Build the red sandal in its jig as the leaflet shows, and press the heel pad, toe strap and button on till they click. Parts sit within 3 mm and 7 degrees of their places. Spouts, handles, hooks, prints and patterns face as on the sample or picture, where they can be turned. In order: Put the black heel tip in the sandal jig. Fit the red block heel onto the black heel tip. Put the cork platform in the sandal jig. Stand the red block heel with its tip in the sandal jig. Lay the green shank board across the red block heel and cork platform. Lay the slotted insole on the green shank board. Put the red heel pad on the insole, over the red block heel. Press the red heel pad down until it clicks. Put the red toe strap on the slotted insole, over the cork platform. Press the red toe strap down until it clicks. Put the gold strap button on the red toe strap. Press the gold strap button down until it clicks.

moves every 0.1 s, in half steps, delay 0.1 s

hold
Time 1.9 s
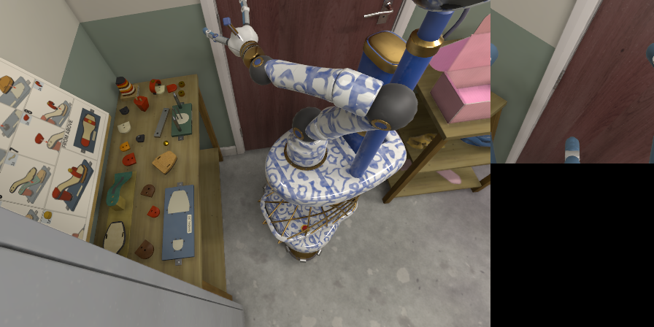C561 R476642453462507592593506537142t500418647i571541647m429541647e565625347

Re495502491
Re486506481
hold
hold
hold
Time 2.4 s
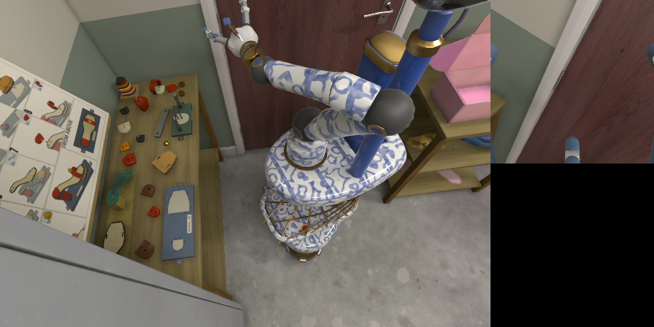C561 R476642453462507592593506537142t500418647i571541647m429541647e563626345

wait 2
B502497500
B508489500
B515477500
B523466500
B529458500
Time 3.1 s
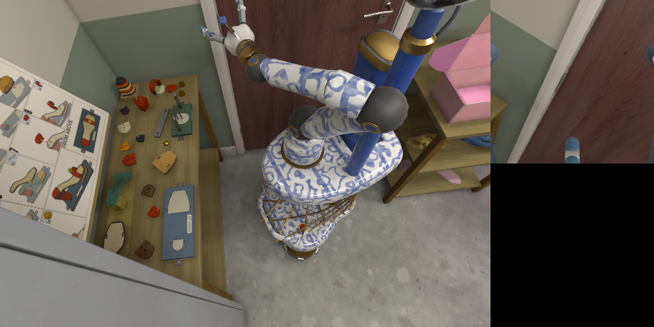C561 R472642455462507592593506537142t500418647i571541647m429541647e558626348

B533452500
B534450501
B533451501
B529456500
B525463500
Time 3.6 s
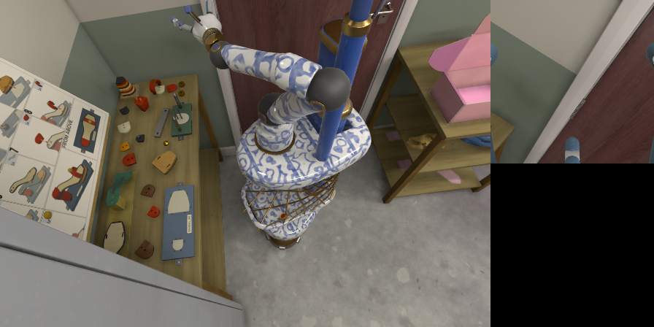C561 R446642472462507592592506537142t500418647i571541647m429541647e533626364

B518473500
B510485500
hold
hold
hold
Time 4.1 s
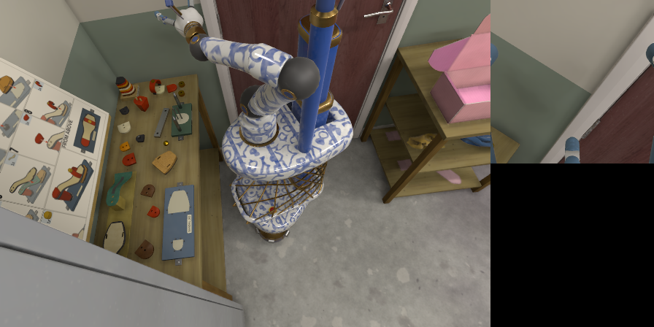C561 R433642481462507592593506537142t500418647i571541647m429541647e520626373

R498500501
hold
hold
R493506498497500497500t500505500i496498500m504498500
R483514493493500495500t500510500i491495500m509495500
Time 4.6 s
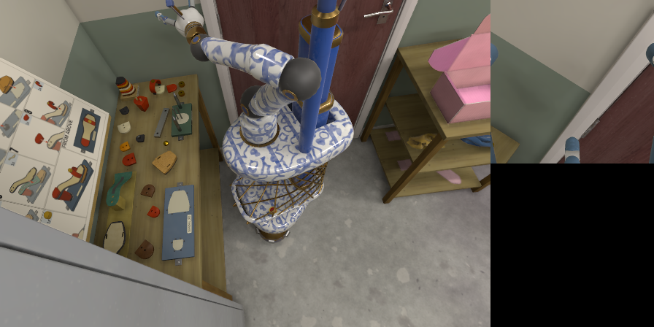C561 R434642480462508592593506537142t500418647i571541647m429541647e521626372

R467526489486498491500t500511500i490494500m510494500
R448536487477498486500t500510500i491495500m509495500e472470532
R427548487467496481500t500507500i491495500m509495500e451458548
R412558487462496478500t500505500i491495500m509495500e441446575
R401562491457494479500t500505500i491495500m509495500e432444605
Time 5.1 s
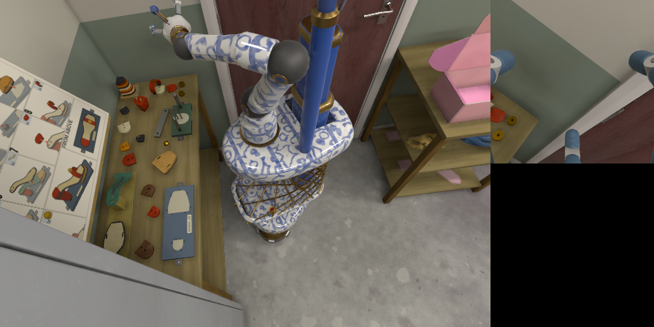C561 R420652477463530588592502538114t500434647i556532647m444532647e514619380

R397564492455494479500t500506500i491495500m509495500e423450618
R396564490455492479500t500507500i491494500m509494500
R397564489456492480500t500508500i490494500m509494500
R402566485454490481500t500508500i490494500m510494500
R403570481456486483500t500508500i490494500m510494500
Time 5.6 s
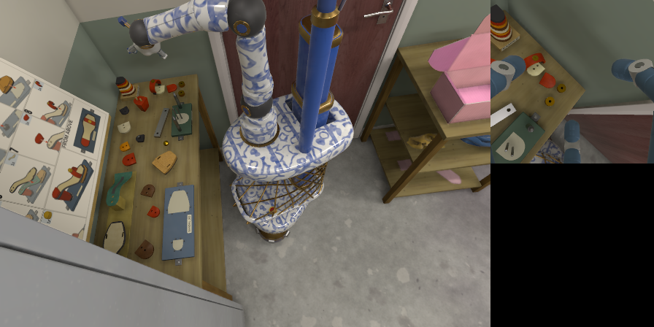C561 R393671473470570565590500543086t500444647i542524647m458524647e492608410

R410572473456482486500t500508500i489494500m511494500
R417576463458478489500t500508500i489494500m511494500e424524580
R431578451463474495500t500511499i495497499m505497499e440526568
R442578439467470499500t500512499i495497499m505497499
R454578426477466501500t500512500
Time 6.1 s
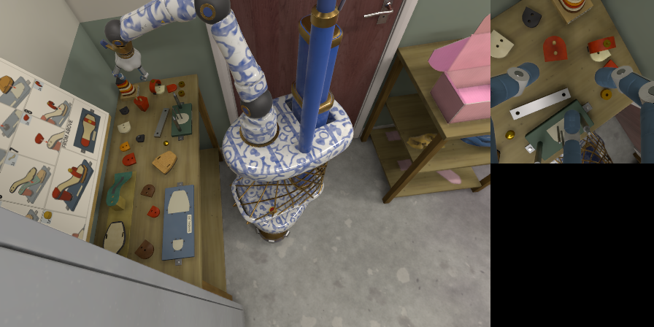C561 R371692461471591529581508558056t500458647i529516647m471516647e469613433

R463578418487464501500t500502500i495497499m505498499e465520533
R478572408497462497500t500509498i485491495m516491495e466520522
R489564403505462493500t500504500i500500501m500500501e464518508
R497556402501460486500t500509498i494497498m506496498e460522506
R503554412493462480500t500500501i507505502m492504502e452528515
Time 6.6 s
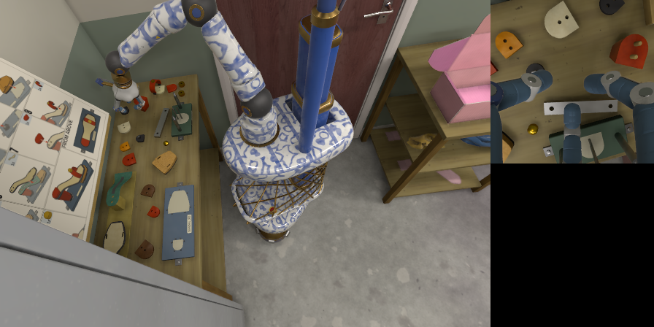C561 R364712437469594512558508581035t500470646i520512645m480512645e458618440

R503554436490470482500e456532520
R501554459492480488500e462530517
R498542480i503501501e474522512
R499528493499496498500t500499500e485512508
R500514497
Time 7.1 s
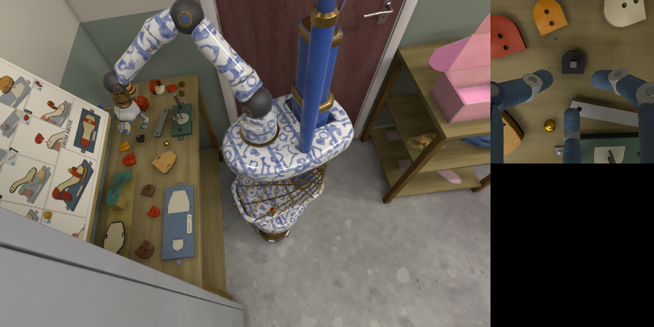C561 R365725424479598502541507591044t500470646i526515646m474515646e447626444

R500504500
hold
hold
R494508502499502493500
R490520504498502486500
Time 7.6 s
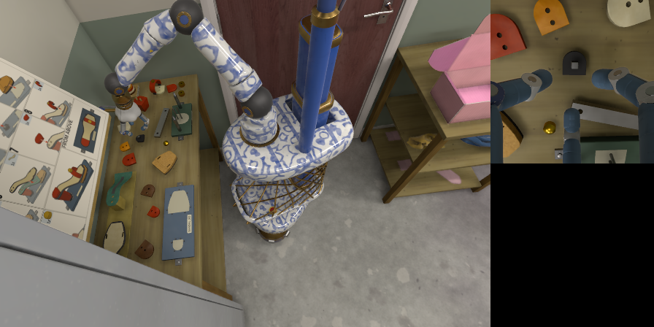C561 R365726424480598501541507591045t500470646i526515647m474515646e446627444

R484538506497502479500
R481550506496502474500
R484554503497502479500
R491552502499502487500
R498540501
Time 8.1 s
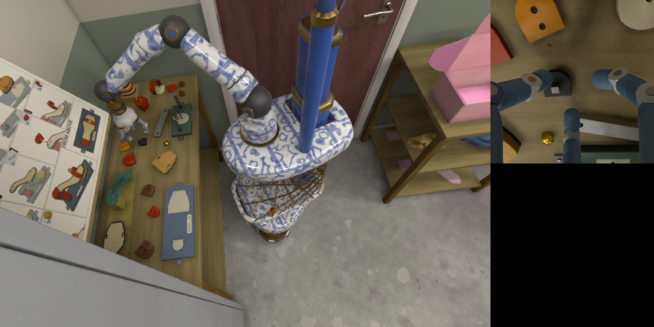C561 R361737425498600499543502590045t500470646i526515647m474515646e433639447

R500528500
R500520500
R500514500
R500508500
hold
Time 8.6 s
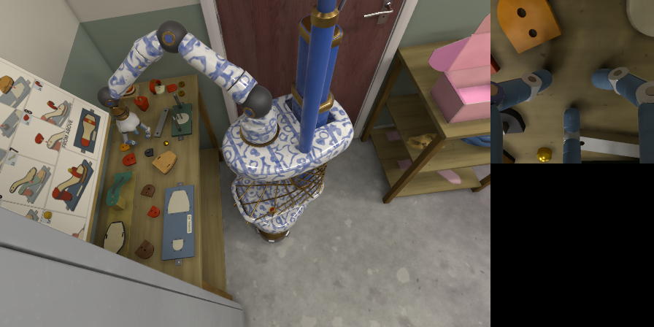C561 R361744425500600499544501590045t500470646i526515647m474515646e430644447

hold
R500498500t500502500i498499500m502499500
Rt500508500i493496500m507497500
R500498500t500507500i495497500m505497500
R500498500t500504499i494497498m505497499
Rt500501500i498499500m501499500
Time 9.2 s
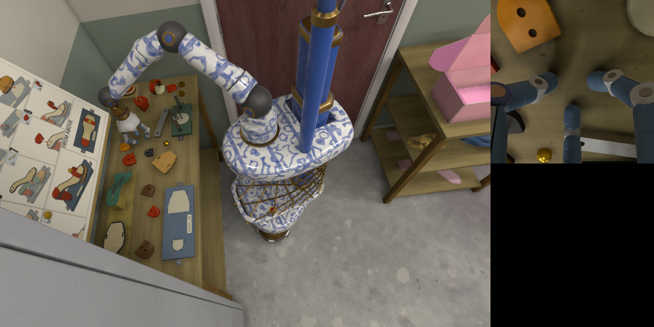C561 R361745425500600499544501590033t500476646i521512647m478512646e430644447

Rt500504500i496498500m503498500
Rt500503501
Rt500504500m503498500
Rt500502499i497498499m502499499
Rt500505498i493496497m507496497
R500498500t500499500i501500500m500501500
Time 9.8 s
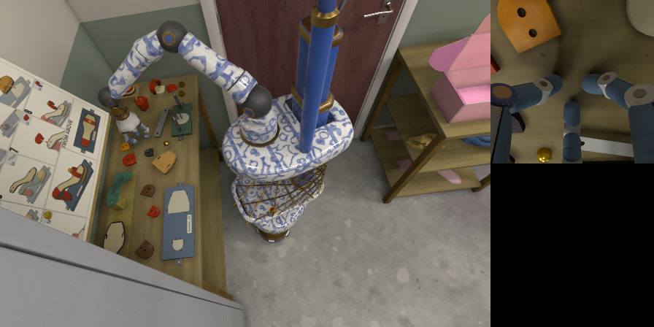C561 R361745425500600499544501590023t500481646i517510646m482510646e430644447

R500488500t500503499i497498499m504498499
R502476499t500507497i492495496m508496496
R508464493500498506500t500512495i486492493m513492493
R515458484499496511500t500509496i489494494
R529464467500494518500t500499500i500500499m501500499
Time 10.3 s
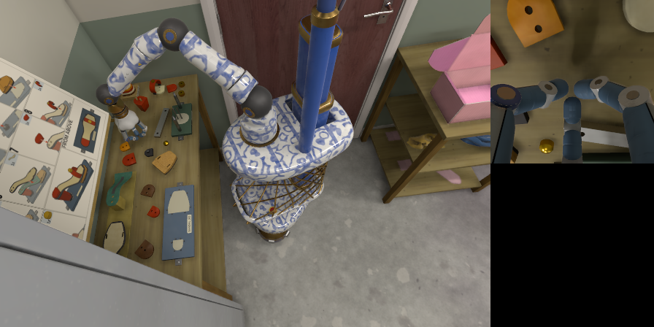C561 R361740424498600499543502590003t500489643i507504642m492505641e432641447

R542478450500492524500t500487503i512507504m489507504
R551480440499490520500t500480505i519512506m482511506
R552476438501490513500t500483504i518511505m483510505
R543484449501492507500
R531496462498494504500m495503501
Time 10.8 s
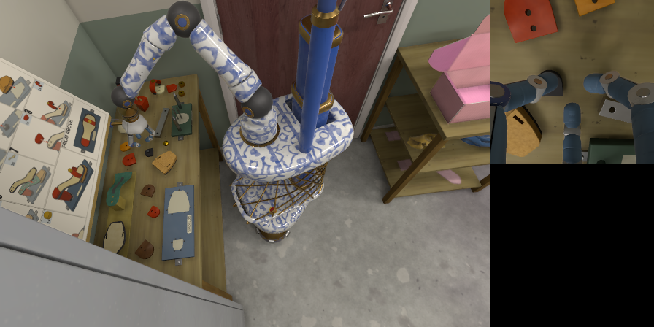C561 R371733413482598498536508593029t500476646i519511645m481511645e446626441

R514510480t500499500
R505518490
R500514497500500500500
R500506500
hold
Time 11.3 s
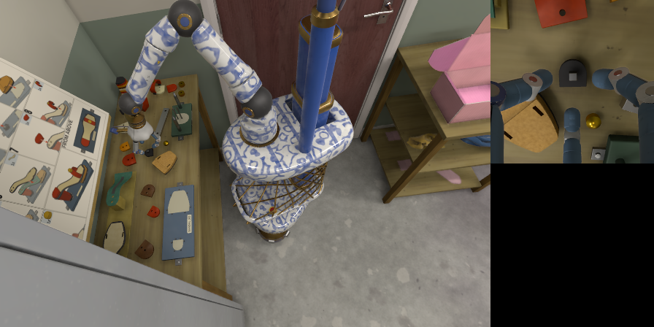C561 R376734406479598498533509594045t500470647i526515647m474515647e447624438

hold
R497502500500498494500
R494506500501498489500
R489514499503498479500
R489520499502498472500
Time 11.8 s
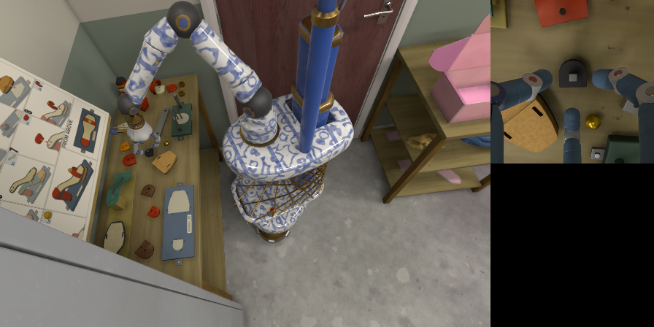C561 R376735406483598498532508594045t500470647i526515647m474515647e445626439

R492526499502500477500
R496530501502500487500
R499526498500500494500
R498522501
R498516501
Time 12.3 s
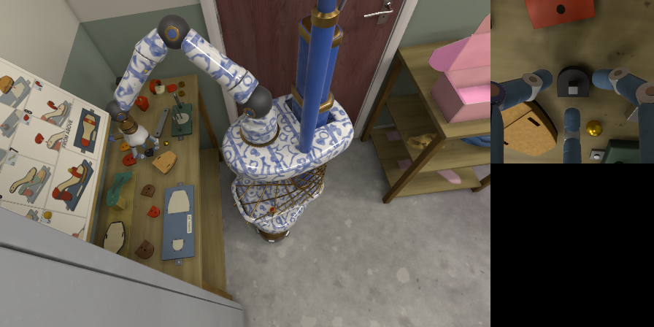C561 R374742405499600499532501595045t500470647i526515647m474515647e434635441

R500512500
R502506499
R502502499
hold
hold
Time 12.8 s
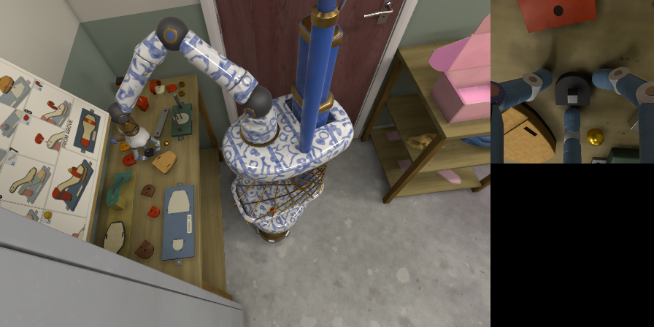C561 R374745405499600499533501595045t500470647i526515647m474515647e433637441

Rt500506500i495497500m505497500
R498498501t500511500i490494500m510494500
Rt500504499i495497499m504497499
Rt500506498i492495497m508495497
R502500499502498499500
Rt500507498i492496497m508496497
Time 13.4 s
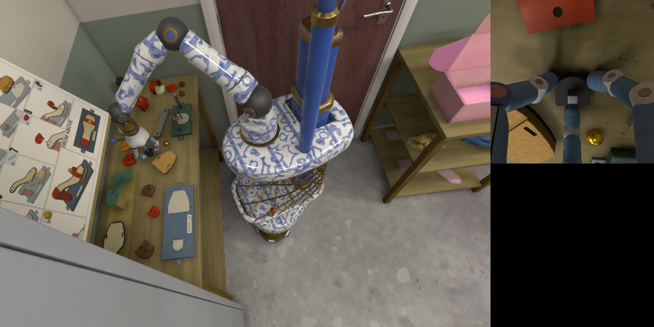C561 R374745406499600499533501595033t500476647i521512647m479512646e433637441

R500500500500500500500
hold
R500498500i493495497
hold
hold
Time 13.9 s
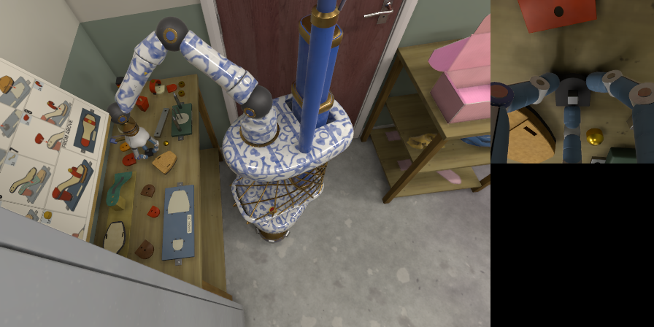C561 R374745405500600499532501595031t500477647i521512647m480512646e433637441

R500500500
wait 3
R500498500
hold
hold
R500498500
R500494500
R502484499
R502468499500498500500
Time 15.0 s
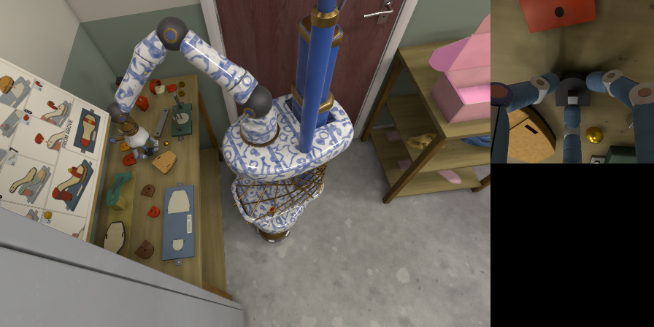C561 R374743405500600499532501595031t500477647i521512647m480512646e433636441

R506462492500492506500
R513464481495482512500
R524474466493468519500e543462497
R530484452493458525500
R534492441494456527500
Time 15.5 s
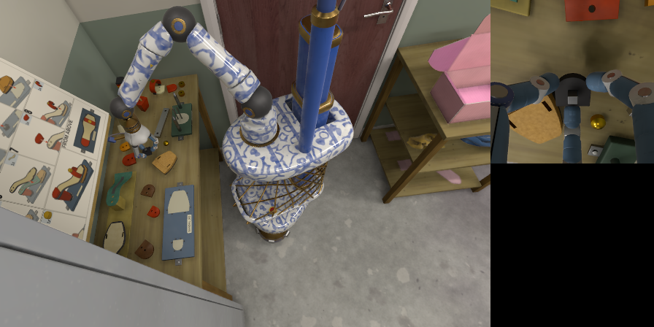C561 R378735400489599495514506599031t500477647i521512647m480512646e441629440

R534494436494458524500
R533496429497462521500
R530496425499466517500
R531496420502468514500
R533496416502468511500
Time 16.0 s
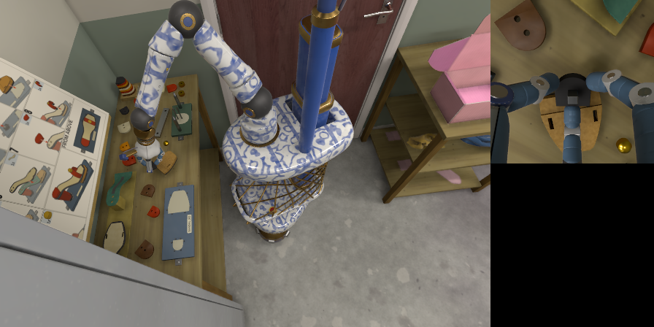C561 R385734383473595486480508598031t500477647i521512647m480512646e448622434

R537496406504466507500
R542496397507462502500
R547496390510458496500
R547494387512458492500e456526456
R549494386515458487500e448536450
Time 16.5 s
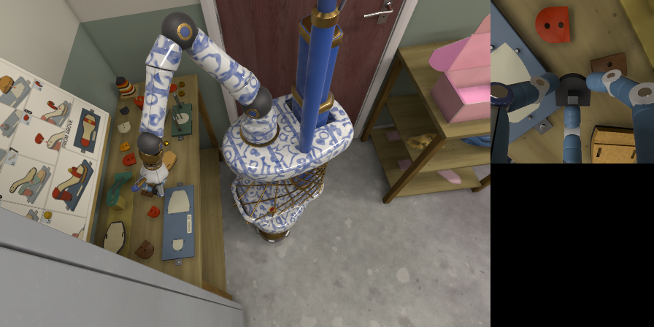C561 R396733356474595482448502585031t500477647i521512647m480512646e445623423

R552494386517456486500e443548438
R551496389518454484500e445556426
R551496389520456483500
R548500400518462484500
R539506418514470488500
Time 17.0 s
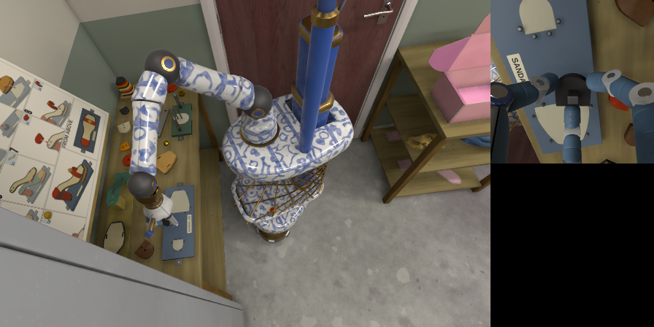C561 R412732323495600494416499554031t500477647i521512647m480512646e431636404

R529510442509478492500
R517512464
R508508482500496500500
R503504495
hold
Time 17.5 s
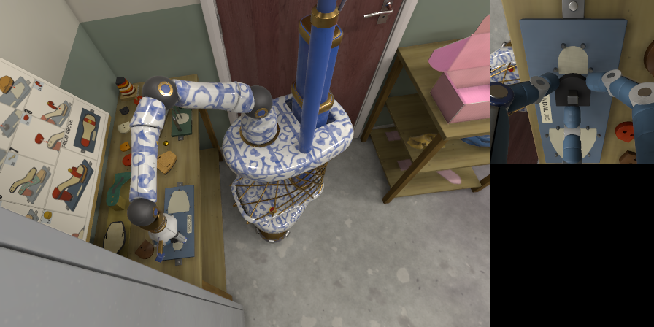C561 R418734312500600500409500542031t500477647i521512647m480512646e428645389

hold
R500498500
hold
hold
R500498500
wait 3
R501504492502500499500
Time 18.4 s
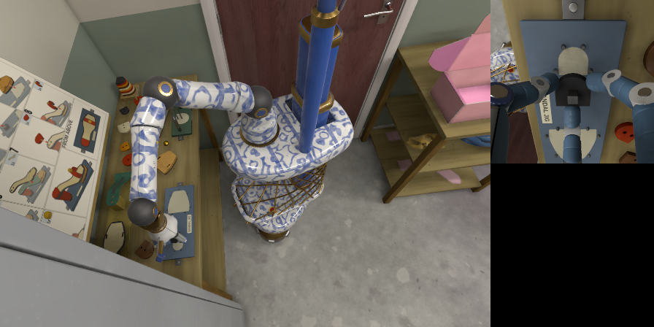C561 R418734312500600499409500542031t500477647i521512647m480512646e428645389

R501510483
R500518479500502497500
R500520482
R501522489
R500520497
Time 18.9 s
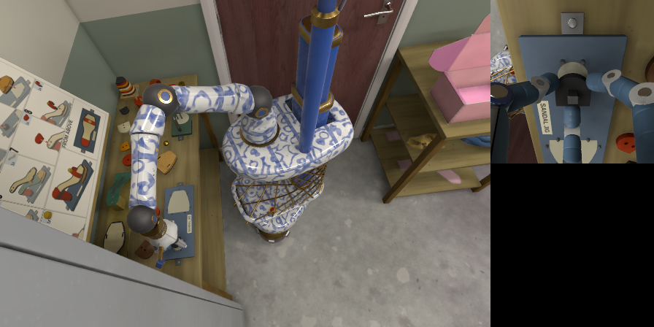C561 R418737308502600500409502542031t500477647i521512647m480512646e427649385

R500518500
R500514500
R500508500
hold
hold
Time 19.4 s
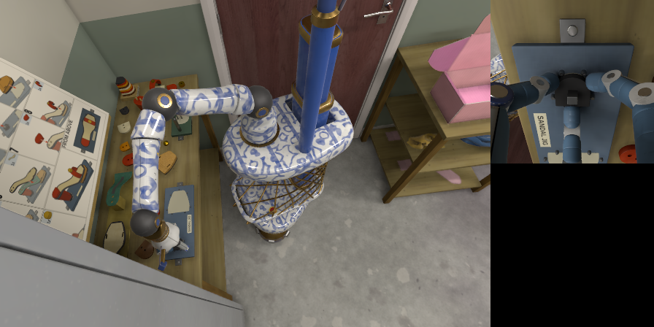C561 R418742308501600500409501542031t500477647i521512646m479512646e426651384

hold
Rt500505498i495497498m505497498
Rt500502499i498499499m502499499
Rt500499500i501500500m499500500
Rt500499500i501500500m499501500
Rt500498500i502501500m499501500
Rt500497500i502501500m498501500
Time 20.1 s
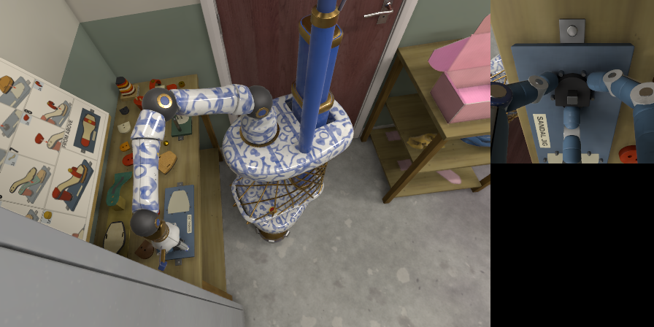C561 R418742308501600500409501542034t500475647i522513647m478512647e426651384

Rt500495500i504502500m496502500
hold
hold
Rm499501500
hold
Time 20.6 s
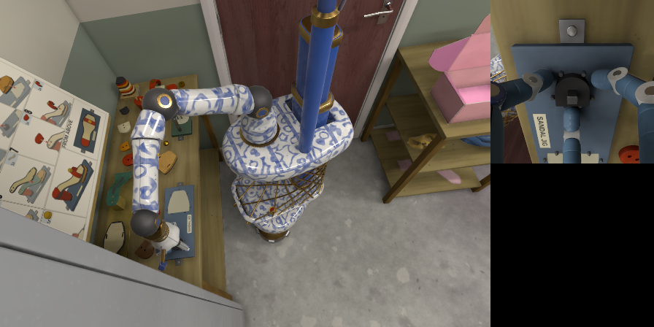C561 R418742307501600500409501542044t500470647i526515647m474515647e426651384

hold
R500488500
R500476503t500497500i502501500m498501500
R498466513497504503500t500492500i507504500m493504500
R491462526494510505500t500492500i507504500m493504500
R483464550491518511500t500494500
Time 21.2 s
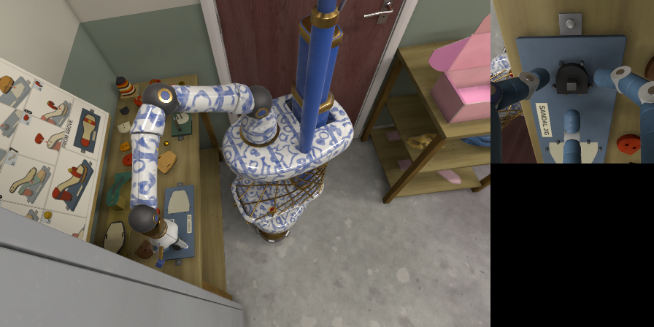C561 R417736309500600498410501544053t500465647i530517647m470517647e427648386

R474472571488526513500i503502500
R469480589483534514500
R466484601479538516500
R463486612479542516500
R461488619481544511500
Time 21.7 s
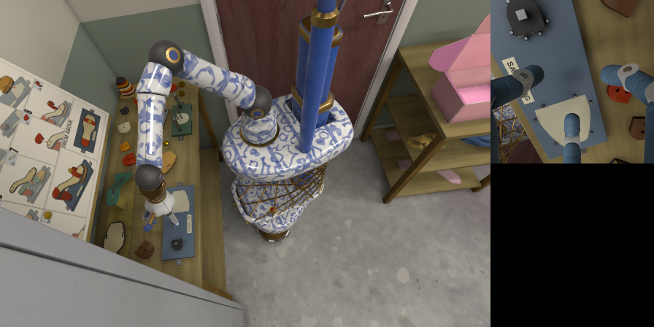C561 R409730331484598485427499568062t500461647i534519647m467519647e435631407

R459488621484542509500e574446563
R458488619487542506500
R458486619493542504500
R455488619496542501500
R457488618498542501500
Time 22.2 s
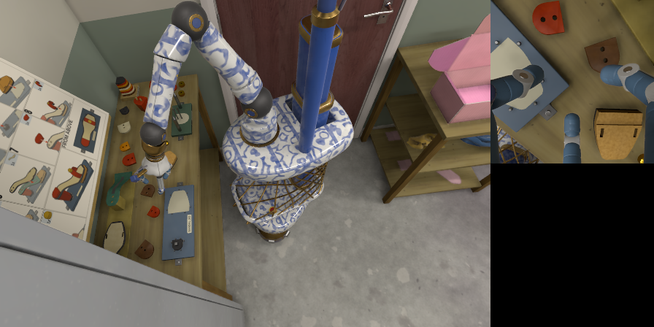C561 R397726363471594482460505591062t500461647i534520647m467519647e453617424

R457488618500542500500
R457486618499542498500
R457486620499542498500
R458488619502542499500
R460488618502542499500
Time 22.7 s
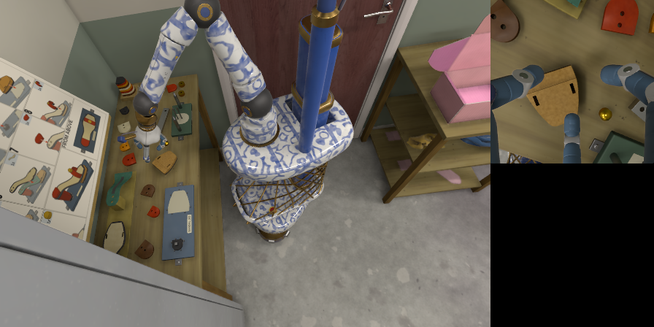C561 R385723396466594492498508600062t500461647i534520647m467519647e462615433

R457488618499542498500
R457486620497542497500
R458486619497542497500
R458488619497544497500e486516526
R458488619495544494500e479522531
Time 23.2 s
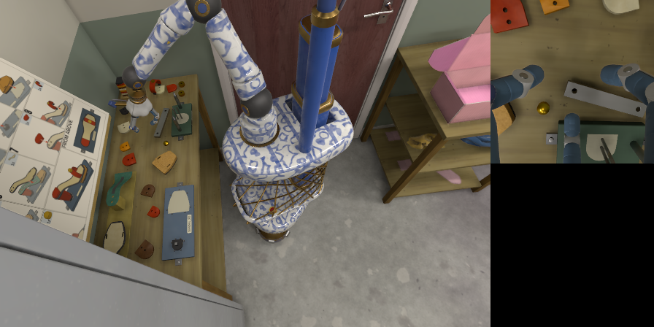C561 R374720428468595503537510593062t500461647i534520647m467519647e462618442

R457488618493544492500
R457492618493544492500
R460496612493542492500
R464508595495536494500
R471518573496528495500
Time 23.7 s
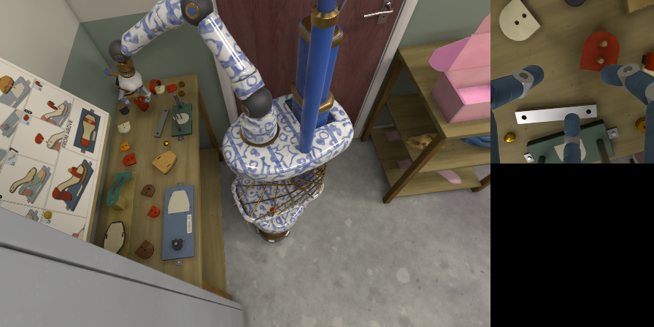C561 R363718460478597507571511570062t500461647i534520647m467519647e454626453

R482522543499518498500
R492522518502508499500
R497512505
R498504501
hold
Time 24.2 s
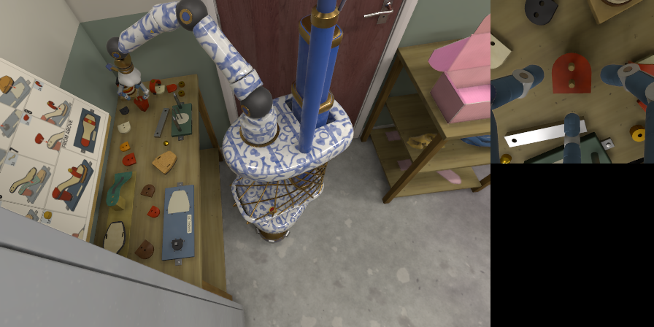C561 R359723468481598508578510561062t500461647i534520647m467519647e448633457

hold
R497502500498500494500
R496506501495500488500
R490514501491498481500
R489522502489498475500e450564522
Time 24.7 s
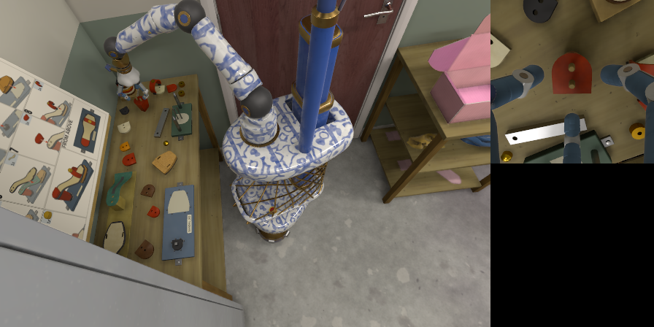C561 R359724468487599505579507561062t500461647i534520647m467519647e445635458

R491532502492498478500e456560520
R497540503497498487500
R500538500499500496500
R500532500t500503500i497499500m503499500
R500524500t500509500i493496500m508496500
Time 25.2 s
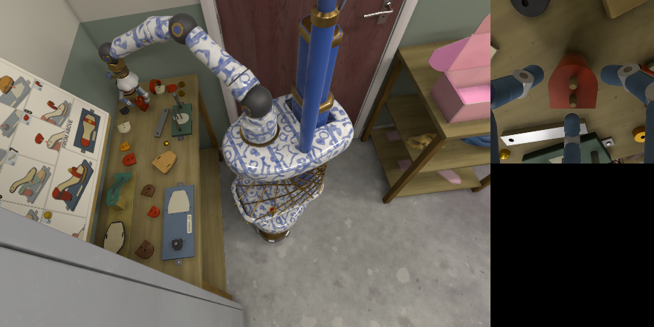C561 R358733469500600500579500562062t500461647i534520647m467519647e436648462

R500518500t500513500i490494500m511494500
R499510498t500503499i497498499m503498499
Rt500510496i486492495m513492495
Rt500520491i474485487m525485487
Rt500526488i468481481m531482481
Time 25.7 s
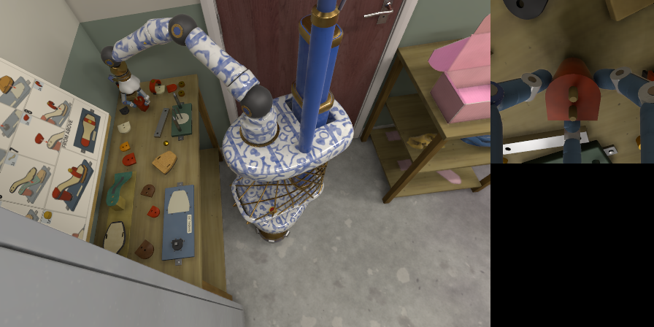C561 R357736469500600500579500562044t500470646i527516646m474514646e435649462

Rm531483482
hold
R500498500i470482483m530484483
R500488500i470481482
R502476499
R506466489501496502500
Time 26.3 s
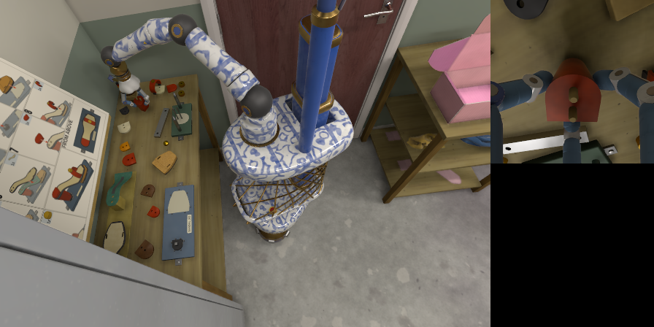C561 R357736469500600500579500562042t500471645i526515646m475514645e436649462

R510462475502490506500
R521466448503478513500
R532474421506466522500
R542482397510458526500
R548488381511454525500
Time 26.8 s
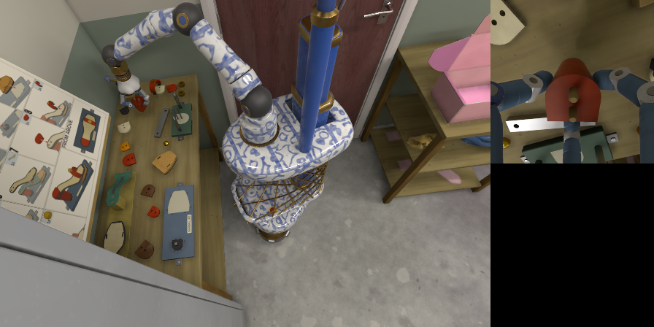C561 R361727458489599502568505574042t500471645i526515646m475514645e445636459

R549492377511452522500
R549494377509452519500
R548494378508452515500
R546492377505454509500
R546492377504454505500
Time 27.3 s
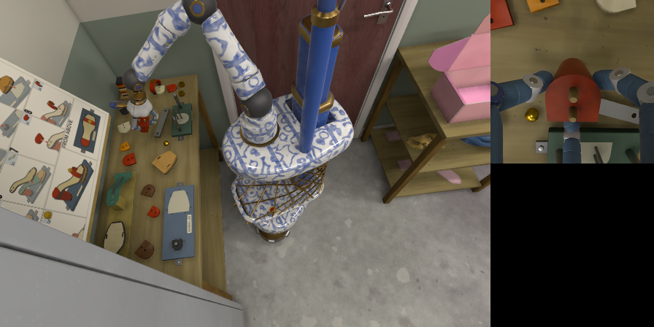C561 R374725425468595503528507596042t500471645i526515646m475514645e458620445

R545494378503454503500
R543494380501454502500
R544492377503454500500
R544492377502456499500
R544492377502456499500
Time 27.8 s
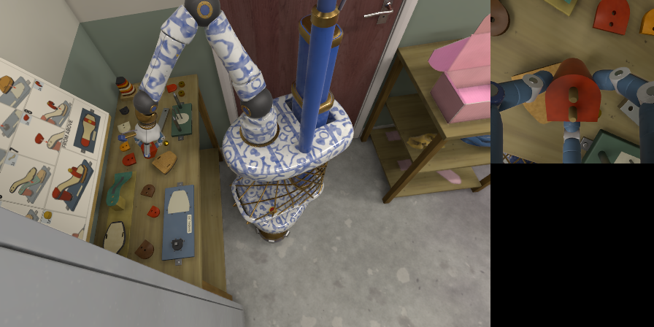C561 R387723392466594492486503599042t500471645i526515646m475514645e461616435

R545492378502454499500t500524489i470480482m530485483e475508477
R544492377503454497500e465514475
R544492377506454495500e448522471
R544492377509454492500e434530464
R544492377514452488500e424540450
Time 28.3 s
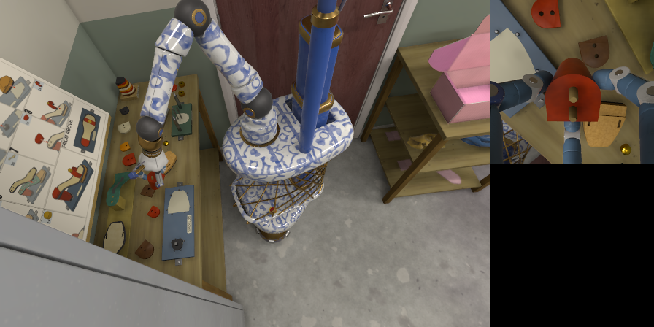C561 R399721359473595483446499584042t500471645i526515646m476514645e453618428

R544492377517452486500
R541494377520452483500
R540496382521454482500
R537502396518462484500
R531506417512470487500
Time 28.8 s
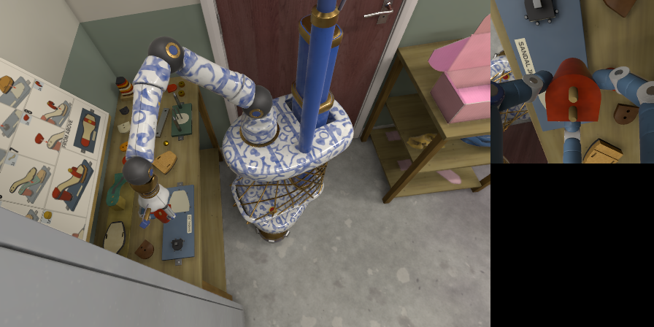C561 R410720329490599491417497556042t500471645i526515646m476514645e433633407

R521510445506482492500
R512512468502492496500
R505506488
hold
hold
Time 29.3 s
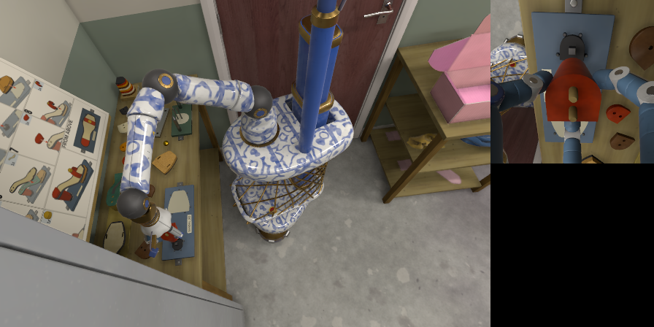C561 R417722313501600499408501539042t500471645i526515646m476514645e428642392

hold
R503502492
R504508483
R504514478500502500500
R504518480
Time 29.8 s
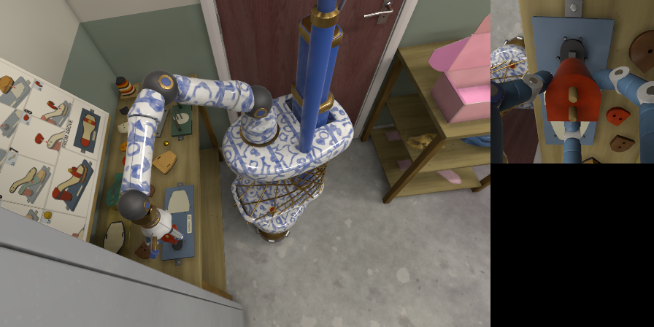C561 R417723312500600498408501539042t500471645i526515646m476514645e428643391

R504518486
R502518496
R500516500
R500514500
R500508500
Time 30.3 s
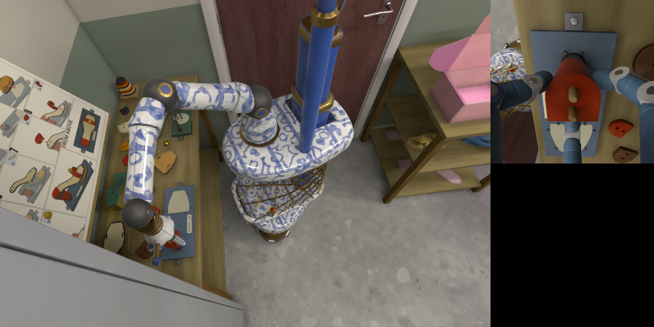C561 R418728308501600498408501540042t500471645i526515646m476514645e427646388

hold
hold
R500510500
R500516500
R500524500
R500528500500500500500
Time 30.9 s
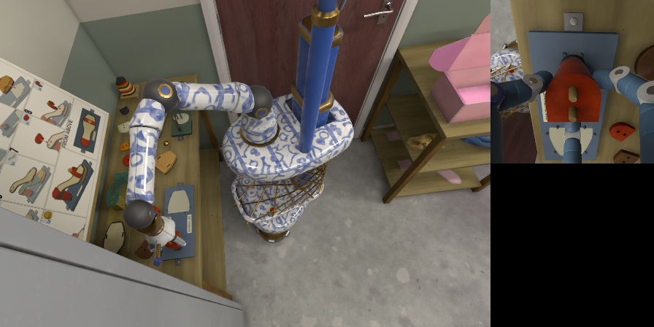C561 R418730308500600498408501540042t500471645i526515646m476514645e427647388

R500526500
R500526500
R499526498i469482483m529483484
R499526498
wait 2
R499518498
R499512498t500518493i476486489m523487489
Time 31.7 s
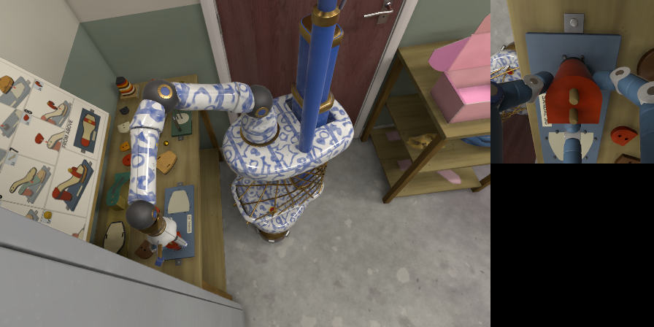C561 R418732308500600498408501540041t500472645i526515645m476514644e427647387

R499508498t500506498i491495497m508495497
R500502500t500499500i500500501m501500500
R500500500t500499500i501500500m500501500
Rt500499500i501500500m500501500
Rt500499500i501501500m499501500
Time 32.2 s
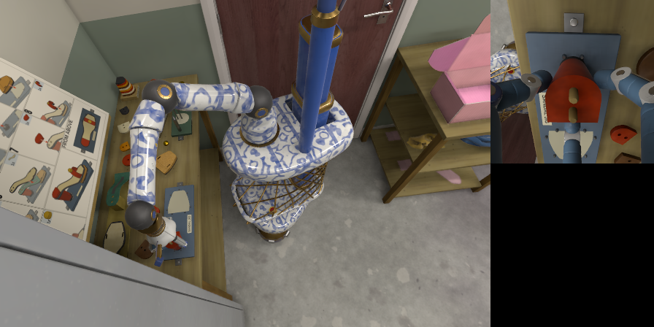C561 R418731308500600498408501540046t500470645i528517646m474516645e427647388

R500500500t500498500i502501500
hold
Ri501500500
R500498500
R500488500
R500476500t500501500
R501460502
R498450507498500501500t500498500i501501500m498501500
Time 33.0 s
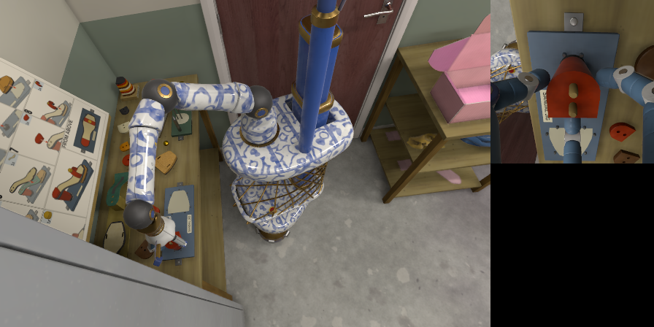C561 R418729308500600498408501540050t500467645i530517646m473516645e427646388

R492458528495498507500t500490501i508505501m490505501
R490474549492496509500t500483501i513508500m485508501
R486490563489496512500t500483501i514508500m484509501
R483502571488496513500i510505500
R482508577488494516500t500495500
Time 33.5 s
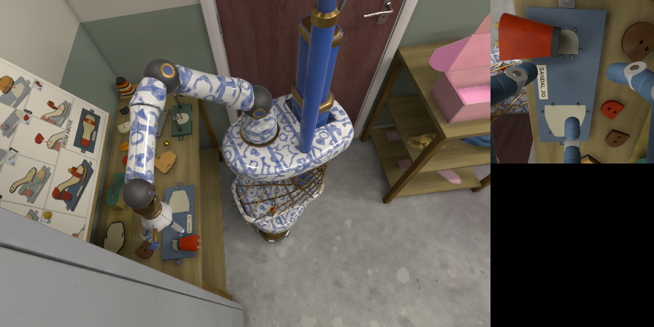C561 R416720317493599492407497538079t500452646i541524646m459523647e430637400

R482510585488494516500
R478512599489492518500
R474512613492492521500
R473514622499492517500
R470514624506494510500e549478571
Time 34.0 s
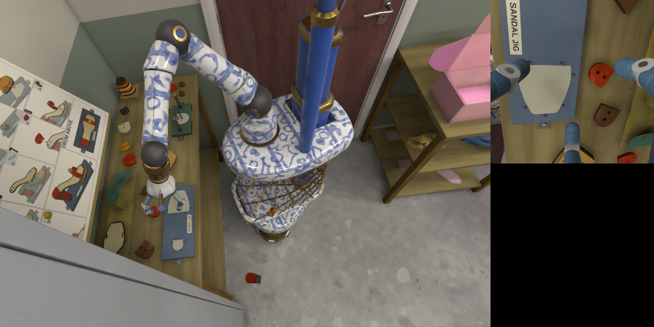C561 R409723342478595480407485533090t500447646i546526647m454527647e441625424

R468516624513494502500e531494566
R468514624520494496500e516508563
R468514621520494493500
R468514616516492494500
R472518599512494495500
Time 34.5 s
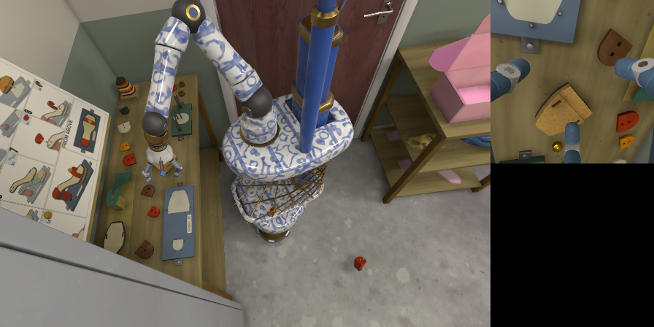C561 R401727375476597489405479524090t500447646i546526647m454527647e449624443

R478524575507496496500
R486528544506498498500
R493524519
R498514504
hold
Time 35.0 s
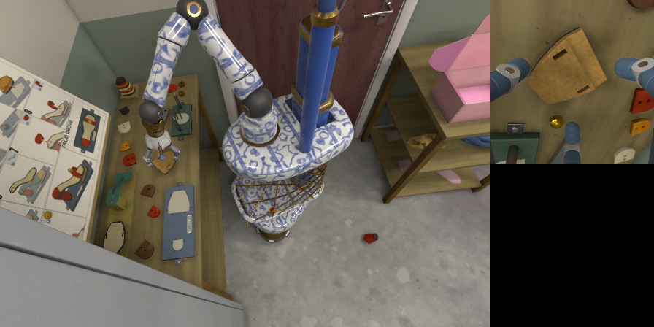C561 R396733392479598494404481519090t500447646i546526647m454527647e449629452

hold
hold
hold
R496504501502500493500
R492508499504500486500
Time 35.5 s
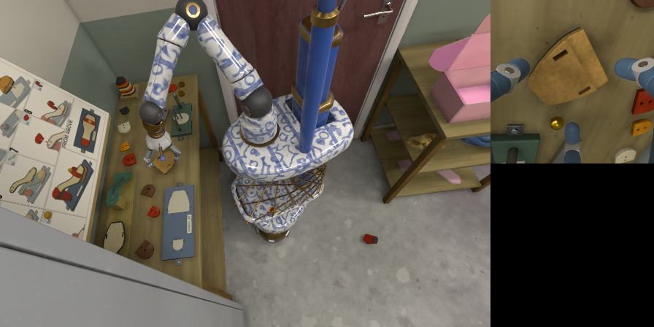C561 R396734392479598494404481519090t500447646i546526647m454527647e449629452

R489518496504500478500
R489526496508500472500
R493532498507498478500
R496532498504500489500t500503500i497499500m502499500
R500526500500500497500t500509500i493496500m507496500
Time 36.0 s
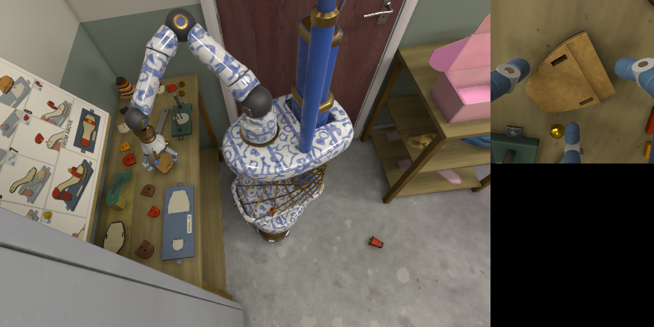C561 R394739392498600499402498518090t500447646i546526647m454527647e437638451

R500520500t500512500i490494500m510494500
R500510500500500500500t500503500i498499500m502499500
R500502500t500504499i493496499m507496499
Rt500511498i485491497m515491497
Rt500518496i477487494m523486494
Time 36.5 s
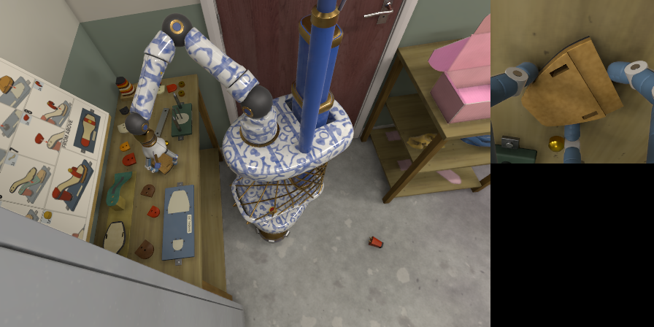C561 R394744392500600500402500518074t500456646i539522646m461523646e434641451

Rt500518496
hold
R500498500
R500488500i479488494m522487494
R502476499
R503464492498496501500
R507460483498490504500
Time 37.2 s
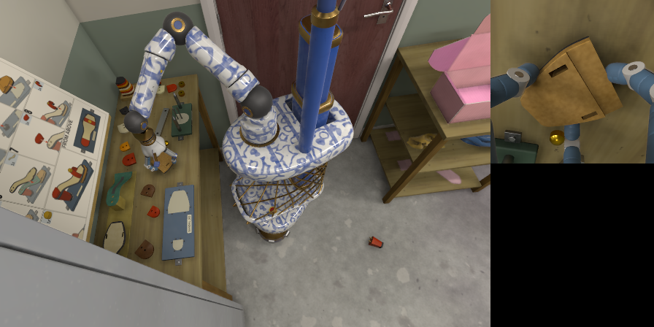C561 R394740392500600499402500518071t500457646i537522646m461522646e435640451

R517468461496476511500
R528480435496462517500
R537486412496450517500
R541488398499444511500
R541488395504442502500
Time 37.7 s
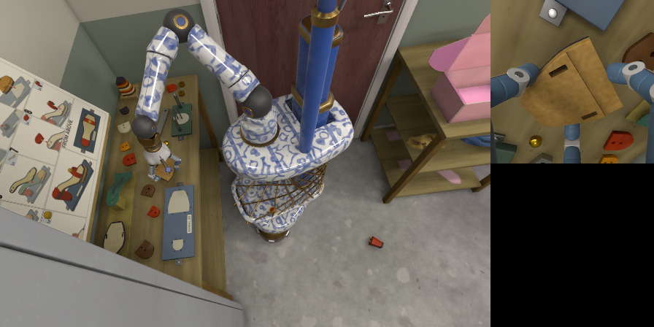C561 R401734376489599495402488486071t500457646i537522646m461522646e438635447

R539488396509442492500
R534494409509450486500
R528500425508462485500
R520508450506476489500
R512510471
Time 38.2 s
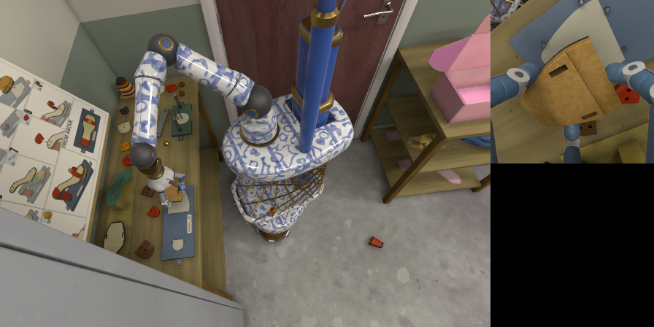C561 R410732353498600499416497446071t500457646i537522646m461522646e426641429

R505506488500498500500
hold
hold
hold
hold
R506506495
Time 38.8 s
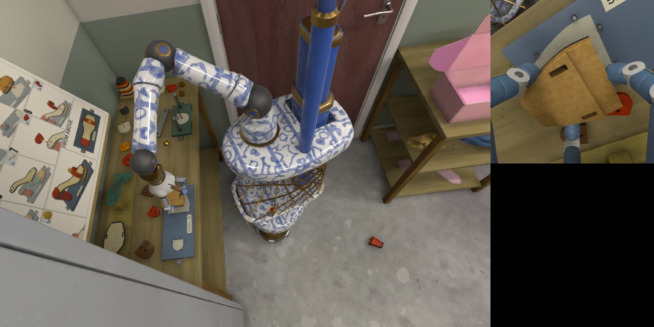C561 R411734349499600500419499442071t500457646i537522646m461522646e424643425

R512510489
R514516488
R512520489
R508520493
R504518499
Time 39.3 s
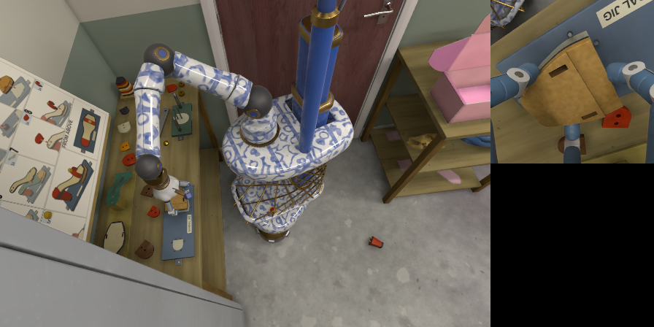C561 R414737347499600500419499442071t500457646i537522646m461522646e423644422

R501516502
R500514500
R500508500
hold
hold
Rt500513497i484491496m517490496
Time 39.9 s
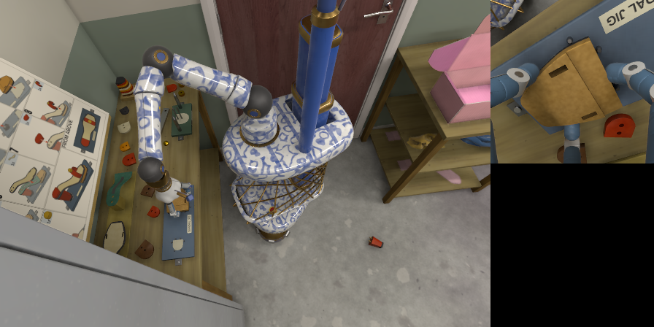C561 R414741347499600500419500442073t500456646i538522646m461522646e422646421

Rt500504499i494497499m506496499
Rt500499500i501500500m499500500
Rt500499500i501501500m499501500
Rt500499500i501501500m499501500
Rt500498500i502501500m498501500
Rt500495500i505503500m496502500
Rt500495500m496502500
Rm498501500
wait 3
R500488500
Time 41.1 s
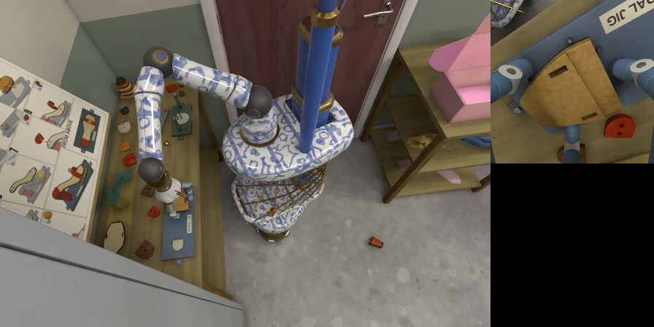C561 R414741347499600500419499442085t500450646i544525646m456525646e422646421

R500476500
R504462499498498501500
R510454494495496504500
R531460484488492508500
R553470472479488513500
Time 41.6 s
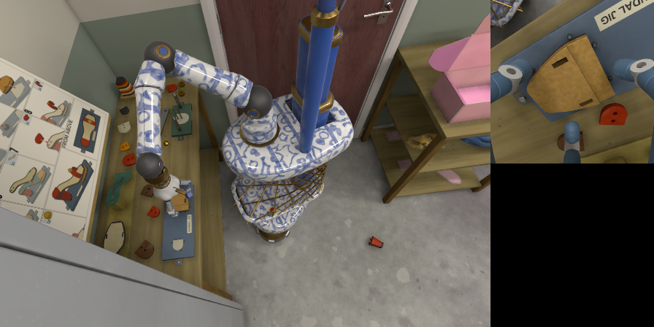C561 R415734346498600498419497441085t500450646i544525646m456525646e424642423

R578478458475482517500
R597480447475476517500
R605480440481472511500
R603480442486474505500
R590484448490478504500
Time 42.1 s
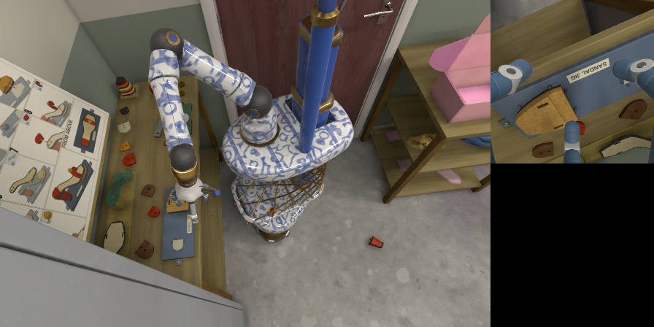C561 R434728336487597479431476431085t500450646i544526646m456525646e433632421

R574490457491480502500
R552494471491486502500
R531498484494492502500
R515500492
hold
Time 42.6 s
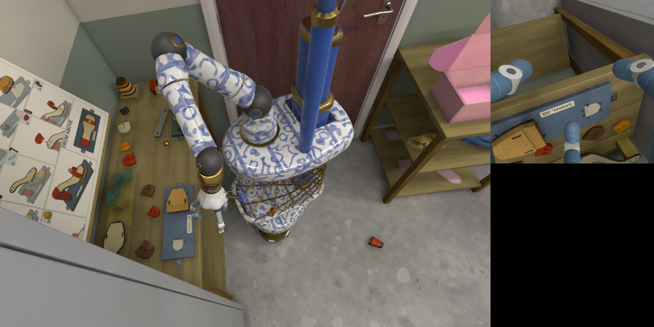C561 R454724324488594468445467423085t500450646i544526646m456525646e437629412

hold
hold
hold
B500500503
B500501509
B500502516
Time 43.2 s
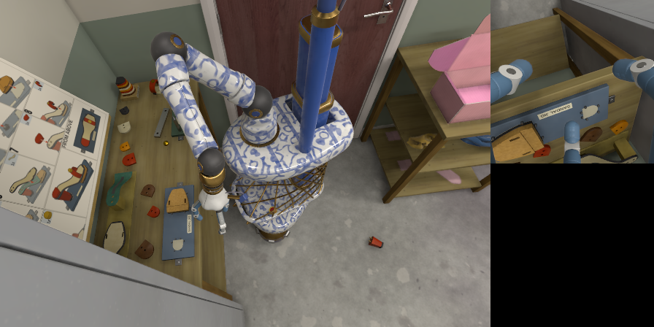C561 R455725323488594468446467423085t500450646i544526646m456525646e437629412

B499502523
B499502529
B499502535
B499503541
B499504546
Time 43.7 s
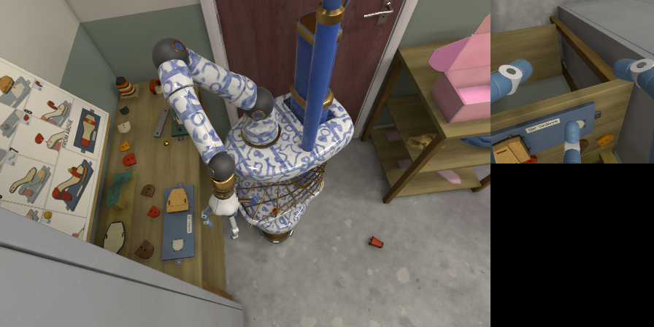C561 R465725318491594467453467418085t500450646i544526646m456525646e439629404

B499504552
B499504557
B499505562
B498506566
B498506571
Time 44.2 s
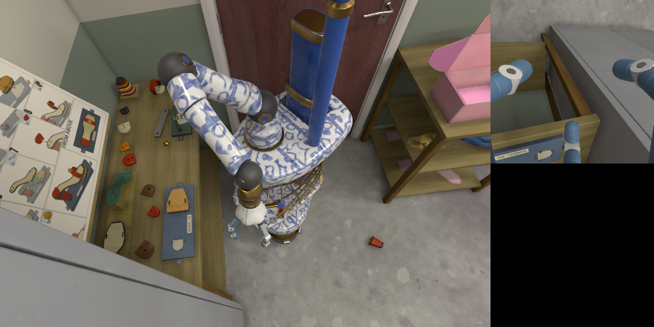C561 R488725310498594466471467410085t500450646i544526646m456525646e445629389

B498506574
B498506577
B498506579
B498506582
B498506583
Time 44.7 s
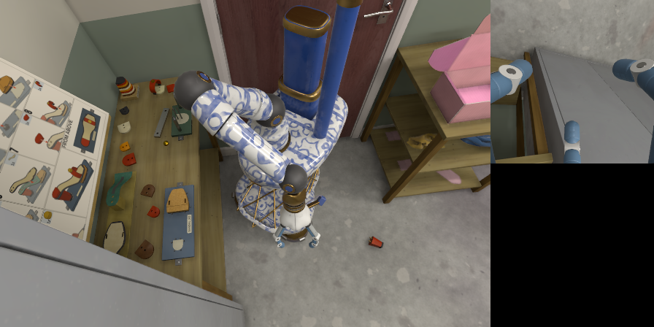C561 R522725307507594467497467406085t500450646i544526646m456525646e459629371

B498506585
B498507585
B498507585
B498507585
B498506584
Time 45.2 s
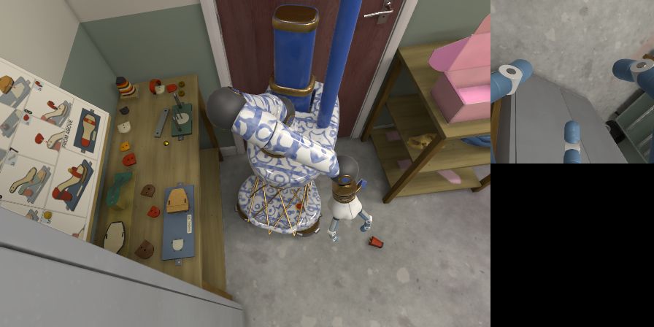C561 R560725316517594471526467409085t500450646i544526646m456525646e480629356

B498506583
B498506581
B498506578
B498506575
B498506572
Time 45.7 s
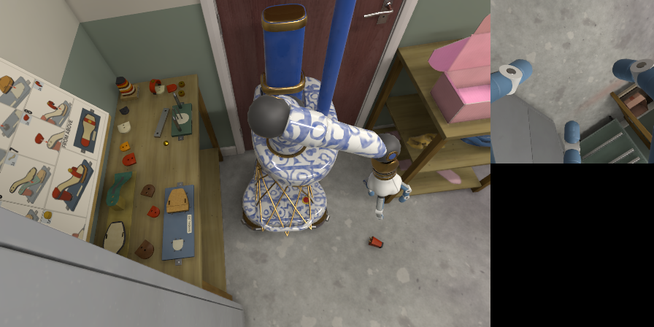C561 R593725335525594477553467422085t500450646i544526646m456525646e504629349

B499506568
B499505564
B499504559
B498504554
B499504549
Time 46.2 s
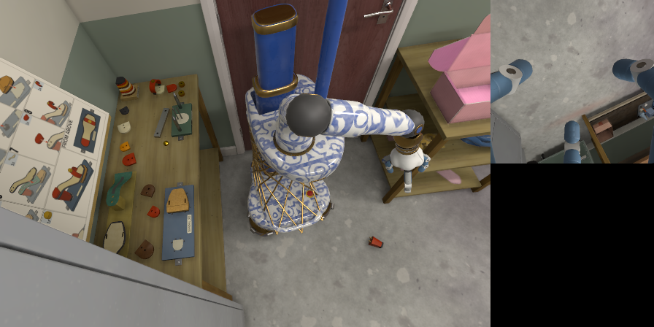C561 R612725355530594484569467436085t500450646i544526646m456525646e524629349

B499504543
B499503537
B499502531
B500502525
B500502519
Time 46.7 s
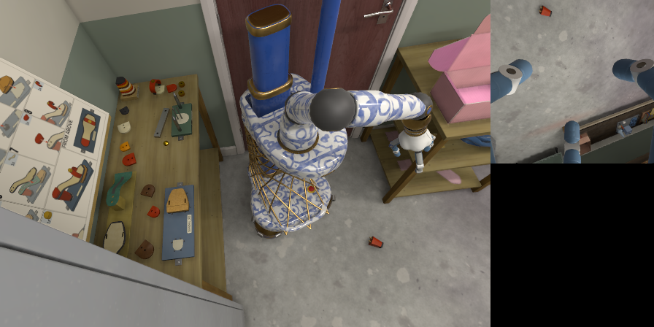C561 R623725372532594489579467448085t500450646i544526646m456525646e537629351

B500501512
B500500506
hold
hold
hold
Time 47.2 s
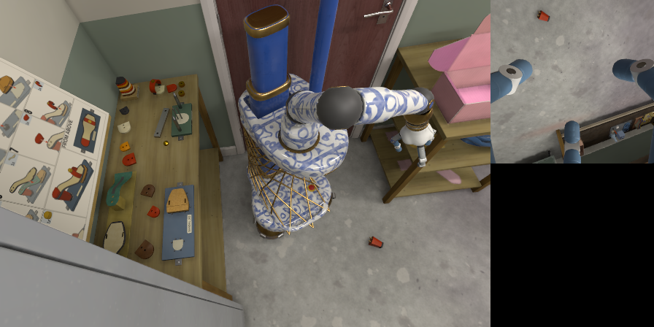C561 R626725377533594491582467453085t500450646i544526646m456525646e540629352

R500500500
R500504500
R500510500e500512500
R500518500e498520501
R500524500e498528501
R500530500e500532500
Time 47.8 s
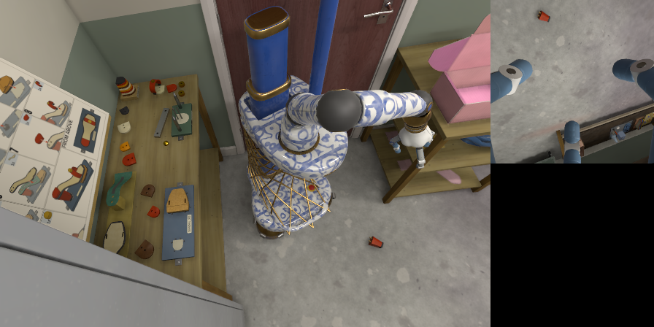C561 R626728377533594491582467453085t500450646i544526646m456525646e540631352

R500536500e500538500
R500542500e500542500
R500546500e502544499
R500552500e504544499
R500550500e503542500
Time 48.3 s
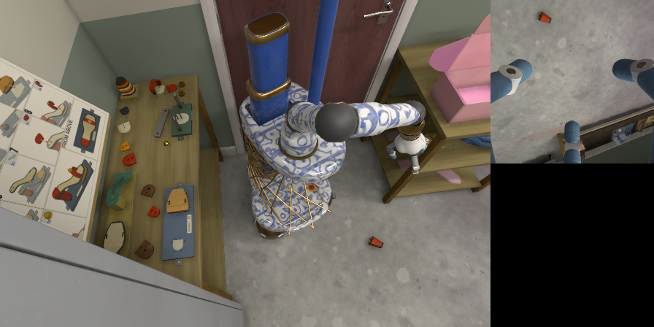C561 R626738377533594491582467453085t500450646i544526646m456525646e540641352

R499544498e500542500
R499540498e500542500
R500540500e500542500
R500540500e500542500
R500542500e500542500
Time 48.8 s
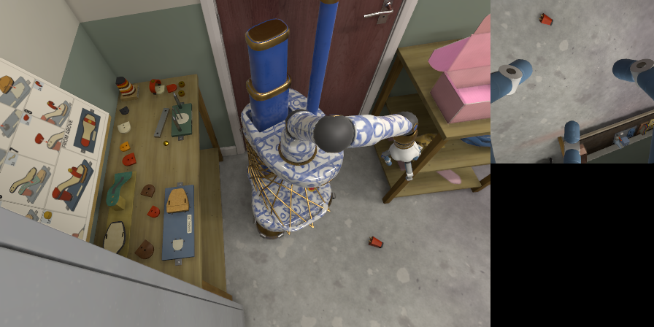C561 R626750377533594491582467453085t500450646i544526646m456525646e541653352

R500544500e500542500
R500540500e500542500
R500538500e497540500
R500540500e500542500
R500542500e500542500
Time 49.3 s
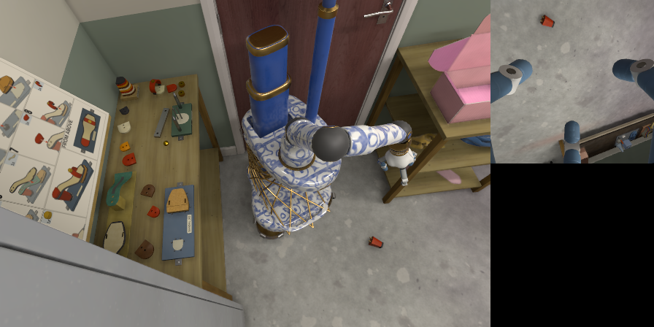C561 R626763377533594491582467453085t500450646i544526646m456525646e541664352

R500544500e500542500
R500542500e500542500
R500540500e499542498
R500538500e497540500
R500542500e500542500
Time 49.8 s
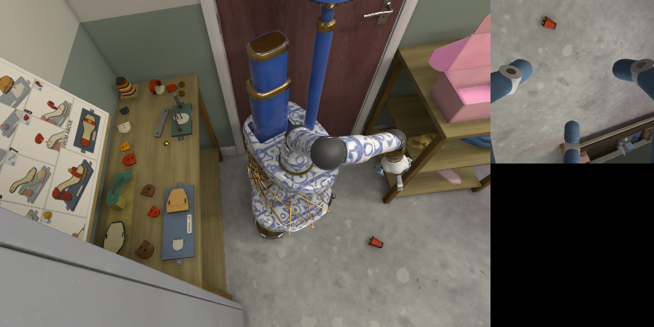C561 R626773377533594491582467453085t500450646i544526646m456525646e541676352

R500542500e500542500
R500540500e500542500
R498542501e500542500
R500542500e500542500
R500542500e500542500
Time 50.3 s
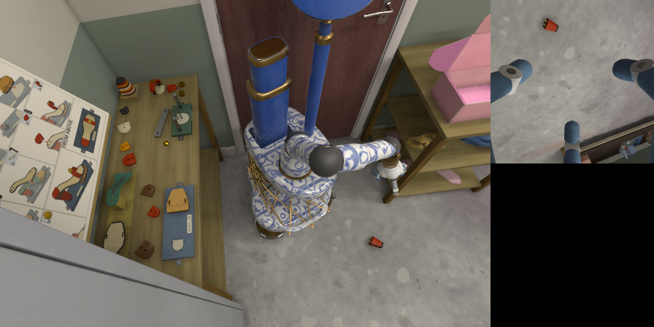C561 R626786377533594491582467453085t500450646i544526646m456525646e541687352

R500540500e500542500
R500542500e500542500
R500542500e500542500
R500542500e500542500
R500542500e500542500
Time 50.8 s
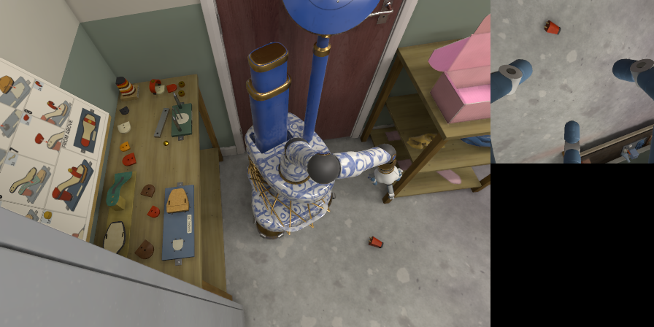C561 R626797377533594491582467453085t500450646i544526646m456525646e541698352

R500540500e499542498
R500538500e497542500
R499542498e500542500
R499542498e500540500
R500538500e500540500
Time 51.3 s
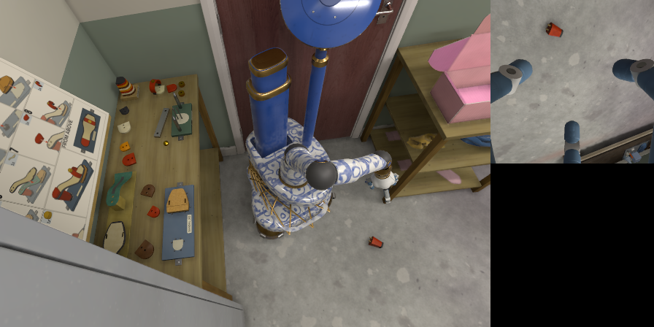C561 R626808377533594491582467453085t500450646i544526646m456525646e541710352

R500538500e498540501
R500542500e500542500
R500542500e500542500
R500538500e497542500
R500532500e494542500
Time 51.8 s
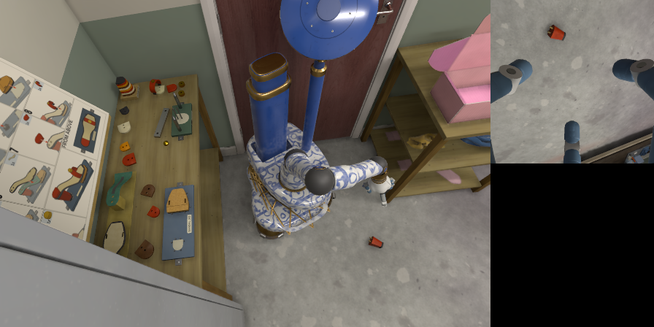C561 R626819377533594491582467453085t500450646i544526646m456525646e541721352

R500524500e494534500
R500518500e498522501
R498512501e500512500
hold
R500502500
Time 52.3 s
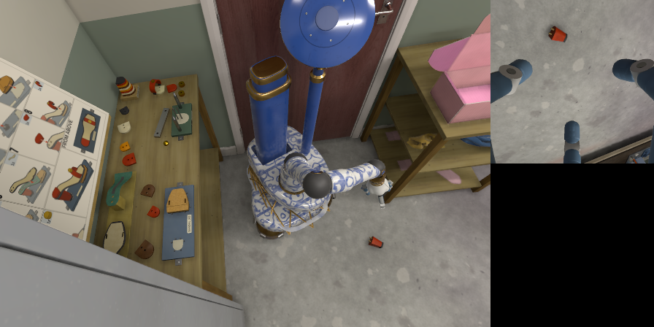C561 R626824377533594491582467453085t500450646i544526646m456525646e540729352

hold
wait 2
R503510497t500505500i495497500m505498500
R508524493
R515544484498500501500t500505500m504498500
R521564479500500503500t500500501i499499500m501499500
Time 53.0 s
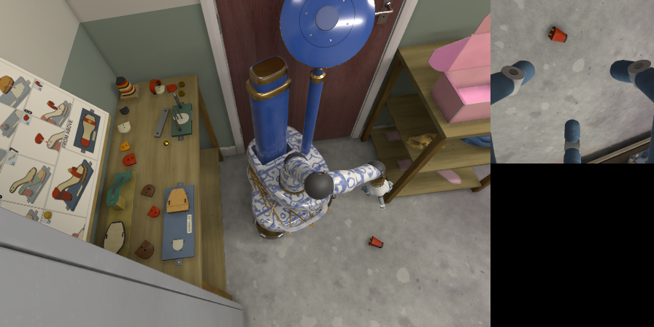C561 R627827377533594491582467453079t500453646i541524646m459524646e542729351

R526584475500500503500t500508500i490494499m510494499
R529596469497500503500t500502500i498499500m502499500
R529604469497500503500t500507499i492495499m508495499e565568467
R529606469498500504500t500499501i502501501m498501501e560578466
R526606469t500498501e557580471
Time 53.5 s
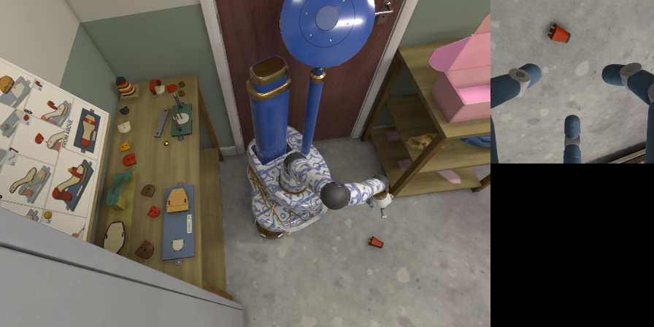C561 R634850370530595490583469453065t500459646i535520646m465520646e557742344

R526606472498500501500e551580476
R524606473498502501500t500499500m498501500e547584480
R523606475497502503500i501501500e545588485
R523608477e540588489
R521610479498500501500e539592495
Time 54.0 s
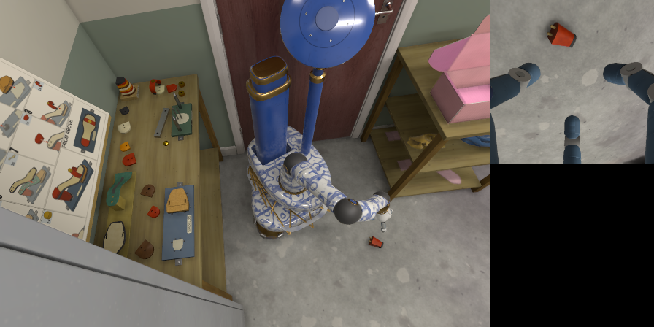C561 R641879362526596489583472453069t500457647i536521647m463521647e571765338

R518610479498500501500e530590498
R517608480498500501500e527588503
R515608484e526592509
R514608485498500501500
R512596487
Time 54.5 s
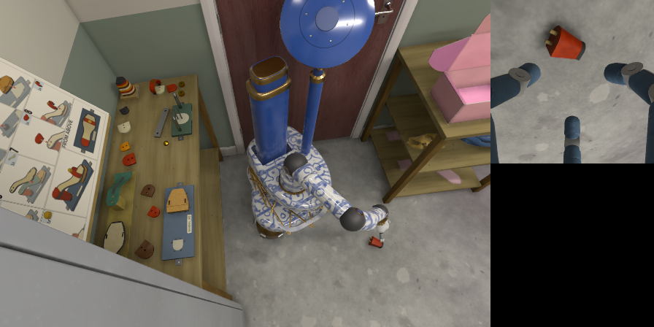C561 R646909357524596488584473453070t500457647i537521647m463521647e580789339

R509580489e514570517
R506556495e504550510
R503534497e505534509
R503516497e501516504
R502504499500500500500e501506502
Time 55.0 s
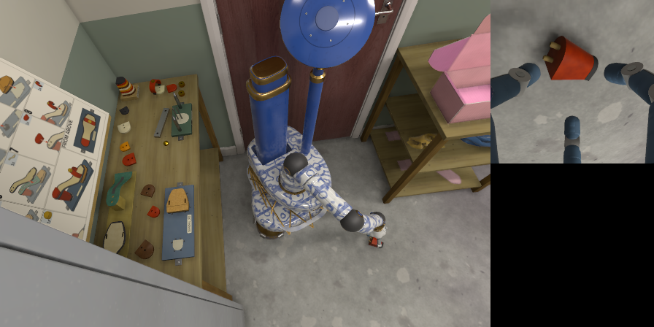C561 R648928355523596488584473453070t500457647i537521647m463521647e584805343

Re499504498
hold
hold
R502510499501500504500
R506522498504500507500
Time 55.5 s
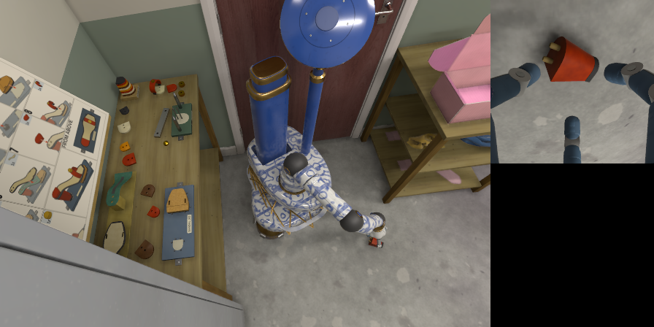C561 R648928355523596488584474453070t500457647i537521647m463521647e584806343

R510536496505500509500
R514546495506500510500
R512552495505500509500
R509550495
R506542498
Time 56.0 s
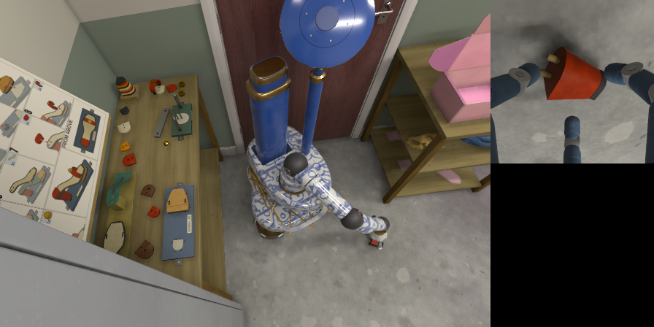C561 R650939354515599492586483452070t500457647i537521647m463521647e587816349

R504532499500500500500
R503524497
R503518497
hold
hold
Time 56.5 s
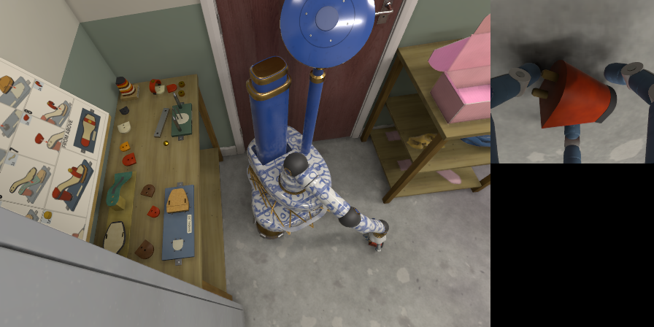C561 R651947353514599492586484452070t500457647i537521647m463521647e587825354

hold
Rt500504500i497498500m503498500
Rt500509500i493496500m507496500
Rt500513500i489494500m511494500
Rt500512500i489494500m511494500
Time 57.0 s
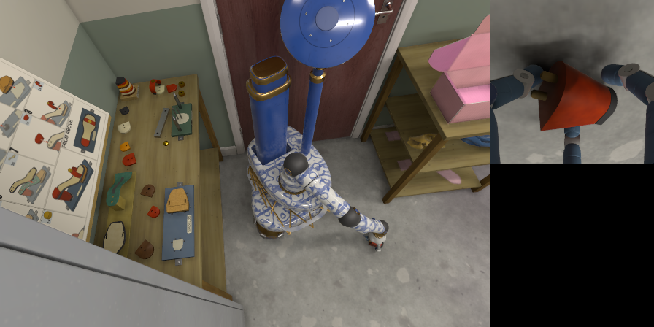C561 R651947353515599492586483452059t500463647i533519647m467519647e587825354

Rt500506500i495497500m505497500
Rt500502499i499499499
Rt500507497i492495497m508495497
Rt500513495i484490493m516491493
Rt500517494i479488491m521488491
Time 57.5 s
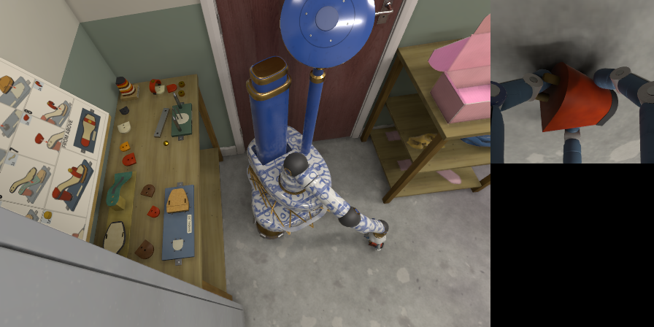C561 R651947353515599492586483452045t500471647i527516647m473516647e587825354

Rm520489491
hold
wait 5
R500488500
R500474500500502500500
R498456501500504500500
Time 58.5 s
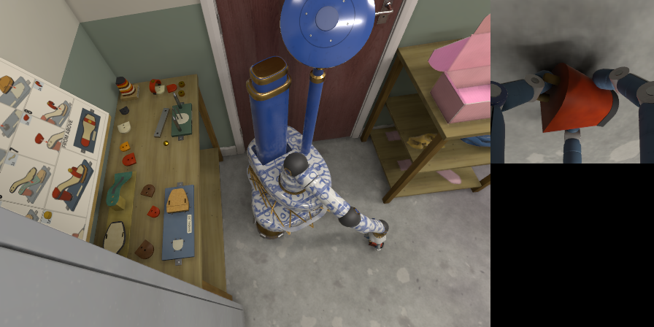C561 R651947353515599492586483452043t500472646i527515646m474515646e587824353

R497438503502506499500
R491414502500510497500
R486398505502516496500
R481388506503520495500
R478386508503524495500e471402464
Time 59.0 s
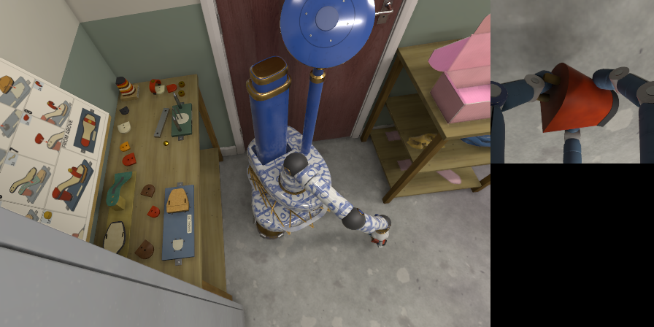C561 R650928354517598491582481445043t500472646i527515646m474515646e586805345

R474384510505528496500e461406468
R474384510506530495500e459408475
R474384510505530493500e457406482
R470388511505528493500e455410489
R468388512505528493500e452410494
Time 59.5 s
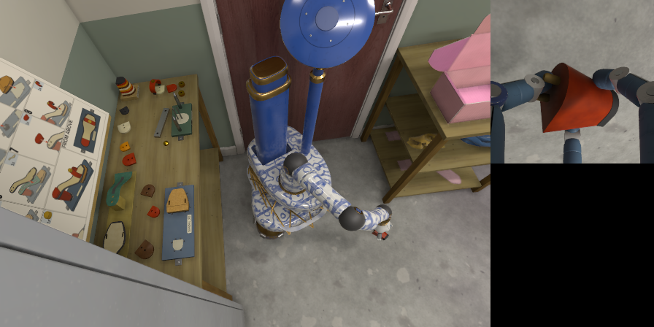C561 R643897356521597490564479426043t500472646i527515646m474515646e576779337

R468386512505530493500e450412501
R468386512505530493500e444410506
R468388512506528492500e441410514
R468388512506528492500i479490491e438412520
R467386513508528493500e433416527
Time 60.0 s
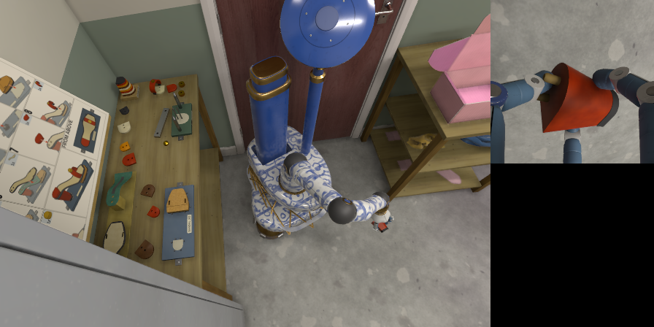C561 R635869359524596488543478412043t500472646i527515646m474515646e562755338

R465386512508528493500e428418533
R465388512506526492500e424422540
R467388513506526492500e420428546
R467390513508526493500e420440549
R471404512506524495500e428454542
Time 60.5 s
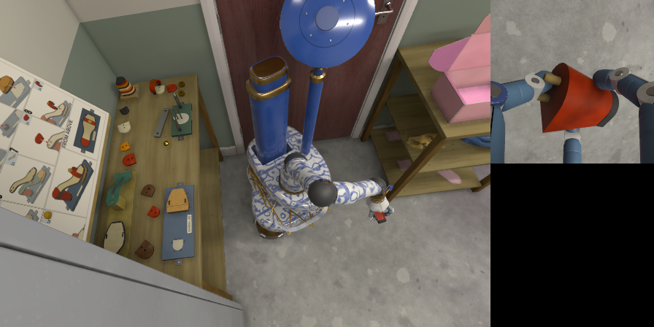C561 R626839362529595487518481403043t500472646i526516646m474515646e542733348

R477420510506520495500
R483444507505512496500
R490464504503508497500m520490491
R496482501
hold
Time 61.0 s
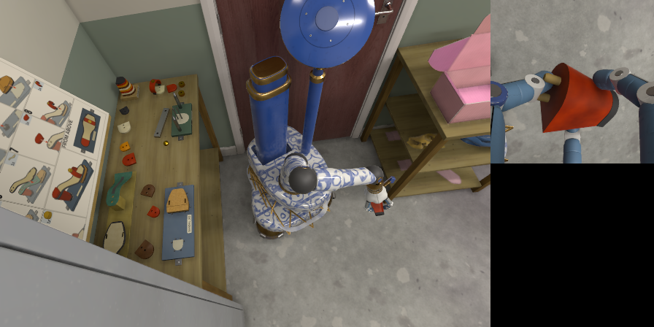C561 R619818364531594485499485401043t500472646i526516646m474515646e528725356

hold
hold
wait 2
R500496500
R500490500e501488502
R500484500e501480502
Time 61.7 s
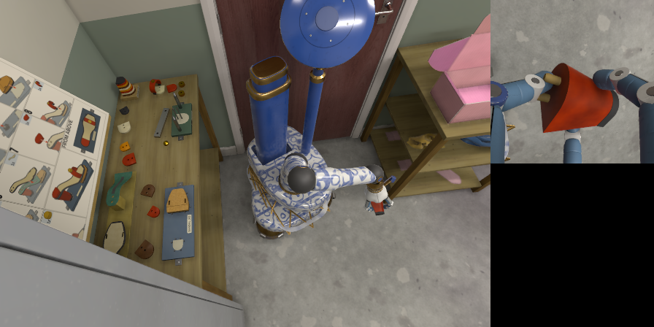C561 R619816364531594486499485401043t500472646i526516646m474515646e527725356

R500478500e501474502
R500472500e500470500
R500464500e500464500
R500458500m521491491e499460498
R500452500e497458500
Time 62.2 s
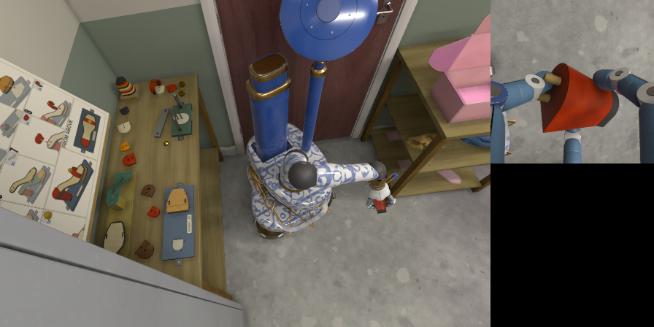C561 R619810364531594486499485401043t500472646i526516646m474515646e527718356

R500448500e496458501
R500452500e496460501
R500458500e499460498
R500458500e500458500
R500458500e500458500
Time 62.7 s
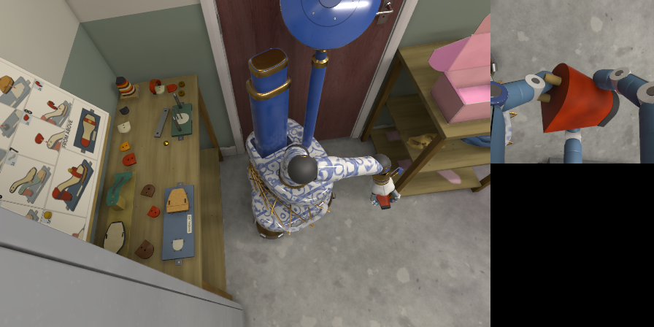C561 R619796364531594486499485401043t500473646i526516646m474516646e526707356

R500458500e500458500
R500458500e500458500
R500460500e500458500
R500458500e500458500
R500454500e498458501
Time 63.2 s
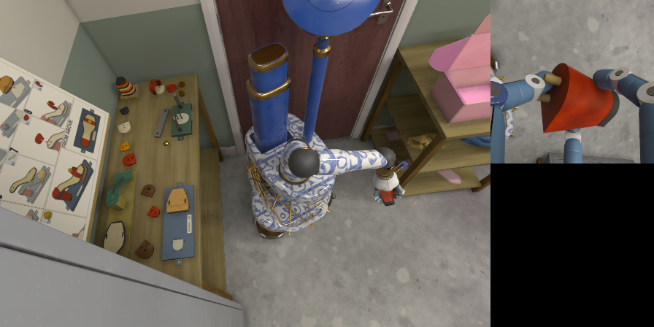C561 R619786364531594486499485401043t500473646i526516646m474516646e527695356

R500456500e498458501
R500460500e500460500
R500462500e500460500
R498460501e500460500
R498460501e500460500
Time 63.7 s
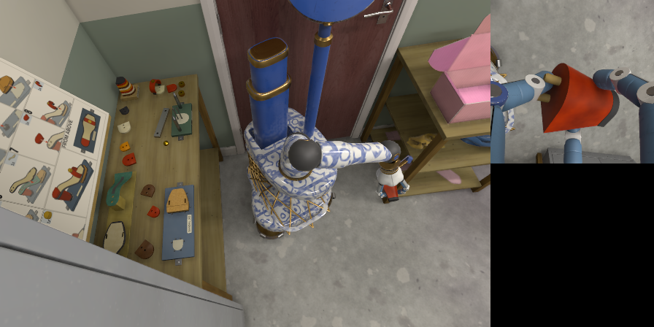C561 R619774364531594486499485401043t500473646i526516646m474516646e526684356

R500460500e500460500
R500460500e500460500
R500460500e500460500
R500460500e500460500
R500460500e500460500
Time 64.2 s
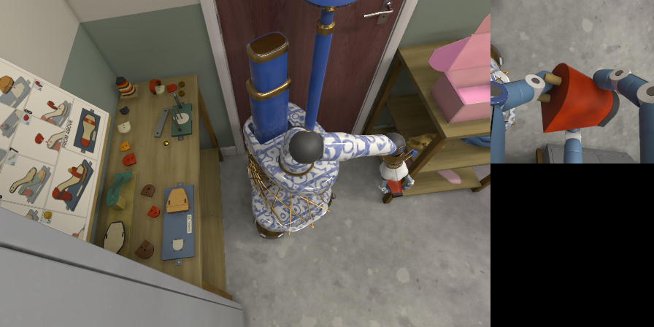C561 R619763365531594486499485401043t500473646i526516646m474516646e526673356

R500460500t500514495i478491491e500460500
R500460500e500460500
R500460500e500460500
R500458500e498460501
R500458500e498460501
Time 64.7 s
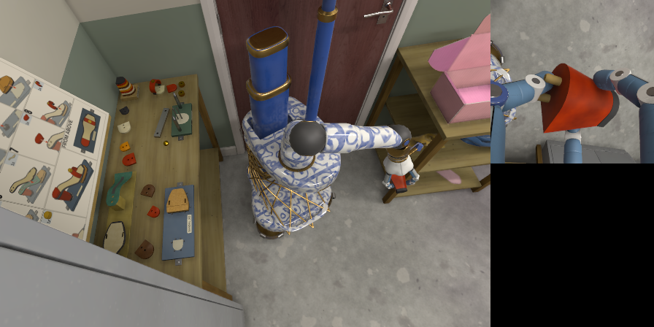C561 R619752365531594486499485401043t500473646i526517646m474516646e527663356

R500460500e500460500
R500460500e499460498
R500462500e500460500
R500460500e500460500
R500460500e500460500
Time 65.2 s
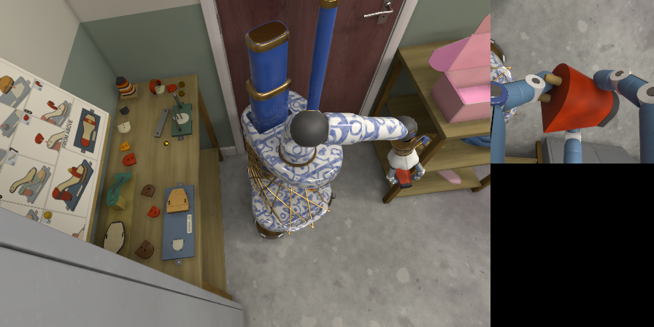C561 R619743364531594486499485401043t500473646i526517646m474516646e527652356

R500458500e499460498
R500460500e500460500
R500460500e500460500
R498458501e498460501
R500460500e500460500
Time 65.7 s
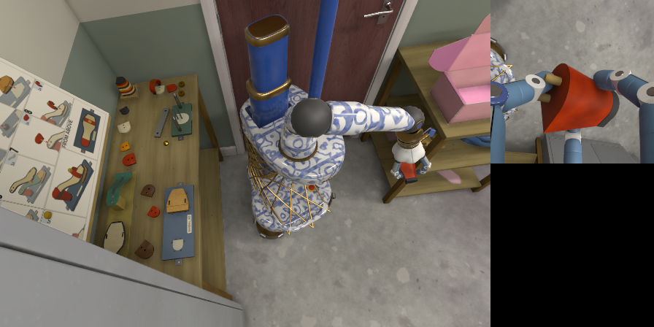C561 R619731364531594486499485401043t500473646i526517646m474516646e527641356

R500460500e500460500
R500460500e500460500
R499462498e500460500
R500468500e503460500
R500476500e504464499
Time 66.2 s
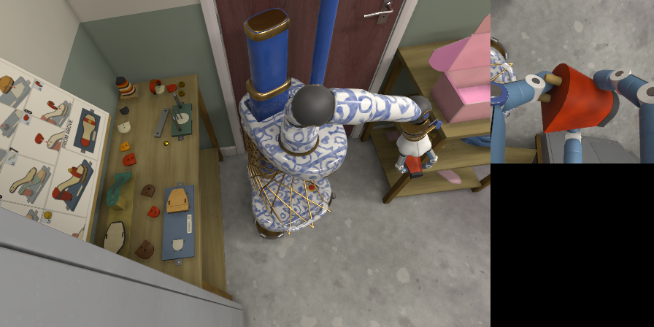C561 R619721364531594486499485401043t500473646i526517646m474516646e527630356

R500482500e503476500
R498486501e500488500
hold
hold
hold
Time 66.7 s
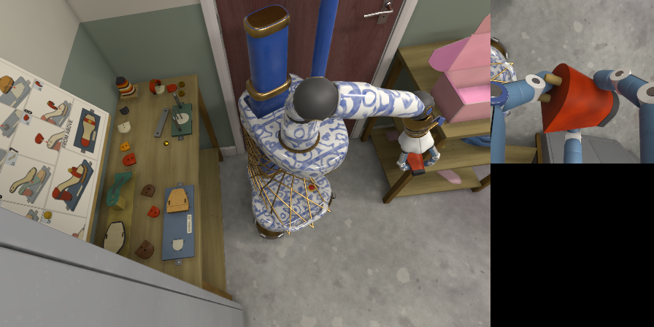C561 R619717365531594486499485401043t500473646i526517646m474516646e527625356

B500500499
B500500494
B501500488
B501499481
B501499474
B501499468
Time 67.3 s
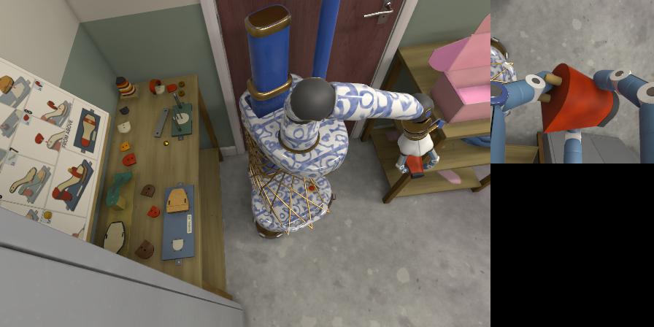C561 R617717361531594485495485401043t500473646i526517646m474516646e525625355

B501499462
B502499456
Rt500513495i479490491m522491491 B502499451
B502498446
B502498440
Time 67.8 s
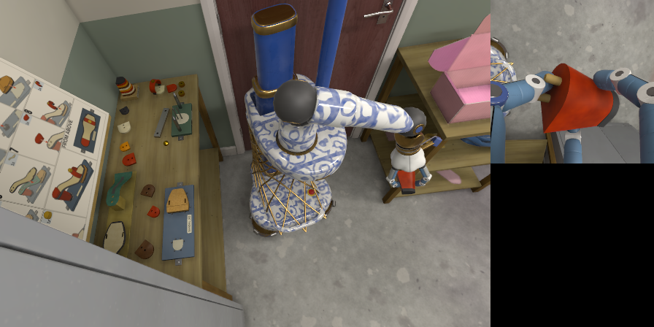C561 R607717347528594480481485403043t500473646i526517646m474516646e515625355

B503498435
B503498431
B503498428
B502498425
B503497422
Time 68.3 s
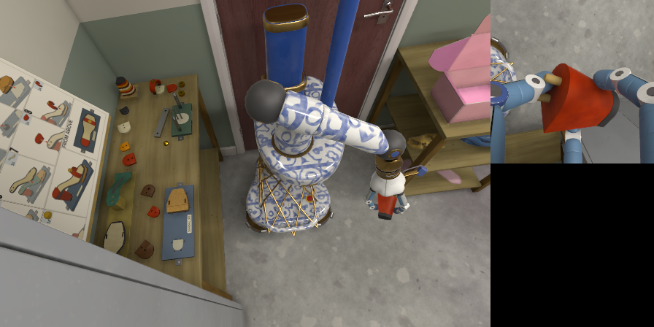C561 R589717329523594475460485410043t500473646i526516646m474516646e499625357

B503497419
R499500498 B503497417
B503498416
B503498415
B503497414
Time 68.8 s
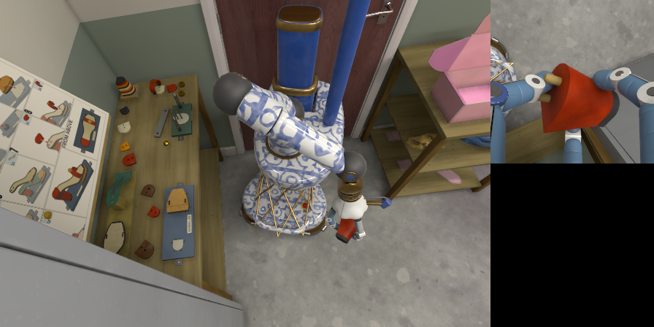C561 R554717310513594468432485428043t500473646i526516646m474516646e480625366

B503497415
B503497415
B503498416
B503498418
B503498421
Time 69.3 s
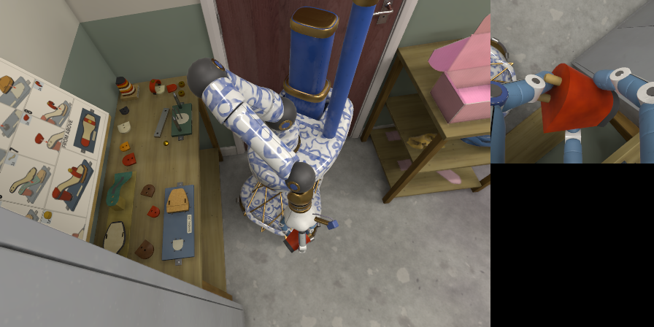C561 R517717304503594466413485453043t500473646i526516646m474516646e465625380

B503497424
B503497426
B503498430
B503499434
B502498438
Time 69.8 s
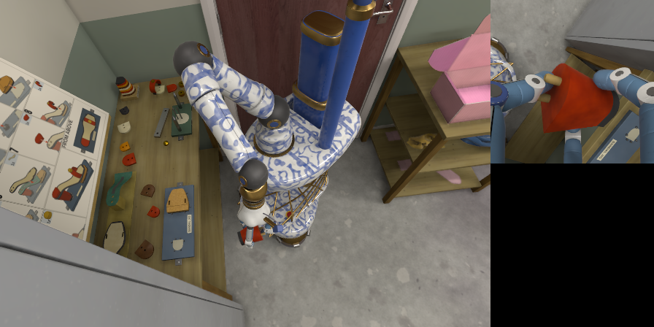C561 R487717308494594466404485477043t500473646i526516646m474516646e455625396

B502498443
B502498448
B502499454
B502499460
B501499466
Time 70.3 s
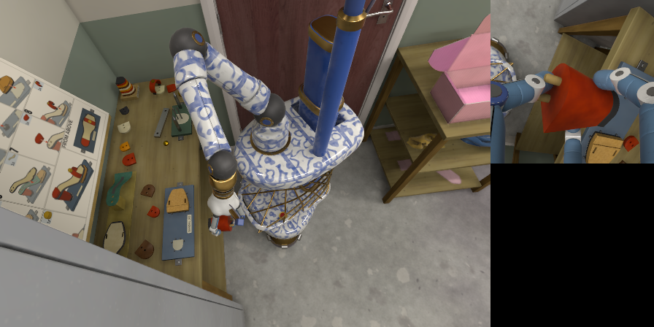C561 R461717318486594469401485500043t500473646i526516646m474516646e451625409

B501499472
B501499478
B501500484
B500500491
hold
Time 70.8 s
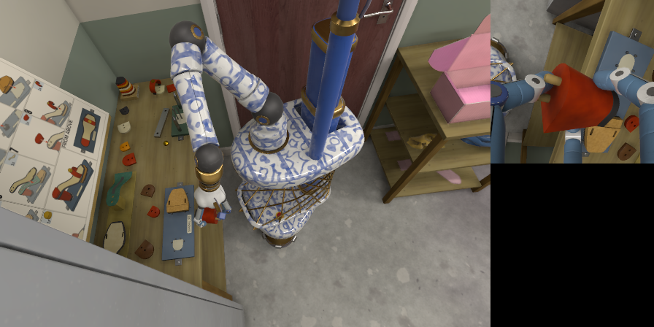C561 R451717324483594470402485510043t500473646i526516646m474516646e450625416

hold
hold
R495500504502508499500
R491498511500516497500
R482498519500530494500
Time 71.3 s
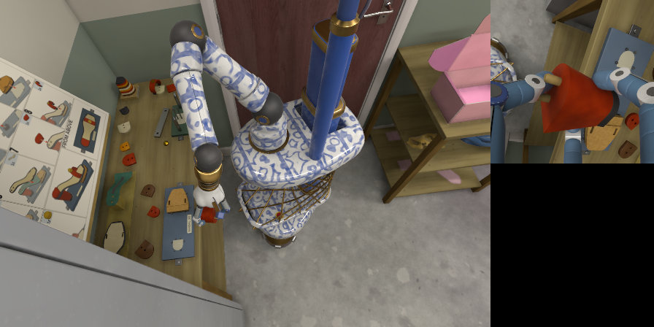C561 R450717324483594471402486512043t500473646i526516646m474516646e451625416

R474500528502544493500
R468500533505554493500
R465498536506558495500
R464498534506560498500t500512496i478491491
R465500536507562499500
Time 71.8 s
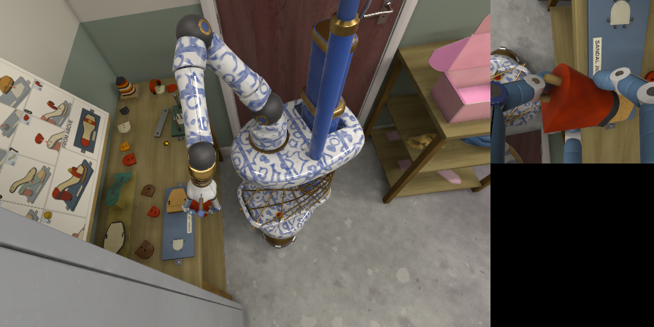C561 R443717332478596482414490550043t500473646i526516646m474516646e456621417

R467500535507562502500
R467498535507560505500
R465500536505560509500
R464500534505560512500
R464500534503558513500
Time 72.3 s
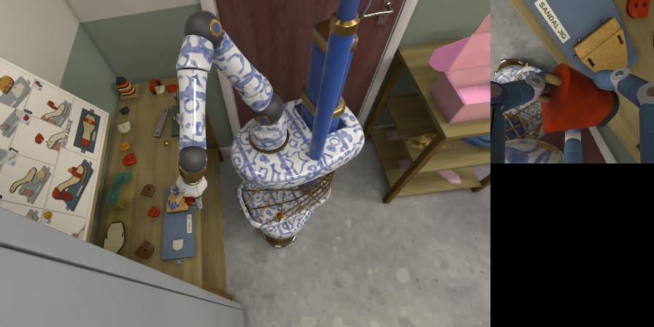C561 R433718342471596501456485588043t500473646i526516646m474516646e464616410

R465502536502558514500
R464502537502558517500
R464502537502558520500
R464502537501558523500
R464502537500556524500
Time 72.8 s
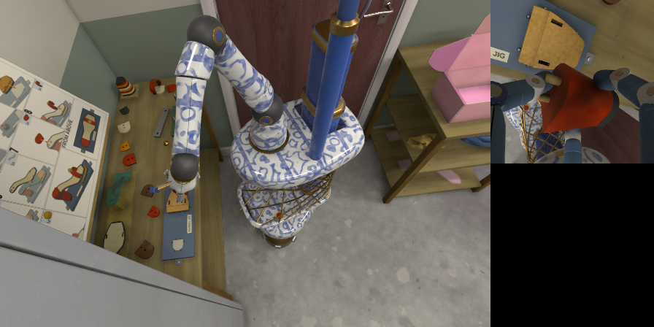C561 R423718353465591521511482598043t500473646i526516646m474516646e466615404

R464504537498554528500
R464504537497554530500
R464504537498552531500
R461504537496550532500
R462506536496550535500
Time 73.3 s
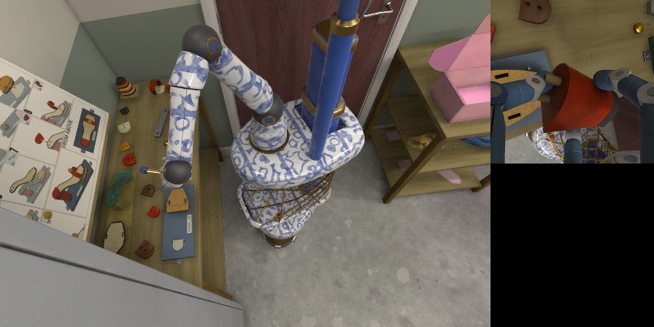C561 R413719363459582539561493579043t500473646i526516646m474516646e462618399

R464506537496548538500
R464506537495546539500
R464506537496546541500e470522487
R464508537494544542500
R464508537493542543500
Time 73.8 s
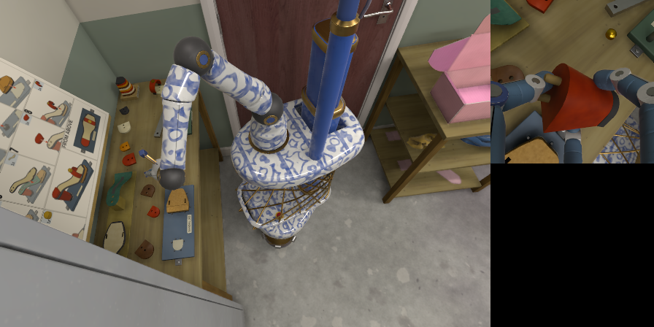C561 R402721374454569556587523544043t500473646i526516646m474516646e456622394

R464508537493538546500
R464508537492536549500
R465508536491536550500
R467508535491534550500
R467508535491532550500
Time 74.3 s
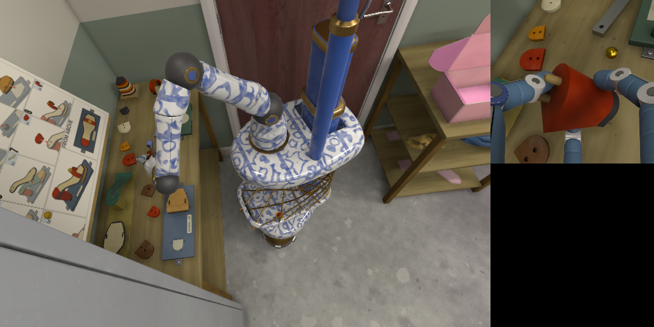C561 R392722384451553569578562509043t500473646i526517646m474516646e449629389

R465510536489530552500
R467512535489526555500
R467516535489524555500e468536491
R468522530488520550500e467540492
R473528527492516542500e470540489
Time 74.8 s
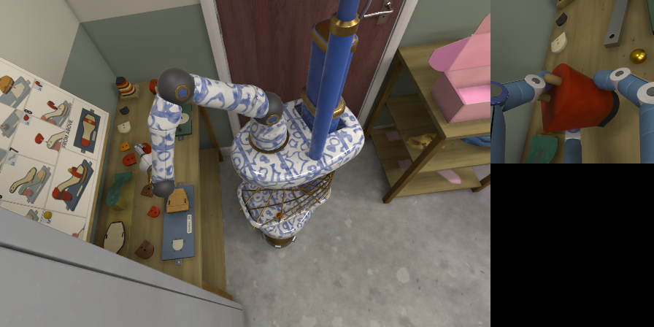C561 R383725394449535579539591484043t500473646i526517646m474516646e441637385

R485528516495510528500e475534490
R494524508496504514500
R498514504
hold
R502500499
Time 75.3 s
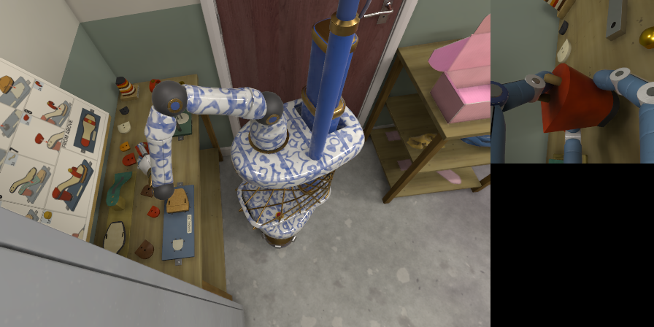C561 R378732399449528581516596477043t500473646i526517646m474516646e435645383

hold
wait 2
R500502500
R500506500
R500508500
R500510500
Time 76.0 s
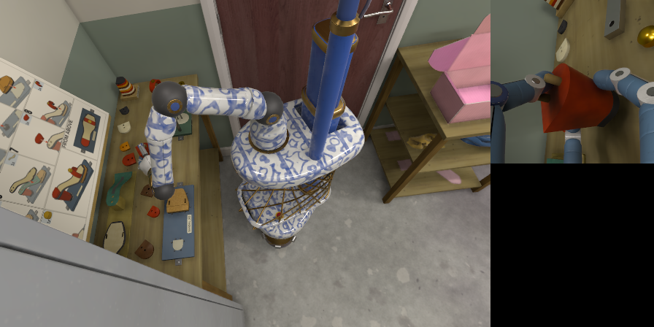C561 R379732398449528581517596477043t500473646i526517646m474516646e435645383

R500510500
R499510498
R500510497
R502510499
R500508500
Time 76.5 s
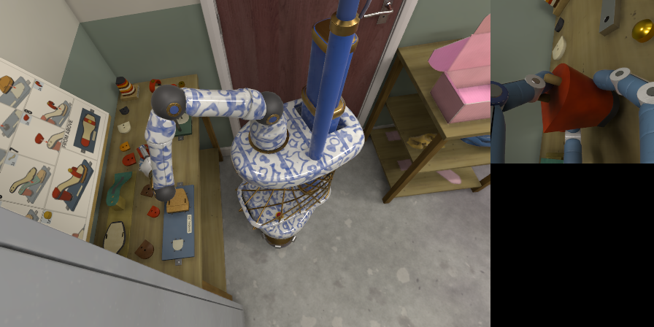C561 R378735398449528581517596477043t500473646i526517646m474516646e434648382

R500506500
R500504500
R500504500
R500504500
R500504500
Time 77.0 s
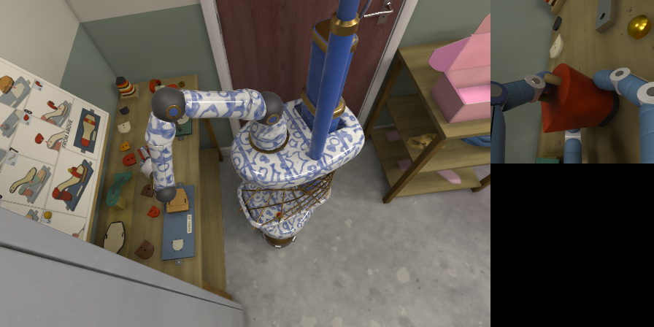C561 R379737398449528581517596477043t500473646i526517646m474516646e433649382

R500500500
Rt500512496m523492490
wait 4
Rt500510496i481492492m519492492
R500500503t500504499i492497498m508497498
Rt500499500i501500500m500501500
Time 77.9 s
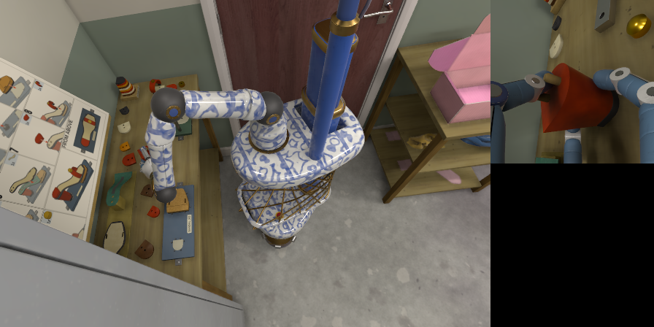C561 R379737398449528581516596477043t500473647i526516646m474516646e433649382

Rt500499500i501501500m499501500
Rt500499500i501501500m499501500
Rt500498500i501501500m499501500
Rt500495500i503502500m497502500
Rt500488500i508505500m491505500
Rt500485500i512506500m488506500
Ri508504500m491504500
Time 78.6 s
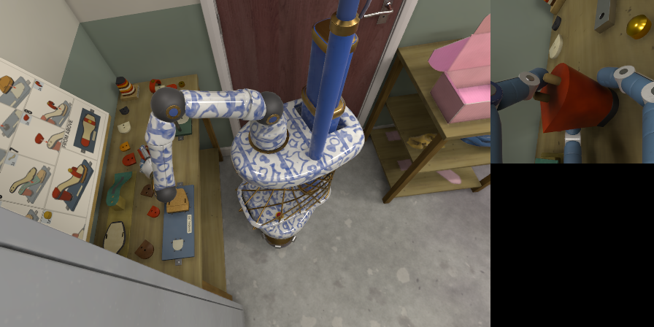C561 R378737398449528581517596477056t500465647i532519647m469519647e433649382

Rt500495500
hold
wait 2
R503494492
R510490484
R514488477
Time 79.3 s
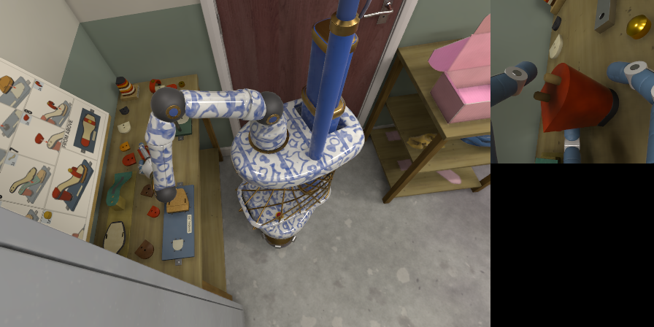C561 R379737398449528581517596477075t500454647i539523647m460523647e434649382

R516486476
R514482477
R513478481497500500500
R509474486486502499500
R505472493472502498500
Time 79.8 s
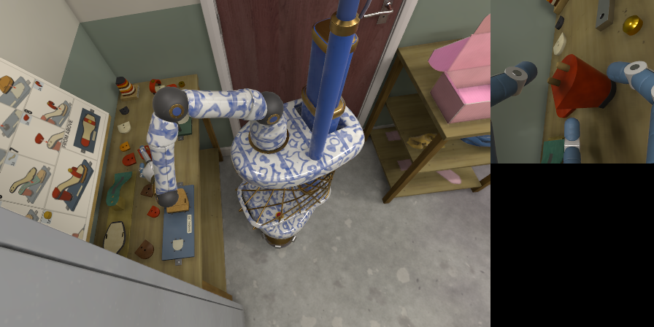C561 R382733392449529581517596476075t500454647i539523647m460523647e437646380

R500474503456502496500
R497478508447502494500
R495480512442506492500
R493482514440508492500
R492480515438508490500
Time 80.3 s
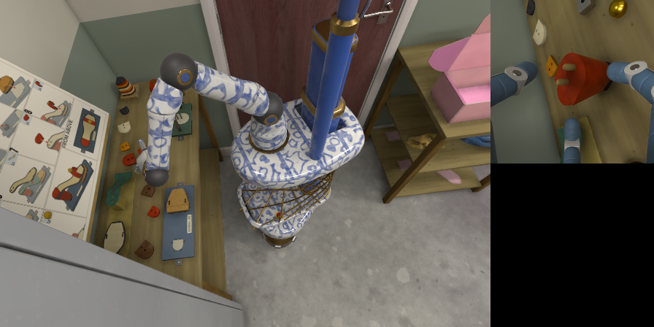C561 R383727392453561564519578440076t500454647i539523647m460523647e446629395

R493478517440508489500t500503500i498498500m503499500
R492478518441510488500t500505500i496497500m504498500e545470575
R492480521441510485500t500505500i496497500m504498500
R491482524440510483500t500504499i496498499m504497499
R491484524443512483500t500511498i486492497m514492497
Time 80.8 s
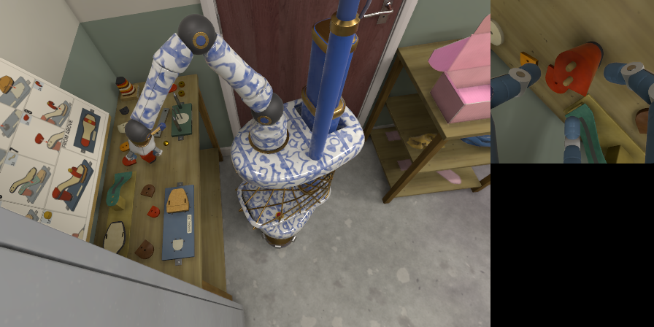C561 R381723394464588530518538409069t500458647i537521647m463522647e459619414

R492492521447512482500t500501500i499500500m501499500e500520591
R493498517453510483500e489534603
R496502514464506486500e489536587
R499504508476504491500t500498500e490528559
R500504500488502495500t500499500
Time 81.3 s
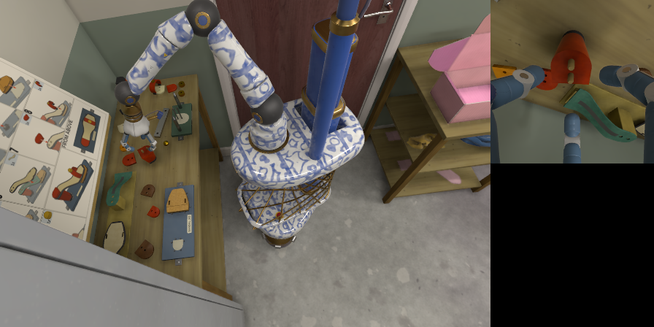C561 R379720399479597486510488401062t500461647i533519646m466519646e460624437

R500502500
hold
hold
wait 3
R500502500
hold
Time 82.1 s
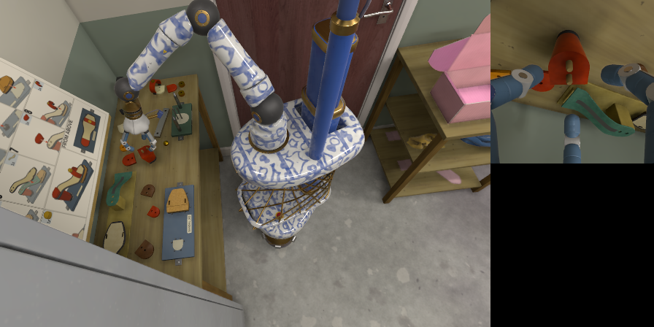C561 R379721399481596481509482402063t500460647i534520646m466520646e459626441

hold
hold
R499502498500500494500t500501500m501500500
R496506498501500489500e475522508
R492514499501500480500e458540516
R489522499502500475500e445554516
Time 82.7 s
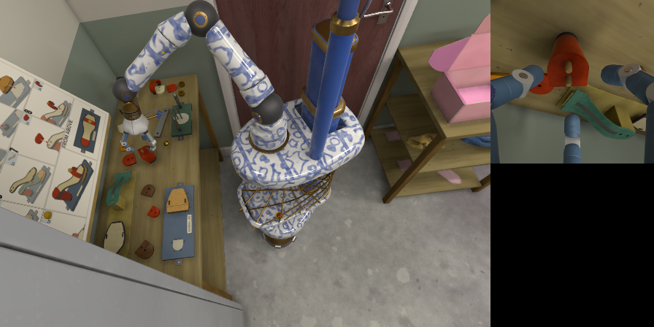C561 R379722399485597481508482402063t500461647i534520646m466520646e457628441

R493534498501500480500e451552517
R496542498502500490500e468538512
R500538500
R500530500t500503500i498499500m502499500
R500524500t500508500i493496500m507496500
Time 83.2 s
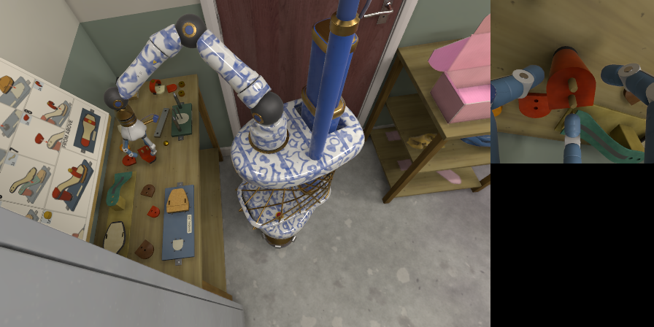C561 R378731398498598483505483402062t500461647i534520646m466520646e446639445

R500518500t500512500i490494500m510494500
Rt500507500i490494500m509494500
Rt500504499i495497499m505497499
Rt500509496i488493495m511493495
Rt500516493i481489490m519489490
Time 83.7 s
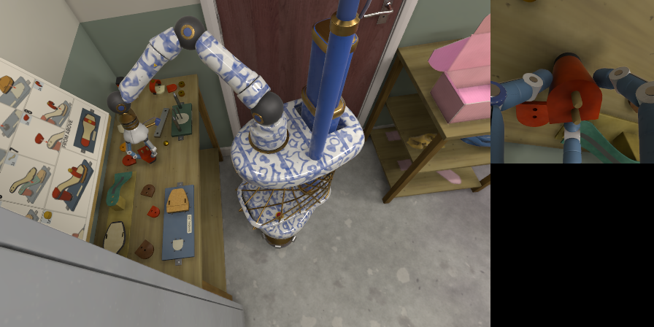C561 R378734398498598483505483402045t500470647i527516647m473515647e445640445

Rt500516493i480488490m520489490
Ri481489491m519490491
hold
R500496500t500515494
R500486500
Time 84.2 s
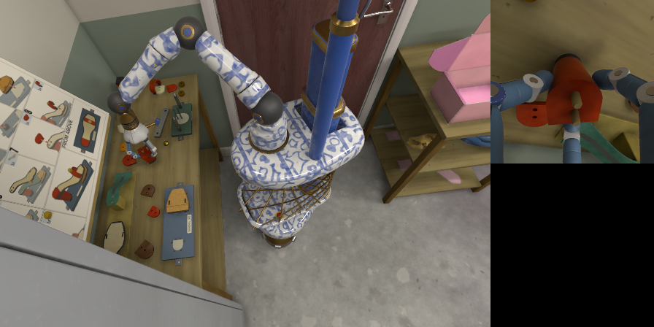C561 R378735398498598483505483402042t500471646i526515646m475514646e445640445

R500476500500498500500
R503466497501492504500
R502462493502482509500
R504464486505466517500
R503472482506456522500
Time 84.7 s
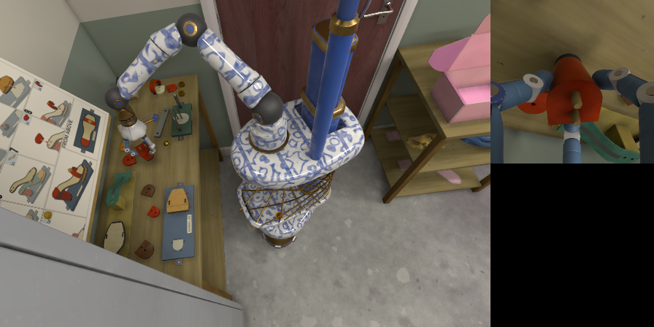C561 R378728398496599483513484402042t500471646i526515646m475514646e448637444

R504480480508450525500i482488491m519491492
R504484478510448526500
R504486478512446526500
R504488478514446525500e514488501
R505490475516446521500e510492502
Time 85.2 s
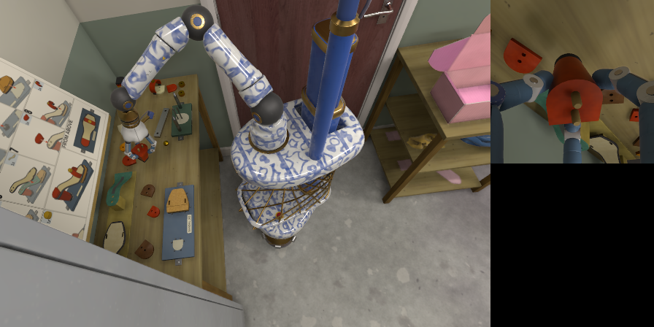C561 R378723393482597486553498415042t500471646i526515646m475514646e454632444

R505490472517446520500e506494498
R505490469517446520500
R504490468516446515500
R502492463518444511500
R503492460519444510500
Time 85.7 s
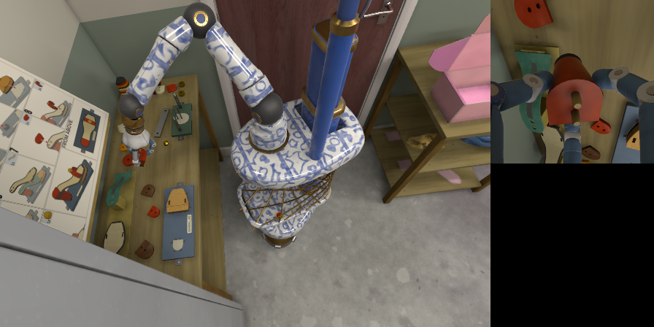C561 R379719385469594488588523458042t500471646i526515646m475515646e455630443

R504492456518444508500
R504492456517444507500
R505494454517444504500
R506494452517442504500
R510496451514442504500i481488491m517490492
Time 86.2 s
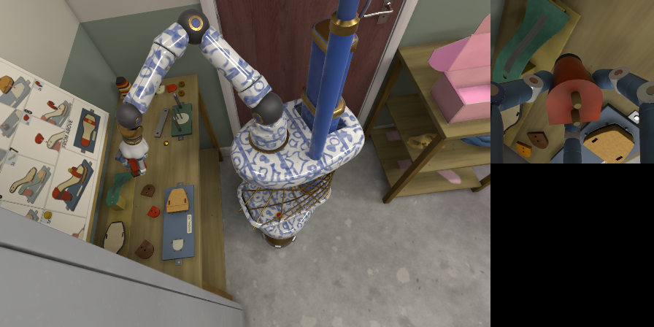C561 R380718374468594487594533507042t500471646i526515646m475515646e449633441

R512496453514442504500
R514498453514442507500e474522491
R519498452512442508500
R523500453512442508500
R527502452512442508500
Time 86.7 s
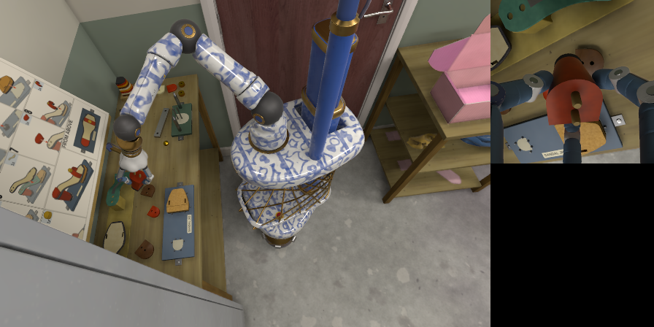C561 R383717361472595484574532560042t500471646i526515646m475514645e443638438

R529504451512442508500
R530504452511442509500
R533504453512442511500
R534502454514442509500
R536504453516442510500e479514470
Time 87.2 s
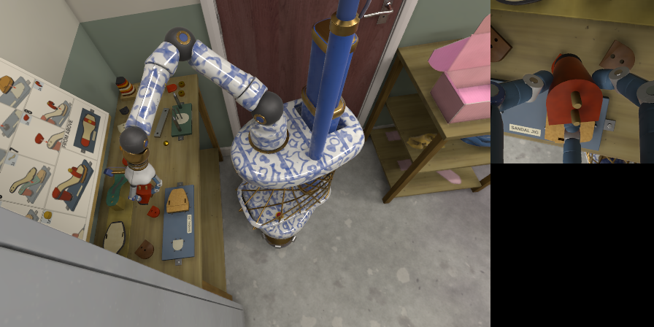C561 R392718347473594480523526594042t500471646i526515646m475514645e438641433

R533504453518444508500
R534504454518444505500
R533504455521444503500
R533504455524446503500
R533504455524446500500
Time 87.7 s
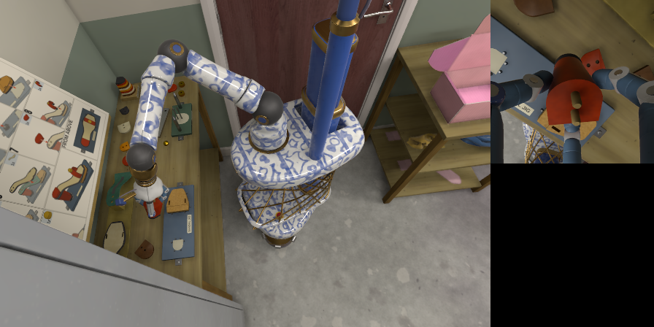C561 R401719334477596483470509595042t500471646i526515646m475514645e433644423

R533504455526446499500
R531506457524446497500
R533506455524446495500e485524431
R533508455524446495500e486528427
R531512454523450493500
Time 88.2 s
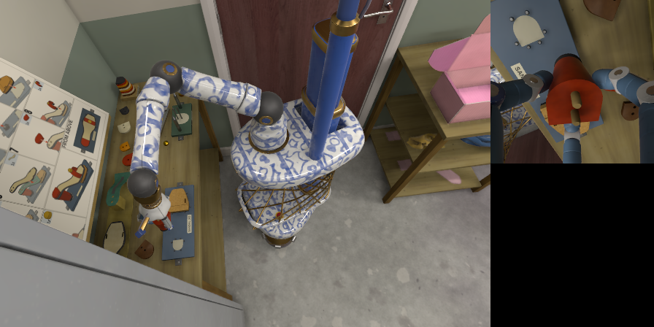C561 R411721323484599496427491567042t500471646i526515646m475514645e429649405

R530514458517458493500
R522514467512474495500
R513510481506486498500
R506506492
hold
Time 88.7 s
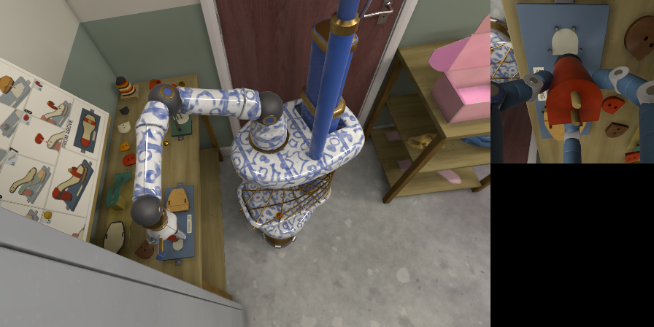C561 R417725313488599506409487539042t500471646i526515646m475514645e428654390

hold
R501504492
R503508482500502500500
R504514478
R503518479498502501500
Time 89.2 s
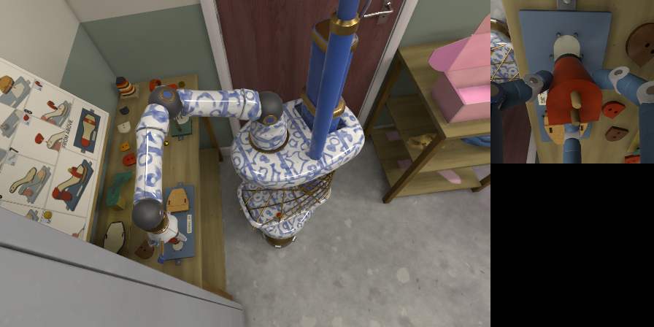C561 R417726312489599506409487539042t500471646i526515646m475514645e428655388

R502520487498502501500
R502520496
R500518500
R498514501
hold
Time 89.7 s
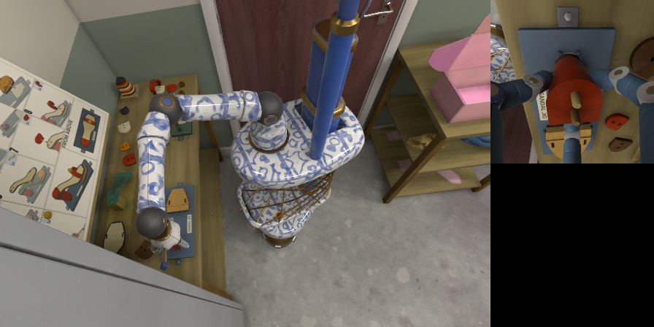C561 R418731308488599506409487540042t500471646i526515646m475514645e427658385

R501502502
hold
hold
R500500500
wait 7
Rt500514495i482488492m516490493
Rt500507498i491494497m508495497
Rt500499500i500500501m501500500
R500500500i501500500m499501500
Rt500499500i501501500m499501500
Rt500498500i501501500m499501500
Rt500497500i502501500m498501500
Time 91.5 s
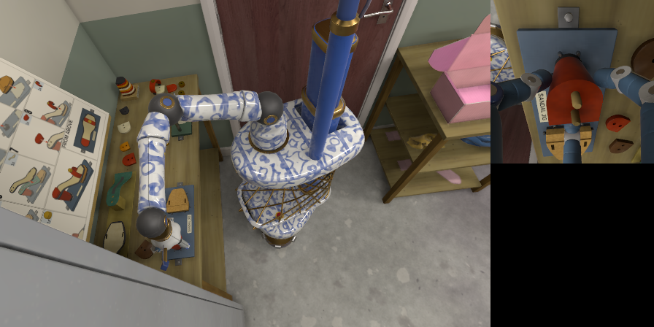C561 R418732308488599506409487540047t500469646i528516646m473516646e427658385

Rt500490500i508504500m492505500
Rt500490500i508505500m491505500
hold
Rt500496500i503502500m496502500
hold
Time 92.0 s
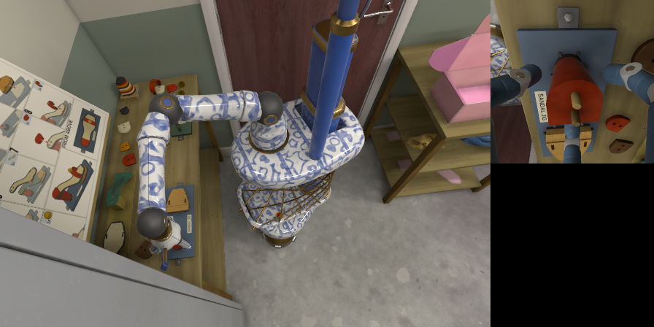C561 R418732308488599506409487540067t500458646i536521646m465521646e427658385

Rm499501501
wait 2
R500490500
R500480500
R500462500
R500448503t500497500i503502500m497501500
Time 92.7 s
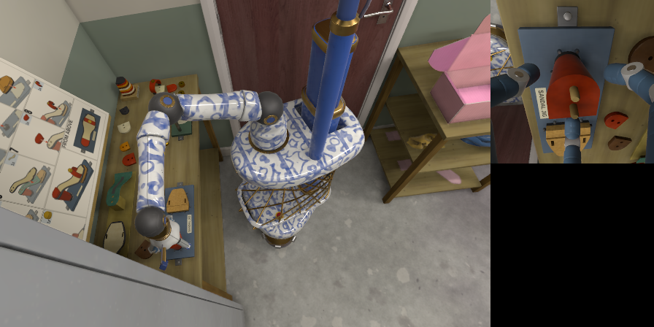C561 R418730308488599506409487540070t500457646i537521646m463522647e428657385

R491450514496498501500t500491501i508505501m492504500
R481460527493494501500i508504501
R470474542489490502500t500495500i505503500
R461486553484486503500
R456496559483486505500e488502596
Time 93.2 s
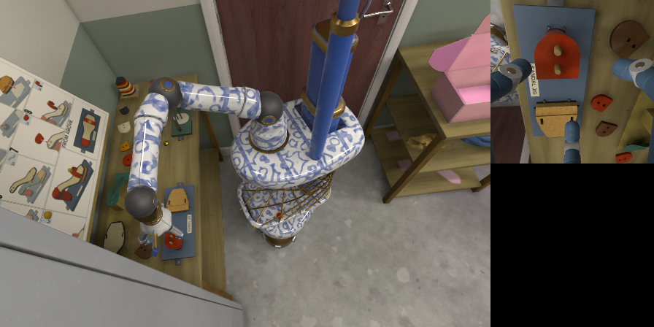C561 R413719315486599498407488536086t500449647i544525647m456525647e428651394

R456502562484486506500e491510599
R451510569485484508500
R445514580489482509500
R441522591496482514500
R440532598502482517500
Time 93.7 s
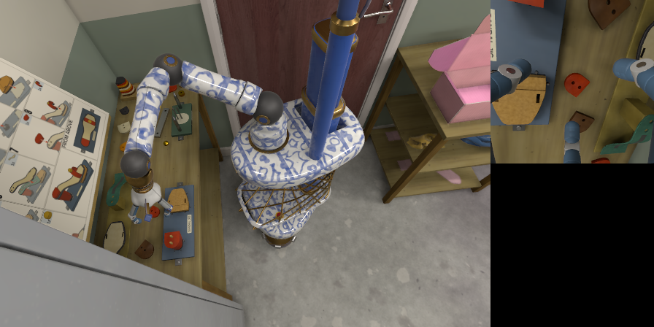C561 R399721334481597483404485523087t500449646i545526647m455526647e427653421

R439538601503480516500e517524589
R441542602498480513500e519540595
R442544601488480511500e527556607
R445540596478478506500e534574611
R441528578474478501500e530578588
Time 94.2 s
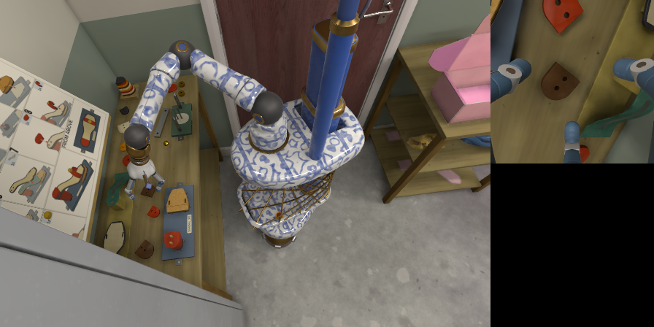C561 R384730358472593476404473507087t500449646i545526647m455526647e432662448

R437512555475480498500e518578556
R434494531478480493500e497568518
R430480514481480490500e476556484
R429470495482482489500
R432466486485484489500
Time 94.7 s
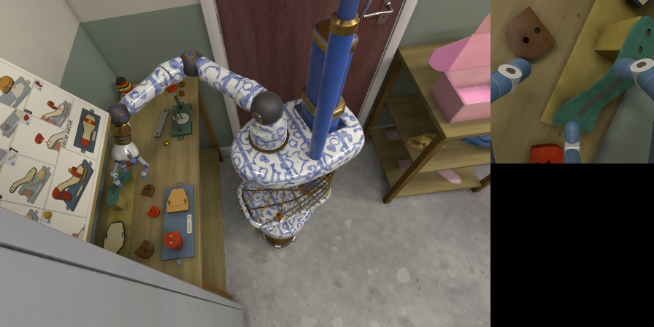C561 R365731370485585450403479493087t500449646i545526647m455526647e434681459

R437472483486484491500
R444484482488486492500
R461500489492492497500
R480510496496498498500
R494508500
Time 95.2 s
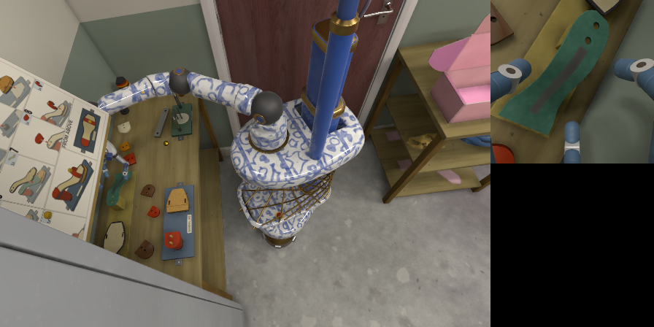C561 R352727366498580440403485483087t500449646i545526647m455526647e424687443

hold
hold
hold
hold
R496510498500500494500
R494522500504500489500
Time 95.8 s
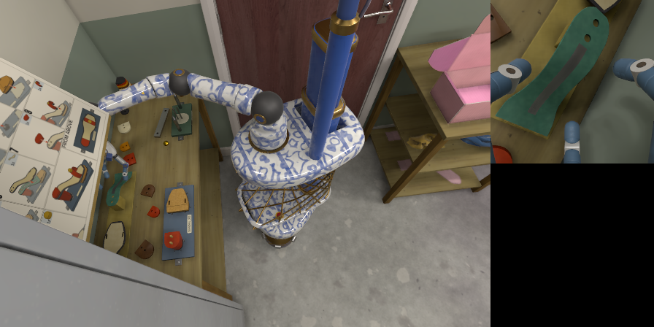C561 R352727366498580440403485483087t500449646i545526647m455526647e424687443

R494534500505500488500
R497538500502500490500
R497534500
R499524498502500499500
R500510500
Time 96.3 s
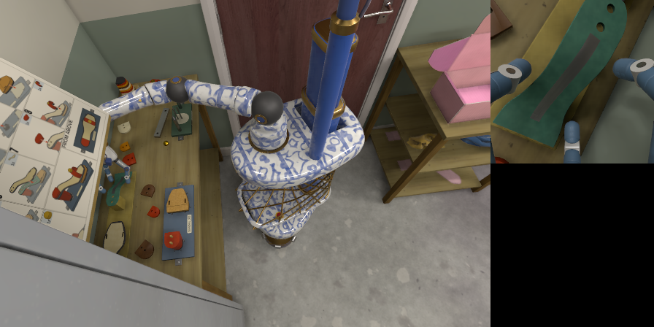C561 R351736366505581441402494483087t500449646i545526647m455526647e421691437

hold
hold
Rt500506500i495497500m505497500
Rt500511500i490494500m510495500
Rt500512500i490494500m510494500
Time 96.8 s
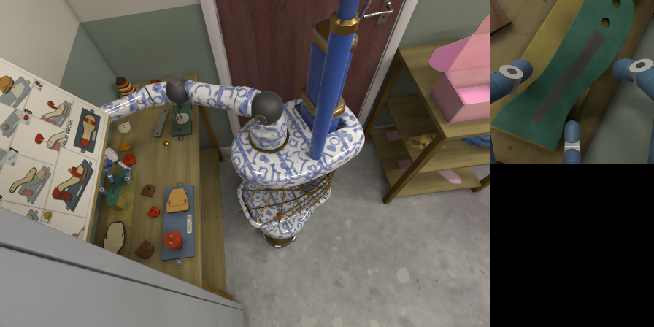C561 R351737366505581442402494483081t500452646i542524647m458524647e421691437

R500500500t500511500i490494500m510494500
Rt500502499i497498499m503498499
Rt500501499
hold
Rt500504500i497498500m503498500
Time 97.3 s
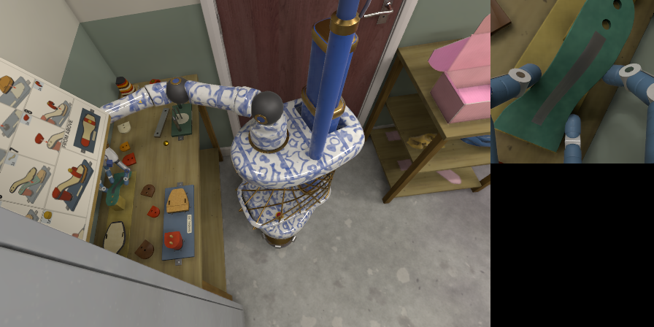C561 R351737366505581442402494483065t500458646i534521646m466521646e421691437

hold
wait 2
R500490500
R503484500
R517484501500502503500
R534488502502504506500
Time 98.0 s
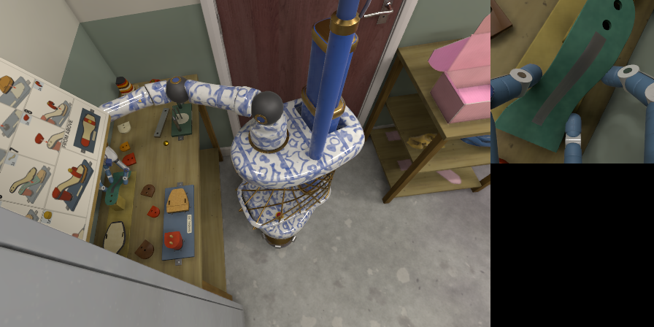C561 R351735366505581442402494483063t500459647i533521647m467520647e421690437

R546490505505506509500
R552492502504508510500
R559492501503510513500
R569490500506510516500
R581490495509512516500
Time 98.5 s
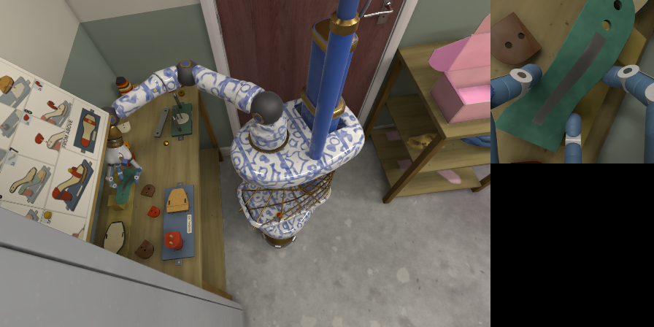C561 R365733367492583445402484491063t500459647i533521647m467520647e429687453

R586490486512514516500
R581490469515512511500e518438505
R571492448517506501500e493442471
R556490427517502493500e469452437
R547488417514496485500
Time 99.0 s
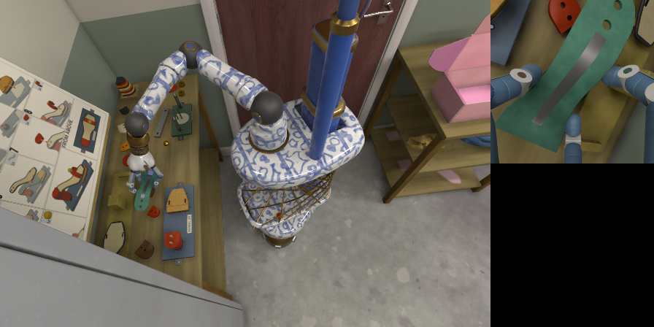C561 R383731360478587457403475497063t500459647i533520647m467520647e436672459

R548484415503490482500
R555478423491488481500
R557476434481486482500
R553480445477486483500
R550486454478488487500
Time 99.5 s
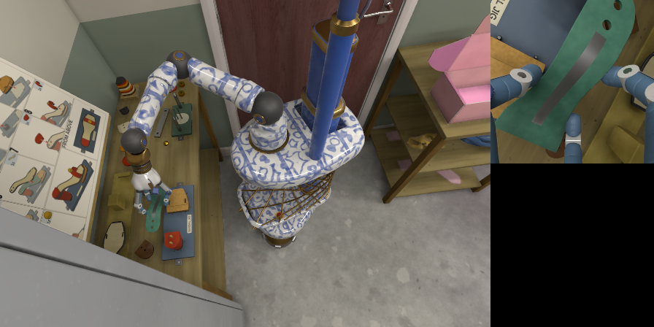C561 R400725338497588453401490488063t500459647i533520647m468520647e428669445

R547494459481490490500
R536502471486494493500
R522506483492496497500
hold
R502502499
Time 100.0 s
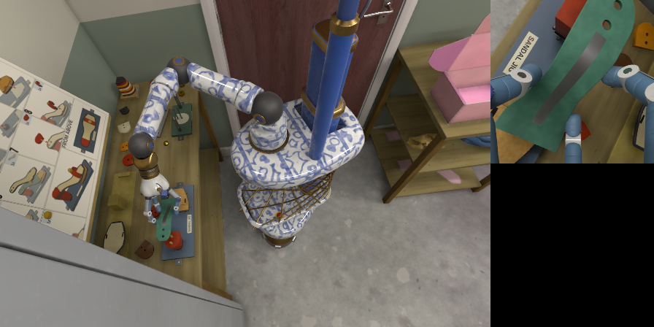C561 R409725330505582443402495483063t500459647i533520647m468520647e426675444

hold
R500500500
R502500499
R508504493
R512508489500500497500
R517514486
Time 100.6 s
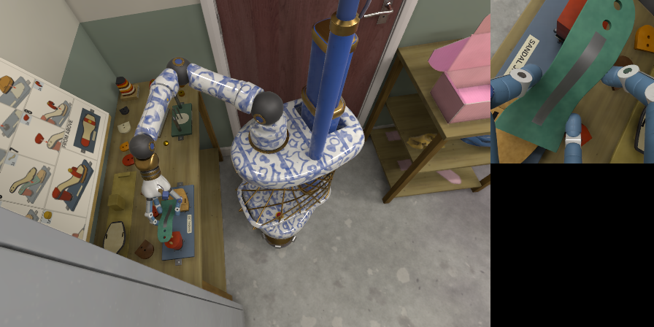C561 R410726329506582443402495483063t500459647i533520647m468520647e426676444

R517518486
R511520491
R506520498e496516498
R502518499
R500518500
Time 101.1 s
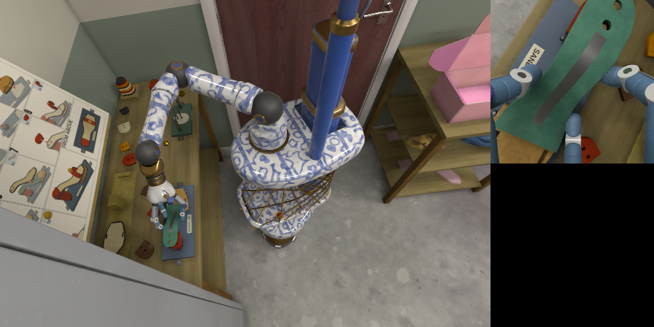C561 R413731326507582443402496483063t500459647i533520647m468520647e425678442

R500516500
R501514502
R500508500
R500502500
hold
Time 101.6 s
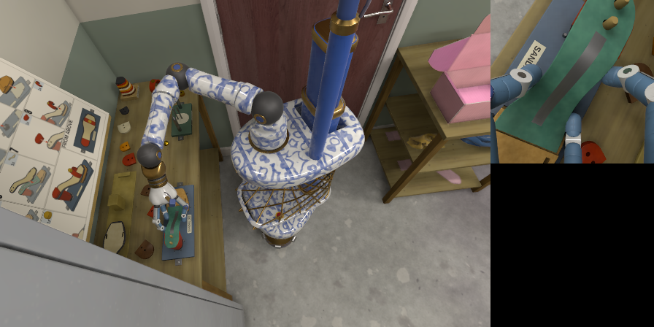C561 R413734326507582443402496483062t500459647i533520647m468520647e424680442

hold
R500500500
Rt500501500i501499500m499499500
Rt500498500i504501500m495501500
Rt500496500i506502500m493502500
Rt500496500i506502500m493502500
hold
Rm498501500
hold
Rt500498500i502501500m499501500
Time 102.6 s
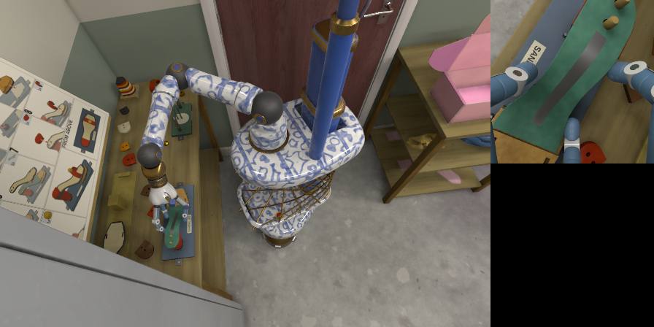C561 R413734326507582443402496483075t500455647i539523647m460523647e424680442

R497498500
R494498500t500498500i502501500m498501500
R497498500t500498500i502501500m498501500
hold
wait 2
R500492500
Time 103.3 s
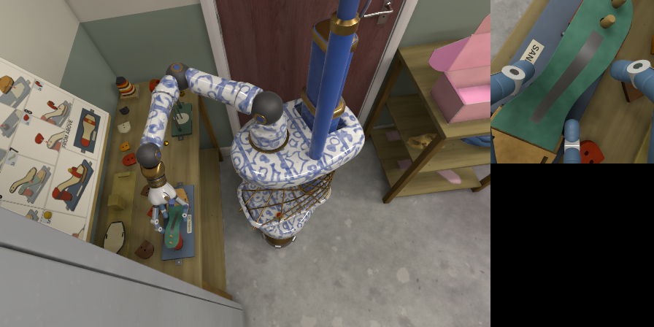C561 R413734326507582443402496483080t500452647i542524647m458524646e424680442

R500484500
R500470500
R500458500
R500450500
R500452500
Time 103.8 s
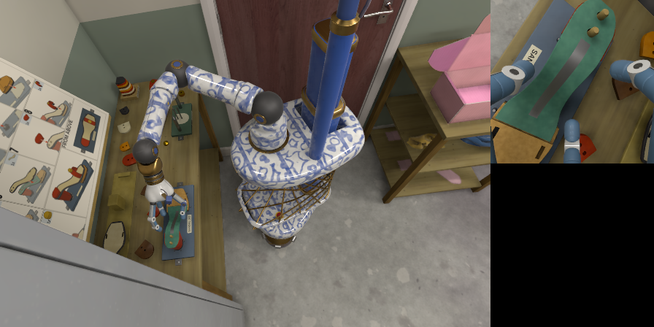C561 R413727326507582443402496483081t500452647i542524647m458524646e425677442

R500464500
R500478500
R500490500
hold
hold
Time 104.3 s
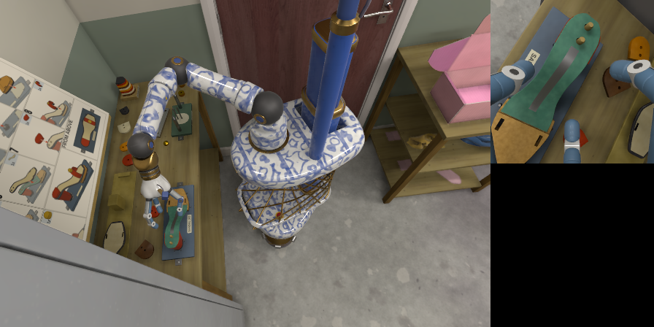C561 R413720326507582443402496483081t500452647i542524647m458524646e426673442

B503499500
B510497500
B518495500
B521494500
B517495500
hold
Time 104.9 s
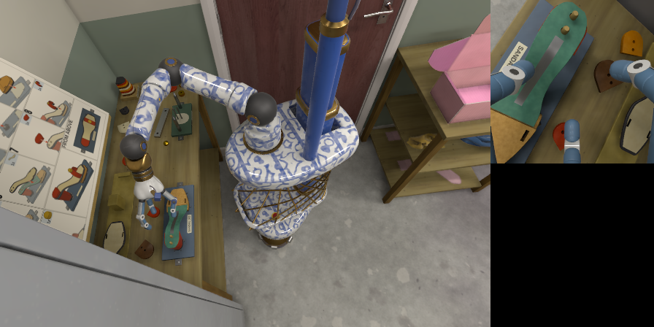C561 R406720325507582443402496483081t500452647i542524647m458524646e419673441

hold
hold
hold
hold
hold
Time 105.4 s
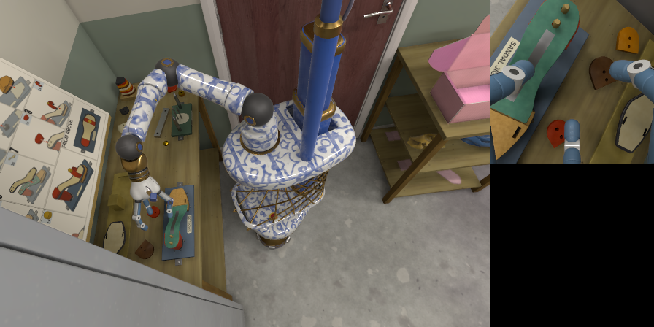C561 R404720325507582443402496483081t500452647i542524647m458524646e417673441

R492498497501502504500t500496500i503502500m497502500
R482494495502506509500t500492500i507504500m493504500
R479482503505508514500
R476470513507510517500
R471476507509512519500
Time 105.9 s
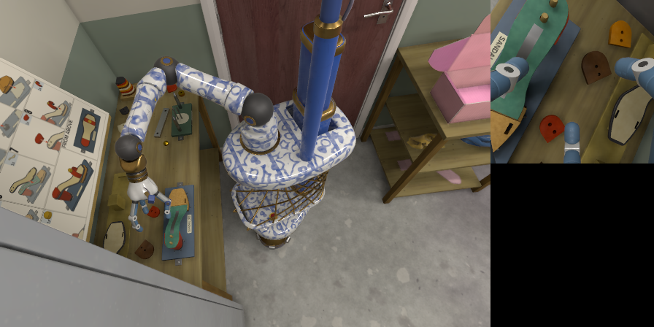C561 R401718325500583444401490486093t500445647i547527647m453527647e418669440

R467494492509512519500
R458518470507510520500
R451538453503512521500
R446552435495514525500e479504436
R447554427488514526500e477516438
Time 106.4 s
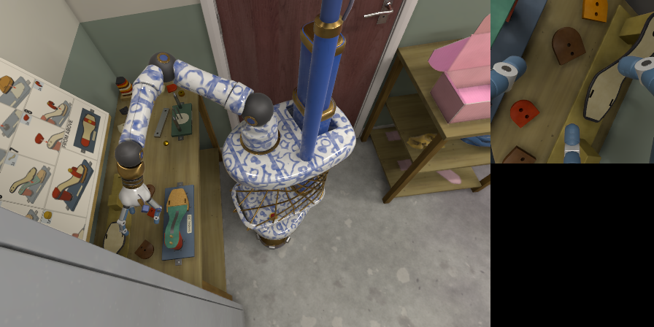C561 R390720321479585451404474495096t500444647i548528647m452528646e418660431

R448542434484510522500e478528448
R448528447488506516500e481532460
R457514466492504509500
R470506481495502504500
R486500493
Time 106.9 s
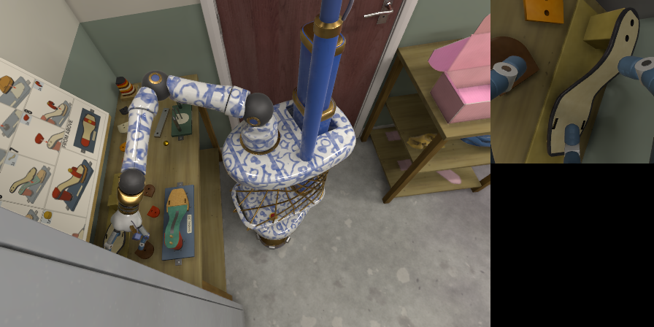C561 R376729305462575446409459506096t500444647i548528647m452528646e413666418

hold
R500500500
hold
R497500500
R492502497
R482506495
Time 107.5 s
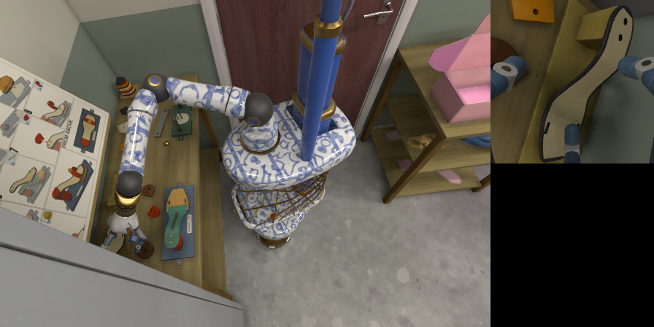C561 R374729304462574445409458507096t500444647i548528647m452528646e412667417

R467512489
R453516486
R449518484
R448518487500498500500e490534477
R460514487500496494500
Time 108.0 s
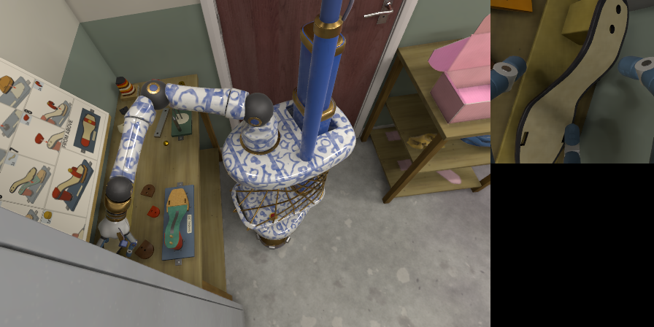C561 R364733301462575445409458506096t500444647i548528647m452528646e411671413

R471510491502494490500
R483506493503488482500
R489504496503480470500
R493504495504476465500
R495504494502476463500
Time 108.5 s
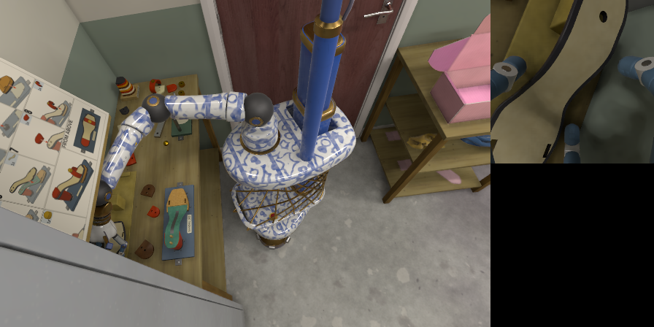C561 R357735299475579444405469499096t500444647i548528647m452528646e409681406

R498504494500480473500
R500504497498486483500t500503500i498499500m503499500
Rt500509500i493496500m508496500
Rt500512500i490494500m511494500
Rt500510500i490494500m510494500
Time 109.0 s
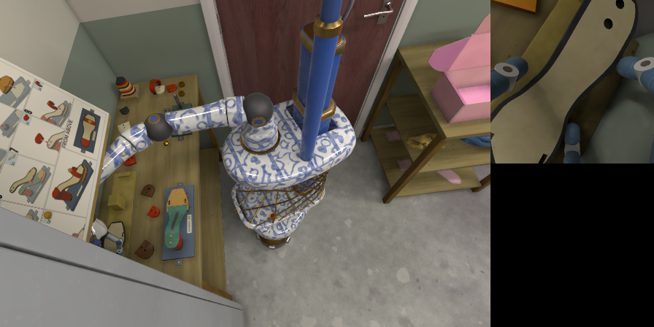C561 R357737298505582443402493481090t500447647i546527647m454527646e409688393

Ri494497500m505497500
R498500501502500499500t500501500i498499500
Rt500501499
Rt500504499i496497499m503497499
hold
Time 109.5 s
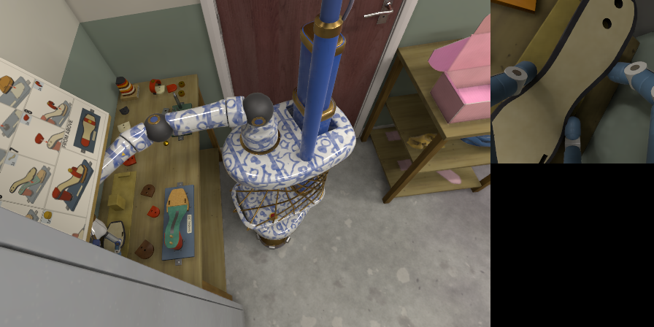C561 R357737298506583444402494481074t500454647i539523647m462522647e409688393

hold
Rm502498500
R500498500
R500490500
R504482499
R520480504496502501500
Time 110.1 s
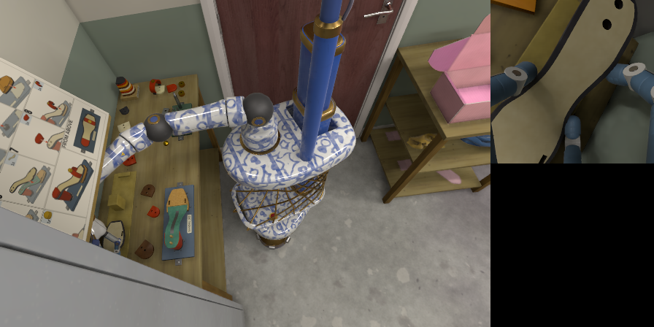C561 R357736298506583444402494481071t500454647i537523646m464521646e409688392

R539482511491504502500
R558478521487508503500
R573474526481510503500
R583470528477510504500
R586470531479510503500
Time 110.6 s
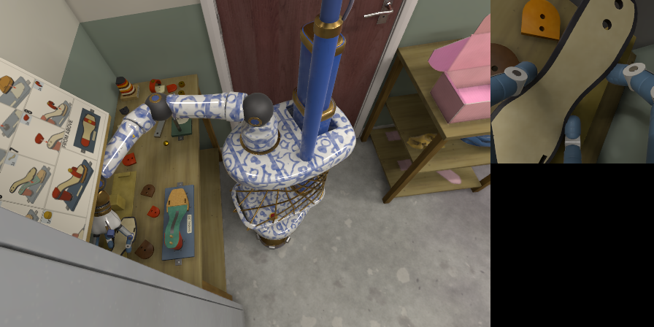C561 R371729302499576435401489489071t500454647i537523646m464521646e408684412

R587470536487508503500
R584470538498506504500e523450560
R570474537518504505500e522430526
R553480536535502504500
R542484535545500503500
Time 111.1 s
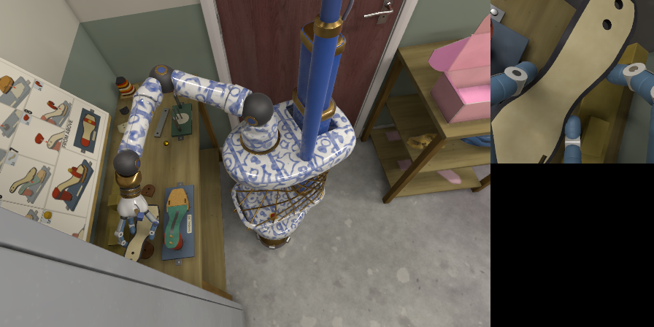C561 R392722311490576436402483495071t500454647i537523646m464521646e414672432

R537488536548496500500
R539492538533492495500
R544498538509488489500
R547508539487486485500
R547518533474488483500
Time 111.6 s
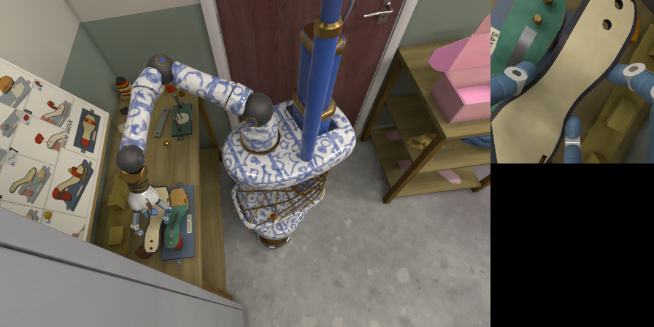C561 R403721322496589455402489485071t500454647i537523646m465521646e418659429

R537518524478492487500
R525514513
R512508505497498497500
hold
R500500500
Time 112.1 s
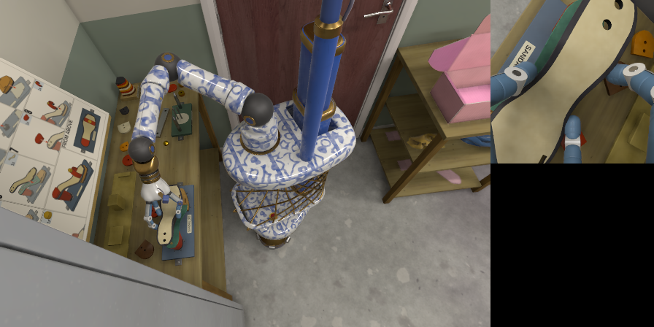C561 R410724326505583444402494482071t500454647i537523646m465521646e419668442

hold
hold
hold
R506508500
R513516499
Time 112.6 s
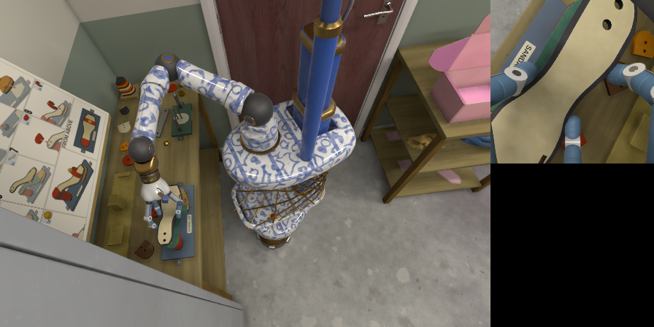C561 R410724326505583444402494481071t500454647i537523646m465521646e419668442

R511520501
R506522500
R503522500
R503522500
R500518500
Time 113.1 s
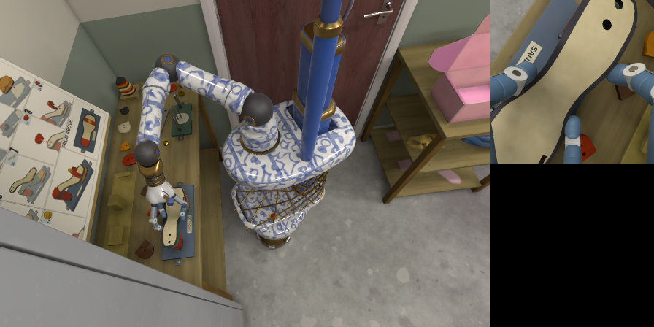C561 R413730326506583444402494481071t500454647i537523646m465521646e418669442

R500514500
R500508500
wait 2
Ri499498500
Rt500502500i501499500m499500500
Rt500498500i504501500m495502500
Rt500496500i506502500m493504500
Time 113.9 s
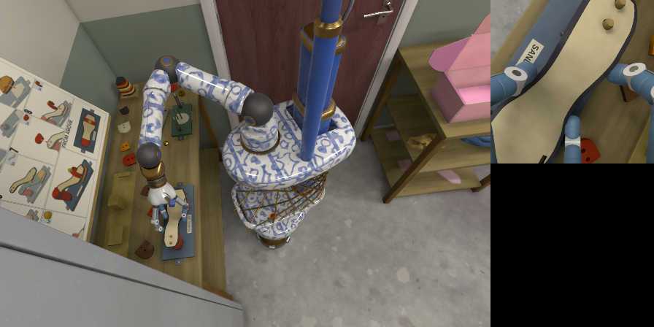C561 R413733326506583444402494481072t500454647i537523646m464522646e418671441

Rt500496500i506502500m493503500
hold
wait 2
Rt500498500i501501500m498501500
R497500500
R496498501t500498500i502501500m498501500
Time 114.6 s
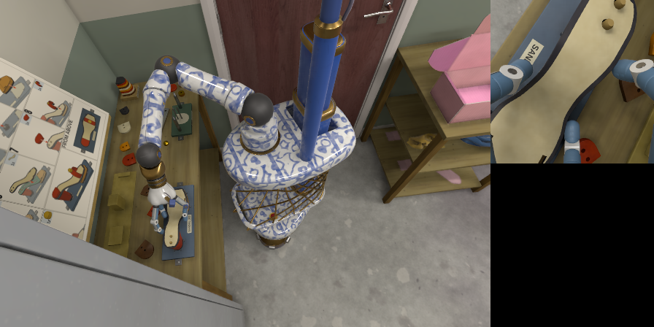C561 R413733326506583444402494481085t500450647i544525646m457525646e418671441

R497498500t500498500m498501500
Rt500499500
hold
hold
R500492500
R500484500
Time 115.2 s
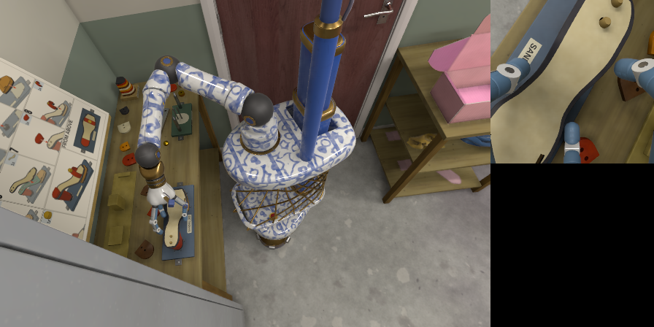C561 R412733326506583444402494481089t500447647i545526646m454526646e418671441

R500472500
R500466500e503494503
R500470500
R500480500
R500490500
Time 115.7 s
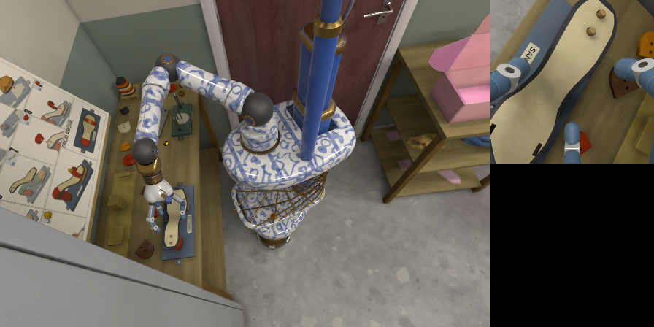C561 R412726326505583444402494481089t500447647i545526646m454526646e419669442

hold
hold
hold
Rt500495501i504502501m496502501
Rt500486502i513507502m488507502
Rt500477501i520511501m481511501
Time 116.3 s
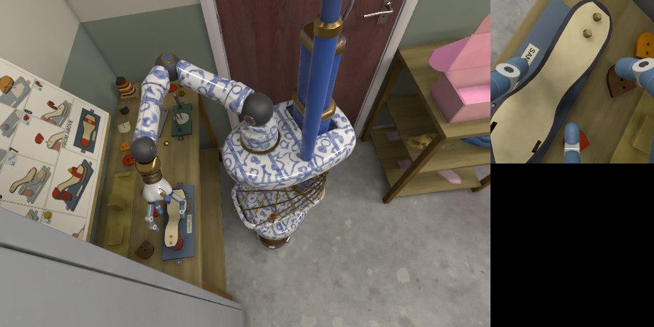C561 R412725326505583444402494481095t500444647i547528647m452527647e419668442

Rt500479499i520511499m480512499
Rt500486498i514508498m486508498
Rt500493499
hold
Rt500499500
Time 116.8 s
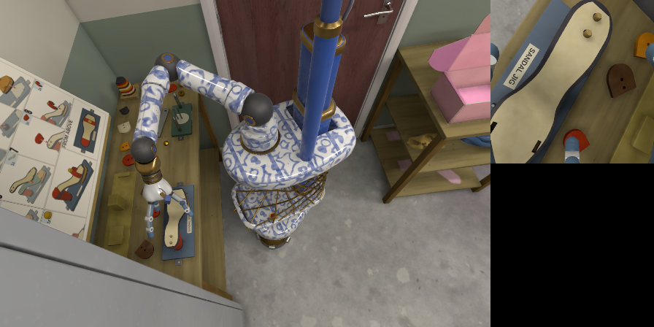C561 R412725326505583444402494481142t500418647i571541646m430540647e419668442

R501498502t500506500i497498500m503498500
R499498511t500512500i492496500m508496500
R497500524504502502500t500511499i489494500m511494500
R496498544510504505500t500509499i490494500m510494500
R493494565515504508500t500506500i490494500m510494500
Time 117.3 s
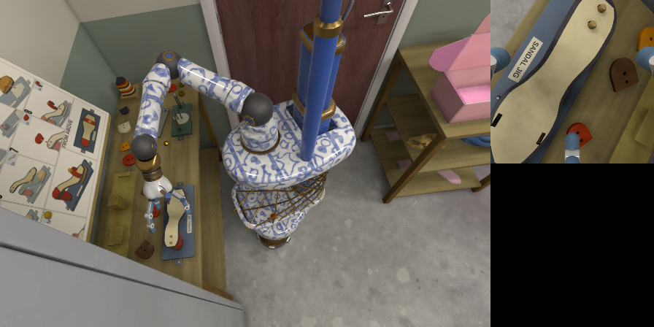C561 R411725330504584446402493482125t500430647i561535647m439535647e420668444

R491488590520506514500t500505500i490494500m510494500
R490486607527508519500t500505500i490494500m510494500
R489484616531508523500t500506500i490494500m510494500
R489484618532508525500t500507500i490494500m510494500
R491482620531508523500t500508500i490494499m510494499e575456546
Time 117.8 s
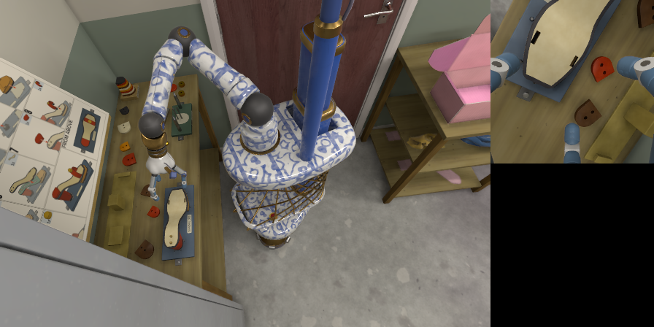C561 R409722353489592463403482486099t500438647i548527647m452527647e433655456

R490482623528508520500t500509500i490494495m510494495
R490484623524506516500t500509500i489494491m510494491
R492486621522506513500t500509500i494497494m505497494
R490486623519504510500t500510496i496498494m504498494
R492486624517504507500t500512492i497499496m503499496
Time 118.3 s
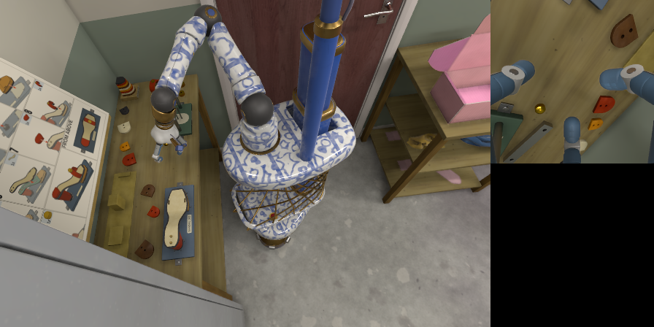C561 R406718387470594486406468486066t500452647i532518639m468518639e456648470

R493488626514504504500t500510490
R495490624513506502500t500505494m501499498e582528542
R493490623511506501500t500503496
R492492624510506499500t500502500i498499499m502499499
R493496626509508498500t500504501i492495496m508496497
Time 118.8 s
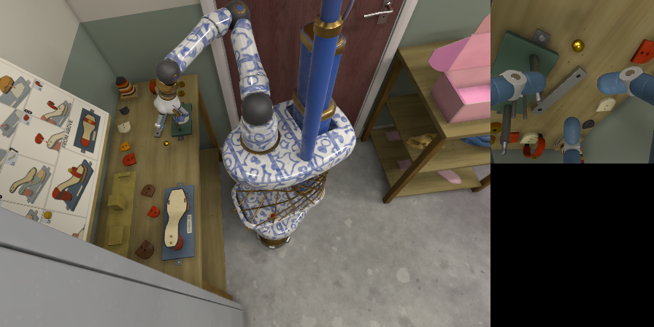C561 R403715424466594499407466486052t500465636i529517635m471517635e479655483

R493498626509512498500t500499500i501500500m500501500
R495502624509514498500t500499498m498501501e547524512
R495506624507514496500t500499498e538524510
R490512625505516493500
R486518624502520490500
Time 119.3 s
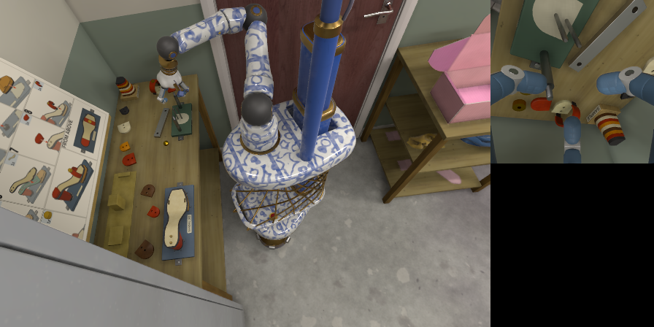C561 R402715457470595507405470494051t500466635i529517635m472517635e494661487

R476528622498526489500
R465538615494530484500e453522507
R455552603487534476500e420530506
R447562589485536473500e399534500
R452562566486530478500
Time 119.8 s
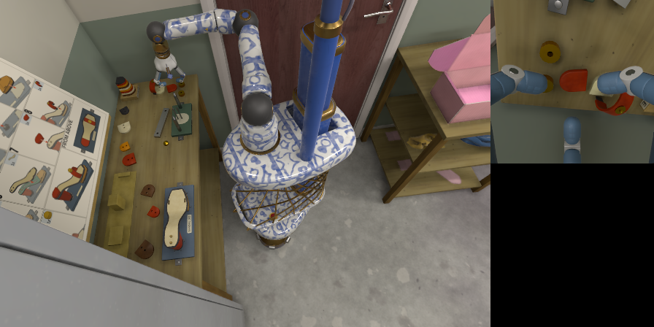C561 R394726487488599505403487521051t500466635i529517635m471517635e485667488

R463558546491524484500
R478544527496514490500
R489530512500506494500
R495514504502502499500
hold
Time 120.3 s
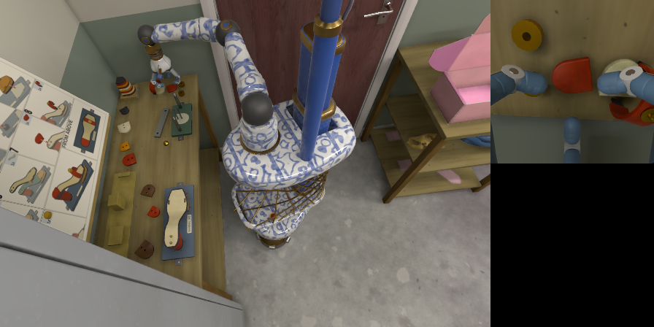C561 R387737496500600499407500536051t500466635i529517635m471517635e468674487

R500502500
hold
hold
R500506500
R500514500
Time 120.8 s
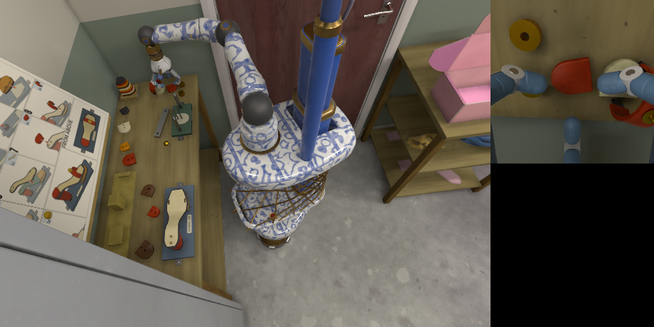C561 R387738496500600500407500536051t500466635i529517635m471517635e468674487

R500524500
R500532497
R502532499
R500526500
R500520500
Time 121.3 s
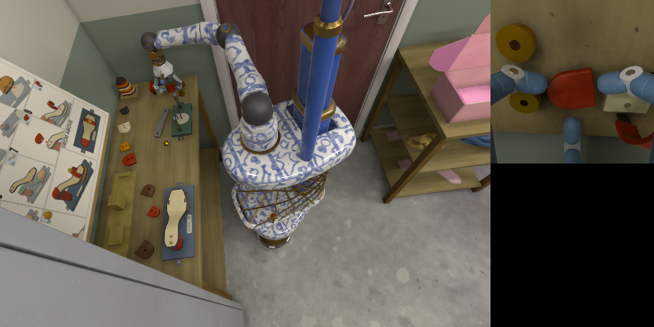C561 R387745496500600500407500536051t500466635i529517635m471517635e468677488

R500516500t500504498i498499498m502499498
R500508500t500503498i498499499m501499499
R500504500
Rt500499500
Ri499499499m501499499
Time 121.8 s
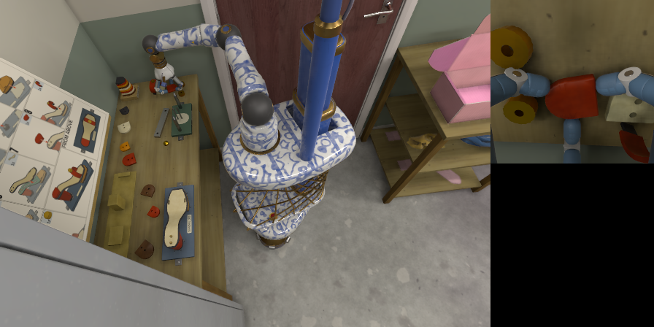C561 R387748496500600500407500536047t500469633i528516634m472516634e468679488

R500500500
Ri499499499
Rm501500499
Rt500501499i498499499m502500499
Rm502499499
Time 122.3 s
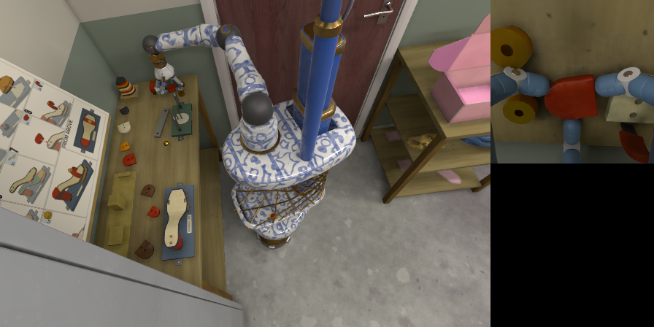C561 R387748496500600500407500536047t500469633i527515633m473515633e468679488

Ri498499499
hold
hold
hold
R500498500
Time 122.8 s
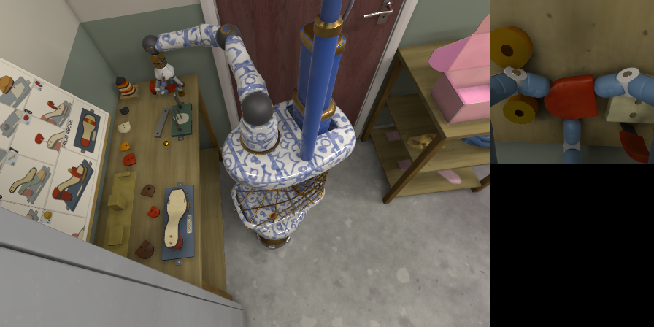C561 R387748496500600500407500536045t500469632i526515632m474515632e468679488

hold
R500498500
R500496500
R500490500t500501500
R499484498
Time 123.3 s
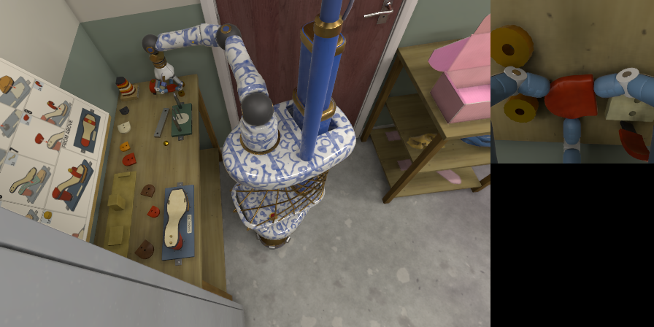C561 R387747496500600500407500536045t500469632i526515632m474515632e468679488

R498472494501502502500
R495462486501504504500e507486499
R489456467504512510500
R481454445508522515500
R474456427509530519500
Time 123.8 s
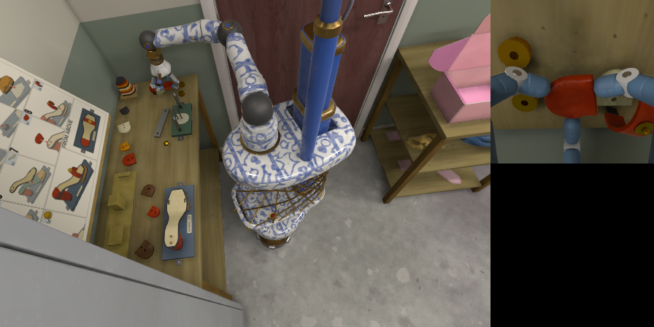C561 R385738491494600502410494542044t500470632i526515632m474515632e470675487

R473458417507532523500
R477462413504532523500e505470493
R483464408501532523500e501472492
R492464400497532521500e501468489
R503464391493530519500e499466487
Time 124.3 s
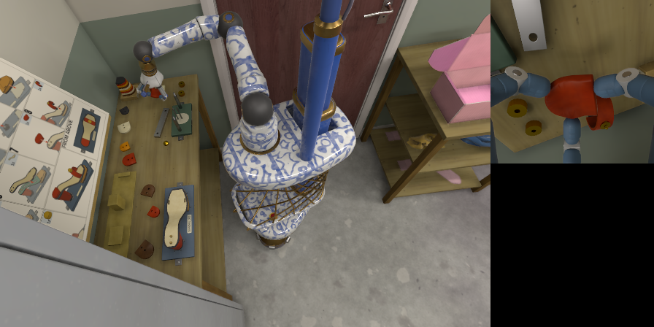C561 R379727468477596512429475566044t500470632i526515632m474515632e471665485

R516466385489528515500e498466486
R525466383485526513500e497466484
R533468386485522510500e497470484
R536472392483520507500e494472484
R535476397483518505500e488476484
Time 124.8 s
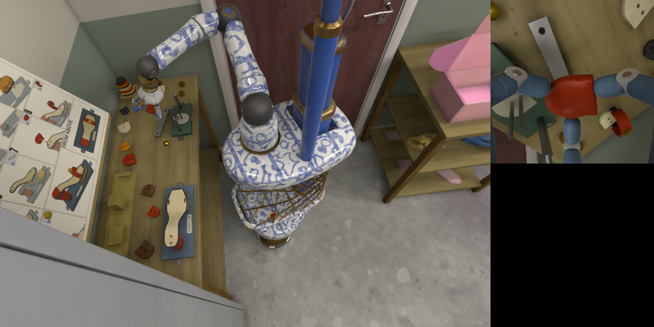C561 R385718437467594509451474583044t500470632i526515632m474515632e471655481

R535478403484516503500
R534480409483514502500
R532482409482516500500
R532484403482518500500
R534484396480518499500e465476469
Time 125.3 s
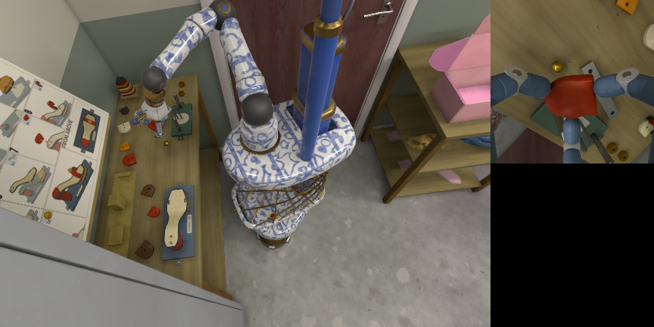C561 R394713411465594501466486593044t500470632i526515632m474515632e467648475

R534486390478522496500e458478465
R533490383475524495500
R532492376473524494500
R532494376474526491500
R528498377477528489500
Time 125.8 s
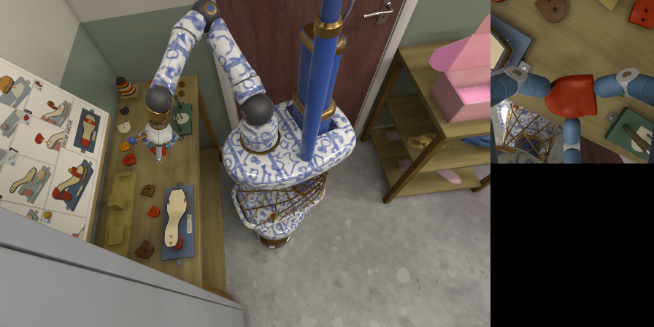C561 R404710380467594489486507599044t500470632i526515632m474515632e456639463

R527498376480530486500
R525500374484532482500
R524502373489534478500e445478386
R520506371495538476500e442490373
R518508372500540476500e444502363
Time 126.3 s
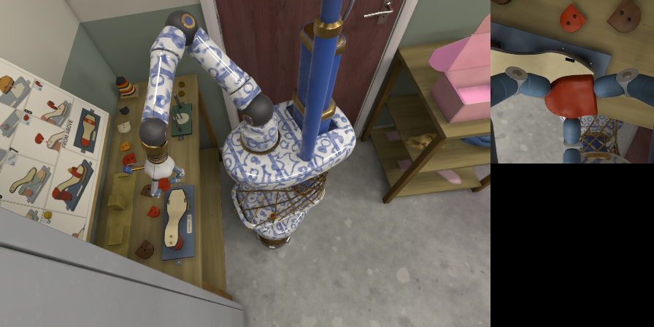C561 R411711350477596484515519597044t500470632i526515632m474515632e443630437

R517510374506540473500e447518358
R514514379509540474500e453536358
R511518397511534479500e464542377
R511518419509524486500
R508514445503514492500
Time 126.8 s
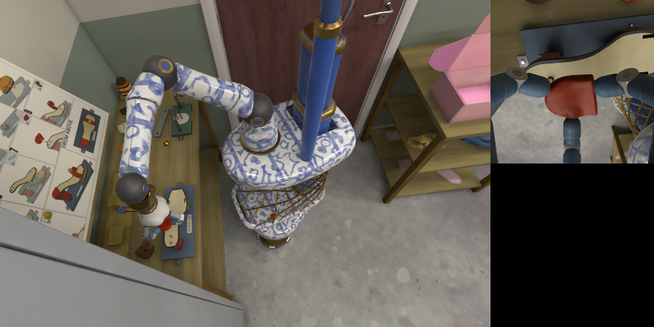C561 R416715316498600498554503584044t500470632i526515632m474515632e429636400

R505512469500506497500
R502508487500502500500
hold
hold
R498498501
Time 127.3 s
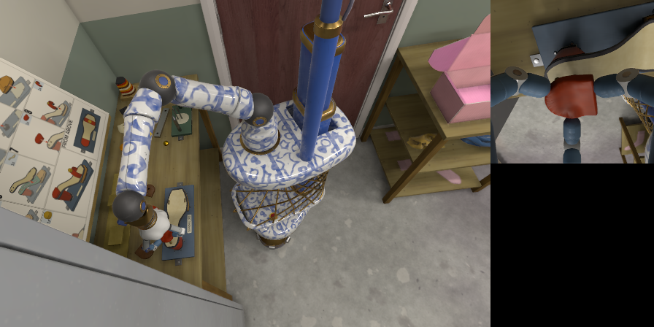C561 R417717310500600500558500582044t500470632i526515632m474515632e428641390

hold
hold
R500498500
hold
R500498500
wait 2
R500508497497500497500
R500518494496500495500
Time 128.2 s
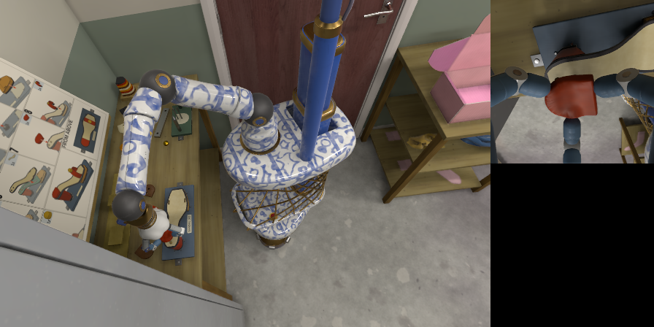C561 R417717310500600499558501582044t500470632i526515632m474515632e428640390

R500524494
R502526496497500497500
R502524499
R500520500
R500518500
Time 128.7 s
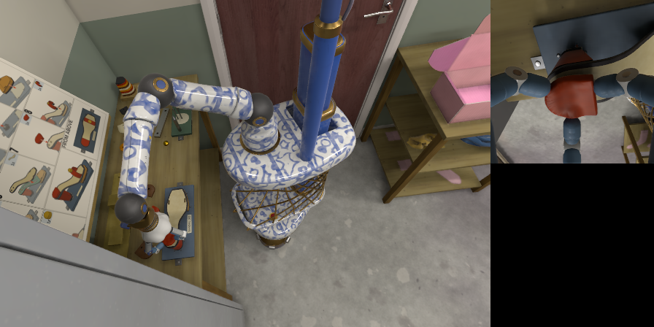C561 R417724309503600497558501582044t500470632i526515632m474515632e425643390

R500514500
R501508502
hold
R500500500
hold
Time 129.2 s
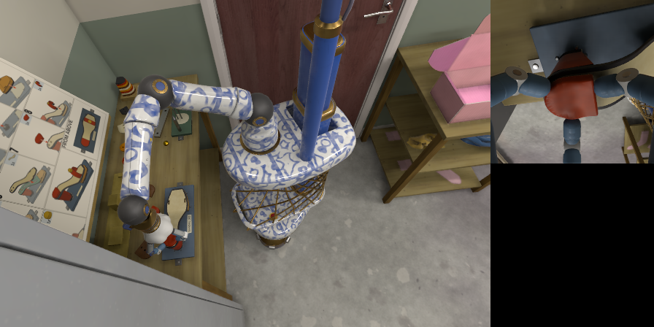C561 R417726309503600497558501582044t500469632i526515632m474515632e425645390

hold
R500498500
R500494500t500499501i501500500m499500500
R500492500i501501500m499501500
R500494500t500498502i502501501m498501501
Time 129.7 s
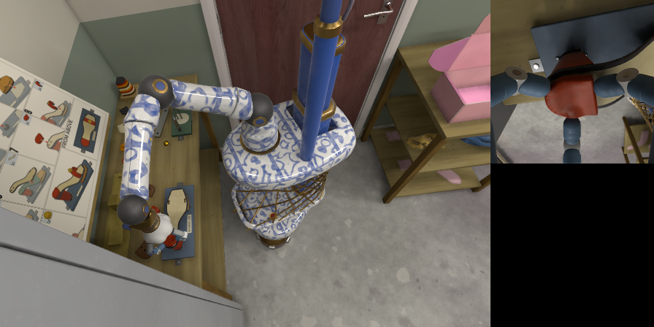C561 R417725309503600496558501582045t500469633i526515632m474515632e425644390

Rt500497504i503502503m497502503
Rt500498503
Rt500499500i503502503m497502503
Rt500499499i502501502m498501502
Rt500499500
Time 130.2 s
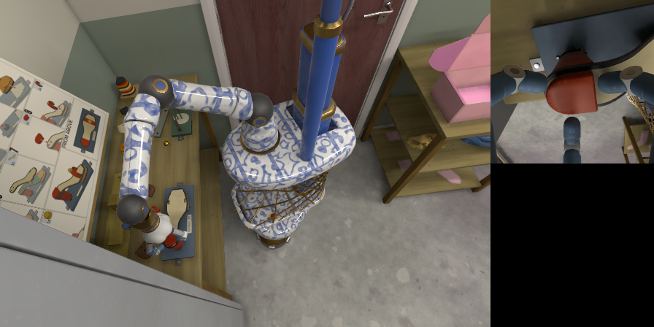C561 R417725309503600497558501582052t500466636i530517636m470517635e425644390

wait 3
Rt500499500
hold
Rt500499501
hold
R500496500t500506496i495497496m505497496
R502490499501500502500t500512496i490494496m510495496
R502488499503500503500i490494497m510494497
R503492497504500505500i492496499m508495499
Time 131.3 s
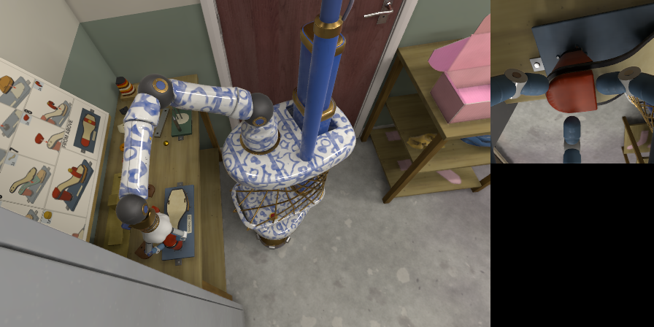C561 R417724309503600497558501582045t500470634i527515634m474515634e425644390

R503496497504500505500i491495499m510494499
Rt500502500i489494500m511494500
Rt500506500i490494500m509495500
Rt500511500i495497500m505497500
R500504500t500511499i497498499m503498499
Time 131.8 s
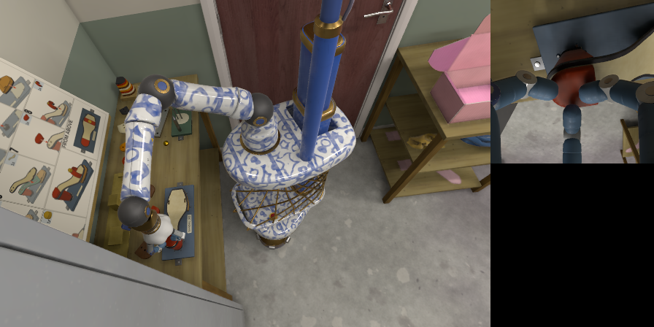C561 R418723308500600499558501582017t500478633i512507633m488507633e427643388

R500512500t500502497i493496496m507496496
R500520500t500501500i499499500m501500500
R500524500t500501500i498499499m502499499
R500526500t500507497i494497495m506497495
R500532500502500499500t500510495i489493491m511494491
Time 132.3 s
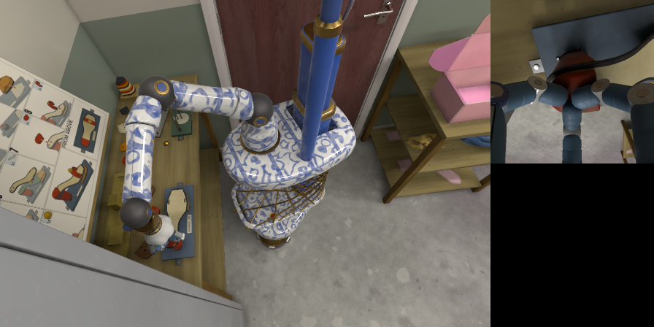C561 R418725308500600499558501582004t500487631i507504631m493504631e426643387

R500532500t500509496i488493492m512494492
R500528500
R500524500t500507497i488494493m512494493
R500518500
R500506500
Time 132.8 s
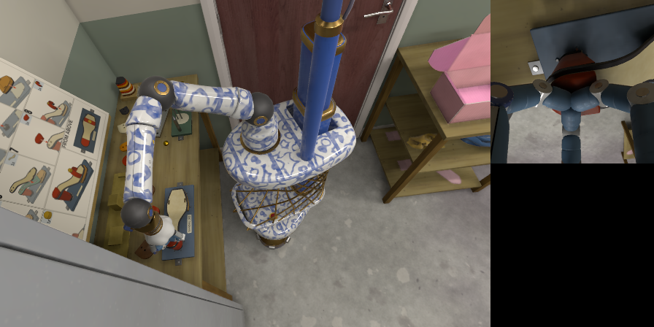C561 R418726308500600499558501582000t500491628i506503628m494502628e426644387

R500488500
R500478500t500505498i491496494m509496494
R500476500t500498500i500501498m500501498
R500484500t500489503i510507502m490508502
R500492500t500486504i514509503m486510503
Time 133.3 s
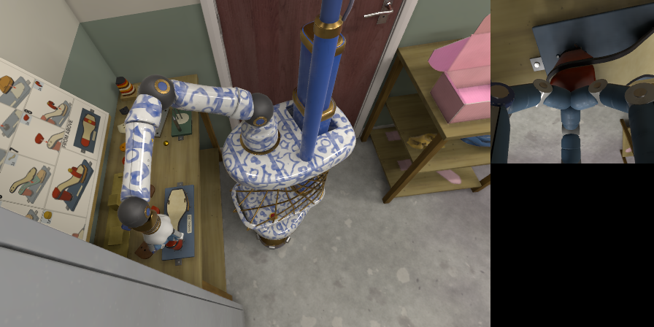C561 R418723308500600500558500582000t500491630i506502630m494502629e427643388

Rt500489502m488508504
hold
hold
R500490500
R498478504t500499500i501501500m498501500
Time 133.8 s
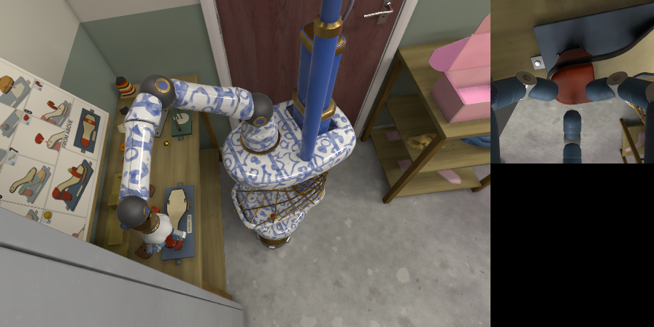C561 R418722308500600500558500582029t500477632i520511633m481511633e427642388

R494468524497500505500t500493500i506504500m494504500
R488466550492500509500t500489503i511506504m489506504
R482470582488502516500t500487508i514508510m486508510e526452600
R476478606485504519500t500486513i513507512m488507512
R473484622483504520500t500482511i514508509m486508509
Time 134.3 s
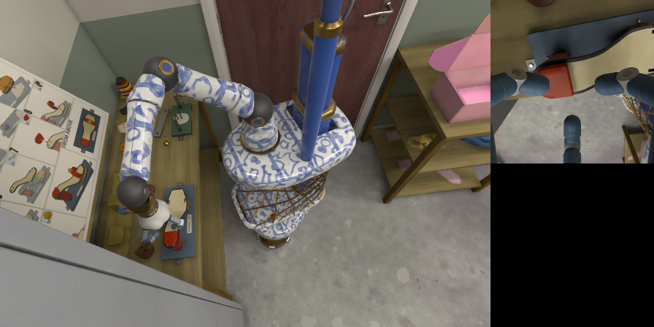C561 R415714318493600494558509581052t500466636i530517637m470517637e431634401

R470488627486504520500t500484506i513508505m487507505
R469492628490504519500
R469492628495504515500e568488611
R469492628501504513500i502501500e558502603
R467492627504506510500
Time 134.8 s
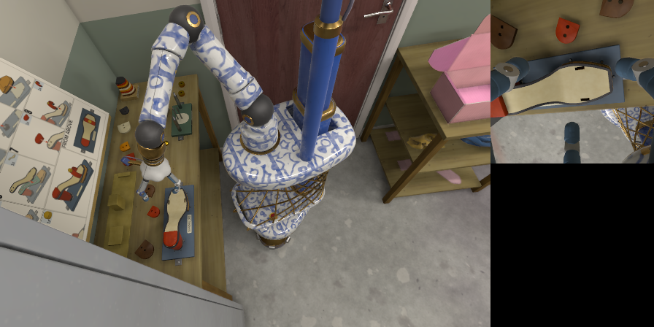C561 R407711351475595482557530577092t500446647i547527647m453527647e450624434

R468494624507506508500
R468494621512506505500
R468494618514506504500
R471494616513508502500
R471496619514508501500
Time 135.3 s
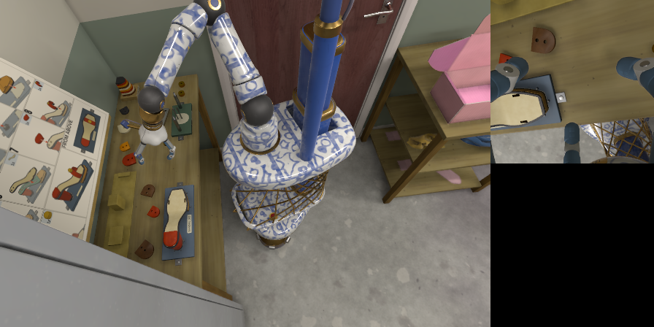C561 R399709381467594488557530576093t500446647i547527647m453527647e464628455

R471498621514506501500
R469498623514506501500
R469500623514506498500
R471502613513506497500
R475504605511506498500
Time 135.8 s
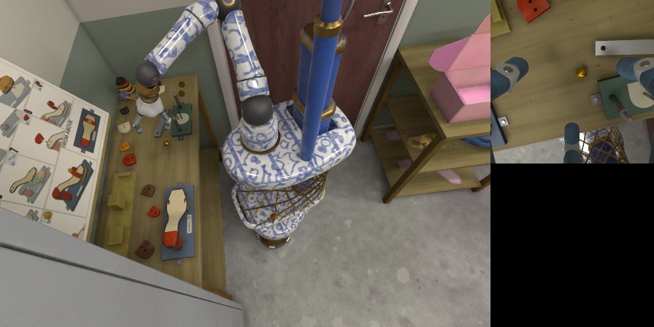C561 R391708414466594501561522576093t500446647i547527647m453527647e474633466

R476504600509506498500
R478506599507504496500
R478510602509504495500
R479510601507504496500e499526520
R481512599506504495500e496530522
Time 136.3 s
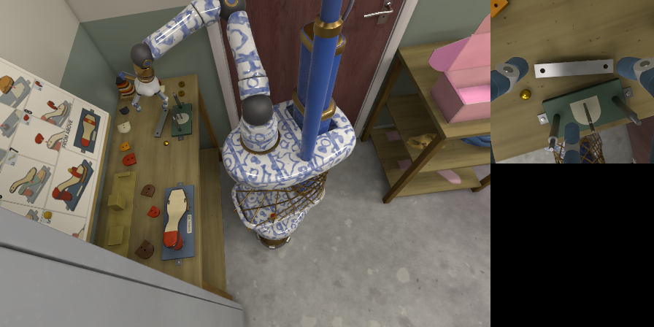C561 R384710445469595510565513575093t500446647i547527647m453527647e477638471

R482516601502504493500
R483520600502504493500
R483522600502504493500
R483526602501504492500
R485534604499502490500
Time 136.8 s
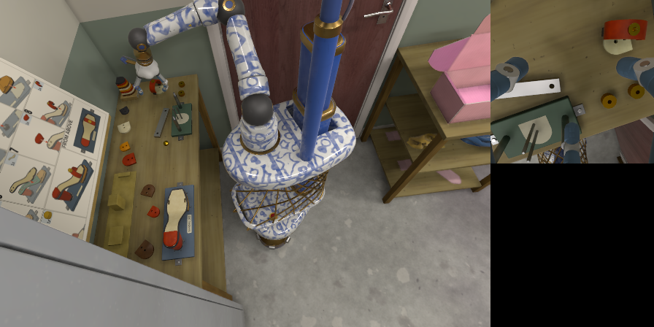C561 R379714472476596512568507573093t500446647i547527647m453527647e475647477

R487540591501502492500
R490542570500502494500e476542515
R492536542500502497500
R495528518
R498514504
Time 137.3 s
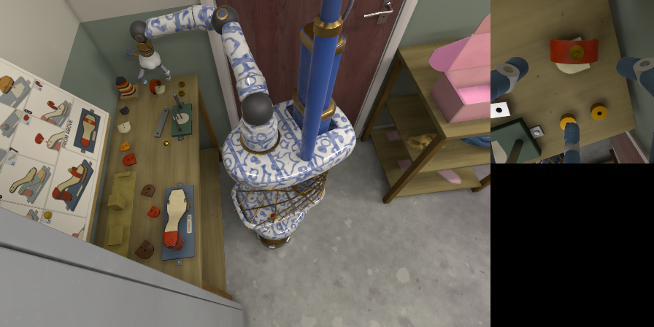C561 R376725493483598511569504572093t500446647i547527647m453527647e468658481

hold
R500500500
hold
hold
R497502500498500494500
R494506502492500488500
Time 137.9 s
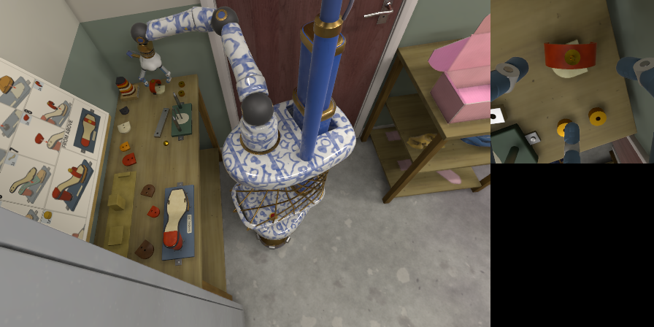C561 R376726494483598512570504572093t500446647i547527647m453527647e468658482

R490512506487500482500
R490520506484500479500
R491530502487500482500
R494538502492500488500
R498538501
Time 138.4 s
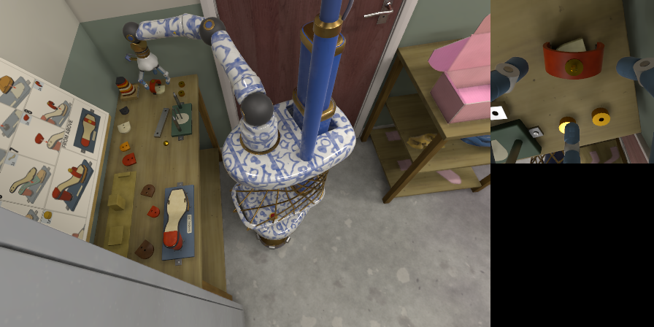C561 R374731495498600501570501571093t500446647i547527647m453527647e456665479

R500534500t500503500i498499500m502499500
R500524500t500508500i493496500m507496500
R500518500t500511498i490494498m510495498
R500510500t500511495i490494496m510495496
Rt500506497i495497498m504498498
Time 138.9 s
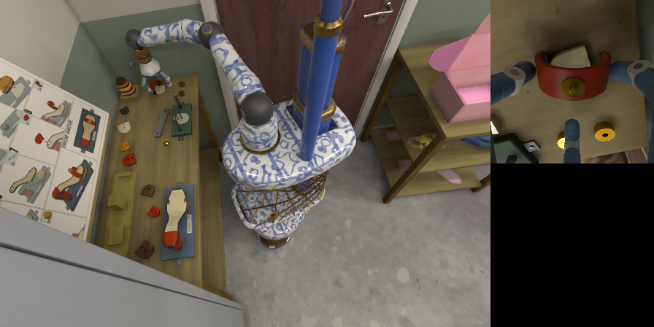C561 R374740495500600500570500571076t500454646i540523646m461523646e454669480

Rt500502501i497497501m502498501
Rt500505502i493493501m505497501
Ri491492500m506496500
Rt500511498i489490498m509495498
hold
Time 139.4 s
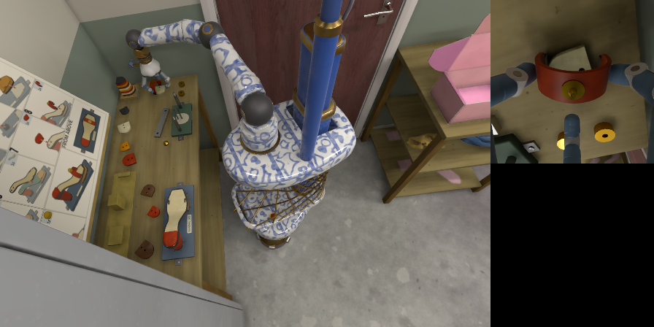C561 R374740495500600500570500571069t500456646i538524646m467519645e454670480

hold
R500490500i491489498
R500478500
R500466497
R502458493501496502500
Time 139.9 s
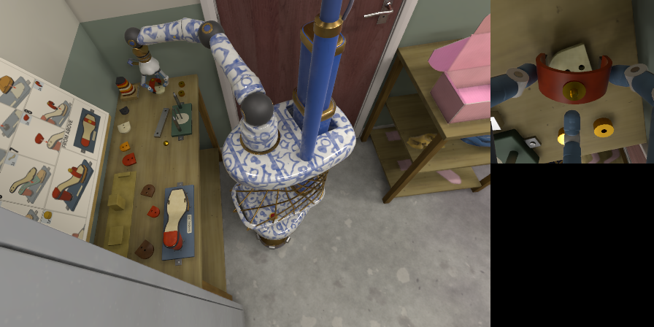C561 R374737495500600500570500571063t500457646i537525646m473515643e454668479

R505456472504488505500
R508458448506476510500t500509498i492487498
R510458420512464516500e553458506
R514462400516456518500
R516468393516454518500
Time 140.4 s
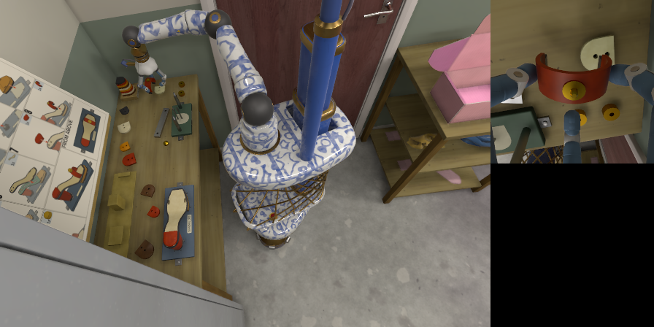C561 R376725482490599506553500585063t500457646i538524646m473515643e462659480

R514474395514456517500
R515478402513458512500
R516480403511460509500e517478493
R516482403509460508500
R518484402508460506500
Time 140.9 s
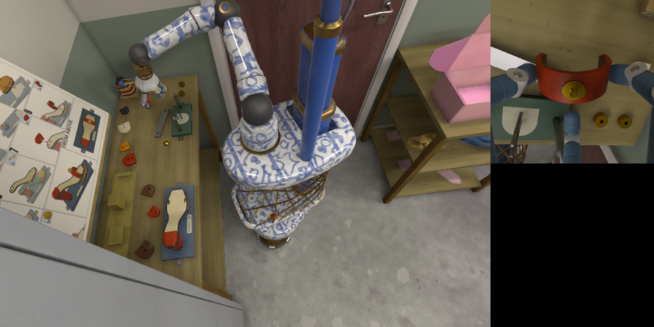C561 R379719457474596513520493598063t500457645i538524646m473515643e471649477

R521486399507460505500
R522488401505460503500e494490490
R525490401503462500500e485496492
R526492403502462499500
R526496405502462499500
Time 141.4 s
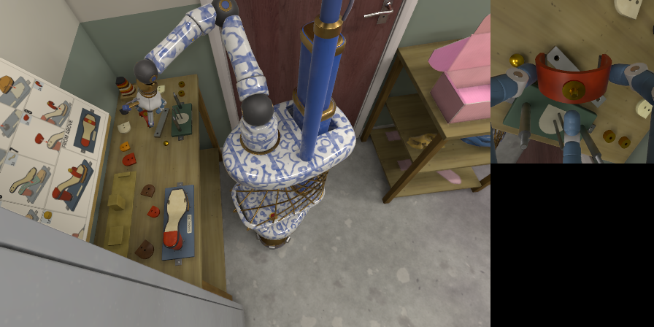C561 R386715428466594508481485597063t500457645i538524646m473515643e470644474

R529500406500464497500
R533502402500462494500
R537504396500460494500e454502481
R538506392502458490500e441504472
R540510388504456486500i492487497
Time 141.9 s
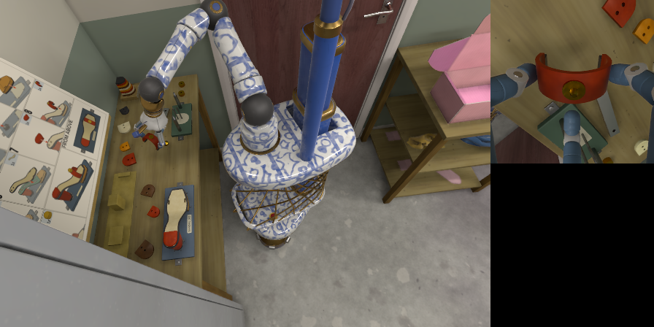C561 R395716400468595497448485584063t500457645i538524646m473515643e462642469

R542512387507454481500
R542514387509454476500
R541516389510456475500
R540518394510458475500
R534520409509466476500e423526418
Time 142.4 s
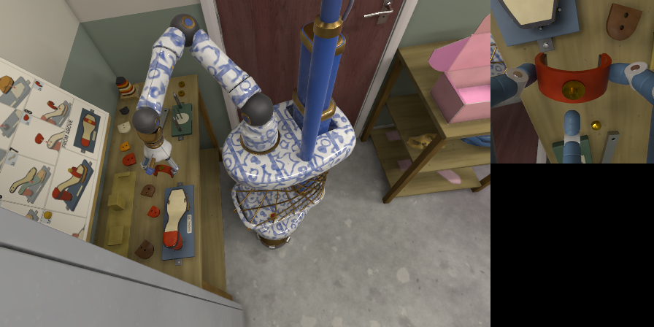C561 R407720370489599497416492554064t500456645i538523646m473515643e440642451

R526520429505476482500
R516518454502486490500
R510512475499494496500
R504506489499498498500
R500502497
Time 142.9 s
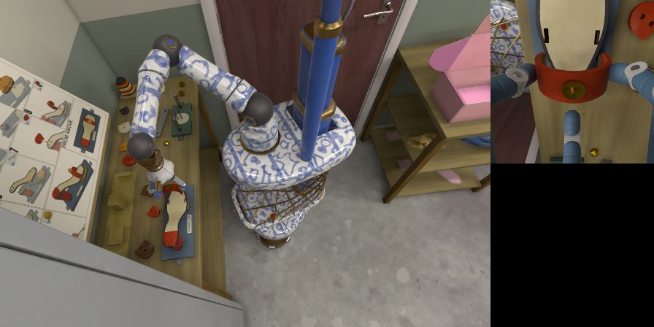C561 R413724356500600500408500539064t500456645i538523646m473515643e427647435

hold
hold
R502502493
R504508483500502500500
R506514479498504501500
R506518479
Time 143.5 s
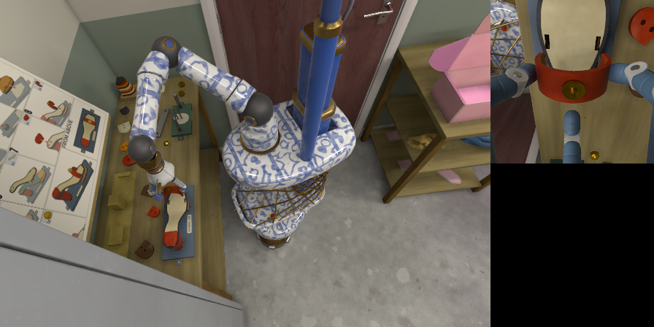C561 R413725354500600500408500539064t500456645i538523646m473515643e426647433

R502516487
R500514494
R500514500
R501514502
R501512502
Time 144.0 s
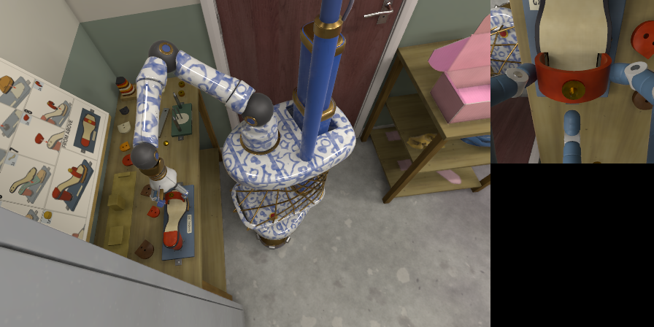C561 R414729351500600499409500541064t500456645i538523646m473515643e424648430

R500510500
R500510500
R500510500
R500506500
hold
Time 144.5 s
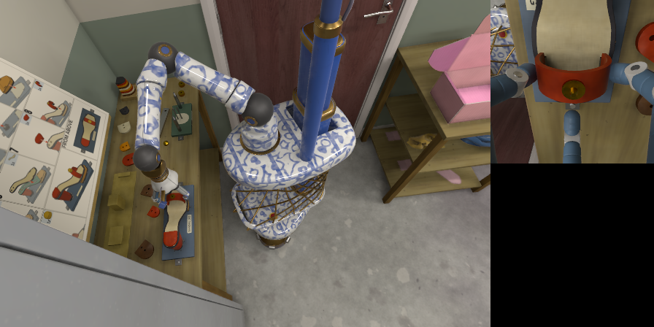C561 R414733351500600499409500541064t500456645i538523646m473515643e423649430

R500500500
hold
Rt500507499i493492498
Rt500502500i498497500
Rt500499501i500500501m500500501
Rt500499501i501500501m499501502
Rt500498500i502500500m498501502
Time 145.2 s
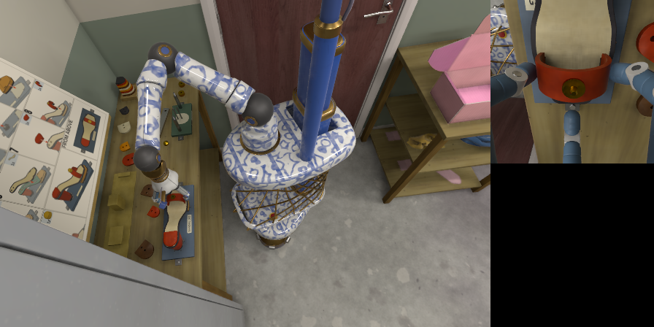C561 R414733351500600499409500541066t500455646i539525647m473516644e423650430

Rt500498500i502500500m497501502
Rt500495500i505502500m493504502
Rt500492500i508503500m486508501
Ri506502500m486508500
Ri503501500m489507500
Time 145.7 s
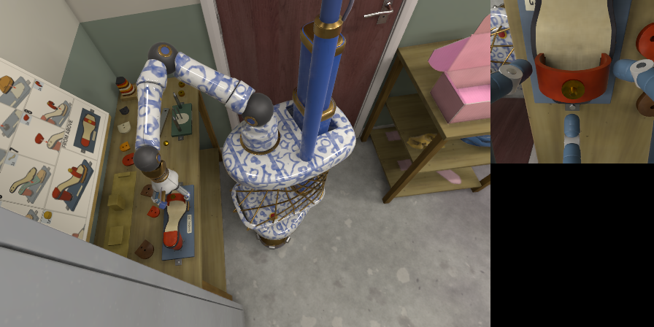C561 R414733351500600499409500541083t500448646i545527647m463521647e423650430

Rt500499500
Rm496502500
Rm498501500
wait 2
R500492500
R500482500t500503500i498499500m502499500
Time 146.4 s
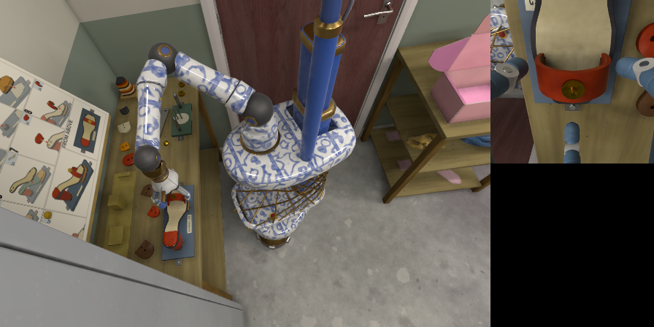C561 R414733351500600499409500541092t500446646i547527647m454527647e423650430

R500470497t500509500i493496500m507496500
R500464494t500512497i490494498m510494497
R501470486t500512494i490494495m510494494
R503478479t500511491i490494491m510494490
R503490479t500512489i489494488m511494488
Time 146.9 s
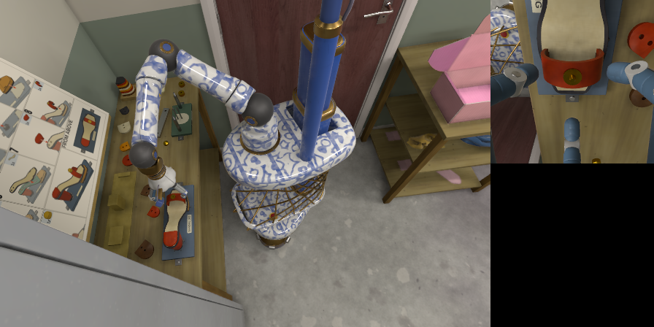C561 R414726350500600499409500541069t500458643i537522645m463521644e424647429

R501498483t500511492i490494491m510494492
R499502490i491495495m509495496
Ri491495498m508495499
R502500499t500502500i490494499m511494499
Rt500503500i489494500m511494500
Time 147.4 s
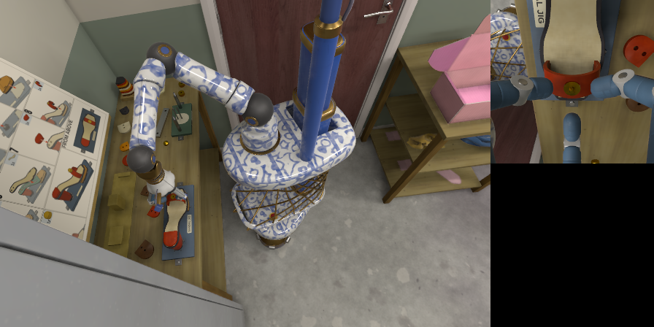C561 R414725346500600499409500541039t500472633i524514633m477513633e424646426

Rt500505500i490494500m510495500
Rt500509500i495497500m505497500
Rt500512500i496498500m503498500
Rt500511500i498499500
Rt500502497i493496496m506496496
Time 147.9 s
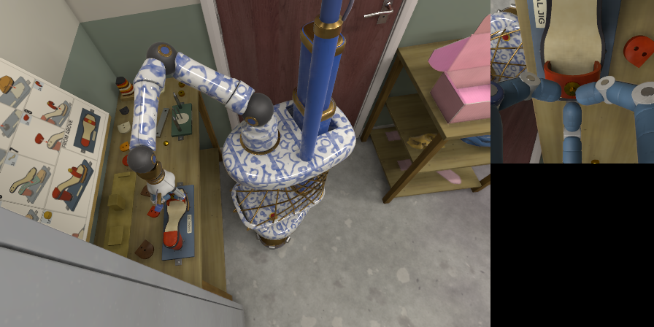C561 R414725346500600499409500541012t500482633i511506633m490506633e424646426

Rt500501500i499499500m501500500
R500506500t500502499i498499498m502499498
R500512500t500508497i493496495m507496495
R500516500t500502501i502501501m499501501
R500520500i502502502
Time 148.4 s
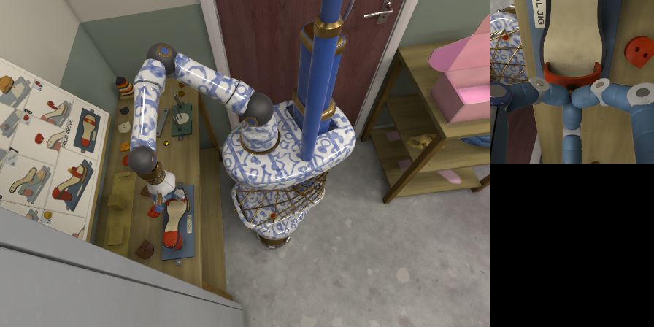C561 R414726346500600499409500541002t500490631i507503631m493504631e423647426

R500522500
R500528500m497502503e489518499
R498532501m497503505
R498534501t500501500i503503505m496504506
R500532500t500503499i500501503m500501503
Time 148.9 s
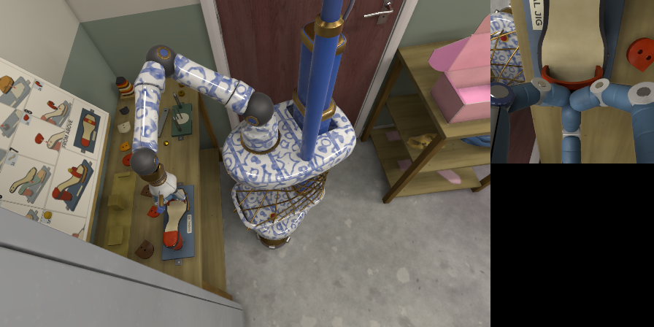C561 R414729346499600499409500540001t500489632i507503627m493503627e422648426

Rt500506497i496498501m504498501
R498522501t500510494i491495497m510495497
R498512501t500514491i486493493m514492492
R500494500t500512492i487493494m513493493
R500476500t500510493i489494495m511494494
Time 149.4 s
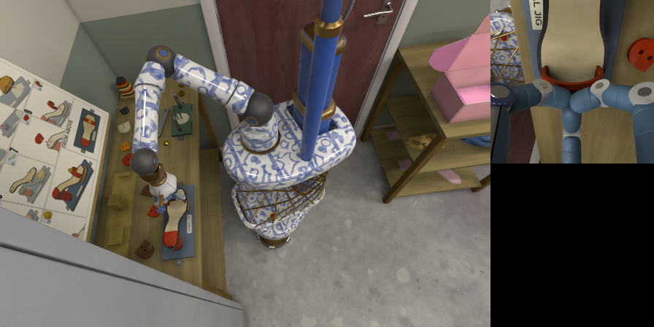C561 R414729346500600499409500540000t500492630i507503626m493503626e422649426

R499472498t500504496i495497497m506497496
R500476500t500492502i506504501m495503501
R500486500t500485503i513508504m487508504
Rt500486502i513508504m487508504
hold
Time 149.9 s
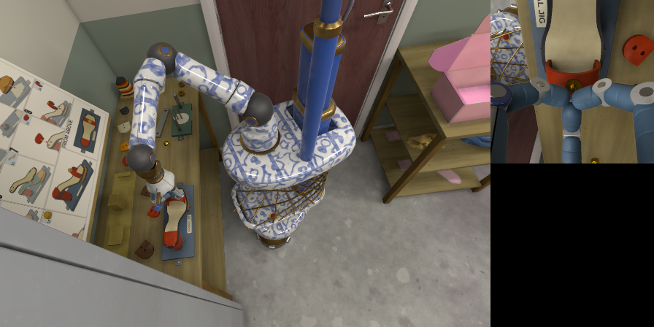C561 R414724346500600499409500541010t500486632i511506630m490506630e424646426

hold
hold
R500490500
R500480503t500499500i502501500m498501500
R498474515498500504500
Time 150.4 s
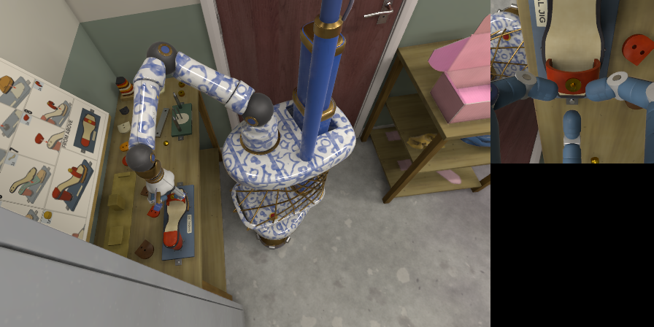C561 R414723346500600499409500541030t500477633i519511632m480511633e424646426

R492476531497498508500t500499500
R485490559493494517500t500499500
R479508579491492524500
R475520599493492525500e554508607
R471526610495492525500e561520612
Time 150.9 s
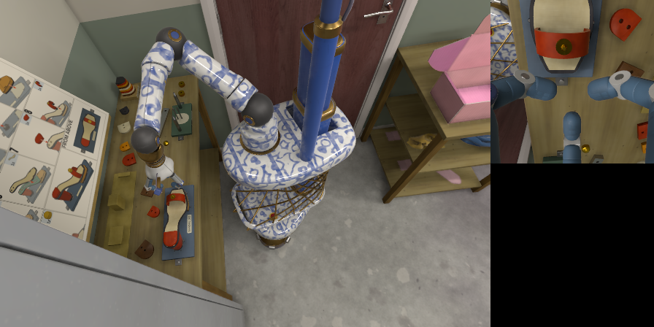C561 R411719358488599494408491538033t500476632i521512632m479512633e432643440

R468528616500490521500
R468528616506490513500
R465528615511492506500
R465528615513492502500e554530562
R467528614513492497500e546534553
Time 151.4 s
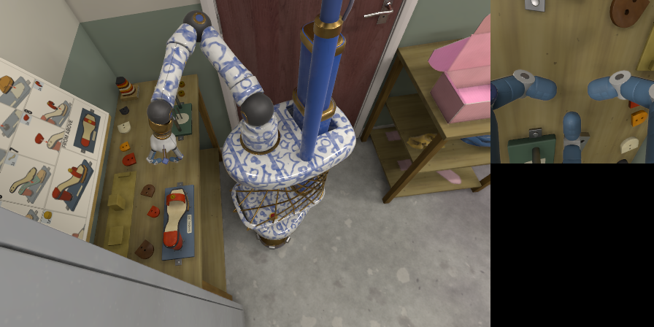C561 R402727388473596493407476529033t500475632i521512632m479512633e449649466

R467526608512494492500e537528539
R471530589511494491500e521524527
R479534567509496492500
R486530539506498495500
R492524515
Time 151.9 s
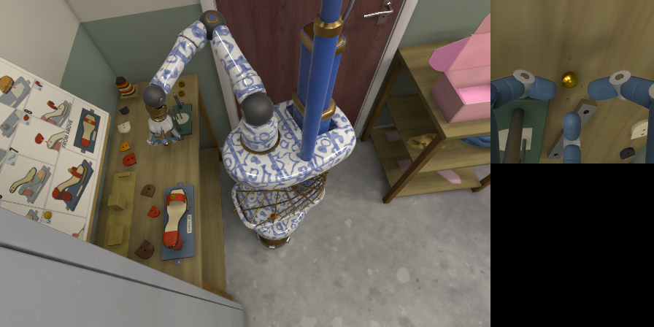C561 R394735414478598500405479521033t500475632i521512632m479512633e457657476

R495512504
hold
hold
hold
R497504500500498494500
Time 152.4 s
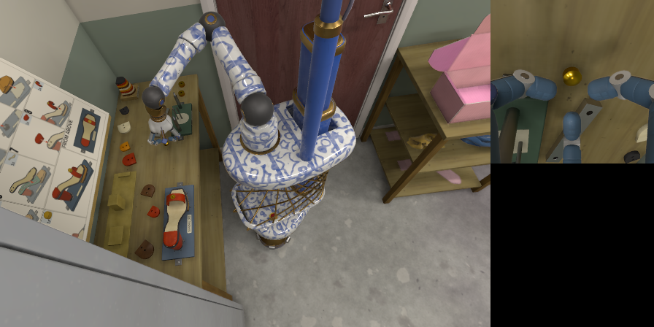C561 R393738416479598501404480521033t500475632i521512632m479512633e457658477

R494510500499498487500
R490520501497500479500
R489526502496500471500
R490530501499500477500
R494532500499500487500t500503500i498499500m503499500
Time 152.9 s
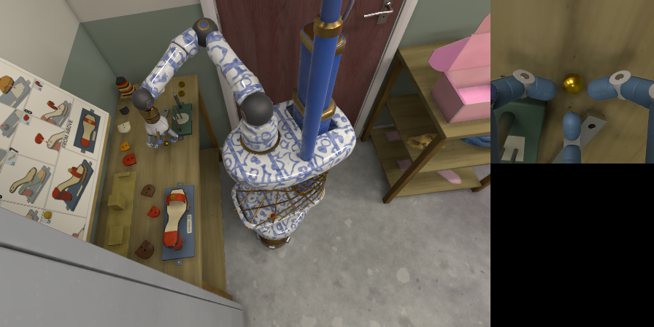C561 R391743417496600499402497520033t500475632i521512632m479512633e450662475

R500526500t500509500i493496500m508496500
R500518500t500503500i497498500m503498499
R500510500t500502498i496498498m504498497
Rt500499500i498499500m502499500
Rt500503501i496498501m503498501
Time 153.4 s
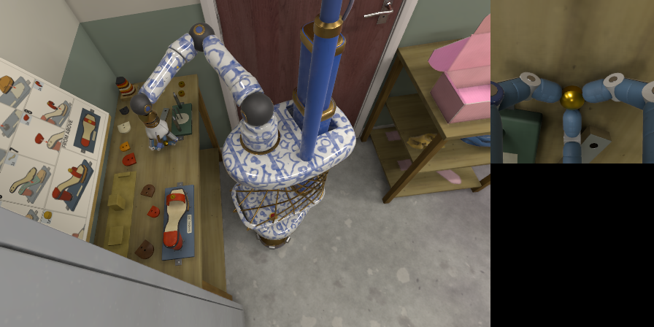C561 R391748416500600499402500520022t500481632i516509632m484509631e446665474

Rt500503501
Rt500499500i499500500m500499500
Rt500502498i496498497m504498497
R500500500t500506496i492495494m508495494
R500490500t500508495i490494492m511494492
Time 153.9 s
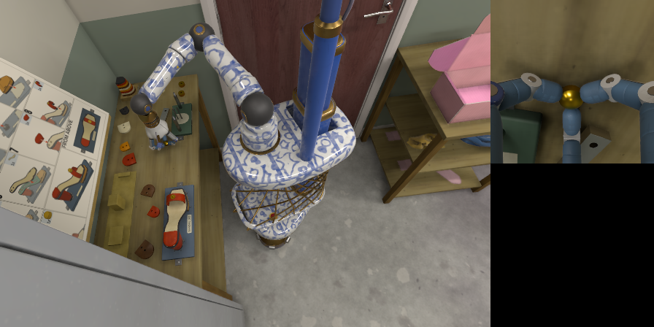C561 R391748416500600499402500520019t500482632i514508632m485508632e446665474

R502478499m510495494e503496500
R502466493500498503500i491495494
R507458483500496506500
R514456458499492514500
R523458432498486523500
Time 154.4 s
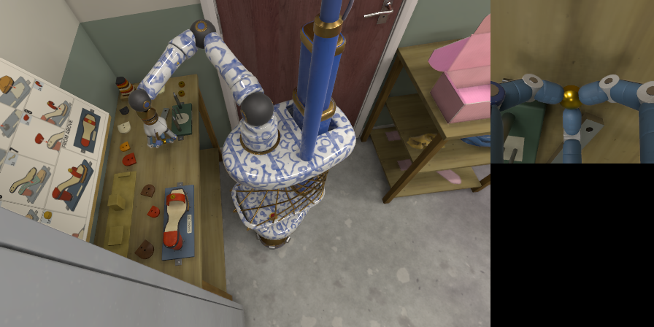C561 R392740414496600499402496518017t500483632i514508631m486508632e448662473

R530460410498480525500e498470483
R534464396498478525500e485472473
R534464390496478517500e470472460
R533464389495478507500e457474448
R531464390499478496500e445478434
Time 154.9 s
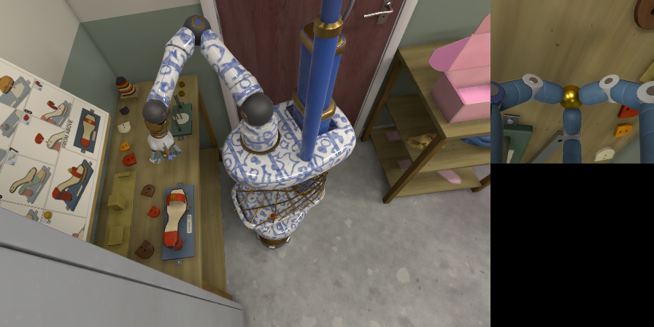C561 R399731391477597495403478502017t500483632i514508631m486508632e446653466

R531462390502478487500e437482419
R530462391506478479500e434488406
R528464396509478476500e435494398
R523476411509482476500
R519490428507488481500
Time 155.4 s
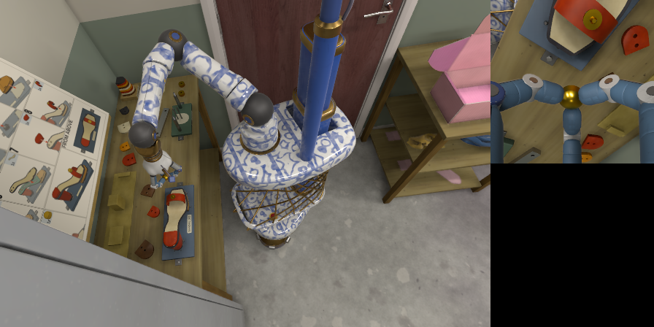C561 R408721361491599496402490481017t500483632i514508631m486508632e429649443

R513502451504492489500
R508508472
hold
R500502497i492496495m510495493
R500500500
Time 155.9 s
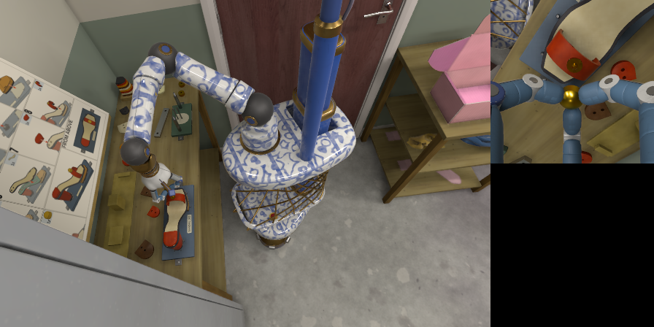C561 R411721350500600499403500475017t500483632i514508631m486508632e423650430

hold
R500500500
R505504493
R509510486
R512516484
R511520485
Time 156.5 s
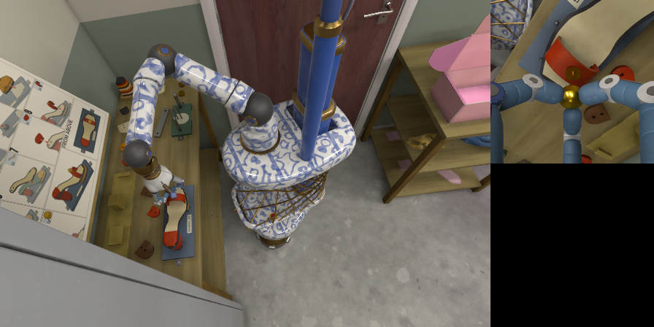C561 R413722348500600499403500475017t500483632i514508631m486508632e422650429

R505520490
R502518496
R502516499
R501514502
R500508500
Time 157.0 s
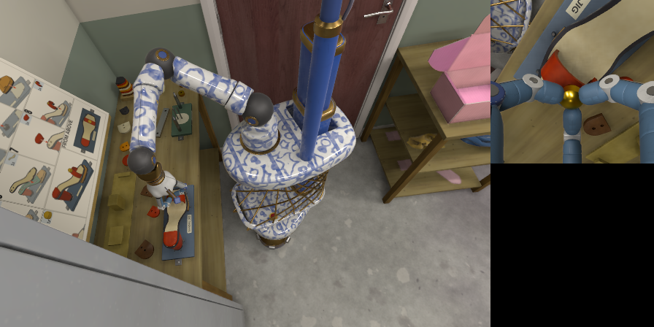C561 R414727346500600499403500475017t500483632i514508631m486508632e420651427

hold
R500502500
hold
Rt500505497i494497496m507495495
Rt500502499i498499499m502498499
Rt500499500i501500500m499500500
Rt500498500i501500500m499501500
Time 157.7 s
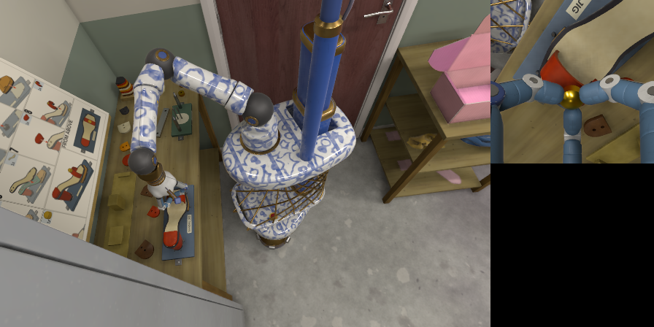C561 R414728346500600499403500475017t500483631i514508631m486508631e420652427

Rt500498500i501501500m499501500
Rt500498500i502501500m498501500
Rt500494501i505503500m494503500
Ri506504501m493504501
Rm495503501
hold
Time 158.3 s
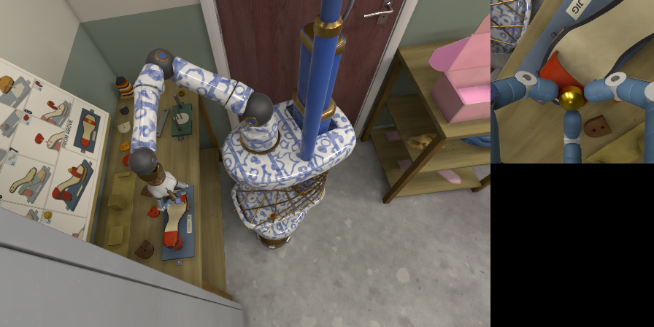C561 R414728346500600499403500475030t500476632i519511632m481511632e420652427

hold
hold
hold
R500490500
R500480500t500504500i498499500m502498500
R500476500t500510500i493496500m507496500
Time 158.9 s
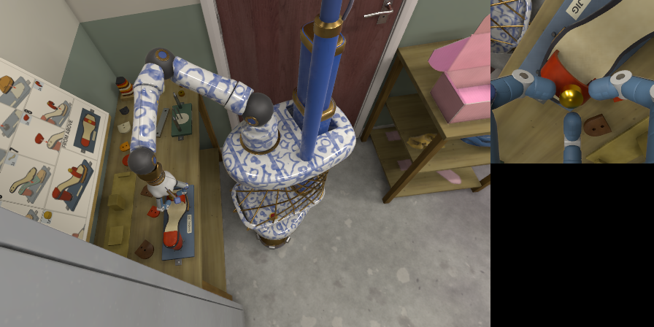C561 R414727346500600499403500475034t500475632i522513632m478513632e420652427

R503480500t500512500i490494500m510494500
R503490500502500499500t500510500i490494500m510494500
Rt500500499i497498498m503498498
R499506498t500505496i491495493m510494493
R500514500t500502500i497498500m502499500
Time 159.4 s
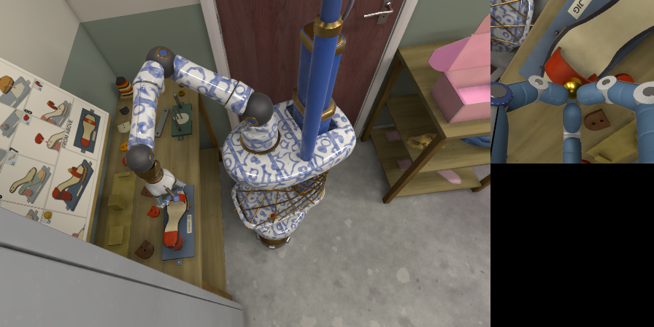C561 R414724346501600500403500475011t500486632i512507631m489507632e421650427

R500522500t500503498i495497497m505497497
R500524500t500499502i502501503m498501503
R498526501t500500501i499499501m501500501
R498530501t500505499i493496497m506496498
R498530501t500510495i486492491m513493491
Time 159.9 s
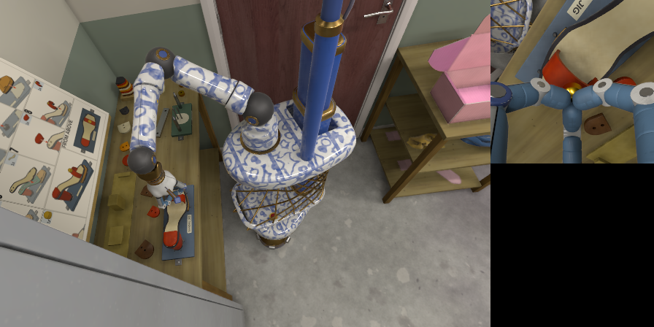C561 R414726346500600499403500475003t500489629i508505628m493504628e421651426

R498528501t500513494i483490488m515491489
R498520501
R498510501
R498496501t500510495e500504503
R498482501i486492489
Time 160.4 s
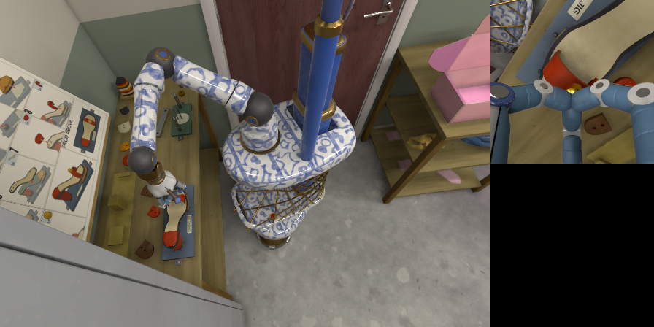C561 R414726346500600499403500475000t500492628i506503628m494503628e421651426

R500476500t500504497i492496493m508496493
R500478500t500493501i504503500m496503500
Rt500486504i513508503m487508503
Rt500486505i514508504m486509505
Rt500491502m490506503
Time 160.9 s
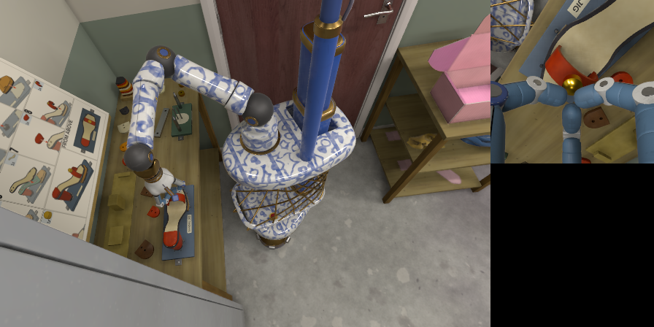C561 R414722346500600500403500475015t500483632i513507631m487507630e422650427

hold
Rm498501500
R500494500
R502484499
R504470502497500503500
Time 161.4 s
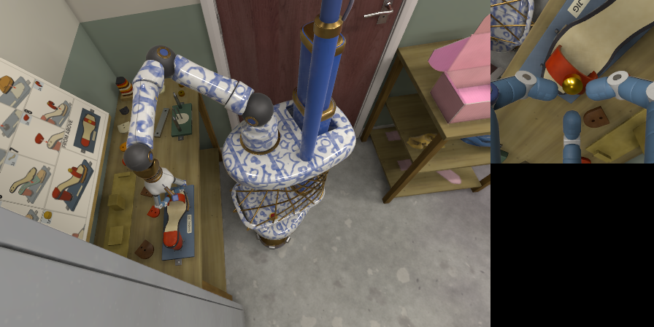C561 R414721346500600500403500475030t500477633i520511633m480511632e422650427

R508454506494500508500
R516444515489500515500t500495500i504503500m496503500
R528446523483500523500t500490501i509506502m491506502
R538444531480500523500t500488506i513508508m487508509
R546432537485500516500t500484514i516509514m485509514e551484567
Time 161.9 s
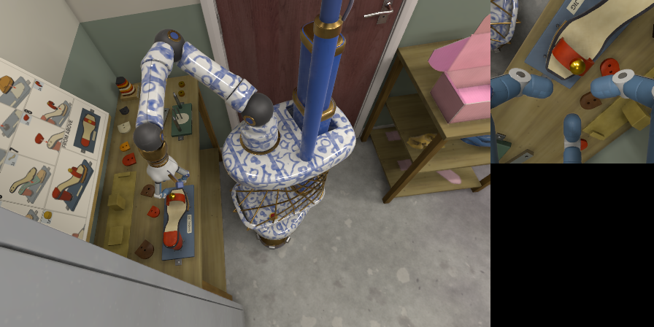C561 R418708349487599489404485476044t500470633i526515634m474515634e429643435

R544430536491500511500t500483512i515509511m485508511
R538438531494500508500t500481507i515509506m485509506
R528452523495500507500t500482501i515509501m485509501
R519466515495500504500t500482499i516509500m484509500
R509482508t500482499i516509499m484509499
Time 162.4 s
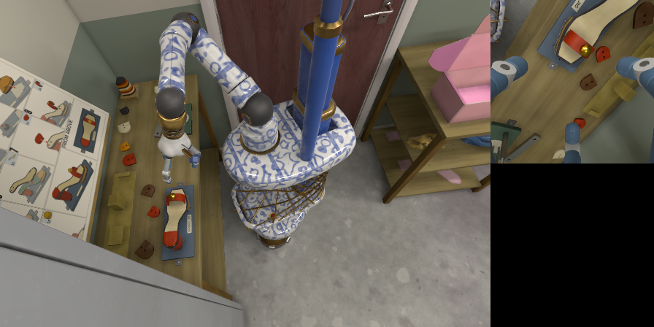C561 R428692357477595481407472478099t500442647i550529647m451529647e441640450

R503494503500500500500t500482500i516509500m484509500
Rt500485501i514508500m486508500
R500500500t500492500
Rt500496500
hold
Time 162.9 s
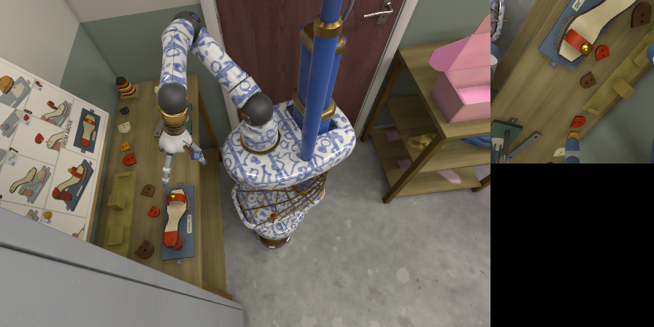C561 R429691358476595480407472478142t500419647i571541647m429541647e442640451

hold
hold
hold
hold
hold
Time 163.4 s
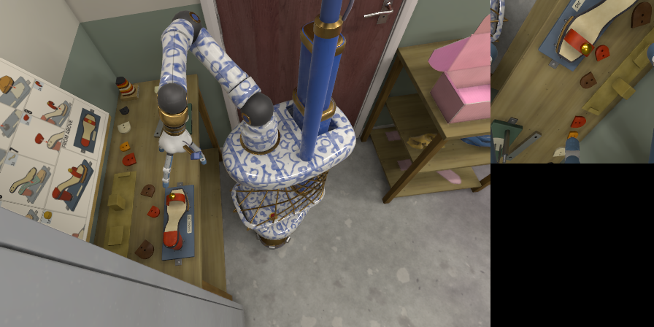C561 R429691358476595480407472478142t500418647i571541647m429541647e442640451

hold
hold
hold
hold
hold
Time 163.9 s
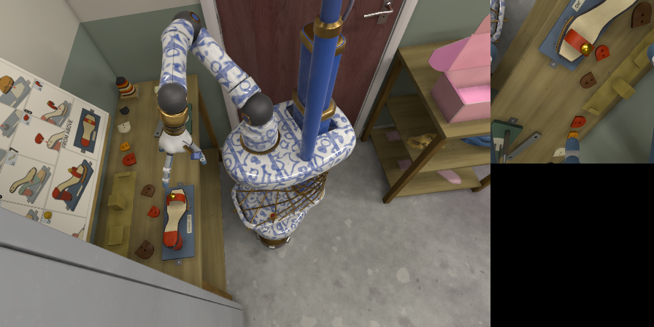C561 R429691358476595480407472478142t500418647i571541647m429541647e442640451

done
